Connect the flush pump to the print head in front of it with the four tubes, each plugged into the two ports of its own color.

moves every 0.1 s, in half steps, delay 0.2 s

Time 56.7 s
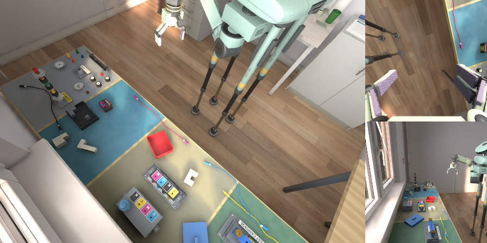C560 R503654445497599490413493452120e541625528

hold
R500494500
R500480500e500482500
R500466500e500466500
R500462500e499458502
R500472500e499468502
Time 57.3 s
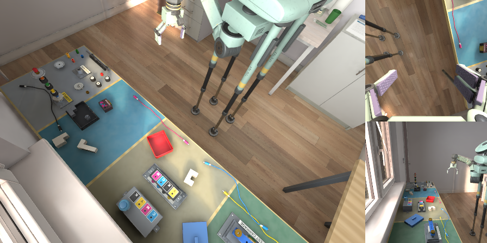C560 R503650445497599490413493452120e541621528

R500484500
hold
hold
hold
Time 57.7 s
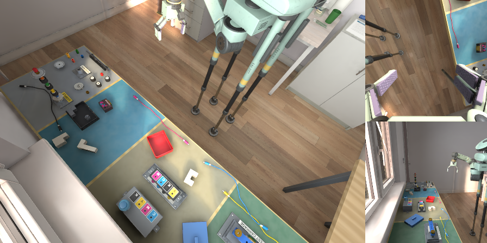C560 R503646445497599490413493452120e541617528

hold
Re492508499
Re475526499
Re463540497
Re465538496
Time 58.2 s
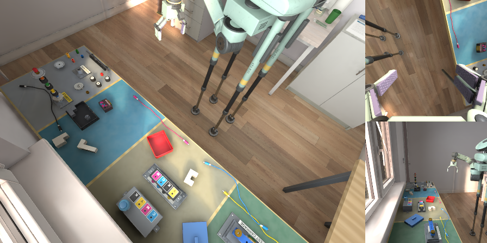C560 R503646445497599490413493452120e539619528

hold
hold
hold
B501498503
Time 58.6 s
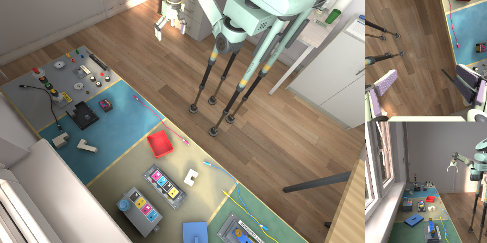C560 R503646445497599490413493452120e534624528

B505493510
B511486521
B517479533
B523473542
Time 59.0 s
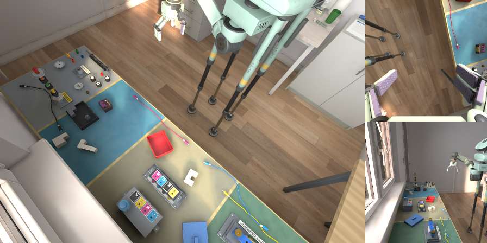C560 R501646443497599490414492449120e530624526

B527468550
B531463557
B532461561
B533462560
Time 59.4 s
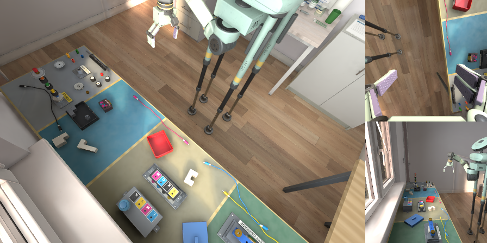C560 R492646429499599489422493438120e509624515

B532463559
B530465556
B527468551
B523472543
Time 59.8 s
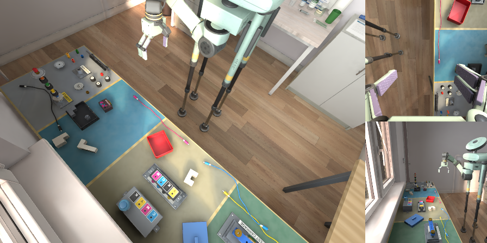C560 R484646411501599490434493425120e486624499

B517478534
B512485524
B506493512
hold
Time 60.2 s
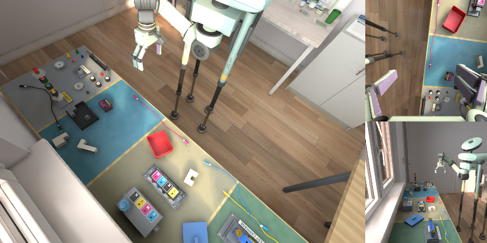C560 R481646399502599490443493418120e473624487

hold
hold
hold
R501500498500500500460
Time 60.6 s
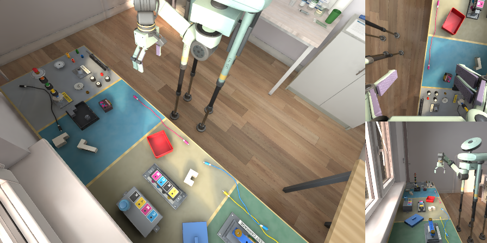C560 R481646399502599490443493418120e473624486

R508502490499500497460e506488502
R519508477496498492460e502488494
R537516456492496487460e487502478
R553520434490494481460e474510461
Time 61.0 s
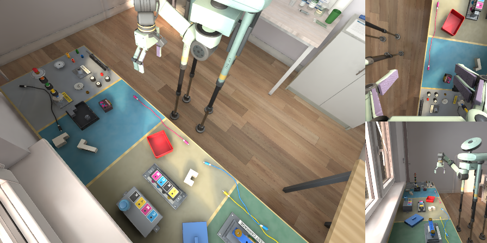C560 R483646396505599488443493418111e473622486

R566524417488494479460e467512445
R573528409487492476460e464514434
R575530410487492476460
R576532408488492479460
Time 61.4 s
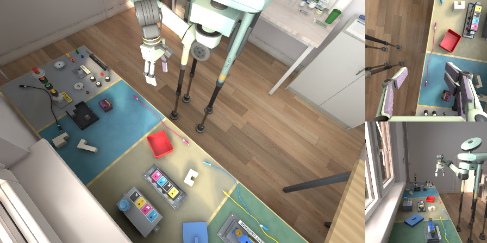C560 R495651380519596482446495416075e467624475

R576532406492492482462
R579532405493492485500
R578532407495492490500
R578532407498492495500
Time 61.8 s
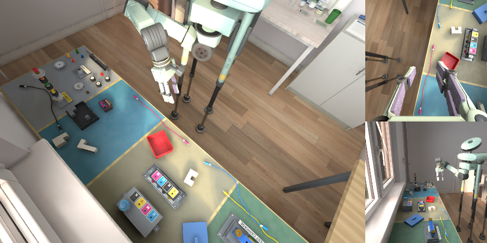C560 R512658361533592478451497413039e461627456

R577532409500492500500e506478383
R578534407502492505500e518476375
R579536411506492513500e528488357
R581538410510492520500e541502338
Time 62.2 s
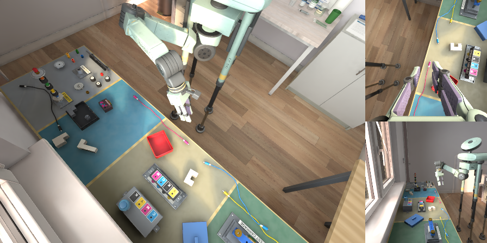C560 R528665342535592482456499410028e462623431

R579544411511492527500e559504336
R577554415513494530500e577508341
R570566423513496534500e591504359
R564578429512496536500e604500372
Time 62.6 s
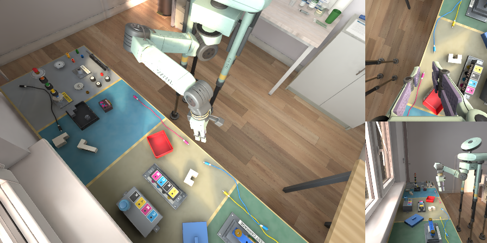C560 R544675324520598492462500408028e474624397

R552586444512496536500
R535582462510498531500
R521566476506500524500
R509544486503500516500
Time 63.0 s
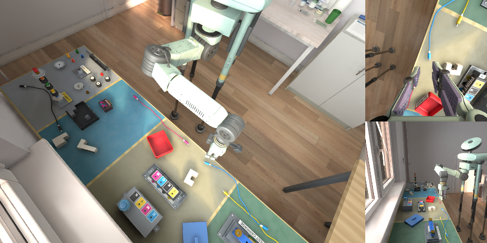C560 R556692312496600503464501407028e494625374

R504520495502500507500
hold
hold
hold
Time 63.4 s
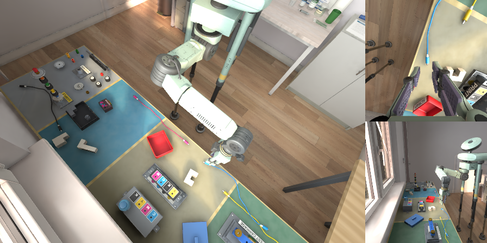C560 R557697311489599505464500407028e499627370

R500506500
R501514496
R504530495
R506542494500498500500
R506552494
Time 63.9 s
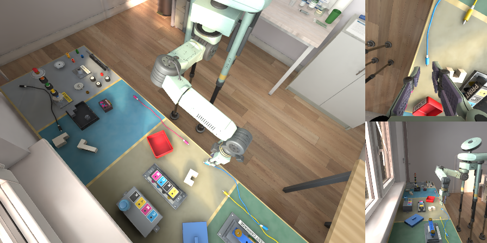C560 R557701310489599505464500407028e499629369

R506556494
R503552497
R503538499
R500526500
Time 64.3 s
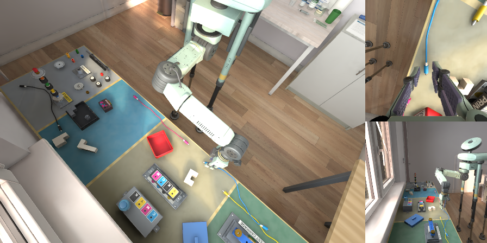C560 R559712309489599505464501407028e500635367

R500518500
R500514500
R500512500
R500512500500498500472
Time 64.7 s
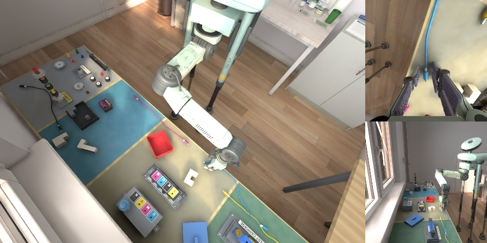C560 R559715309489599504464500407028e500636366

hold
hold
R501512503504500501500
R504510508
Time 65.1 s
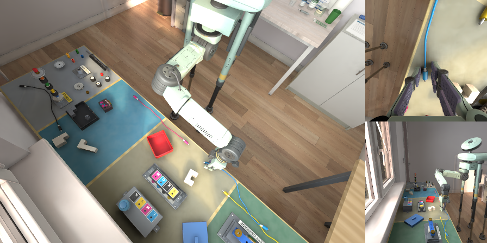C560 R558715308489599502465498406019e500636366

hold
hold
hold
hold
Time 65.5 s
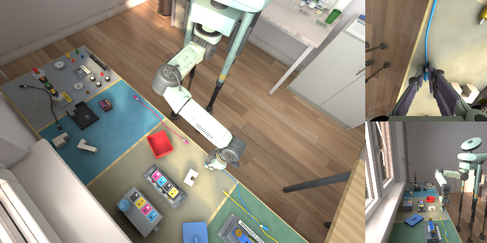C560 R558715308488599503464498407011e500636366

hold
R502496505503500497500
R502478505502500494500
R497442501497504490500
R496410501493508485500
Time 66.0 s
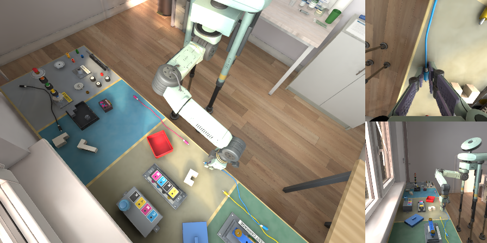C560 R559715309490599504464500407011e500636367

R493388502490514480500
R492380504490518475500
R488376504488520474500
R488374504486522474500
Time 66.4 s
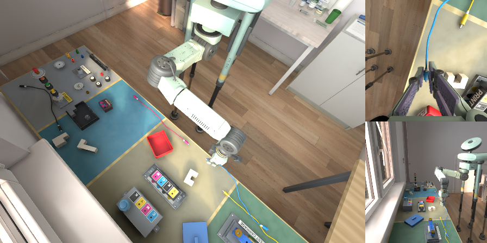C560 R558696309502600498458499409011e492627375

R487376506484526473500e454488551
R485378507484528473500e455500550
R481380506482530472500e457492555
R480378508478532473500e463478561
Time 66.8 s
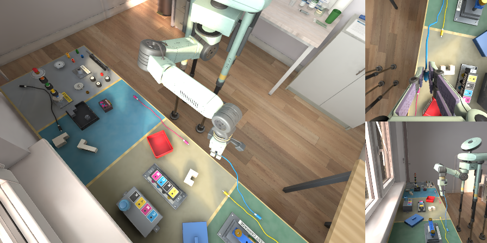C560 R555669310519597485442499418011e482623387

R477380511475534476500e462486563
R469384514475538476500e463502557
R455386520472544477500e462496569
R444398526473548482500
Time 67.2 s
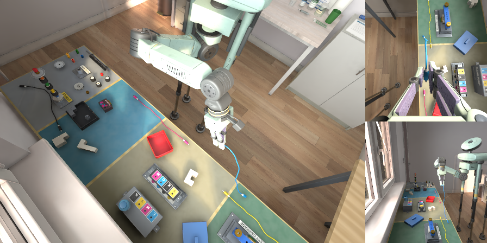C560 R551643312531588463424499435011e474620399

R431412532475550487500e470486583
R419424537477552492500e473496575
R405438540479556494500e478492584
R397452544482558496500e486480593
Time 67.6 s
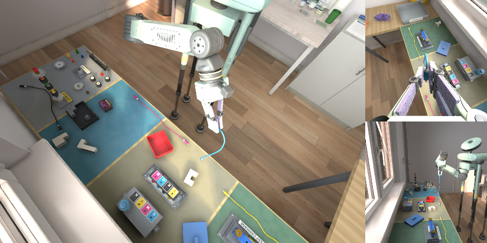C560 R538622318523575438406500465011e467618417

R395466545485558499500e487496572
R389476547489558500500e489502560
R388488547493556502500e495498562
R385494548495554502500
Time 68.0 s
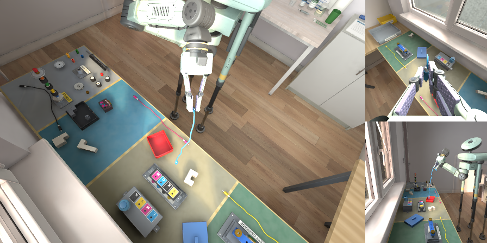C560 R516613328496565424400500506011e464617433

R385500548495554502500
R386504546497554503500
R386510546497554503500
R388516547499554504500
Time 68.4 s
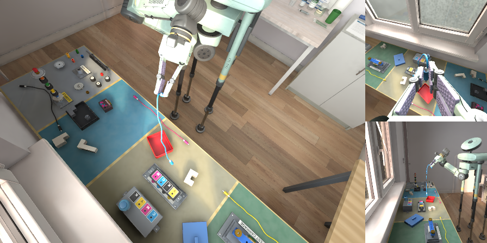C560 R492611338466562429410501544011e465615447

R388524545499556504500
R391534542498556506500
R404554538498552506500
R423574530499546504500
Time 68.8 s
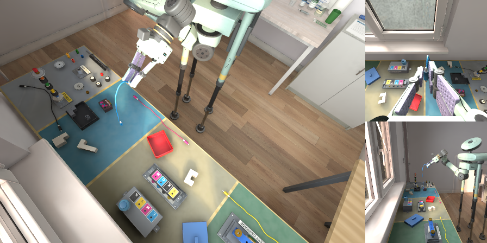C560 R468615347440559447434500575011e467611456

R459594513499532504500e491514488
R494608494499520504500
R528608470498508506500
R547598451497500508500
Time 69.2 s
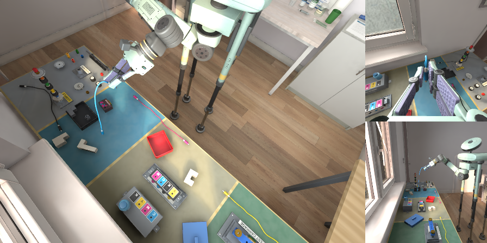C560 R455632352425556465458500591011e466614454

R564588436497494509500
R568576429494490511500
R574566425494488511500
R578560420494486511500
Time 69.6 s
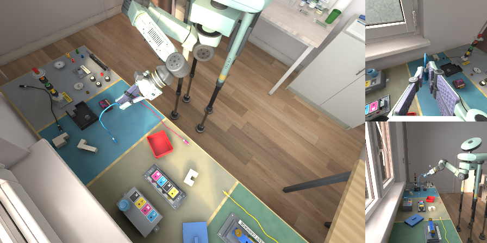C560 R465651341421550464458500591011e465615437

R581556417493484512500
R579554418493484512500
R580554420491482514500
R577556422491482514500e540526395
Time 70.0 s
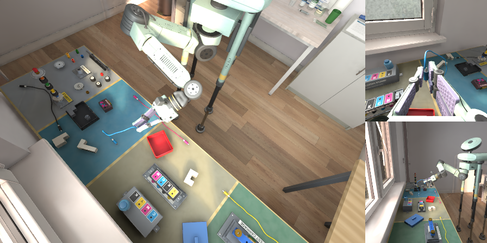C560 R482664324421541454450500586011e469618412

R579560422489484513500e551524393
R577564423488484515500
R568572429488482517500
R552578432485484518500e563538414
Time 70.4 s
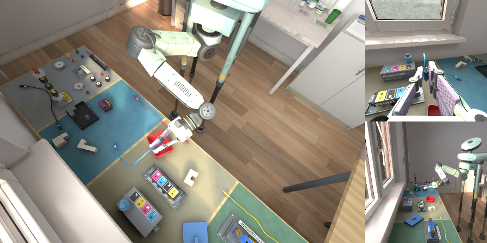C560 R498676308423529443440500580011e479625389

R521572431486486514500e553528436
R490556435492490510500e525530466
R473538450497494503500e504524489
R475520470
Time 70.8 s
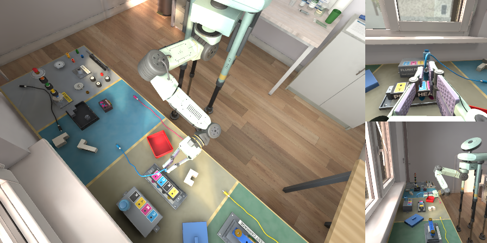C560 R507691293427514433432500573011e489633375

R484508486
R492502497
hold
hold
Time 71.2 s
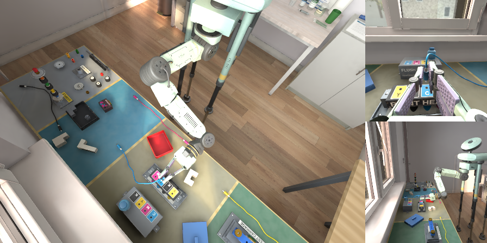C560 R503695287428512431431500572011e489635375

R499508502499500502500
R499516502497500503500
R499518502
R497516501
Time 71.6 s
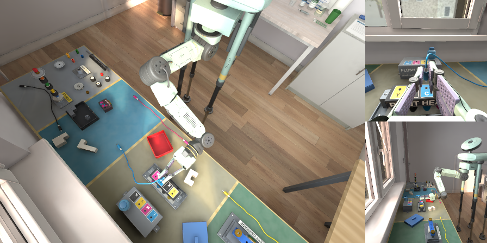C560 R502696288428512431431500572011e489636374

R498514499
R500512500
R500510500
R500512500
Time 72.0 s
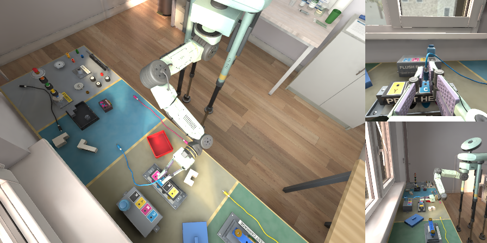C560 R502700288428511431431500572011e489639374

R500516500
R502518501
R502524501503500499500
R500528500
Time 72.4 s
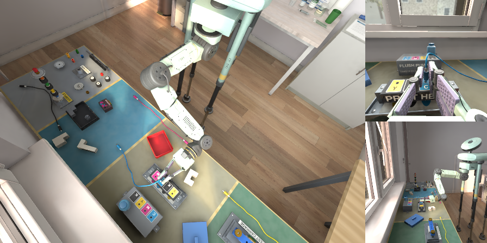C560 R502701288428509431431501572011e490640373

R498528499e506506494
R498532499
hold
hold
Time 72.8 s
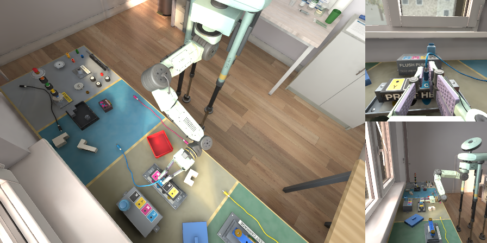C560 R502702288428508431431501572011e491641372

hold
hold
R498516499
R498508499
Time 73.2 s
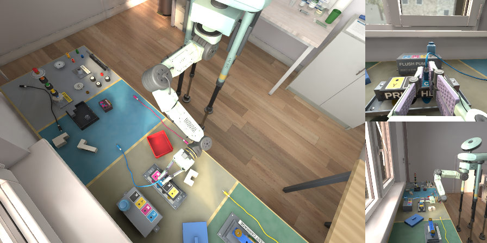C560 R502703288428508431431501572011e491641372

R498502499
R500496500
hold
R499496502
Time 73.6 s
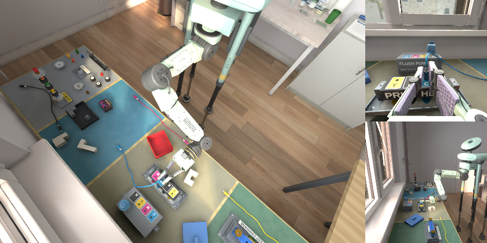C560 R502703287428510431431500572011e490640373

hold
hold
R500500500
hold
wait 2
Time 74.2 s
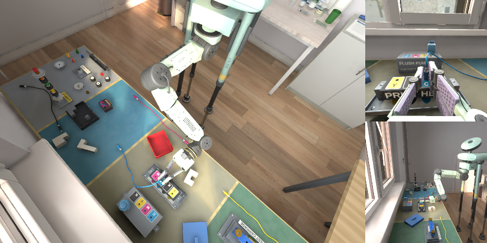C560 R502703287428511431431500572011e490640373

R500500500500500500510
hold
hold
R500500500
hold
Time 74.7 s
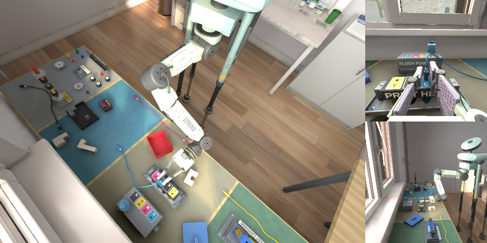C560 R502703287428511431431500572021e490640373

hold
R507494509500500500507
R517486517
R532464529504502495500
R540444538510504489500
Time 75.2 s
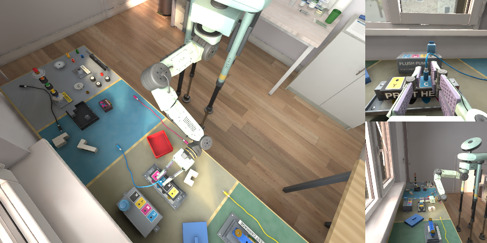C560 R503702289428511431431500572023e490639373

R531424537517500483500
R512416532523494477500
R482424532531482473500e429426608
R457444536534470472500e399472644
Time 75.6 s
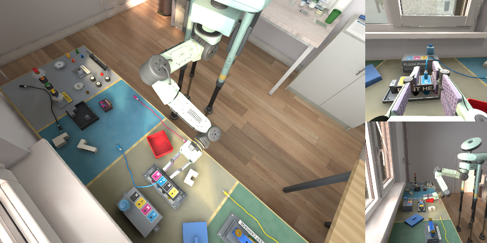C560 R510690296430524433431500572028e485627381

R441458534533462474500e388522664
R433464531532458477500e407534662
R437472528530458481500e442512643
R442480526529460485500
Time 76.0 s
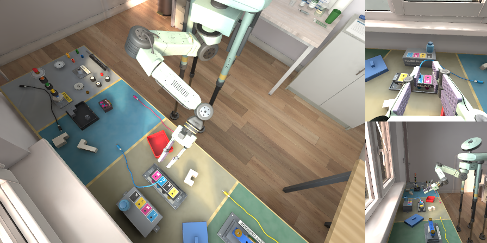C560 R501678303452553429417499555028e465626412

R448486522526464488500
R450490520525466490500
R455494520524468494500
R453496519523468495500
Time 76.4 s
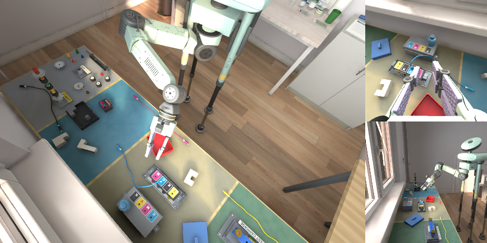C560 R489674308478570432405500531028e461625431

R451502518525468496500
R450506520527466497500
R447510523530460500500
R442514524531456503500
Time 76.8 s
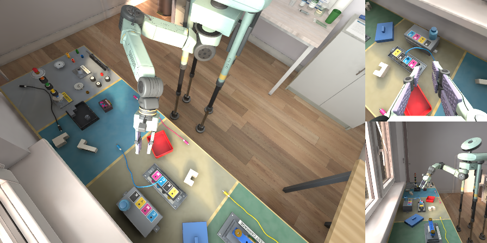C560 R479674312495582443400500508028e460628435

R440518525532454505500
R437524528533454508500
R435534528534452512500
R437546526535454515500
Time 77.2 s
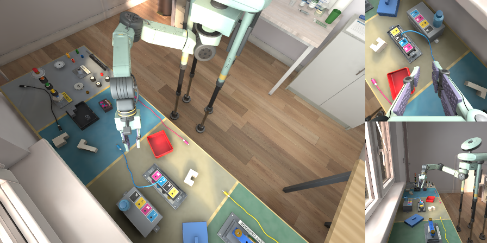C560 R467677317509593463403500476028e459632428

R442560524536456519500
R447574523536460524500
R459584519532470524500
R470586513528478523500
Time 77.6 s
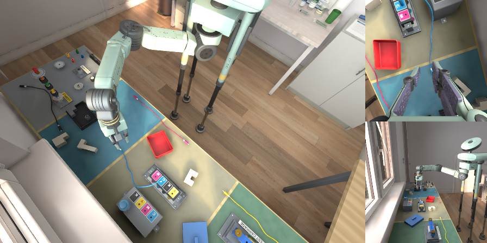C560 R454687323507599491416501446028e462634417

R485568507519486518500
R493542502511494510500
R497520501504498506500
hold
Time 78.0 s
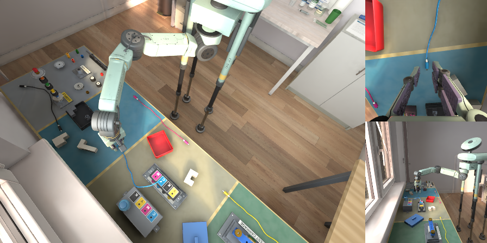C560 R449703325494599508424500435028e463637410

hold
hold
R500506500
R501514498
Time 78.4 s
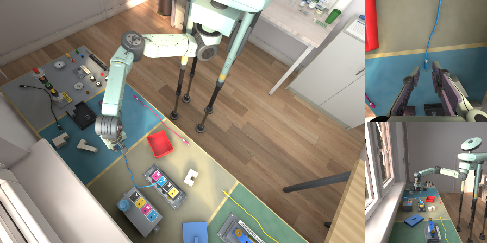C560 R449705325492599509425500434028e463637409

R501528498500498500500
R499538497
R501542498
R501536498
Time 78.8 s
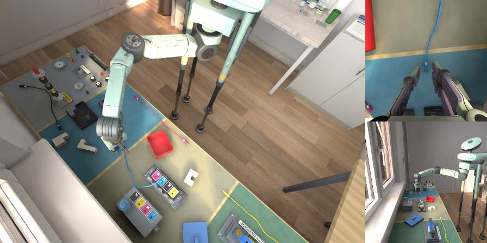C560 R449710325492599509425500434028e463640409

R501526498
R500516500
R500508500
hold
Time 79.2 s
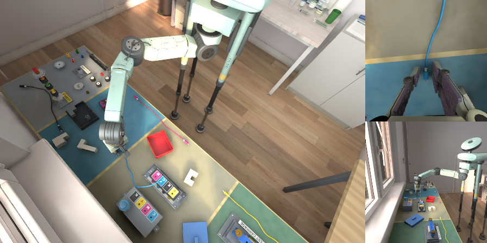C560 R449715325492599509425500434028e463643408

hold
R500506500500500500472
hold
hold
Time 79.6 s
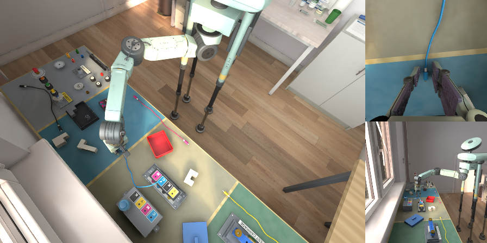C560 R449715325491599508425499434028e463643409

hold
hold
R501504503
hold
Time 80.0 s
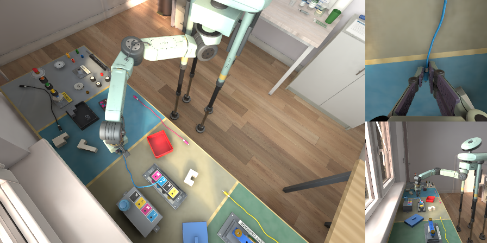C560 R448715324491599508425499434012e463643409

hold
hold
hold
R502490501498498495500
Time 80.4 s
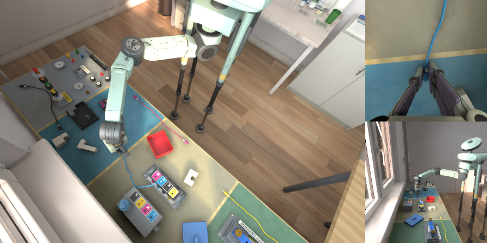C560 R448715324491599508425499434011e463643409

R503472499493498489500
R503438492483496483500
R505410485472494473500
R511392476464494466500
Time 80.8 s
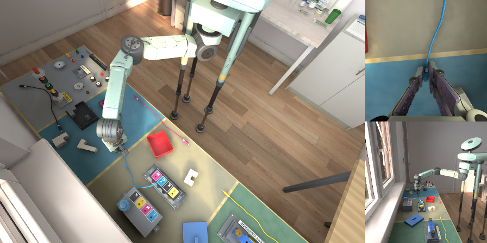C560 R449710324498600502426500432011e462642412

R516390467459494460500
R523392455458492457500
R529402449458492457500
R537412439457492455500
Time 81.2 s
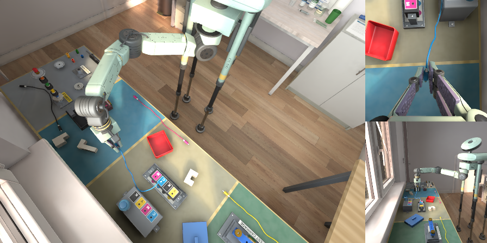C560 R452687317525594475430500429011e459642419

R541424434459494455500
R547434423457498455500
R553446419459504455500
R558460417458512457500
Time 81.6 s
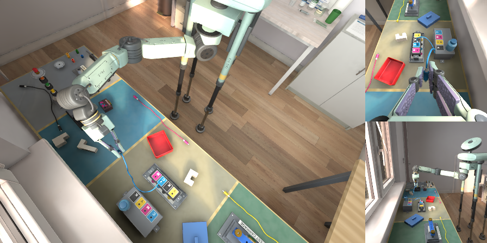C560 R460669304553570452433500426011e460650415

R562472416459520460500
R567486416460530464500
R565502419463538472500
R565522426468544478500
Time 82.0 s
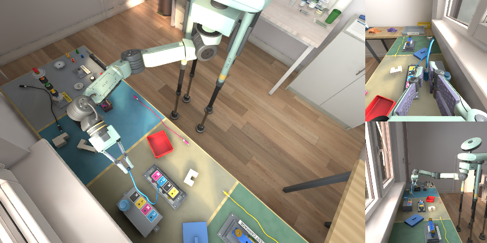C560 R473663286560536429424500436011e461666413

R558538434472544484500
R548562445481540489500
R540580455491536495500
R529572466496526499500
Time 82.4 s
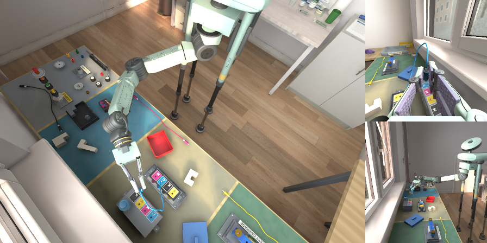C560 R484670272538514409408500462011e463679417

R519552477499516502500
R516542480504510501500
R513544469504510501500e505360444
R509550450502512501500
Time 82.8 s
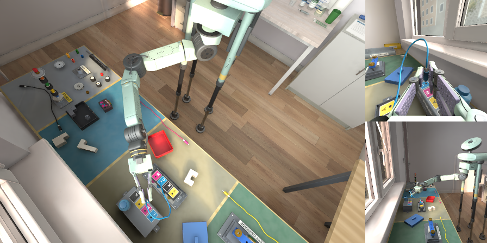C560 R489683266525513404403500475011e461663414

R508548441502510501500e535462421
R509534452502506501500e528486440
R506514472502504501500
R502504490
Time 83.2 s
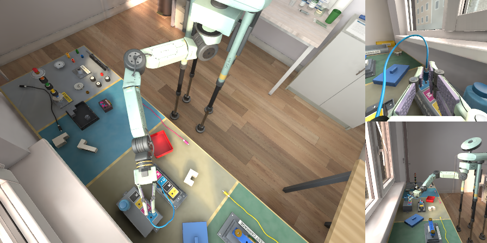C560 R491691256519514403402500481011e466653400

R501506496
hold
hold
hold
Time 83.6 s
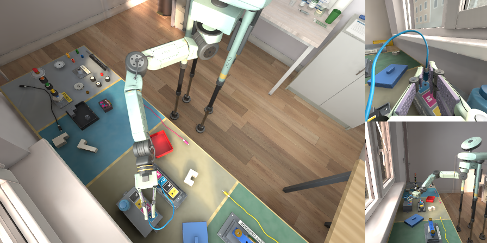C560 R491692254518514403402500482011e467652398

R502504501497500503500
R504508501494498506500
R504510501
R499510502
R497510501499500502500
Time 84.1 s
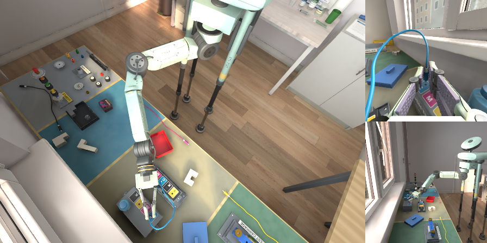C560 R492693254518512402402497481011e467655398

R500514500
R500516500
R500518500
R500522500
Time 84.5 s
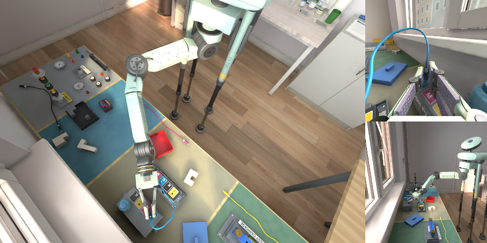C560 R491695255518511402402496482011e467657398

R500526500
R500528500504500499500
R500530500
R500530500
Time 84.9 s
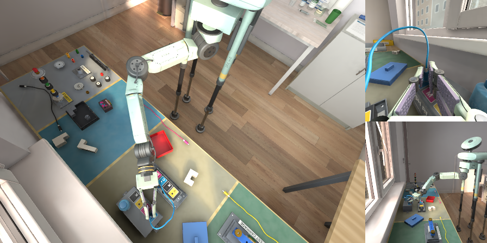C560 R492696255518509402402495482011e467660398

R500530500
hold
hold
R500534500
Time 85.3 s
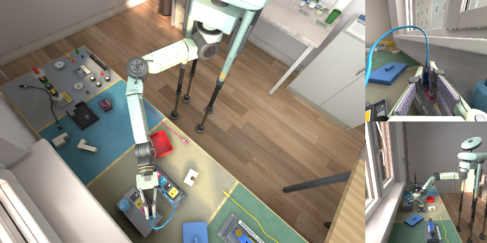C560 R492696255518509402402496482011e467660398

R500538500
hold
hold
hold
R500520500
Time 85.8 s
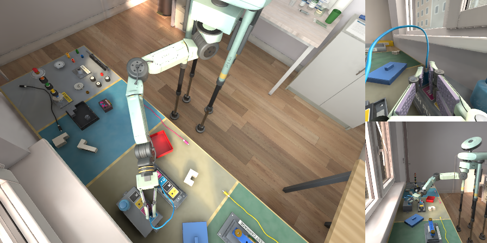C560 R492697255518508402402496482011e467662398

R500510500
R500504500
R499498502
R499496502
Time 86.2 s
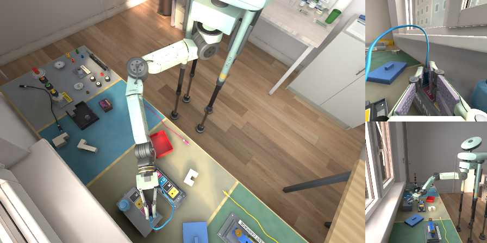C560 R492697254518511402402496482011e467659398

hold
hold
R500498500
hold
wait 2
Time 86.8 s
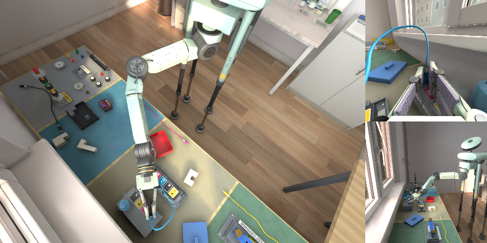C560 R492697254518512402402496482011e467658398

R500500500
hold
hold
hold
R500500500500500500510
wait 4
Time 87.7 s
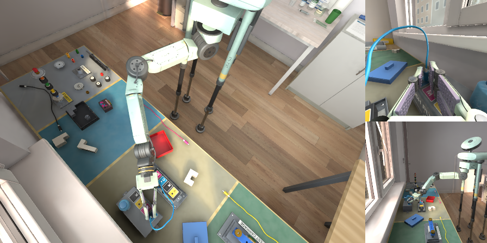C560 R492697254518512402402496482020e467658398

hold
R498494510499502496507
R497488520501504492500
R497478531500508494500
R499470533499514497500
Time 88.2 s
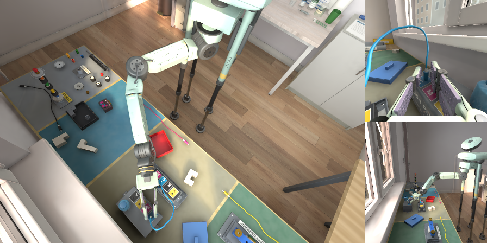C560 R491697256517512402402498482025e466656399

R502462535498522499500
R503456533498532499500
R504446531497542501500
R506438530497550501500e532426477
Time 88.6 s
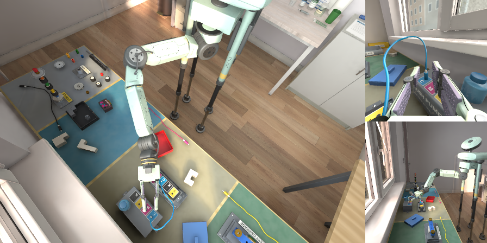C560 R491690263506510401400500494028e467638400

R511436529500556500500e522466480
R514440533503560497500e520490473
R524446540513560494500e523496466
R527460548521556488500e526498463
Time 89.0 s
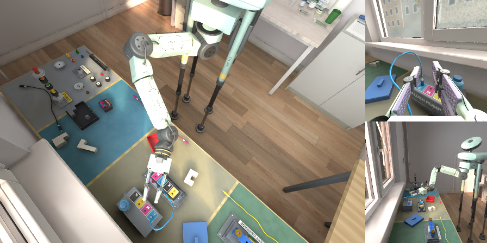C560 R492677269469510405405500531028e473627395

R532476554528550480500
R533490556532544475500
R535500562535540468500
R535510562537534462500
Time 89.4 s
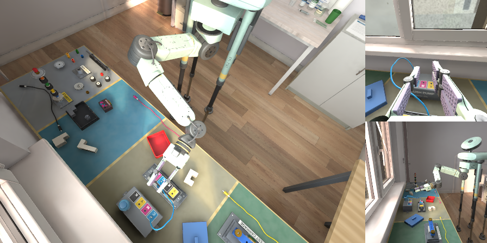C560 R498670280439529426423501564028e479625389

R533518561534534459500
R531520560529536460500e512506483
R533520561526538458500e514500484
R533518561521542459500e507510488
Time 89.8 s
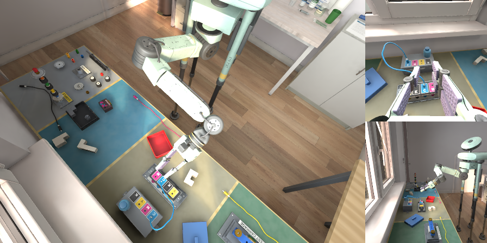C560 R505673294436561454442500581028e481625385

R531518562517546459500e502516490
R531518560514548460500e500500500
R530516560509550463500e495498507
R530514560507552464500e491494514
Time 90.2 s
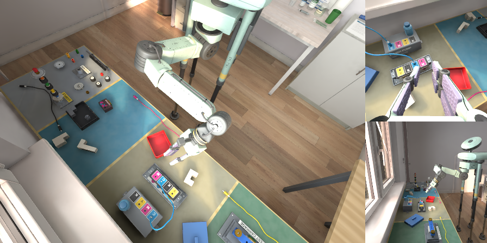C560 R511677307447583482468500595028e482625384

R530516560502554465500e483492524
R530516558499554468500e475502529
R531524560497554467500e464522536
R530532560493554466500e454536545
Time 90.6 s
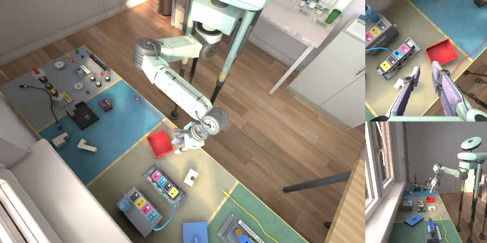C560 R518680319467594501504501600028e479625388

R528546557489554466500e448546556
R527560554487552466500e445558565
R522576546484542467500e447570570
R517582536483532470500e455592567
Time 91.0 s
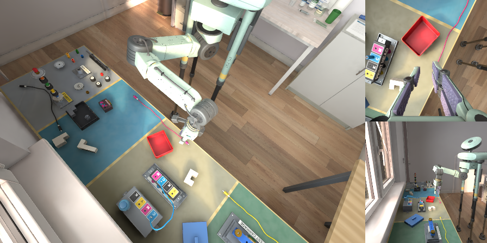C560 R524688332491599503541501591028e468634400

R511568523488520479500e466584554
R507544511492510487500
R501520503
hold
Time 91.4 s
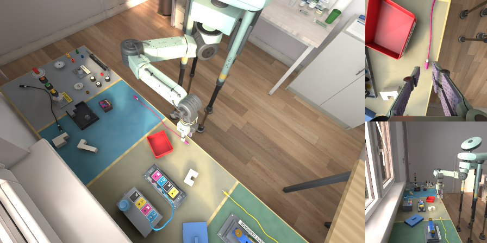C560 R527703339509599494559500581028e461649410

hold
hold
R500504500500504500500
R500514500500506500500
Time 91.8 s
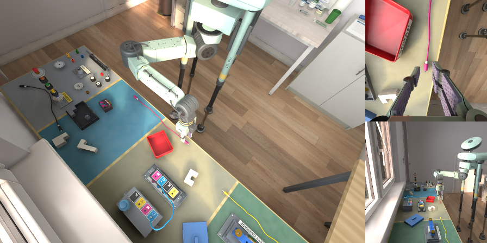C560 R527705339510599493559500580028e461650411

R500528500500510500500
R500538500500512500500
R500540500500510500500
R502536501500506500500
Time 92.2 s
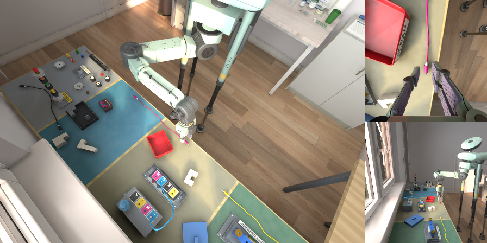C560 R527710339509599492565500576028e461652411

R500526500
R500516500
hold
R500506500500500500472
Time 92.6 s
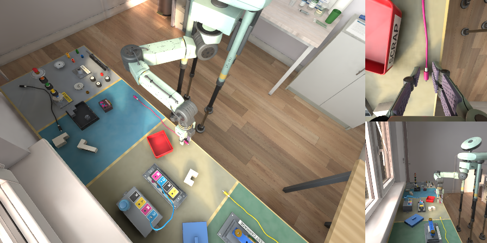C560 R527715339509599492567500574028e461655411

hold
hold
hold
hold
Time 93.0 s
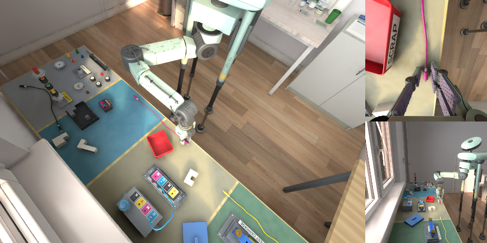C560 R527715339509599493567499574014e461655411

hold
hold
hold
hold
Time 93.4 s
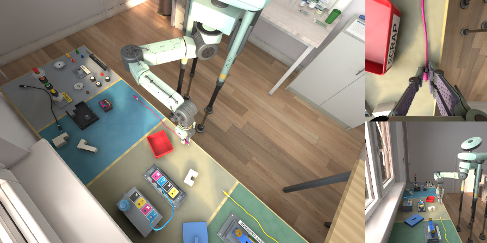C560 R527715339509599492567499574011e461655411

hold
R496490501499498502500
R490472503502494505500
R484442509505484508500
R476414513509474512500
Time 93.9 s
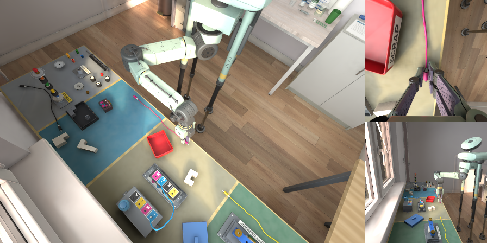C560 R526713340508599493565500576011e461654411

R469396516512464515500e506428496
R465388519512458519500e510418497
R463386521511452523500e516404502
R460386524510446525500e521392514
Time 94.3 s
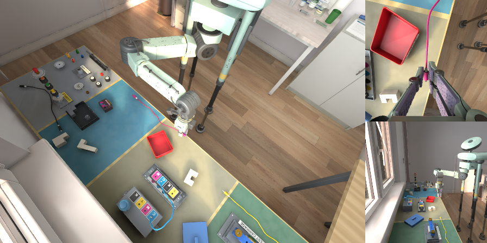C560 R520693343498600500545501589011e462640411

R460392524508446526500e520404522
R460394524506444525500e516428527
R461400524503444527500e510448531
R461406524501446526500e505460538
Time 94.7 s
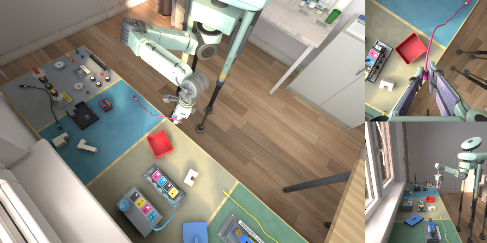C560 R512669348480598501507501600011e466621415

R461408526497446526500e500470547
R461412526495446526500e496478558
R459410526491446524500e502466582
R457408525489446526500e500478589
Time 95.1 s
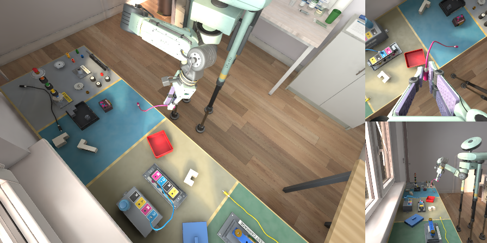C560 R504650353464592487467501595011e466614425

R453404525486446527500e491502590
R447406523483448524500e494510598
R436404517481454523500e493522595
R428404510477464523500e489538572
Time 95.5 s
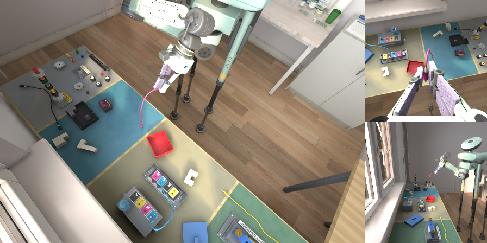C560 R494630358458583462434500575011e465613445

R420420492477484522500e491530542
R413442475478508520500e500506519
R418476458483534517500
R427510448488550515500
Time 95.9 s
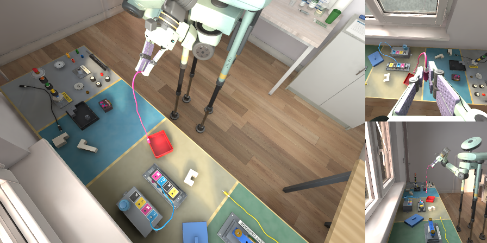C560 R477613358452569445425500566011e464617456

R439550446491554514500e507472445
R452582455491546512500e497498444
R473610469493532508500e490518458
R499620480495516507500e486526474
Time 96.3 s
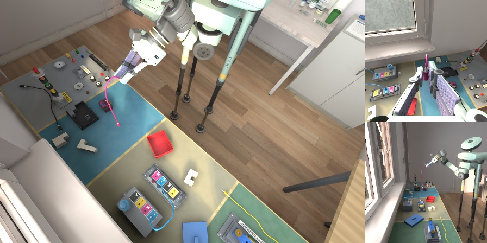C560 R464621348429560462452499588011e465612446

R520620475495506509500
R535612462493498512500
R551602448492492516500
R560592439489488517500
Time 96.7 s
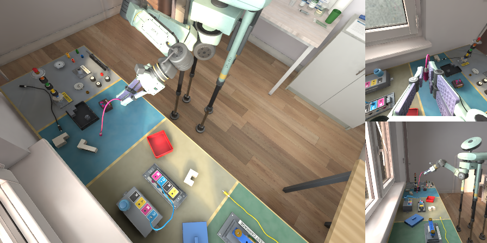C560 R466645342423552464458500591011e463618438

R566578430489486519500
R570572425489484519500
R570570425489484519500
R571574426487484519500
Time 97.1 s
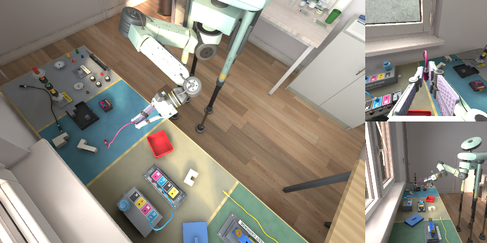C560 R480662328420537453449500586011e464622418

R569576427488482517500e542524394
R566580428488480515500e549528401
R557584429491480512500
R544588431493482508500
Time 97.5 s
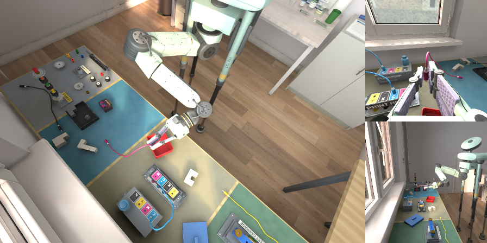C560 R494678312423522441439500579011e473628395

R515580429494486506500
R488562434496490505500e511550474
R476540449e495536496
R475522468
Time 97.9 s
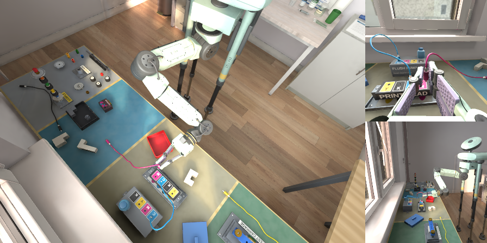C560 R499695298428514432432500573011e479640383

R482508485
hold
hold
hold
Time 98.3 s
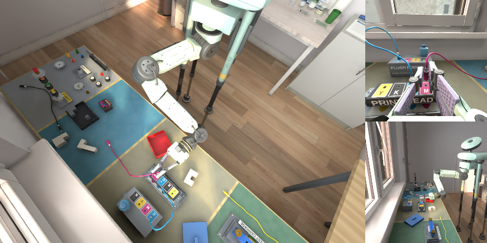C560 R496698293428515432431500572011e478643383

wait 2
R500506500
R501514498497500501500
R501516498
R498512499
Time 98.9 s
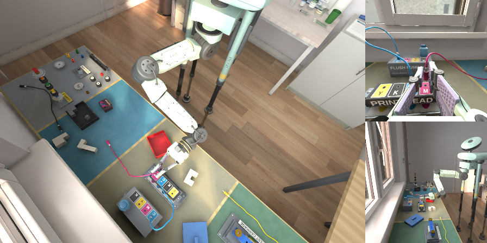C560 R496698293428515432431500572011e478644383

R500510500
R500514500
R500516500
R500522500
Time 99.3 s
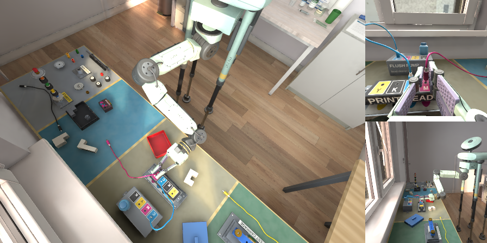C560 R495701293428513432431500572011e479646382

R500532500
R501540498
R499544497
R498542499
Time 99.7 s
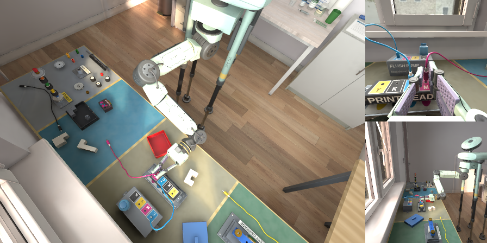C560 R496702293428511431431501572011e479648381

hold
hold
R500534500
hold
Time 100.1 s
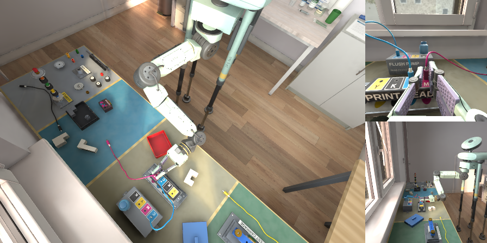C560 R496704293428509431431500573011e480649381

hold
R500538500
R500542500
R500544500
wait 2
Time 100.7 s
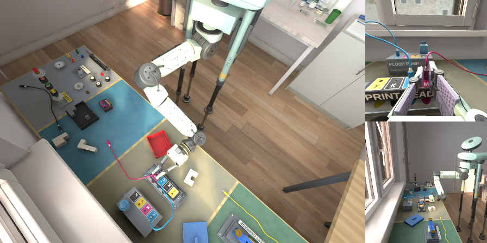C560 R496704293428508431431500573011e480650380

R498548499
R498552499
hold
hold
R498528499
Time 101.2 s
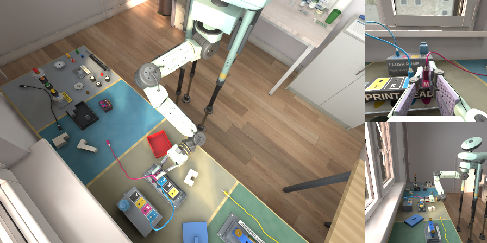C560 R496704293428507431431500573011e480650380

R498508499512498490510
R500504500510498491508
R500502500
hold
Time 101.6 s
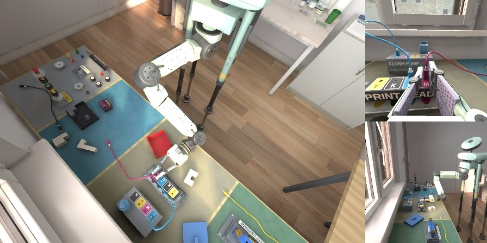C560 R496704293428511431431499572012e479648381

hold
R499504502
hold
hold
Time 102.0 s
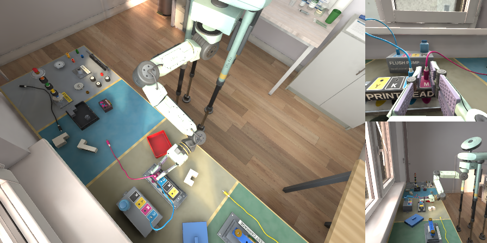C560 R496703293429513431431500572018e479648382

R499500502
R499496502
R500494500
hold
hold
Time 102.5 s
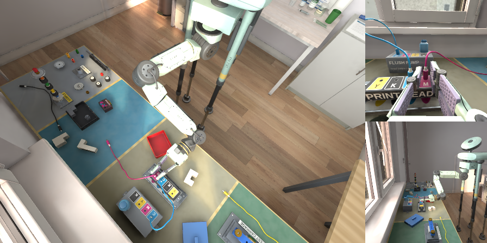C560 R495703293429514431431500572019e478647382

R500502500500500500481
hold
hold
R500500500
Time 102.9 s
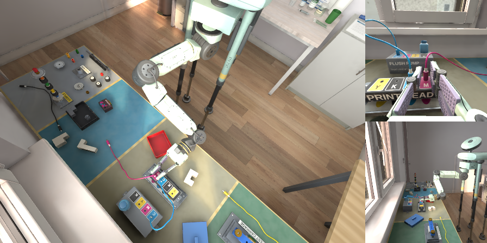C560 R496703293429514431431500572014e478647382

hold
hold
hold
hold
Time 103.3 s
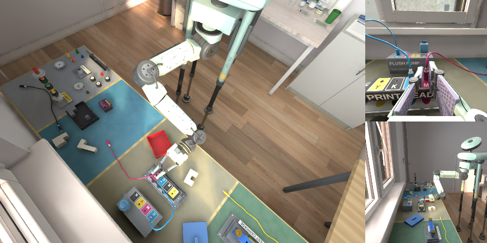C560 R496703293429514431431500572011e478647382

R500514500
R500528500
R500542500
R498552499
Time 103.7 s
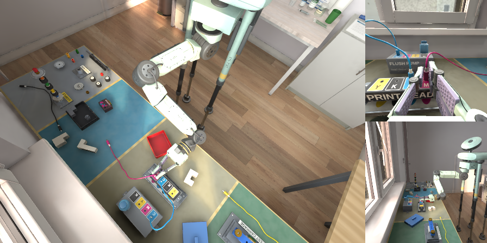C560 R496703293428511431431500572011e479648382

R498552499
hold
hold
R498526499
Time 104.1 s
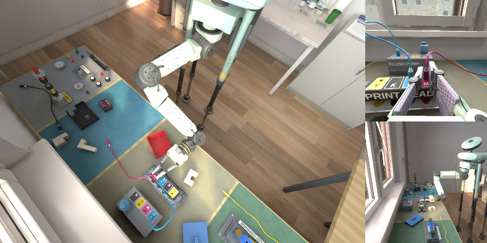C560 R496704293428507431431500572011e480650381

R498508499510500489510
R498504499508500490508
hold
R497504501
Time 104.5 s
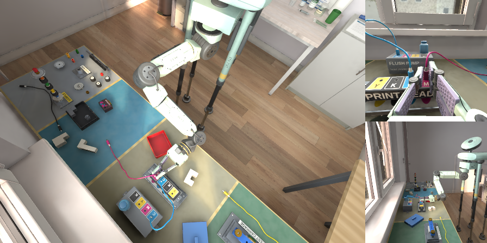C560 R496704293428512431431500572015e479649382

hold
hold
R500490500
R500476500
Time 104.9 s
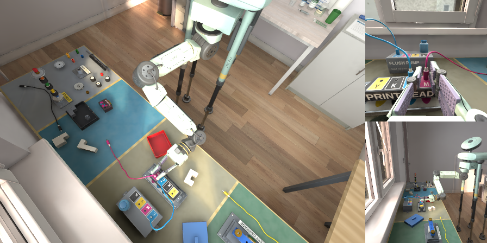C560 R496703293428513431431500572018e478648382

R500468500
R500472500
hold
R500496500
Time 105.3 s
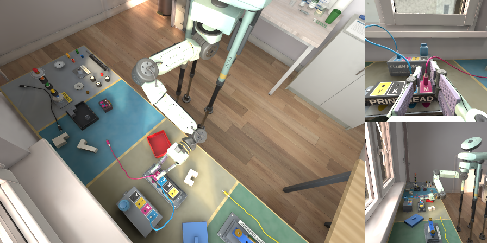C560 R496698293428514431431500572019e478645384

hold
R500500500500500500490
hold
hold
hold
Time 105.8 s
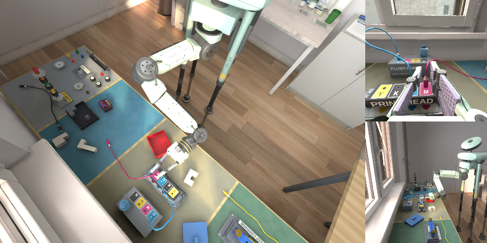C560 R495697293428514432431500572014e477645384

R500500500
hold
R500504500
R500514500
R500522500
R500530500
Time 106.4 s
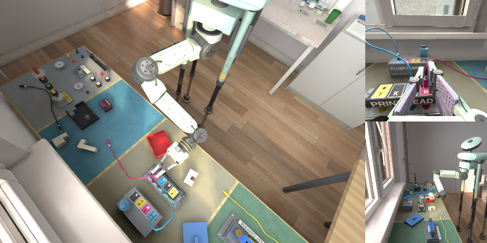C560 R495698293428513432431500572008e478645384

R500540500
R500548500
R498556499
R499562497
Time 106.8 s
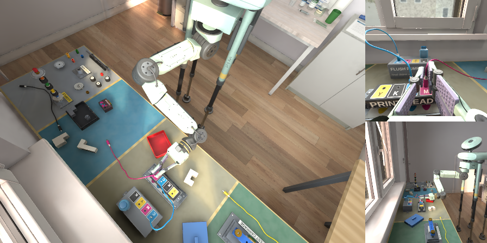C560 R496698293428509431431501572008e478647382

R499566497
hold
R498510493502500501500
hold
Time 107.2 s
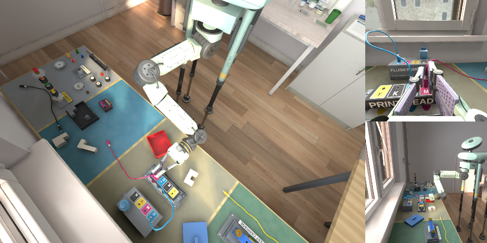C560 R496698293427506431431501573008e479648382

R496510492
hold
hold
hold
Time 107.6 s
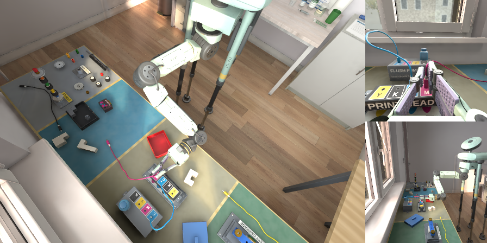C560 R496698293427504432431500573008e479648381

R498510499501500496500
R500508500
R500506500
R500504500
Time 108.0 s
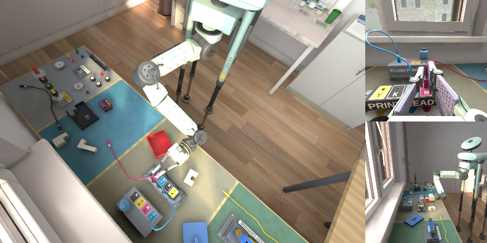C560 R496698293427505432432501573008e479648382

R500502500500500500500
hold
hold
hold
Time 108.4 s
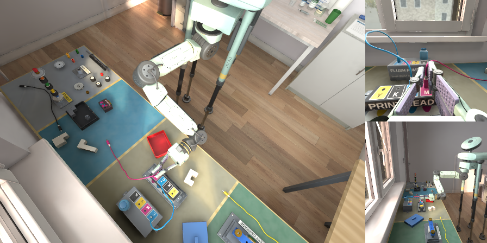C560 R496698293427505432432501573008e479648382

R500502500500500500514
hold
hold
hold
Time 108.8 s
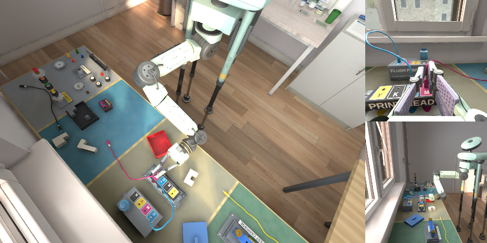C560 R496698293427505432432501573015e479648382

hold
hold
R498508499506498496500
R497518501509498493500
R497522501510498491500
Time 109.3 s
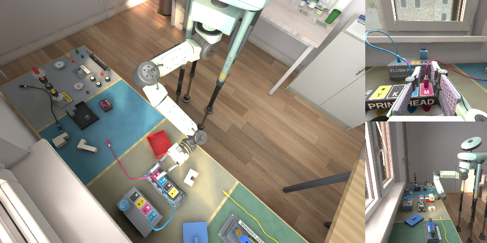C560 R496698293427506432432501573022e479648382

R499522502509498493500
hold
R500506500
hold
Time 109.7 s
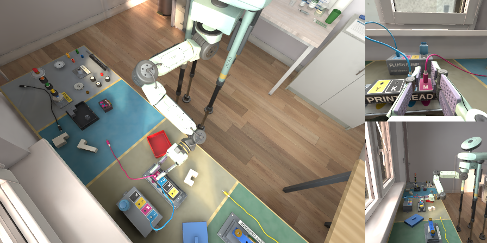C560 R495703293429514431431500572022e477648383

hold
R500500500501500498478
hold
R500498500500500500500
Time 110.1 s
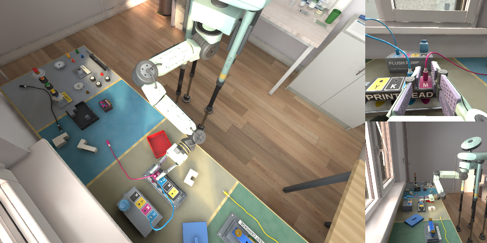C560 R495703293429515431430500572022e477648383

R500500500
hold
hold
hold
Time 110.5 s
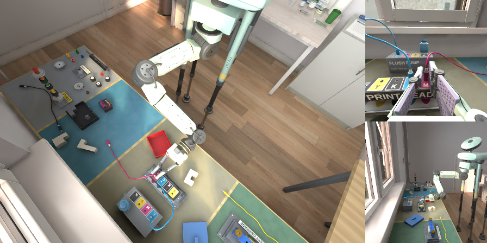C560 R495703293429515431430500572011e477648384

hold
hold
hold
R498496499
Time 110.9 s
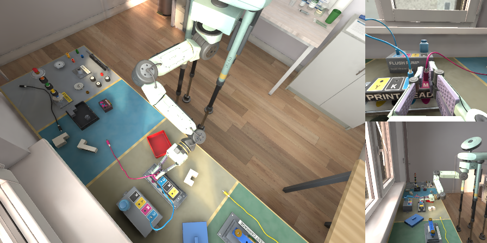C560 R495703293429515431430500572011e477648384

R498494499
hold
hold
R499494502495500507500
R501492503493500512500
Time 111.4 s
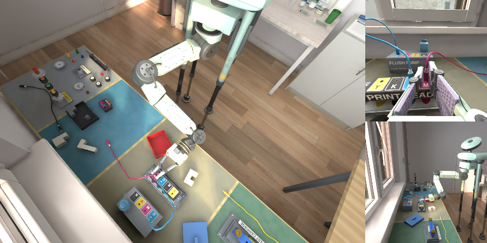C560 R495703293429516431430500572011e477648384

hold
hold
hold
R499500502
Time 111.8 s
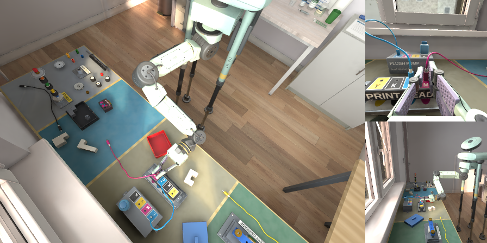C560 R496703293429511431430498572011e478649383

R499510502
R497518501
R497528501
hold
R497528501
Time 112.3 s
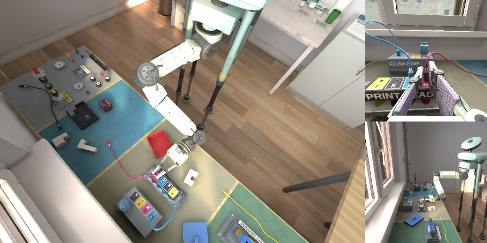C560 R496703293429508431430499572011e479650382

hold
hold
R497516501
R497506501
R497500501
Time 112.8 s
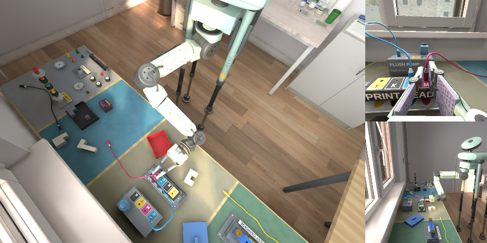C560 R496703293428507431430499572011e479651382

R497496501
R497494501
hold
hold
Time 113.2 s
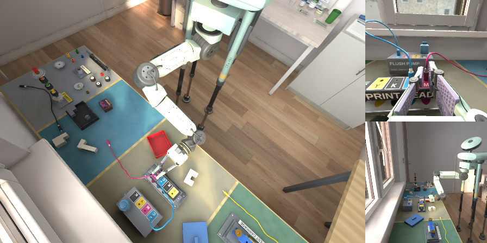C560 R496703293429510431430498572011e478649382

R500498500500500500500
hold
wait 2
R499498502500500500510
hold
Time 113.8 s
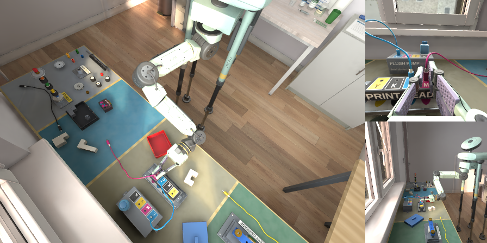C560 R496703293429511431430498572011e478649383

hold
hold
hold
hold
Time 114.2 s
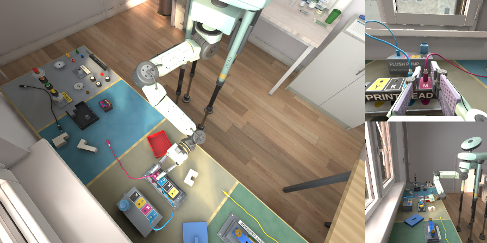C560 R495702293429511431430498572021e478649383

R509494510498500499507
R518484521496498499500
R528460534499490496500
R534438540504478495500
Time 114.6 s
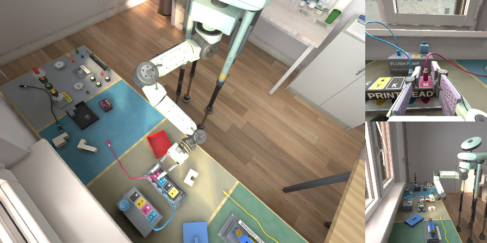C560 R497701295429510430430500571028e478649383

R522422540506466494500
R497422537506458494500
R467436537503452497500e438420660
R447450540497448501500e440446691
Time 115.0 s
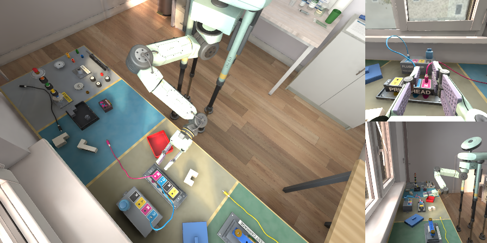C560 R501687303446516417416501554028e469633399

R433466539495450502500e460460688
R429476538492452504500e479476671
R430486536495456502500e489506655
R426492535499460502500e491540648
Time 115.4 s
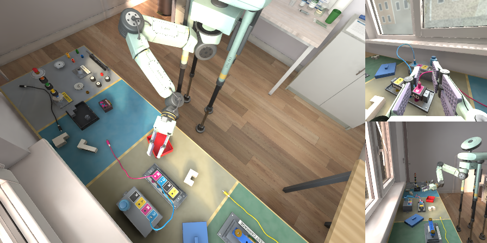C560 R489678311478513403402501522028e460624435

R429494532506464500500
R433496527511468500500
R435498526516472502500
R436500524524474504500
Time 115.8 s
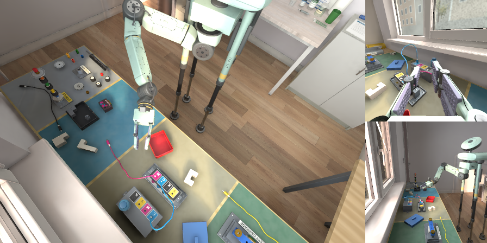C560 R475677317504516401400501496028e459634461

R437500522532474505500
R437504522540474508500
R442506519545474510500
R445508516550476514500
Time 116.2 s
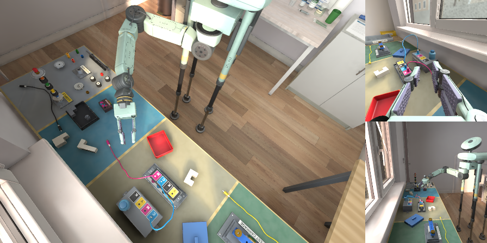C560 R461677322521537410403500478028e459645467

R450510514553480517500
R453512513555482520500
R455516512556482522500
R455522512555484524500
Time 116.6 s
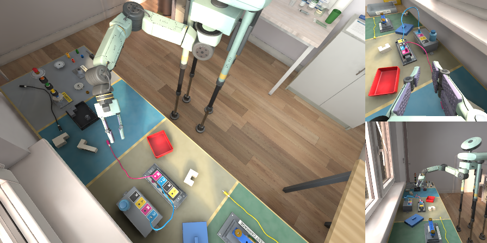C560 R450679325527569433407500462028e459631453

R458530510554486526500
R462538512554486528500e513482400
R464550511553488530500e513500400
R467564509552490532500e517506400
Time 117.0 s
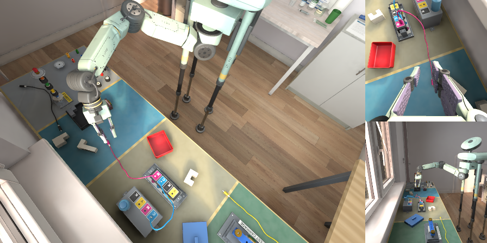C560 R441684328519593468412501452028e461622432

R472574507549492530500e521508406
R479576505543494528500
R485566505530496522500
R492546504519498513500
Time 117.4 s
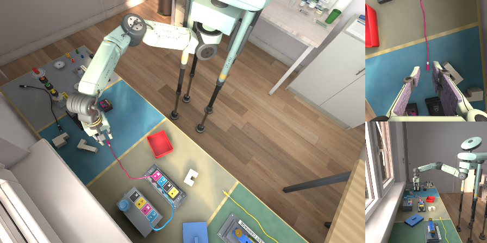C560 R435698329500600502415501447028e465625413

R497524501
R500510500503500503500
hold
R502500501
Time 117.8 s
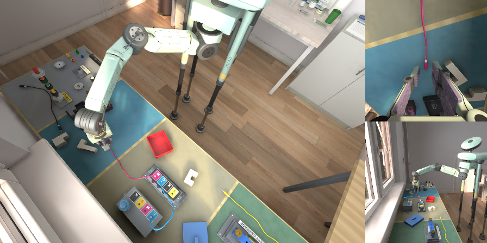C560 R434704330494599510415501447028e466627408

hold
R500500500e501508503
R501506498
R501514498
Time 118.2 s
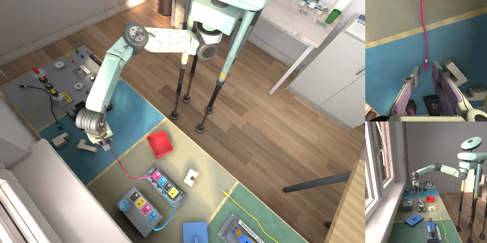C560 R435704330494599510415500447028e466627408

R501526498
R500540500
R501544498
R501536498
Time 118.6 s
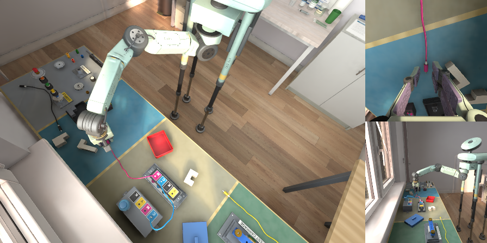C560 R435709330494599511415500447028e466630407

R500526500500502500500
R500516500
hold
hold
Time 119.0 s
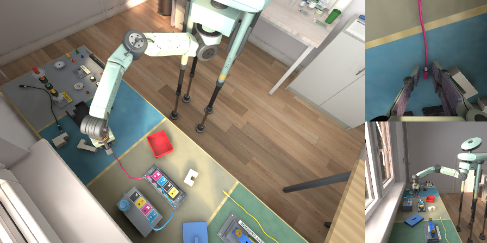C560 R435715329494599511415500448028e465633407

hold
R500502500500500500472
hold
hold
hold
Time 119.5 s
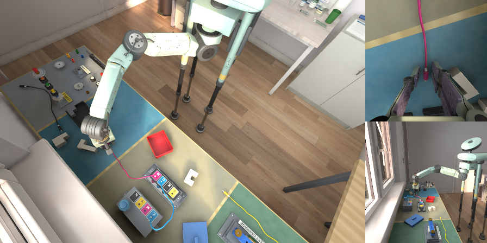C560 R435715329494599510415500448024e465633407

hold
hold
hold
hold
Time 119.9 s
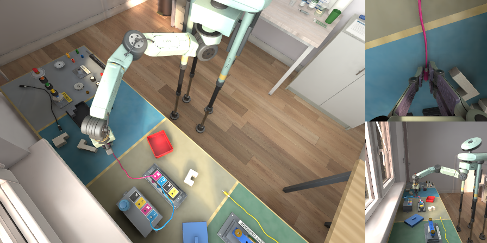C560 R435715329494599511415500448011e465633407

hold
hold
R501488498495500496500
R504470495489500494500
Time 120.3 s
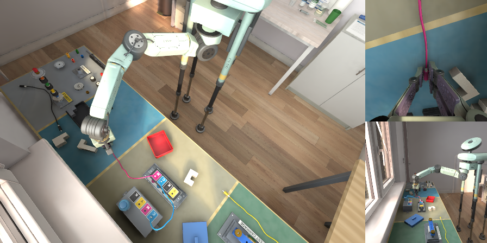C560 R435715329494599511415500448011e465633407

R508438490481500489500
R512414483473502482500
R517396476464504476500
R527388467456506474500
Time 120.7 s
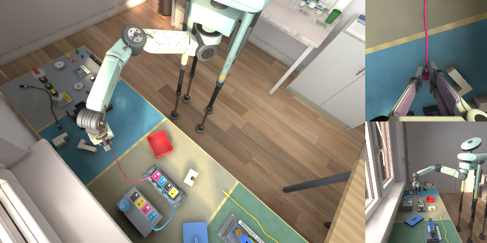C560 R436704327501600498415500448011e464629414

R536392458453506472500
R546398449451508472500
R553414442451510472500
R560422434446510472500e486522546
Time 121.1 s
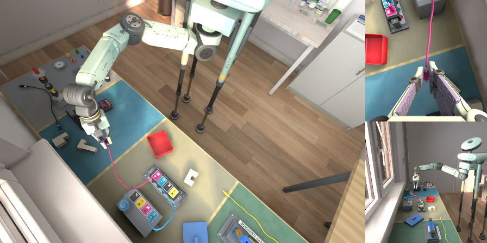C560 R444681319519592465412500452011e461627426

R566434430444510473500e484534539
R570444423444512473500
R571460421446512474500
R577472417445512476500
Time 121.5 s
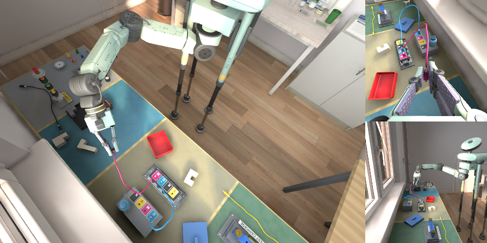C560 R457667305530567433409500459011e458633434

R578492413448512479500
R581510410449514482500
R573538416455516484500
R561564424464516489500
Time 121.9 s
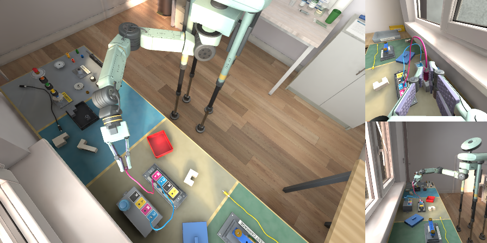C560 R472664287531533411405500467011e456648432

R545590433477516494500
R531604439490516498500
R519594437498512499500
R516574431500508500500
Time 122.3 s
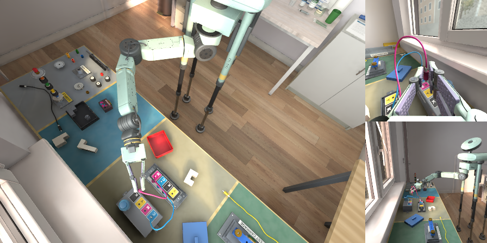C560 R482680272522515403402500478011e458658421

R512548443
R510526461502502501500
R505514481
hold
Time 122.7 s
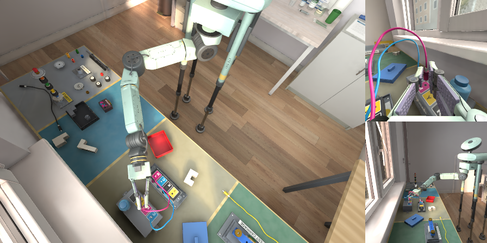C560 R484690261518514403402501482011e462663409

hold
hold
hold
hold
R502510501498500499500
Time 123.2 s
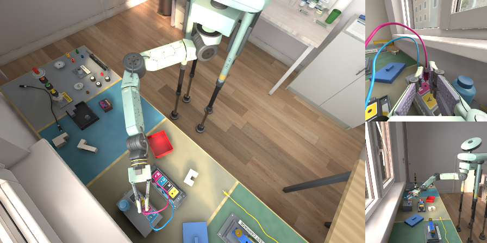C560 R485691260518515403402501482011e463663407

R502518501496500501500
R502518501
R502514501498500499500
R500510500
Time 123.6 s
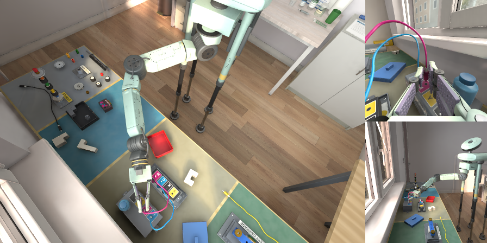C560 R485694260518513403402500482011e463668408

R498514499
R500516500
R500520500
R500526500
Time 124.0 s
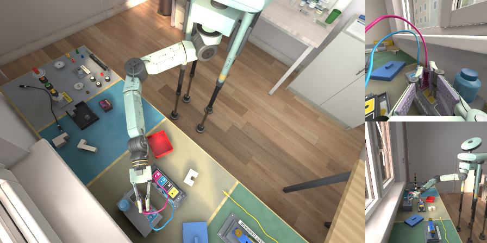C560 R485695260518512402402500482011e464672408

R500532500
R503536499
R503540499
R503540499
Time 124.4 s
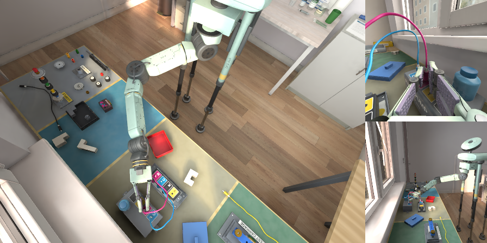C560 R485696260518510402402500482011e465678409

hold
hold
R501518498
R501506498
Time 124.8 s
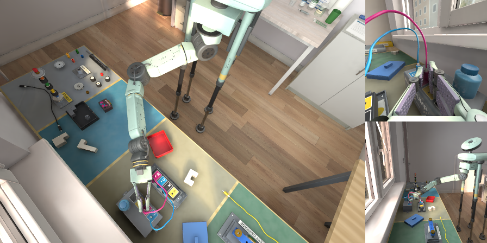C560 R485697260518509402402500482011e466680409

R501498498
R503494499
R502492501
hold
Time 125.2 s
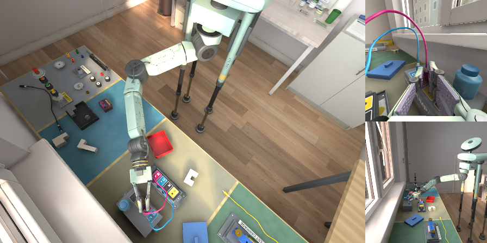C560 R485697260518513402402500482011e464673408

hold
R500498500
hold
hold
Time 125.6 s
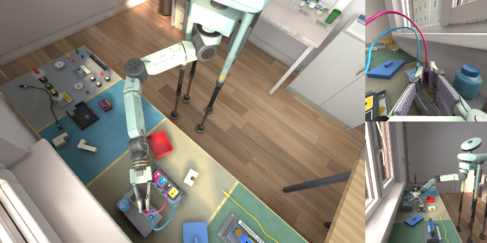C560 R485697260518513403402500482011e464672408

hold
R500500500500500500500
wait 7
R500500500500500500510
hold
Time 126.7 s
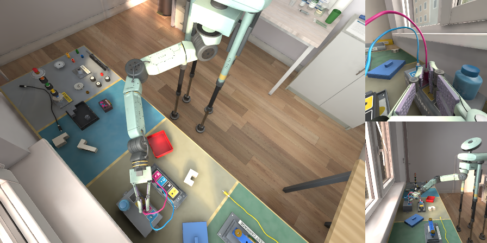C560 R485697260518513403402500482011e464673408

hold
hold
hold
hold
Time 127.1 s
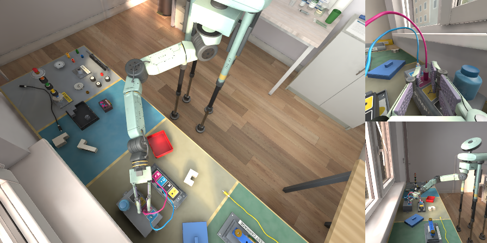C560 R485697260518513403402500482021e464673408

R498494510
R498484525
R493468542504500501500
R491454554508498501500
R488428551518494504500
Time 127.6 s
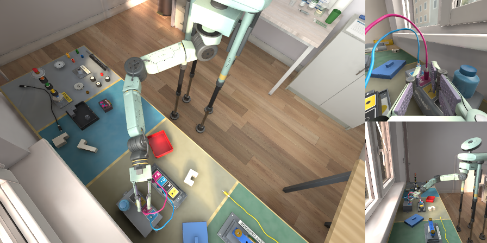C560 R485695263518514403402501482021e461665412

R491410542526490505500
R495394526531488507500
R496394518535488508500
R497402509535488510500
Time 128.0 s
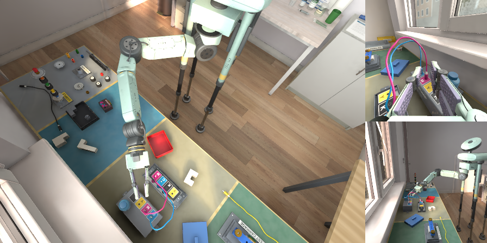C560 R482680273522527406403500478021e460639418

R497422508531488509500
R499448504521492506500
R499468502514494503500
R500488500
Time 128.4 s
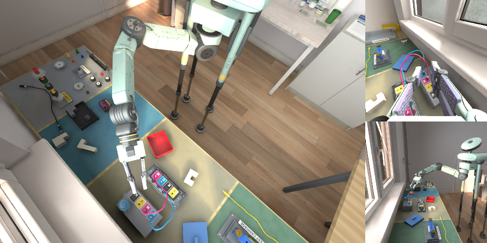C560 R482661275527550417405500470021e465624416

R498496499502500501500
R498500499
hold
hold
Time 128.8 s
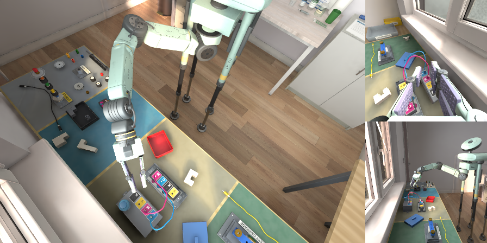C560 R482658276527553420405501468021e466623415

B502505500
B505513500
B508523500
B510531500
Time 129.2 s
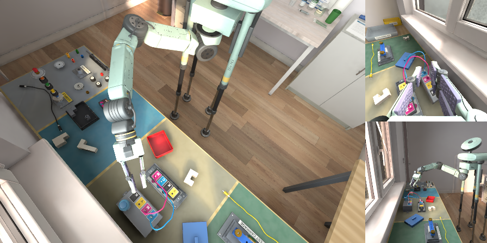C560 R483658274527553420405501468021e467623413

B512535500
B512536500
B511533500
B510530500
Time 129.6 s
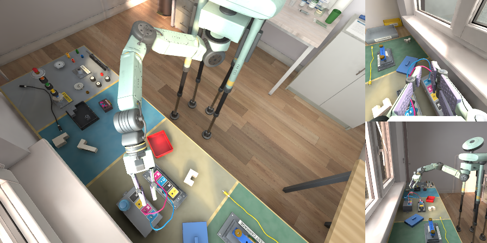C560 R493658263527553420405501468021e477623403

B508522500
B504513500
hold
hold
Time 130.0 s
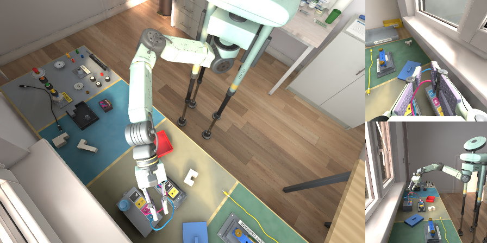C560 R501658255527554420405501468021e485623395

hold
hold
hold
hold
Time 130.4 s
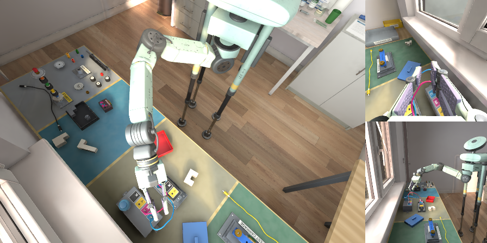C560 R500658256527553420405501468021e484623396

hold
R515504501504494501507
R532508505509488505500
R562516510516478508500
R591522514525470513500
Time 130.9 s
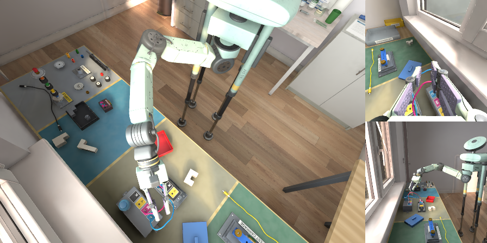C560 R503659256530556422406500465028e485623394

R609528516531466515500e524498445
R620534520532462518500e528508436
R620538522532464522500e535504434
R621540524532468524500e540504429
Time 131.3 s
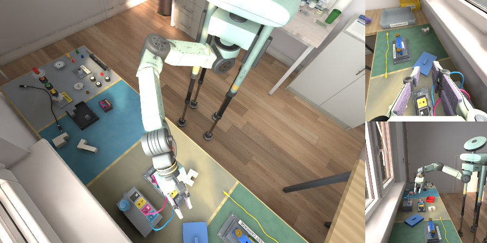C560 R525665260539573444418500443028e490622384

R620540526529474525500e545504429
R615548529528478527500e551504429
R608552530528484529500e556508427
R607560532529488532500e568506423
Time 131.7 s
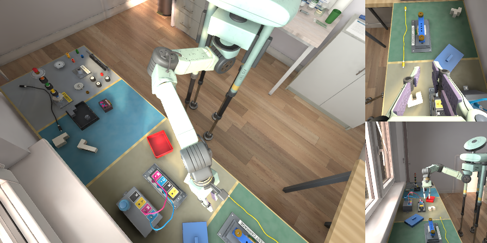C560 R550673265533589469431500428028e499623370

R600574530532494535500
R585584524531498537500
R564590517530502534500
R545590512529506532500
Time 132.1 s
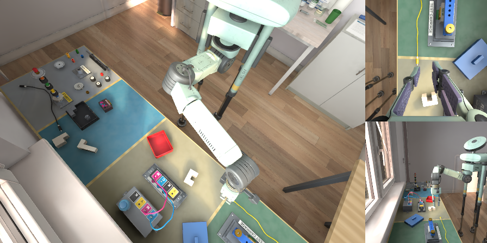C560 R571689272510599492435500424028e516624353

R528572506521506525500
R514546503514504516500
R504520501
R500506500501502503500
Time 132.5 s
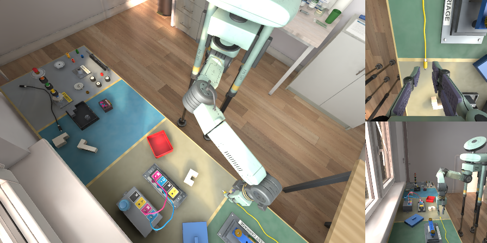C560 R577704273492599508432500426028e532630342

hold
R500500500
hold
R500506500
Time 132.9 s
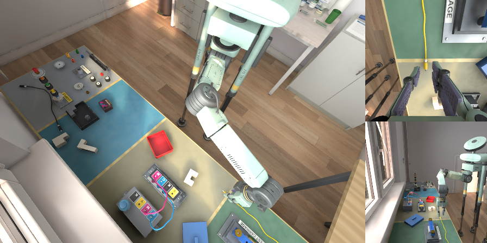C560 R577705273491599508432500427028e533630342

R503514499500498500500
R505528498
R503538497500498500500
R503542499
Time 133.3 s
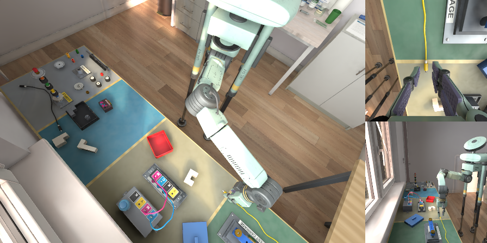C560 R578707273491599508432500426028e533632341

R503534499
R502524501
R500516500
hold
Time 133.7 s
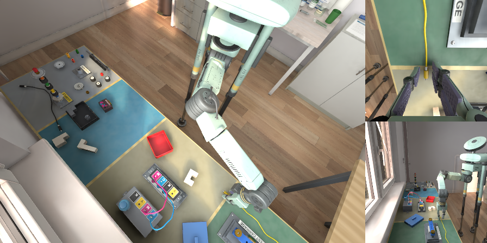C560 R578715273491599509433500426028e533635340

hold
hold
R500504500500500500472
hold
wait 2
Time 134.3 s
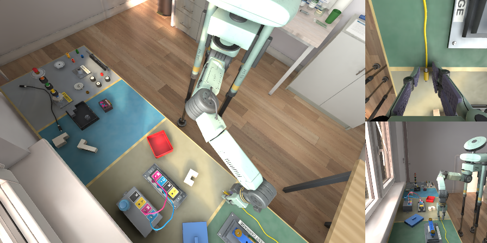C560 R578715273491599508433499426027e533635340

hold
hold
hold
hold
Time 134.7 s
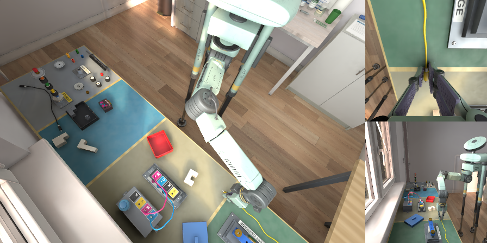C560 R578715273490599508432499426011e533636340

hold
hold
R500488500499500497500
R499470502496500494500
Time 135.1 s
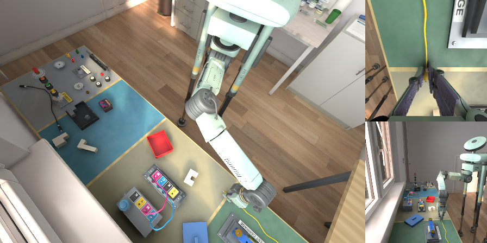C560 R578715273491599508432499426011e533636340

R497438503491502490500
R495410502488504485500
R492388504483508481500
R492382505480510478500e436462549
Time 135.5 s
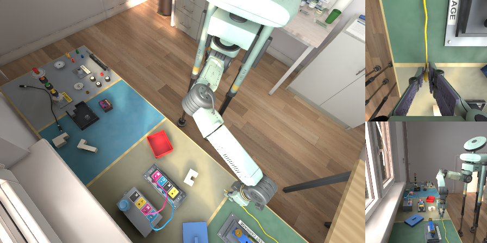C560 R578704273497600502432500427011e527629345

R490378509478512477500e430478553
R488380509477512477500e432490552
R486376510475514476500e433504550
R484376509475516476500e439504550
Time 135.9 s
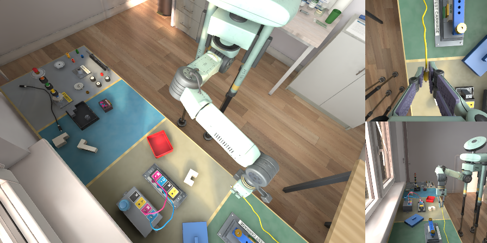C560 R576678275513598485426499433011e513623356

R481378510472516477500
R483380513470516478500e453482560
R477378517468520478500e452500555
R469382521470524478500e454504558
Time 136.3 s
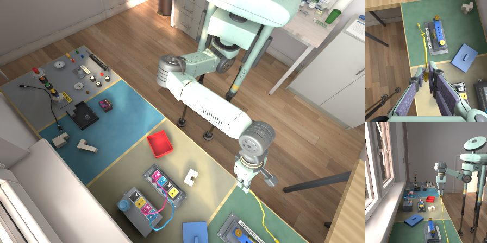C560 R572652277525590463418499442011e501621367

R456394527471528481500e457492567
R447404534473532486500
R436416541474536489500e462490576
R429430544477540492500e465504568
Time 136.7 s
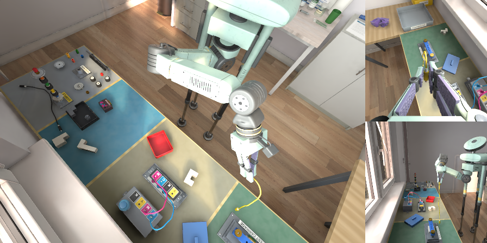C560 R564629283526575440408500460011e492619382

R419444547482542496500e472496573
R414454550486542497500e480482580
R411464553489544500500e483484577
R408472554491544501500e483502558
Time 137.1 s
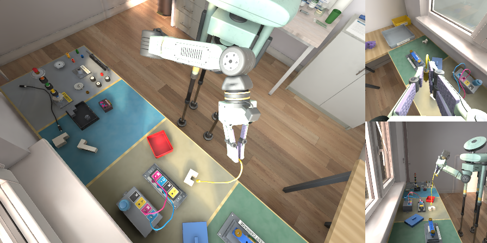C560 R547616293509565424401500488011e486618398

R408482554494544500500e486506550
R407488552496544501500e492494557
R406494553497544501500e497486563
R404498555499544502500e501486562
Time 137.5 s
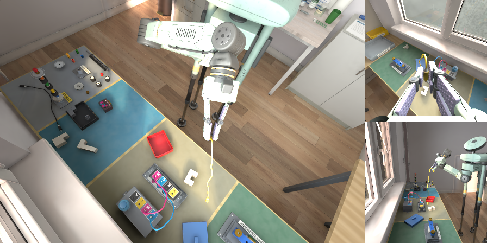C560 R528612305484560422402500520011e483618410

R406500555502544501500e502486558
R406502555502544501500e506486553
R406506553500544500500e505490551
R406510553499544502500
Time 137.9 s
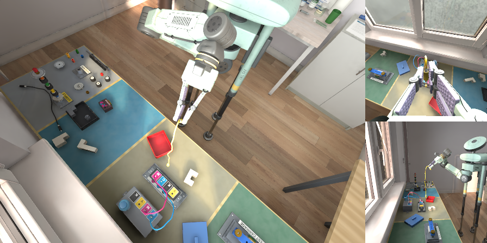C560 R508611316460560430413500550011e483615423

R407512552499544502500
R409516552499544502500
R407524552500544500500
R409534552500544500500
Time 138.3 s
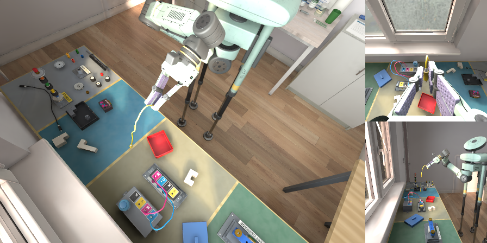C560 R488614327440559446433500574011e484614433

R422548544499540502500
R436566536501536504500
R466586518501526504500
R494600498498514506500
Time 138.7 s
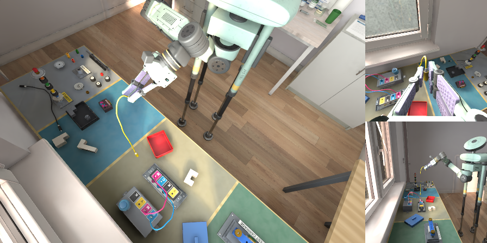C560 R471624337426558465458500591011e485615439

R527602473497504508500
R546600455497496509500
R560586441497492509500e485518424
R567576433494488511500
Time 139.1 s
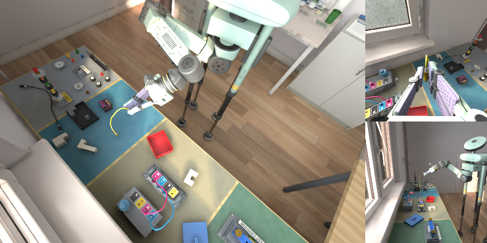C560 R474645333421553469463500593011e482618433

R574566425494486511500
R577558422493484512500
R582556421493482512500
R580558420491482512500e518510390
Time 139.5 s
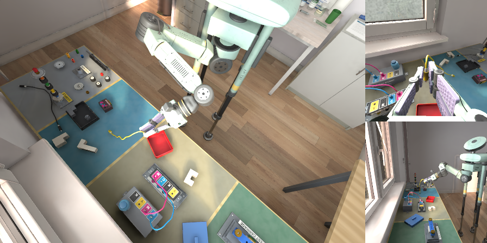C560 R489659317420544459455500589011e481621412

R577558422491482512500e529506391
R577558423491482514500e536516390
R576564425491484514500e537534392
R573570428491484514500e544540395
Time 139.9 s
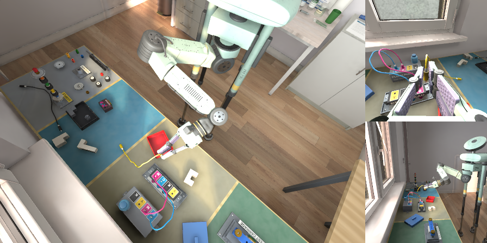C560 R506672301422533447444500583011e487624388

R563578431489484513500e555526401
R550582433488484515500e563514408
R518576432490488511500e553514430
R490564435493490508500e530524458
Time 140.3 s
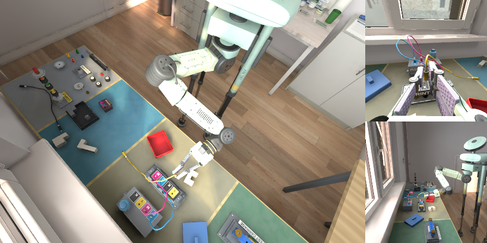C560 R519688286425520437435500576011e498630366

R473542450e508522484
R474520472500496500500
R483506488
R492502497
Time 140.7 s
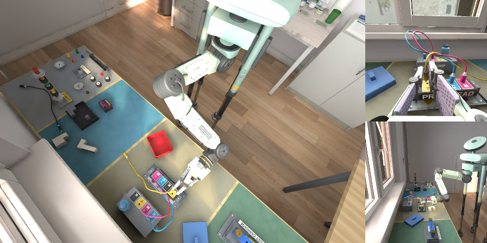C560 R516697275428515432432500573011e502634360

hold
R500500500
hold
hold
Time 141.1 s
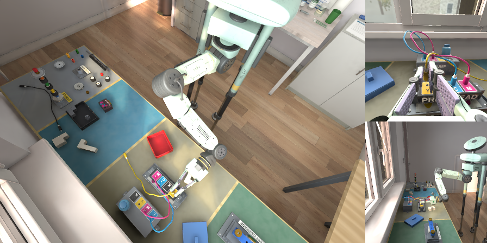C560 R516697275428515432431500573011e502634361

R497506503497500501500
R494512504
R497514503499500502500
R497510501
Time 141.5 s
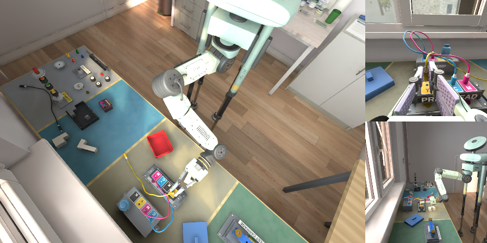C560 R515699275428514432431500573011e502635361

R500510500
R500514500
R500516500
R500518500e507506492
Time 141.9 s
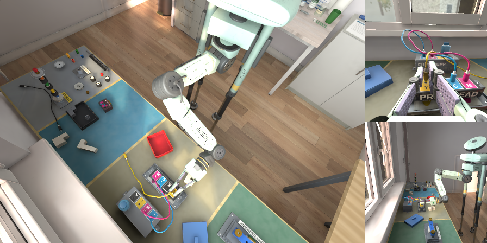C560 R515701276428514432431500573011e502637360

R500526500e507502492
R498530499e507504492
R498532499e505510493
R498530499e507510492
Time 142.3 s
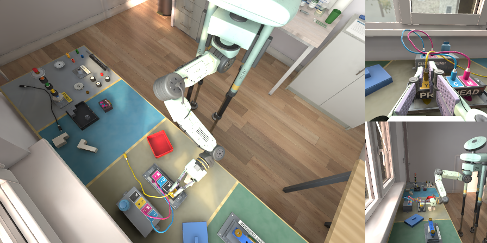C560 R515703276428512432431500573011e503637358

R499530497
hold
hold
R498518499
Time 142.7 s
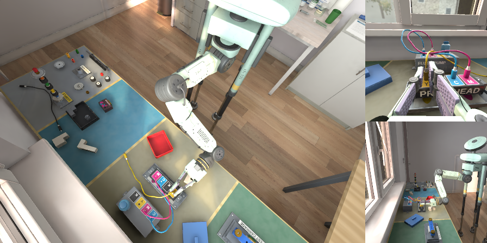C560 R515703276427510432432500573011e505638357

R498508499
R498502499
R498496499
hold
R500496500
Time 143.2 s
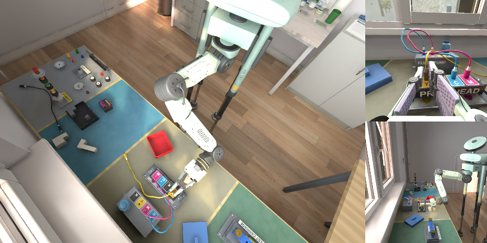C560 R515703276428513432431500573011e504636359

hold
hold
R500500500
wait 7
R500500500500500500510
hold
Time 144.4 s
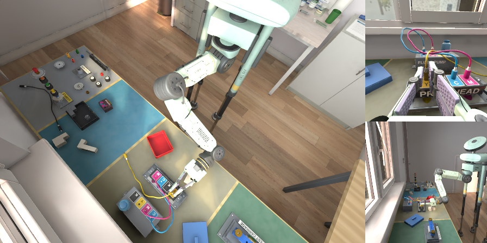C560 R515703276428514432431500573011e504636359

hold
hold
hold
hold
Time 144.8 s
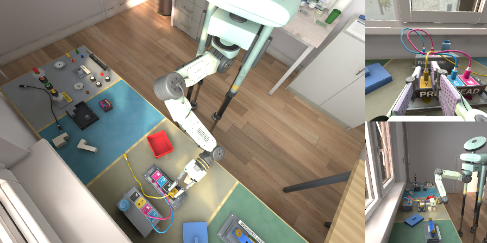C560 R515703276428514432431500573021e504636359

R508494507500500500507
R519482518
R534460529504504495500
R540440538510506491500
R529424538517504483500
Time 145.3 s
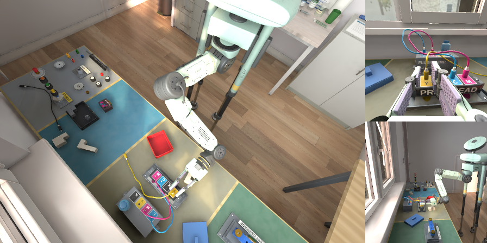C560 R518700278428514432431500573028e504633359

R505416534521498476500
R470426532527484472500e449408624
R443440535532472471500e435416668
R429454538534464472500e424466687
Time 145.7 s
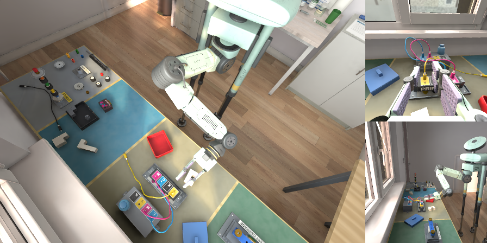C560 R522685285431533435431500573028e497618375

R428464536533460474500e425522679
R430472530531462479500e439552646
R433476527528464482500e456564612
R440484525526466486500e470558578
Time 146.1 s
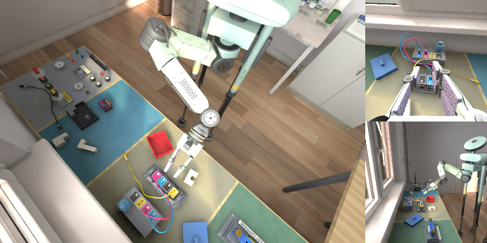C560 R507676293457560433415499553028e483618410

R443492522525468490500e484536551
R446498521524470492500
R445500523526470492500
R440504525530466494500
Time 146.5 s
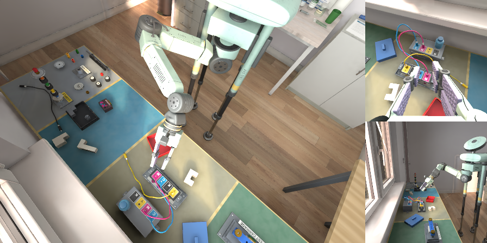C560 R495672298479576438405500531028e479626422

R438510524531464496500
R433518527533460497500
R427526531536456500500
R427536531539454503500
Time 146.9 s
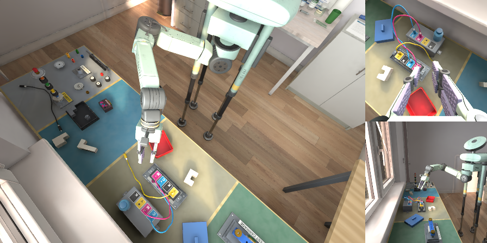C560 R482674303497588453400500507028e478630421

R430548530540456508500
R432566529543458511500
R437580526543462516500
R455590518539470516500
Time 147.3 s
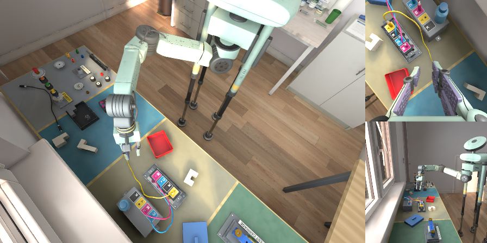C560 R467682310506598480403500475028e478633409

R468590512534478517500e512518438
R483570507525488513500e511512453
R490544503514494509500
R497520503
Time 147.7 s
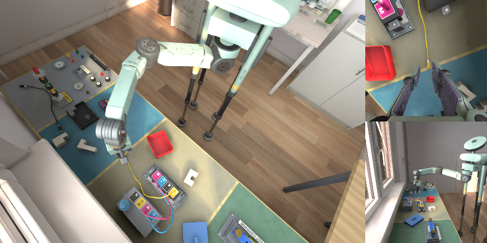C560 R458700313498600507410501456028e480637396

R500506500501500503500
hold
hold
hold
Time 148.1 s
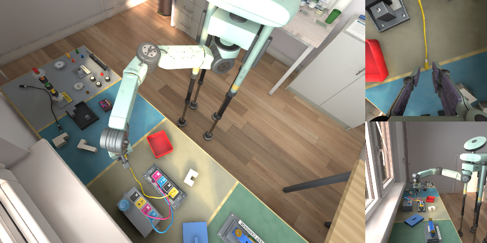C560 R457704314495599511411500455028e480637395

R500506500
R501514498500498500500
R501530498
R499540497500498500500
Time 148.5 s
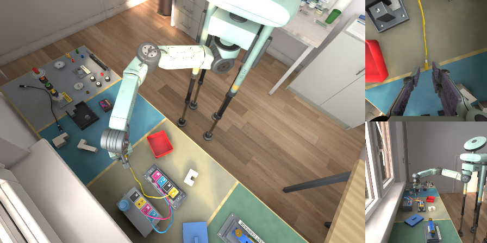C560 R457706314495599511411500455028e480638395

R501542498500498500500
R501534498
R501524498
R500516500
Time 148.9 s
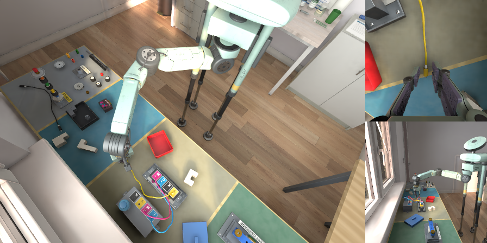C560 R457714313495599511411500454028e480642394

hold
hold
hold
R500504500500500500472
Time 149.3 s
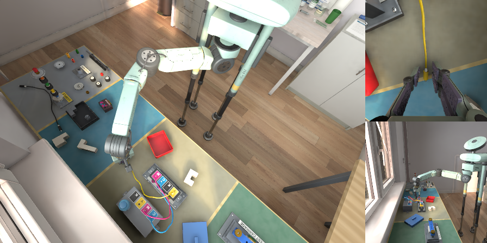C560 R457715313494599511411500454028e480643394

hold
hold
hold
hold
hold
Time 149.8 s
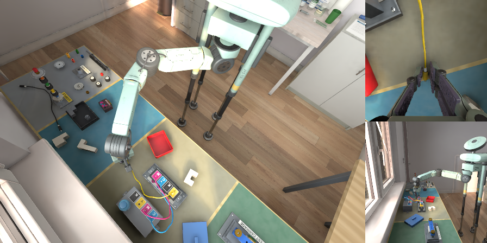C560 R457715313494599510411499454012e480643394

hold
hold
hold
hold
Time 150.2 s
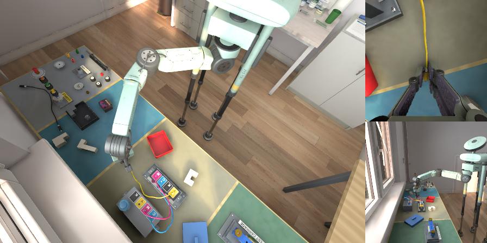C560 R457715313494599510411499454011e480643394

R502488501497498497500
R503470499491496495500
R501440496481494489500
R503416492472492484500
R504396489462488476500
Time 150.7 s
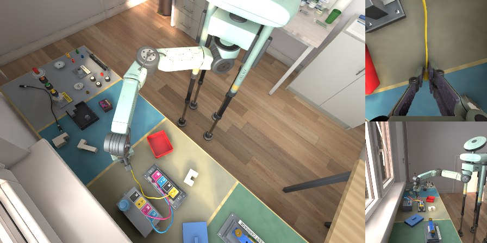C560 R458711313496600506412500452011e479641398

R505390485457486472500
R505394481454484469500
R506404477453484466500
R508418473453484464500
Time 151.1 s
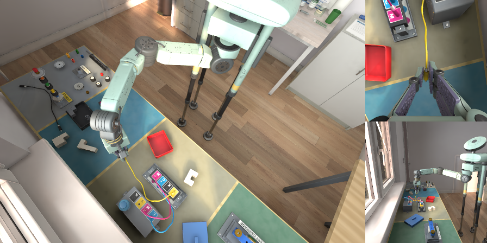C560 R459690310514597479417500445011e476640410

R508430473453484464500
R511438470454484462500
R512446466457488461500
R518454462457496461500
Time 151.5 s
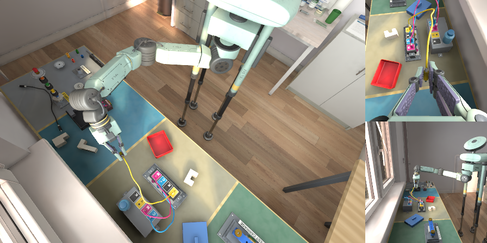C560 R460673305541578452424500435011e475649412

R523462459457506461500
R528474457457518465500
R535488457460528469500
R541502457465540474500
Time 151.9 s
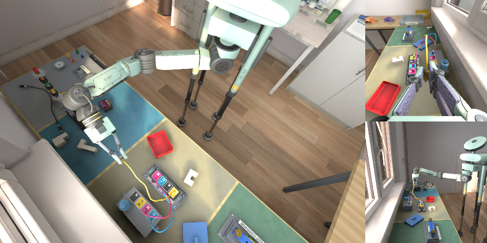C560 R464663297558547433424500434011e475663412

R542512460471546481500
R541522462475548487500
R538530465479546493500
R535542468484542496500e505504546
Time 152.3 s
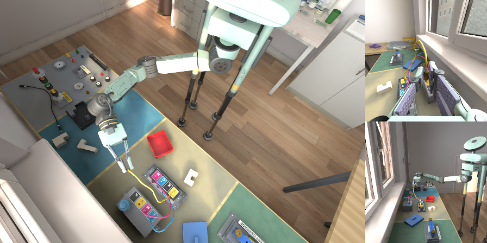C560 R472664288540520411409500459011e478681425

R527548472488536498500e490456535
R518546481494524498500e482426521
R513536488501512498500e478394503
R508532490504508499500
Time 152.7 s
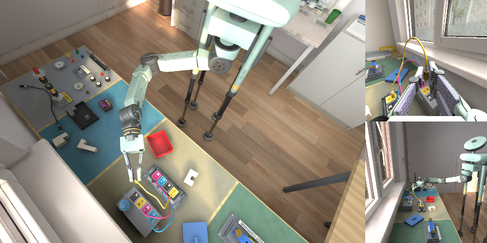C560 R478672282513509401401500487011e477675432

R505540485506510500500e488326455
R501552475508512501500e500340430
R494556457508514503500
R495558439506512500500
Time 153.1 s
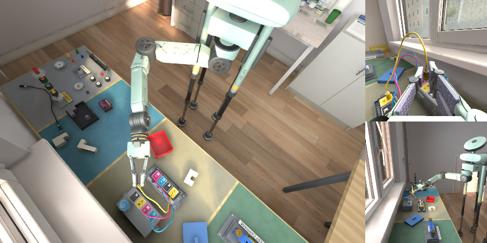C560 R480680279506511401400500494011e475645424

R498544442504508499500
R501526456
R500508477502502501500
hold
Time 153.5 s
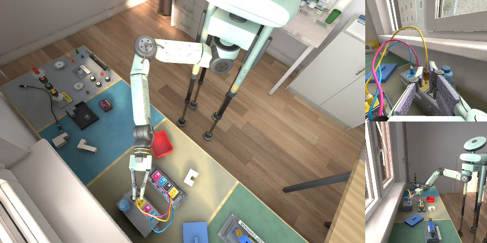C560 R479691268499515401400500501011e476642409

hold
hold
hold
R503510499497500503500
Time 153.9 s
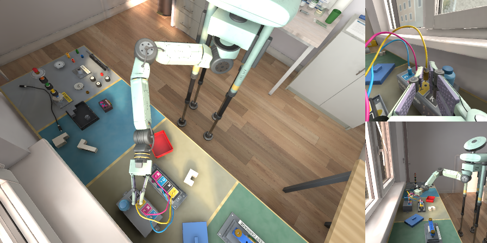C560 R479691266499516401400500501011e476642408

R503520499495500507500
R503520499496500505500
R500512500
R500510500
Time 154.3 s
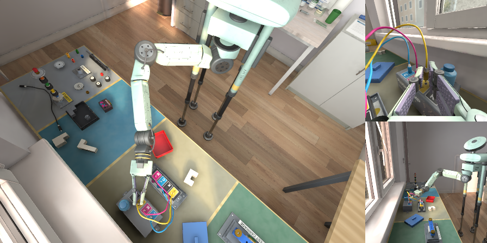C560 R479694266498513401400497501011e476645407

R500512500
R500516500
R500522500
R500528500
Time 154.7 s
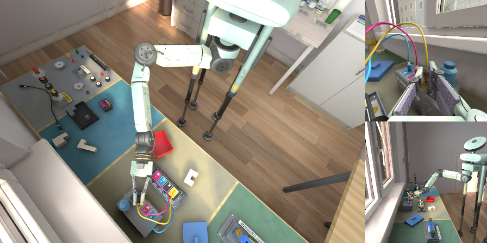C560 R479695266498512401400497501011e476647407

R501536498
R501538498
R501542498
hold
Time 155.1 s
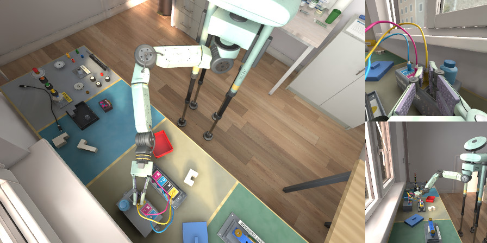C560 R479696266498510400400496502011e476650407

hold
R500520500e501484496
R501508498e502476494
R501500498e502476494
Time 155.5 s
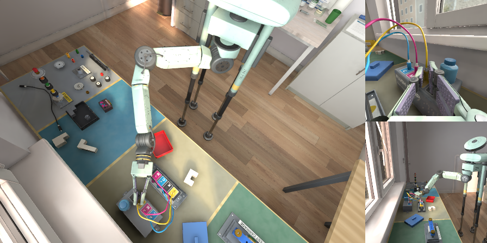C560 R479697266498510400400497502011e476651407

R502496501e502480494
R502496501e501488496
Re501494498
hold
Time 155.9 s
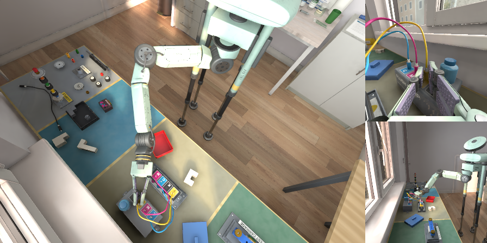C560 R479697266498513401400497501011e476647407

hold
R500500500
hold
hold
hold
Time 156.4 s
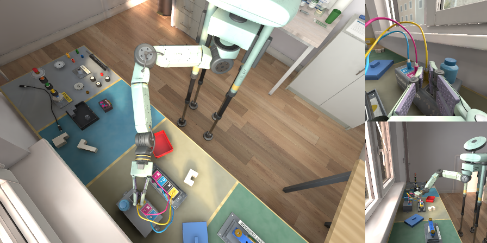C560 R479697266498513401400497501011e476647406

R500500500500500500510
hold
hold
R500500500
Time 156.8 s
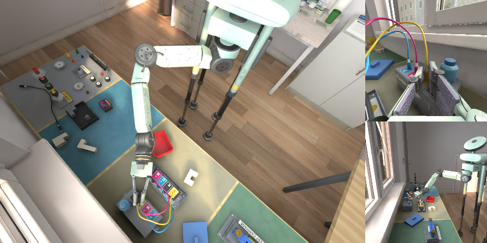C560 R479697266498513401400497501018e476647406

hold
hold
R500494513499500497500
R501486528500498494500
R501470545506496496500
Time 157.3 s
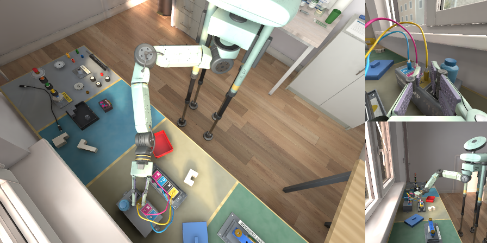C560 R480697266498513401400498501021e476647407

R499452555511494500500
R498424552517492500500
R498404542523488500500
R499396525529486502500
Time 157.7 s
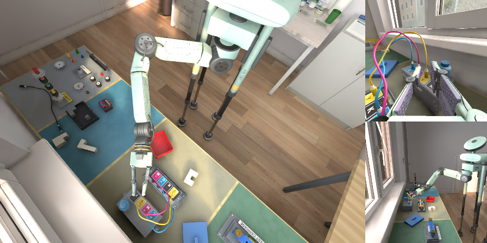C560 R479687277502520402400500498021e476637419

R498404516533488503500
R498410510533488503500
R500422506533490503500
R501446504525492502500
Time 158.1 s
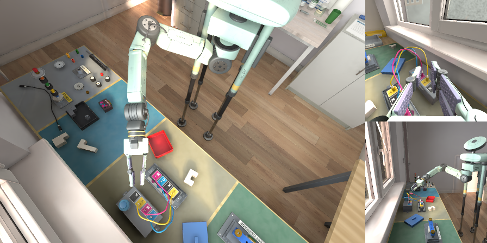C560 R479667281510541409401500489021e478628426

R502470501516494502500
R500488500
hold
R500500500
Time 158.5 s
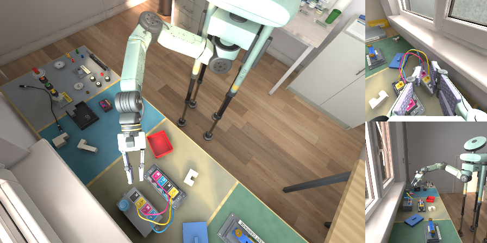C560 R479658282513553416401500484021e480623423

hold
R500500500
B501497500
B501491500
B502484500
B503477500
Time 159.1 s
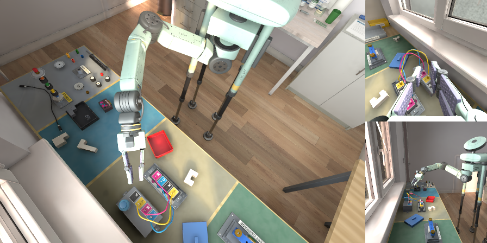C560 R478658282513553416401500485021e478623423

B504471500
B505467500
B506464500
B506461500
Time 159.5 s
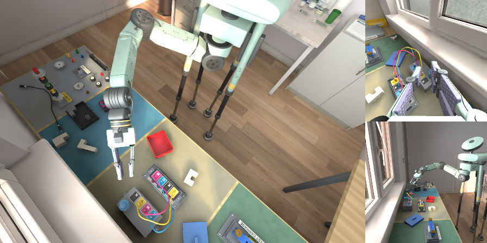C560 R467658286513553416401500485021e468623427

B506459500
B506457500
B506458500
B506459500
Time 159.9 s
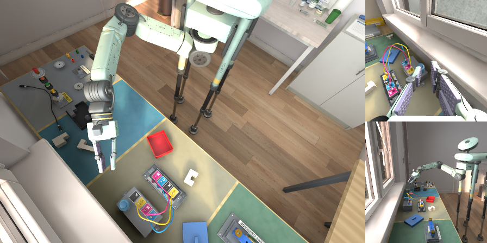C560 R450658292513553416401500485021e451623433

B505464500
B504467500
B504471500
B504476500
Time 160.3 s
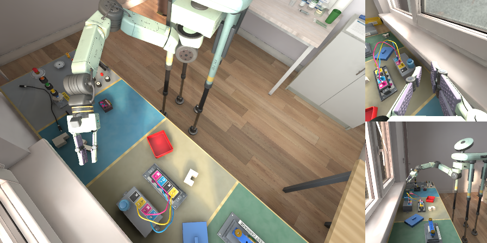C560 R435658297513553416401500484021e436623438

B503482500
B501489500
hold
hold
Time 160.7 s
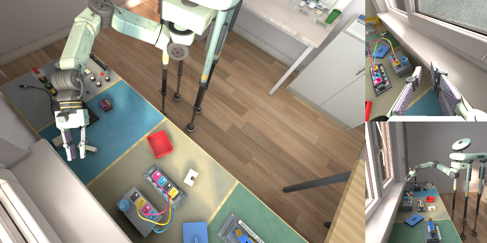C560 R427658300513553416401500484021e428623441

hold
hold
hold
R491504507506500500507
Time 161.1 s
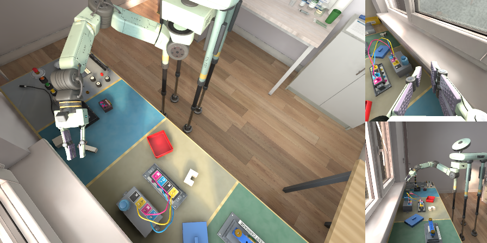C560 R428658300513553416401500485021e428623441

R477512515514500503500
R456522529524500504500
R440532542534500506500
R425540556545506506500e502496482
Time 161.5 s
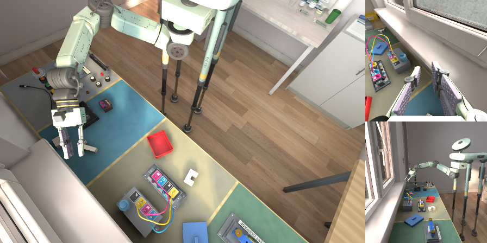C560 R423661303512561421401500485028e429622441

R419542560549514505500e499506474
R414546562550524503500e499506468
R416544561548532502500e502502465
R426538558542540500500e501504467
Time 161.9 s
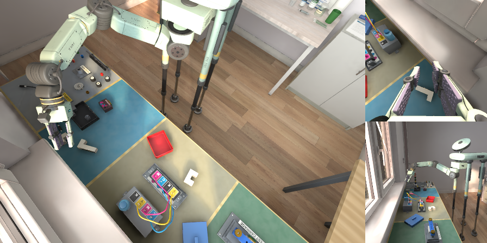C560 R406669315504583445400501494028e429623436

R434534553537546498500e504498465
R441530547531552496500e508490467
R451524542525554494500e507492469
R459518538519558494500e501508475
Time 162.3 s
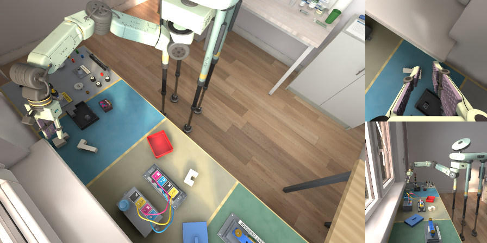C560 R392677326493595470403501525028e429623429

R464516534515558495500e499512478
R470514530511558493500e502504482
R475510527508558495500
R480508525506558496500
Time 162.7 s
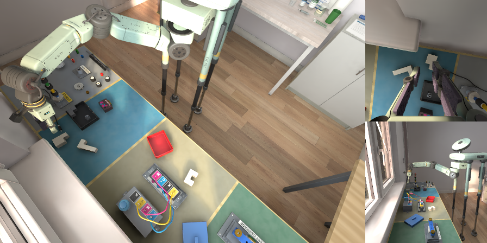C560 R384680334489598485422501563028e430624424

R485506524504558495500
R487506523504560495500
R488504521503560497500
R491506520501560496500
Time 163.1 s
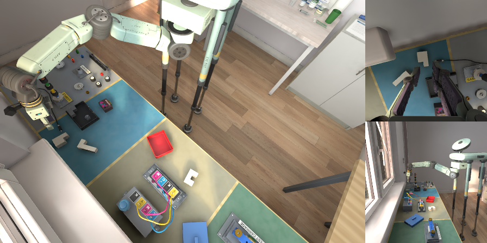C560 R380682339488599494455500590028e430623423

R490506522501560496500
R490510522501558496500
R491510520499558496500
R489514519499560496500
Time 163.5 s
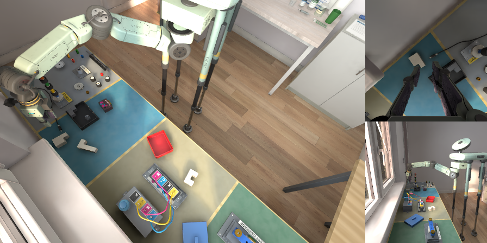C560 R378683343490599500497500600028e431622421

R488516521498560493500
R489522519498558493500
R489526519496558492500
R488534515495556492500
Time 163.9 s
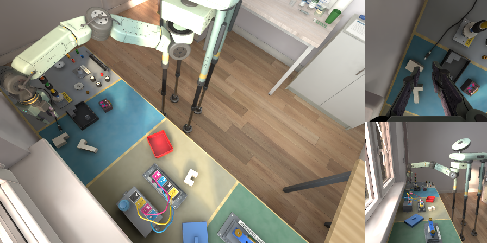C560 R376687348495600502540500592028e430624421

R484544515491556488500
R483558513490550488500
R480564508488542487500
R486554503489526490500
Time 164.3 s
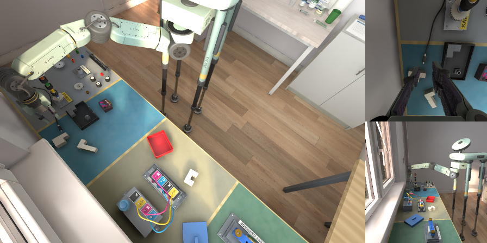C560 R373696351503600497572500569028e428630423

R490538498491512495500
R496520499494504498500
R498506499
hold
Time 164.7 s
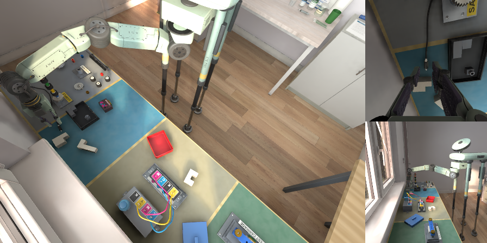C560 R371705351507599490581500559028e426636424

hold
R499506502
R499514502
R499528504500498500500
R499538504
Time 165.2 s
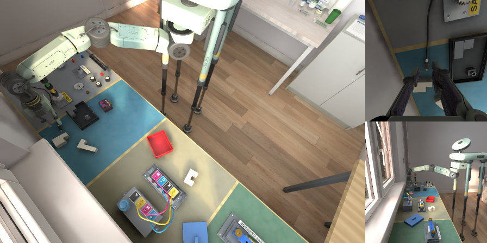C560 R370705351507599490581500559028e426637425

R499540504
R499536502
R499526502
R500516500
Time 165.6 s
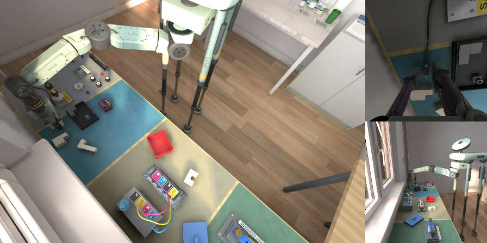C560 R370713352507599490580500560028e425640425

R500506500
R500504500500500500472
hold
hold
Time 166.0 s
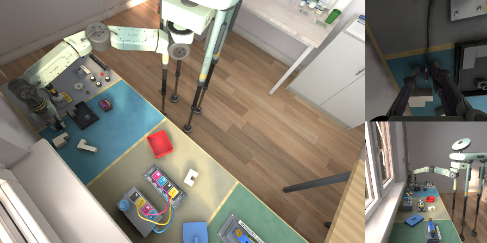C560 R370715352507599490580500560028e425641425

hold
hold
hold
hold
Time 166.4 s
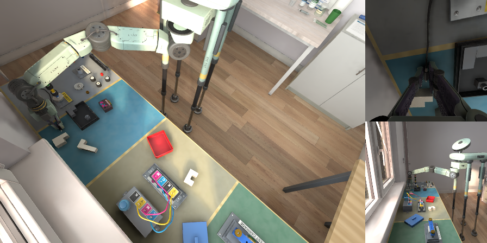C560 R370715352507599490580500560012e425641425

hold
hold
hold
R502490501503496503500
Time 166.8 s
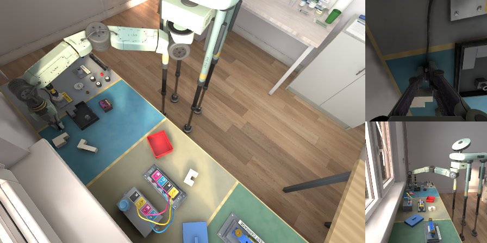C560 R370715352507599490580500560011e425641425

R505472504507492505500
R510442508512486509500
R512416509516480514500
R514394507519470518500
R513384505520462520500
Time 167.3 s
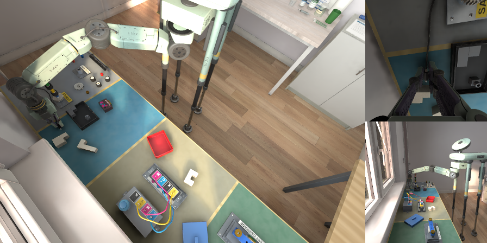C560 R372707353503600496575500566011e427633425

R512380502518454521500e519442507
R510380502516450521500e508470518
R506384500512450519500e504484525
R505384498510448520500e504482525
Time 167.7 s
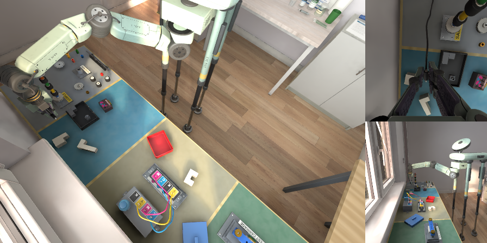C560 R374683354486599508553501585011e430621427

R505386498506444519500e505480527
R503392497504444518500e507478528
R504396495501446520500e504484531
R508392496501444520500e505482534
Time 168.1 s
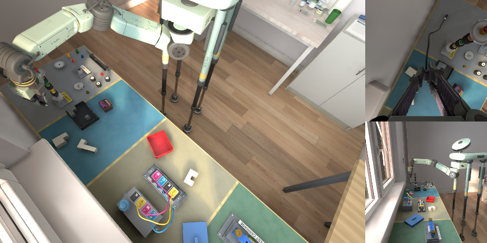C560 R376659354470595505516500599011e432616432

R515394499499446521500e503490539
R523388500494448523500e504490548
R539394503491458526500e502498554
R556398510489468530500e508492560
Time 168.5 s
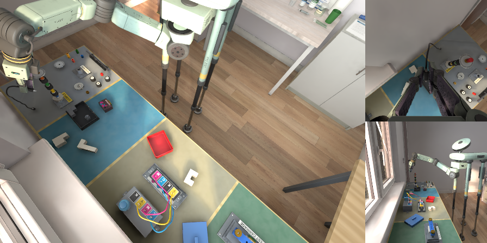C560 R378636353456589490477500597011e432613441

R577414515488486532500e506500555
R592432521487502531500e507496545
R595456519487516529500e505498523
R584478520491524524500e502496501
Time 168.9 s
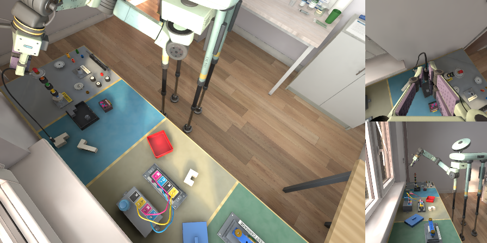C560 R392616355440576474459500591011e434613452

R564492512494522517500e503490491
R542498509497516509500
R519502505499510504500
R506502500
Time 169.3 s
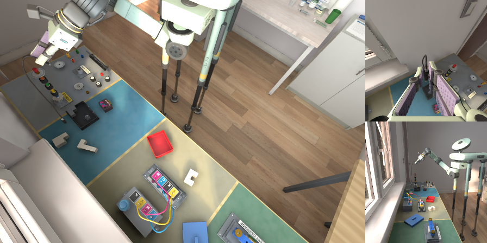C560 R408611359425563478472500596011e435610452

hold
hold
hold
hold
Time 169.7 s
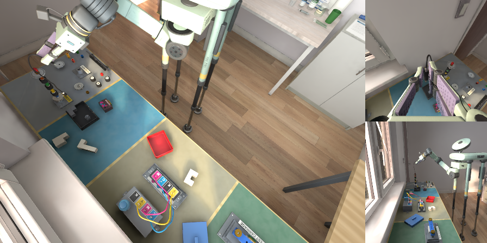C560 R409611359424562480475500597011e435610451

hold
hold
Re493512491
Re481530481
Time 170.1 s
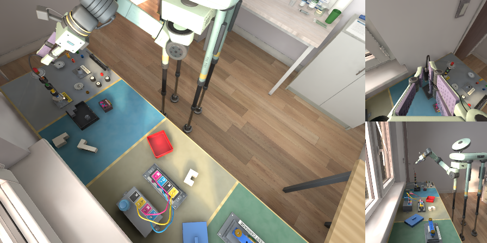C560 R409611359424562480475500597011e435610451

Re478538473
hold
Re493514491
hold
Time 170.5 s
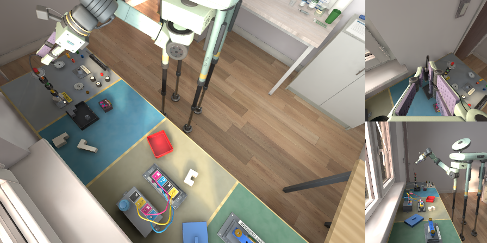C560 R409611359425563480475500597011e432616447

hold
hold
B500502500
B499506500
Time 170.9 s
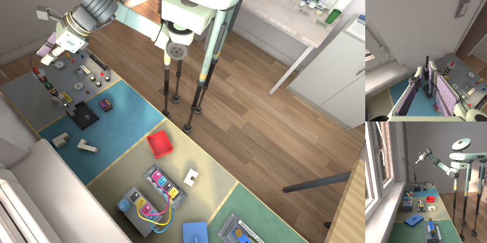C560 R409611359424562480475500597011e431617447

B498512500
B497519500
B496525500
B495530500
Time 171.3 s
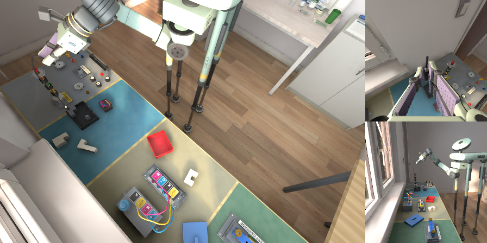C560 R412611358424562480475500597011e436617445

B494535500
B494539500
B494540500
B493541500
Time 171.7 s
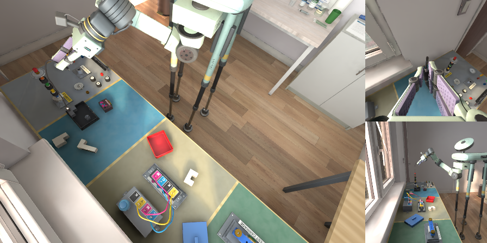C560 R425611354424562480475500597011e449617441

B493542500
B493541500
B494538500
B495535500
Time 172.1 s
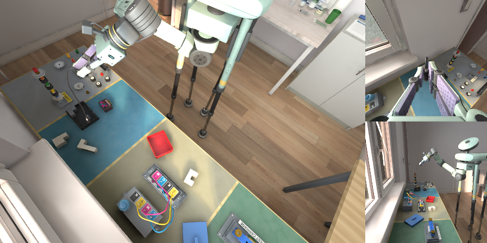C560 R442611349424562480475500597011e466617435

B495531500
B496525500
B497518500
B498512500
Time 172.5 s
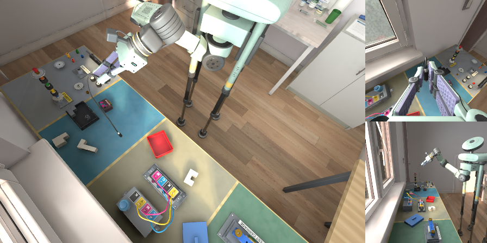C560 R456611344424562480475500597011e479616431

B499506500
hold
hold
hold
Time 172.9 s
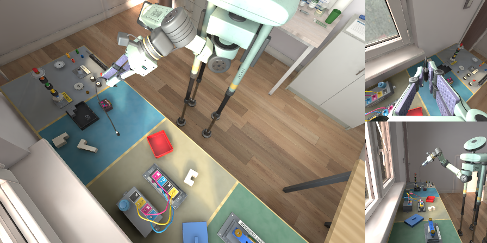C560 R460611342424562480475500597011e482616430

hold
hold
hold
hold
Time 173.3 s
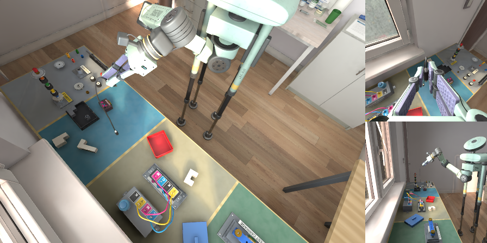C560 R460611343424562480475500597011e482617430

hold
hold
hold
hold
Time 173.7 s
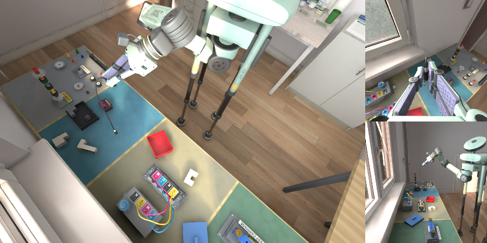C560 R460611343424562480475500597011e482617430

hold
hold
hold
hold
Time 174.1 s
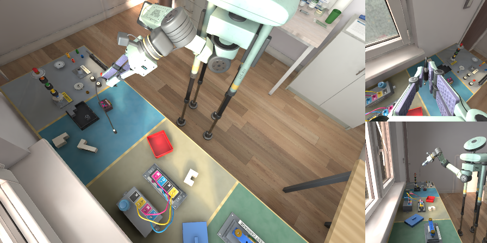C560 R460611343424562480475500597011e482617430

hold
hold
hold
hold
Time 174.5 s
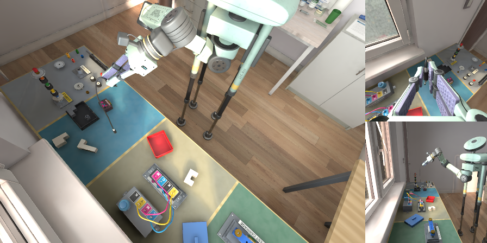C560 R460611343424562480475500597011e482617430

hold
hold
hold
hold
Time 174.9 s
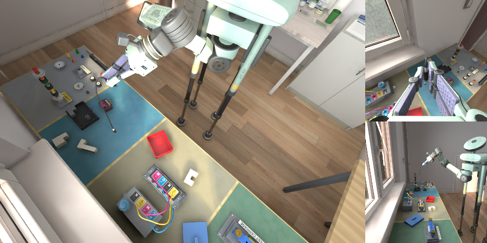C560 R460611343424562480475500597011e482617430

R500514500499500502500e503494514
R499532502499498504500e506494530
R501560504498496506500e497516537
R500586506498494506500
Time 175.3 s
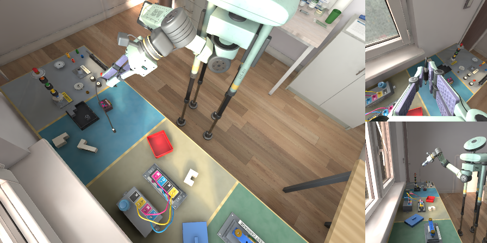C560 R460613342424561480475500597011e483616433

R500602506497494508500
R501608504497494508500e498528546
R506592500497496508500e502512535
R513570492498496506500e499510508
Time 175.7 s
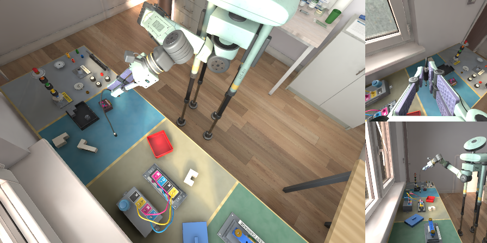C560 R460631344421557476471500596011e481624441

R532564469499496504500e489512471
R553562447499496504500
R572562430498494506500
R577558423498494506500
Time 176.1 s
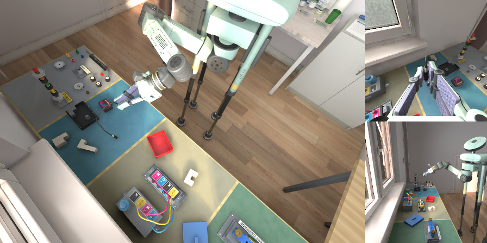C560 R464647340419553473468500595011e479625437

R578552420499494504500
R580552418499494504500
R580552420498494506500
R580552420498494506500e529488383
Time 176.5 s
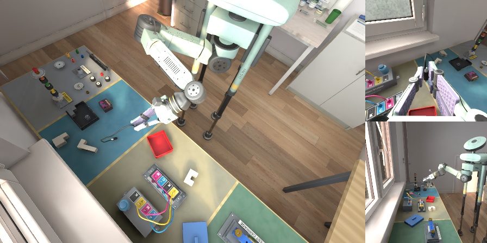C560 R481659323419549469465500594011e479626413

R579554422497492508500e541484385
R578554424497492509500
R578562424493490512500e551506387
R574566429493490514500e560506392
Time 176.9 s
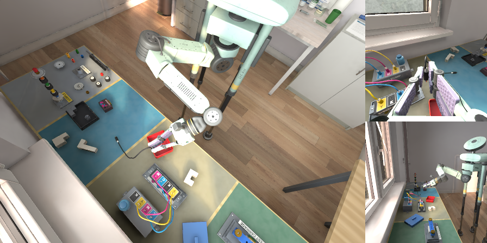C560 R497670307417544465461499592011e486626388

R569574433488488521500e573506392
R555582437487486525500e575522399
R519576441487490525500e565520421
R486562450489496519500e544524448
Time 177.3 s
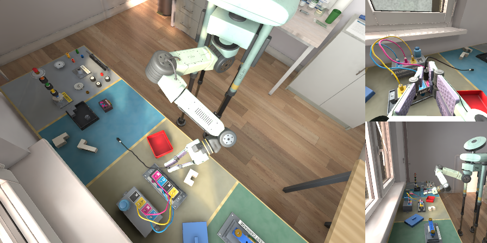C560 R512685292415529456454500589011e501628365

R471542464493498512500e520522473
R471524479498500506500e503516492
R482510491
hold
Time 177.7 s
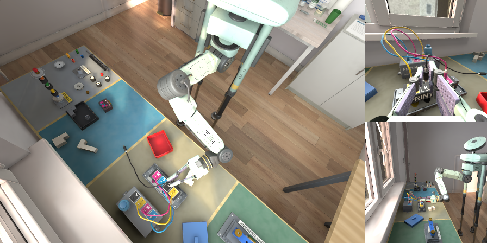C560 R510697282413515452452500588011e507633357

hold
hold
R499506497497500501500
R502512494497500503500
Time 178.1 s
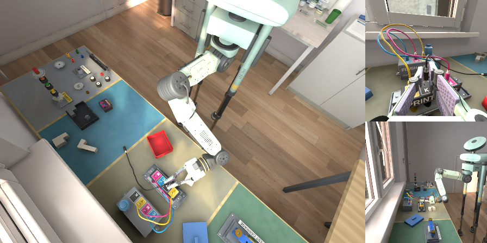C560 R509697282413515452452500588011e507633357

R502514494499500504500
R501512498
R500512500
R500514500
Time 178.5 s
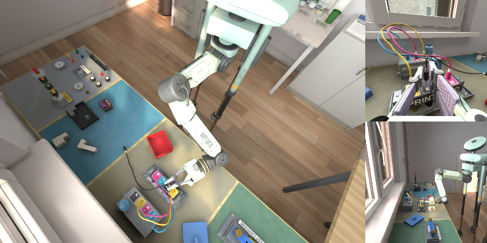C560 R509700281413513452452500588011e508636355

R500514500
R500518500
R500524500
R500530500
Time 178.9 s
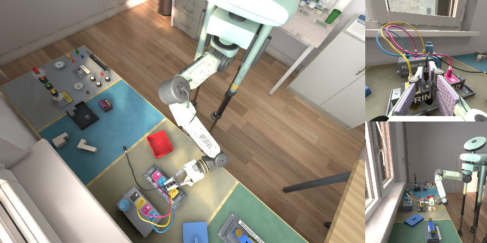C560 R509701281413511452452500588011e508638355

R498532499
R498534499
R498528499
hold
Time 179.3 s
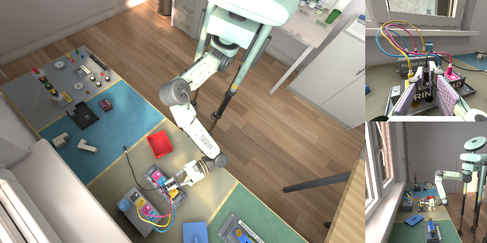C560 R509703281413510452452500588011e509640354

hold
R498518499
R498508499
R498502499
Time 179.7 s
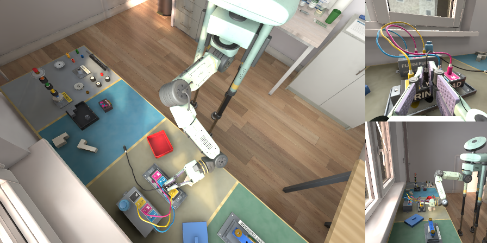C560 R509703281413509452452500588011e509640354

R498496499
hold
R499496502
hold
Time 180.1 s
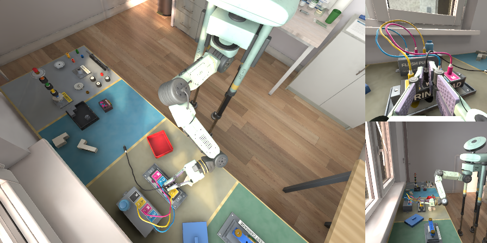C560 R509703281413513452452500588011e508638355

hold
R500500500
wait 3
R500500500500500500510
hold
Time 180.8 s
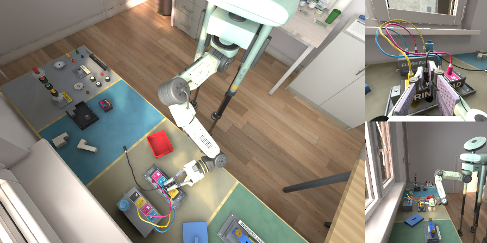C560 R509703281413513452452500588011e508638355

hold
R500500500
hold
hold
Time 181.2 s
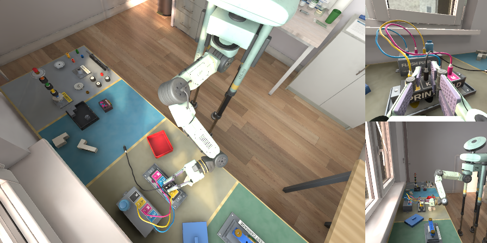C560 R509703281413513452452500588021e508638355

R511494506500500500507
R523484513501498498500
R539462521505492493500
R544442524510486484500
R532426524515476476500
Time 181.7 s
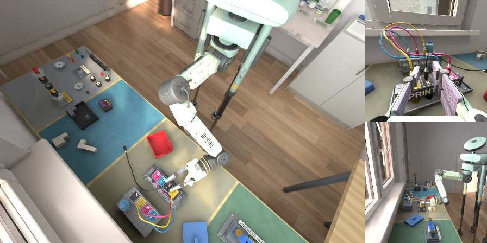C560 R514699283415515450450500586028e508635356

R508424524521468471500e435414610
R478432530525466471500e419434643
R455442537528464470500e412456672
R438454543529464472500e412496685
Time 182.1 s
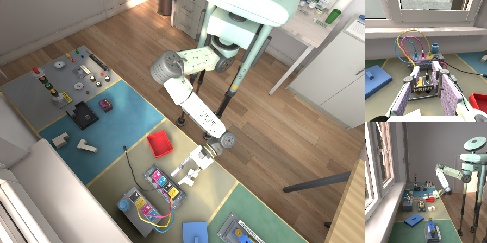C560 R516684289431538438433499574028e496619377

R425460548531464473500e418540685
R423468542530466477500e441556657
R424476539528468480500e469534627
R434486536524470485500
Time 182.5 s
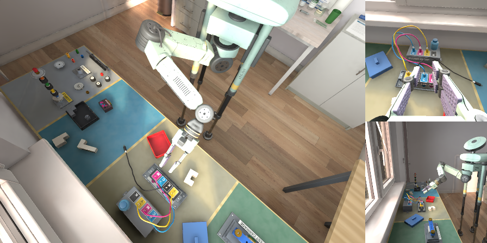C560 R502676298457564436417499555028e480623413

R439490533524470487500
R442496530526470488500
R443502528527470491500
R442508530528466493500
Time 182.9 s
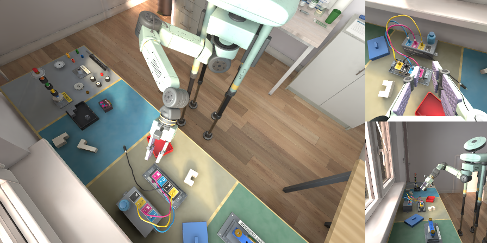C560 R489673305478578442407500536028e479625428

R440512531530464494500
R435518532534462495500
R435524532535458498500
R435534534538456501500
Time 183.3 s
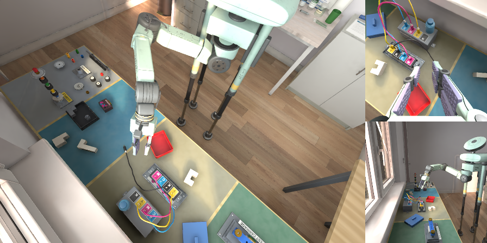C560 R476676312495590456401500511028e477629428

R435542534539456503500
R440558530542460507500
R443574528543462509500
R456586522540470512500
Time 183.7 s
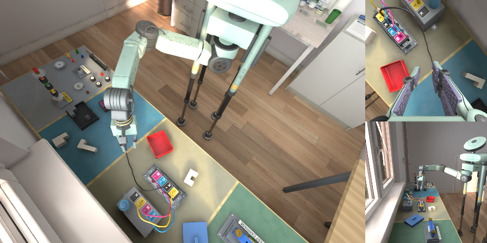C560 R463684319504598483402500480028e477632418

R469588516534478512500
R482572508526486511500e506510453
R490546503516492510500
R496522501
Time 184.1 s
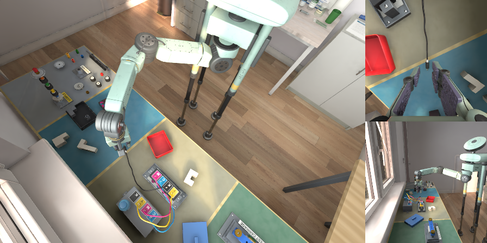C560 R456702322498600508407501464028e477636405

hold
hold
hold
R502506501
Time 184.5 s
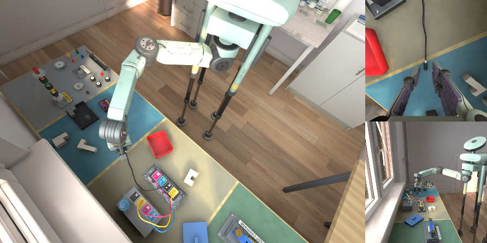C560 R455705322495599511407500462028e478636404

R502514501
R502528501
R500538500
R501540498
R501536498
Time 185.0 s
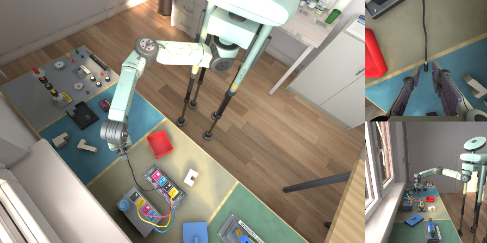C560 R455709323495599511407500462028e477639404

R502526501
R500516500
hold
hold
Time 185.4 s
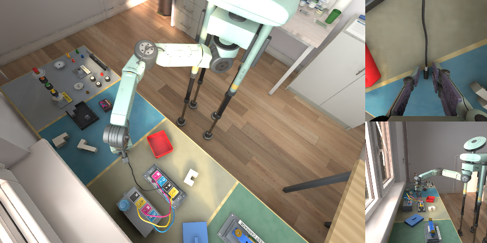C560 R455715322495599511407500462028e477642403

R500504500503500499472
hold
hold
hold
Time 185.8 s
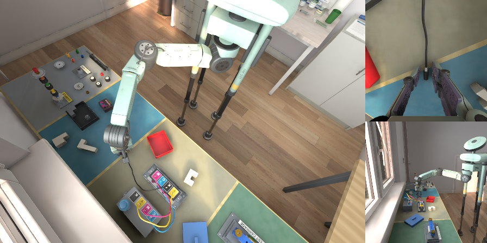C560 R455715322495599511407500462025e477642403

hold
R502504501500500500500
hold
hold
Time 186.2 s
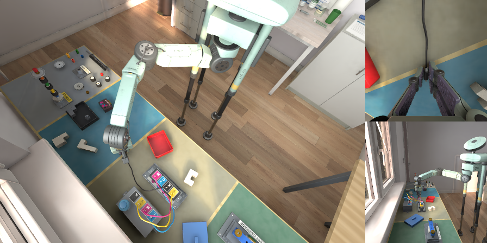C560 R455715322495599511407500462011e477642403

hold
hold
R503488499497498497500
R503470499489496494500
R501436496478494490500
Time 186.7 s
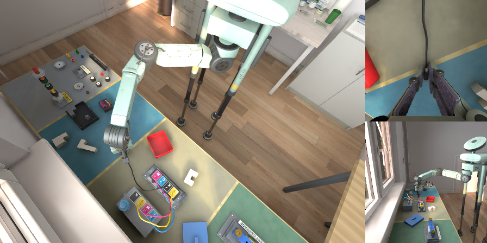C560 R455715322495599511407500462011e477642403

R503408492469490487500
R505390487460486481500
R506384483452482474500
R507396481451480470500
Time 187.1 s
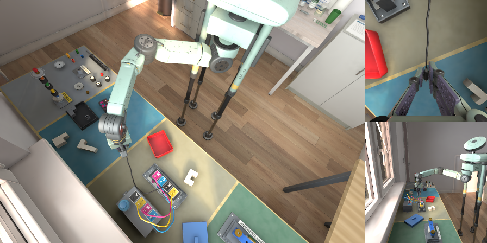C560 R456701321503600493410499457011e476638415

R508410477451478470500
R511424474450478467500
R511434474453478466500
R511442470454478462500
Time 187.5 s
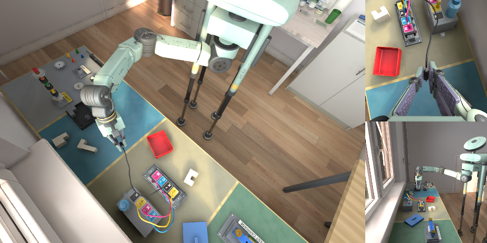C560 R458679317526589462417500444011e474644423

R515450465454482462500
R519460458453494460500
R523468453453506460500
R528480446456520463500
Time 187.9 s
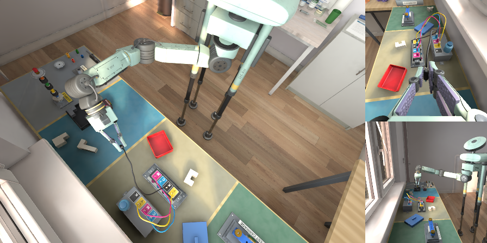C560 R461667310552562442426499433011e474657420

R530492445460532471500
R534504448464544476500
R533514450468550482500
R531524454474550489500
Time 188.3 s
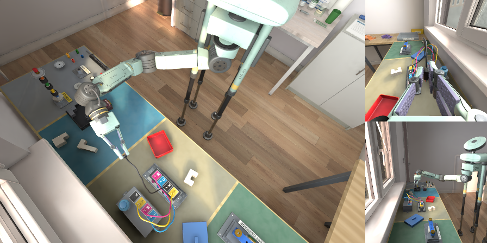C560 R466663300551528419415499447011e476677427

R531534456479550493500
R524542462487544495500e498482540
R519546471492536497500e480424531
R511542483498524499500e474390520
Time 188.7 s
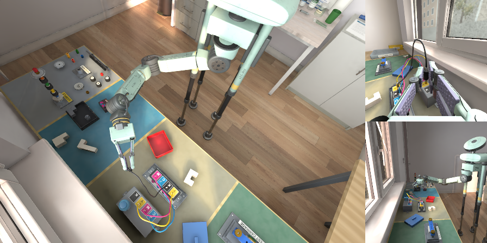C560 R472668290520509402402500480011e479684436

R515532493502510501500e489452502
R509528493506508502500e517572487
R500542481506516500500e541648468
R490556469509522499500e552646451
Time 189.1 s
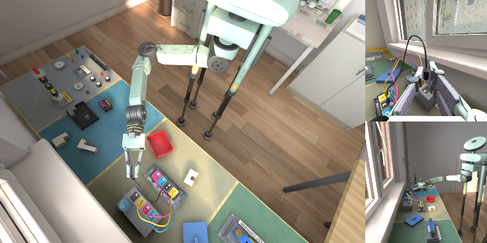C560 R475676287506508401400500494011e478678438

R491564448509522499500e548610432
R493560436508518501500e539576422
R495546443
R496524463502504501500
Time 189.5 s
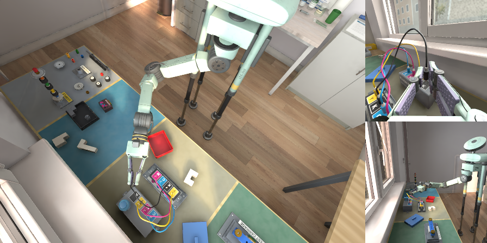C560 R474687278492514401400501508011e487701425

R499508480
hold
hold
hold
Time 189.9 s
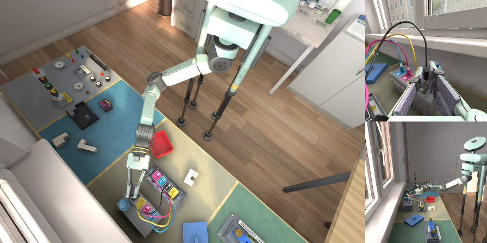C560 R473692271489515402401500511011e488704419

R499508502498500499500
R499516502496500501500
R499516502496500501500
R499512502
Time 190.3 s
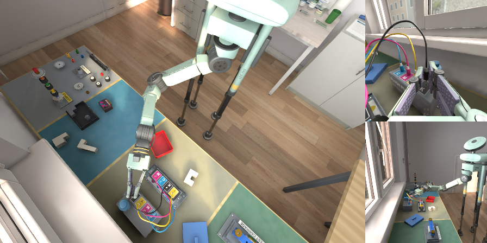C560 R473693272489514402401500511011e489705420

R500512500
R498514499
R498516499
R500520500
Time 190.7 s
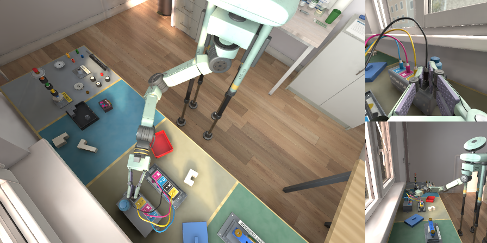C560 R473696272489513401401500511011e490706420

R500526500
R500532500
R499536497
R499538497
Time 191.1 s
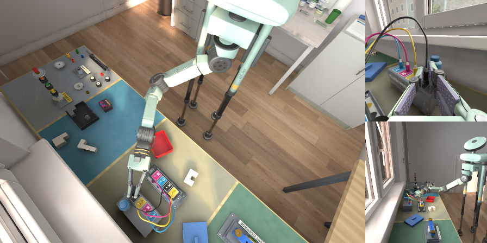C560 R473697272489510401401500511011e491708421

R499534497
hold
hold
R499520497
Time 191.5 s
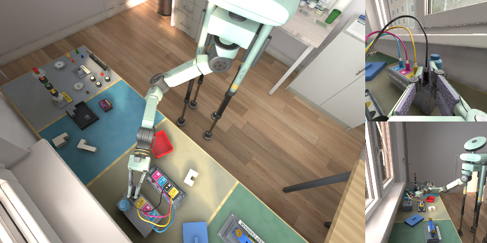C560 R473698272489509401401500511011e492708421

R499510497
R501502498e492490499
R500496500e492490499
Re496494499
hold
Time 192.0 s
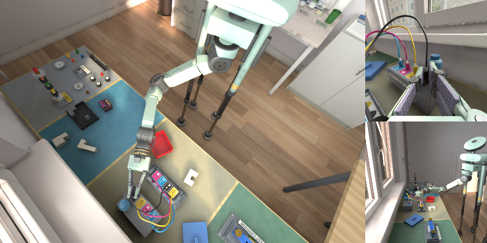C560 R473698272489512401401500511011e490707420

hold
hold
R500496500500500500510
hold
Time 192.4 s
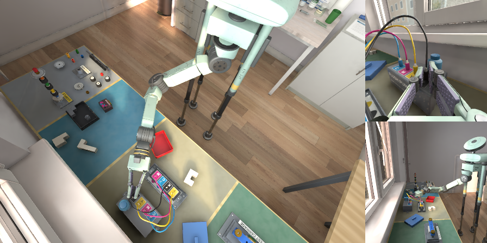C560 R473697272489513401401500511011e490707420

hold
hold
hold
hold
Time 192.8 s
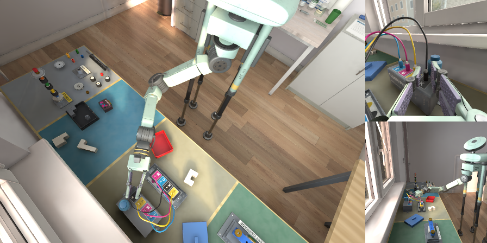C560 R473697272489513401401500511021e490707420

R500498511
R502492524
R504476542504500499500
R506458553511498500500e477466545
R505432551520496499500e455424537
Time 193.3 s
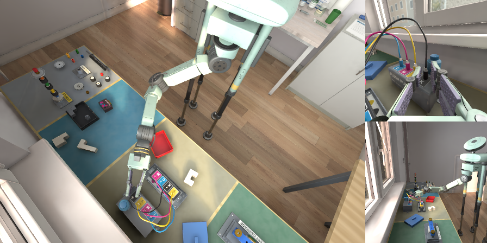C560 R474696275489514402401500511021e490707424

R503410539529494498540e438384520
R503396527536494496540e435356498
R505394517540496495540e444342480
R503402510539500497540e460348471
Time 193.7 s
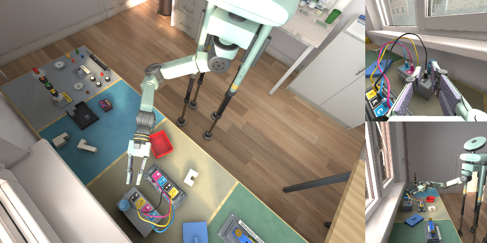C560 R474681285492529405400500509023e479686429

R502416507535502498536e477374464
R501442504526502499500e490414469
R501464503518502498500e496442482
R499484502e499472491
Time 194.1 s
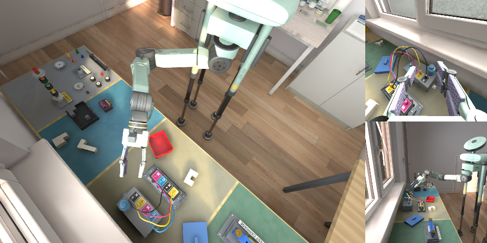C560 R475661287493553415400500509056e474660422

hold
hold
hold
hold
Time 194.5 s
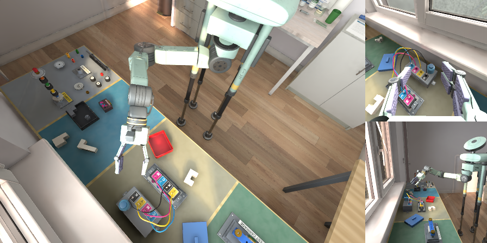C560 R475658287493558419400500509070e474656421

hold
hold
hold
hold
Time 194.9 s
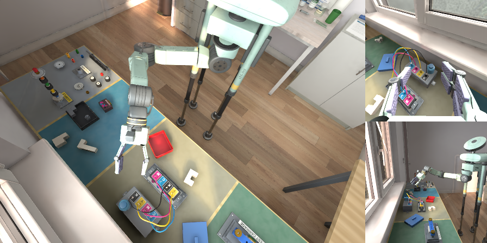C560 R475658287492557418400500509070e474657421

hold
hold
hold
hold
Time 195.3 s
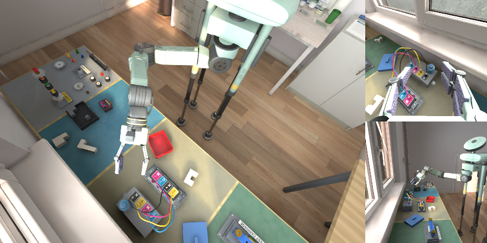C560 R475658287492557418400500509070e474657421

done
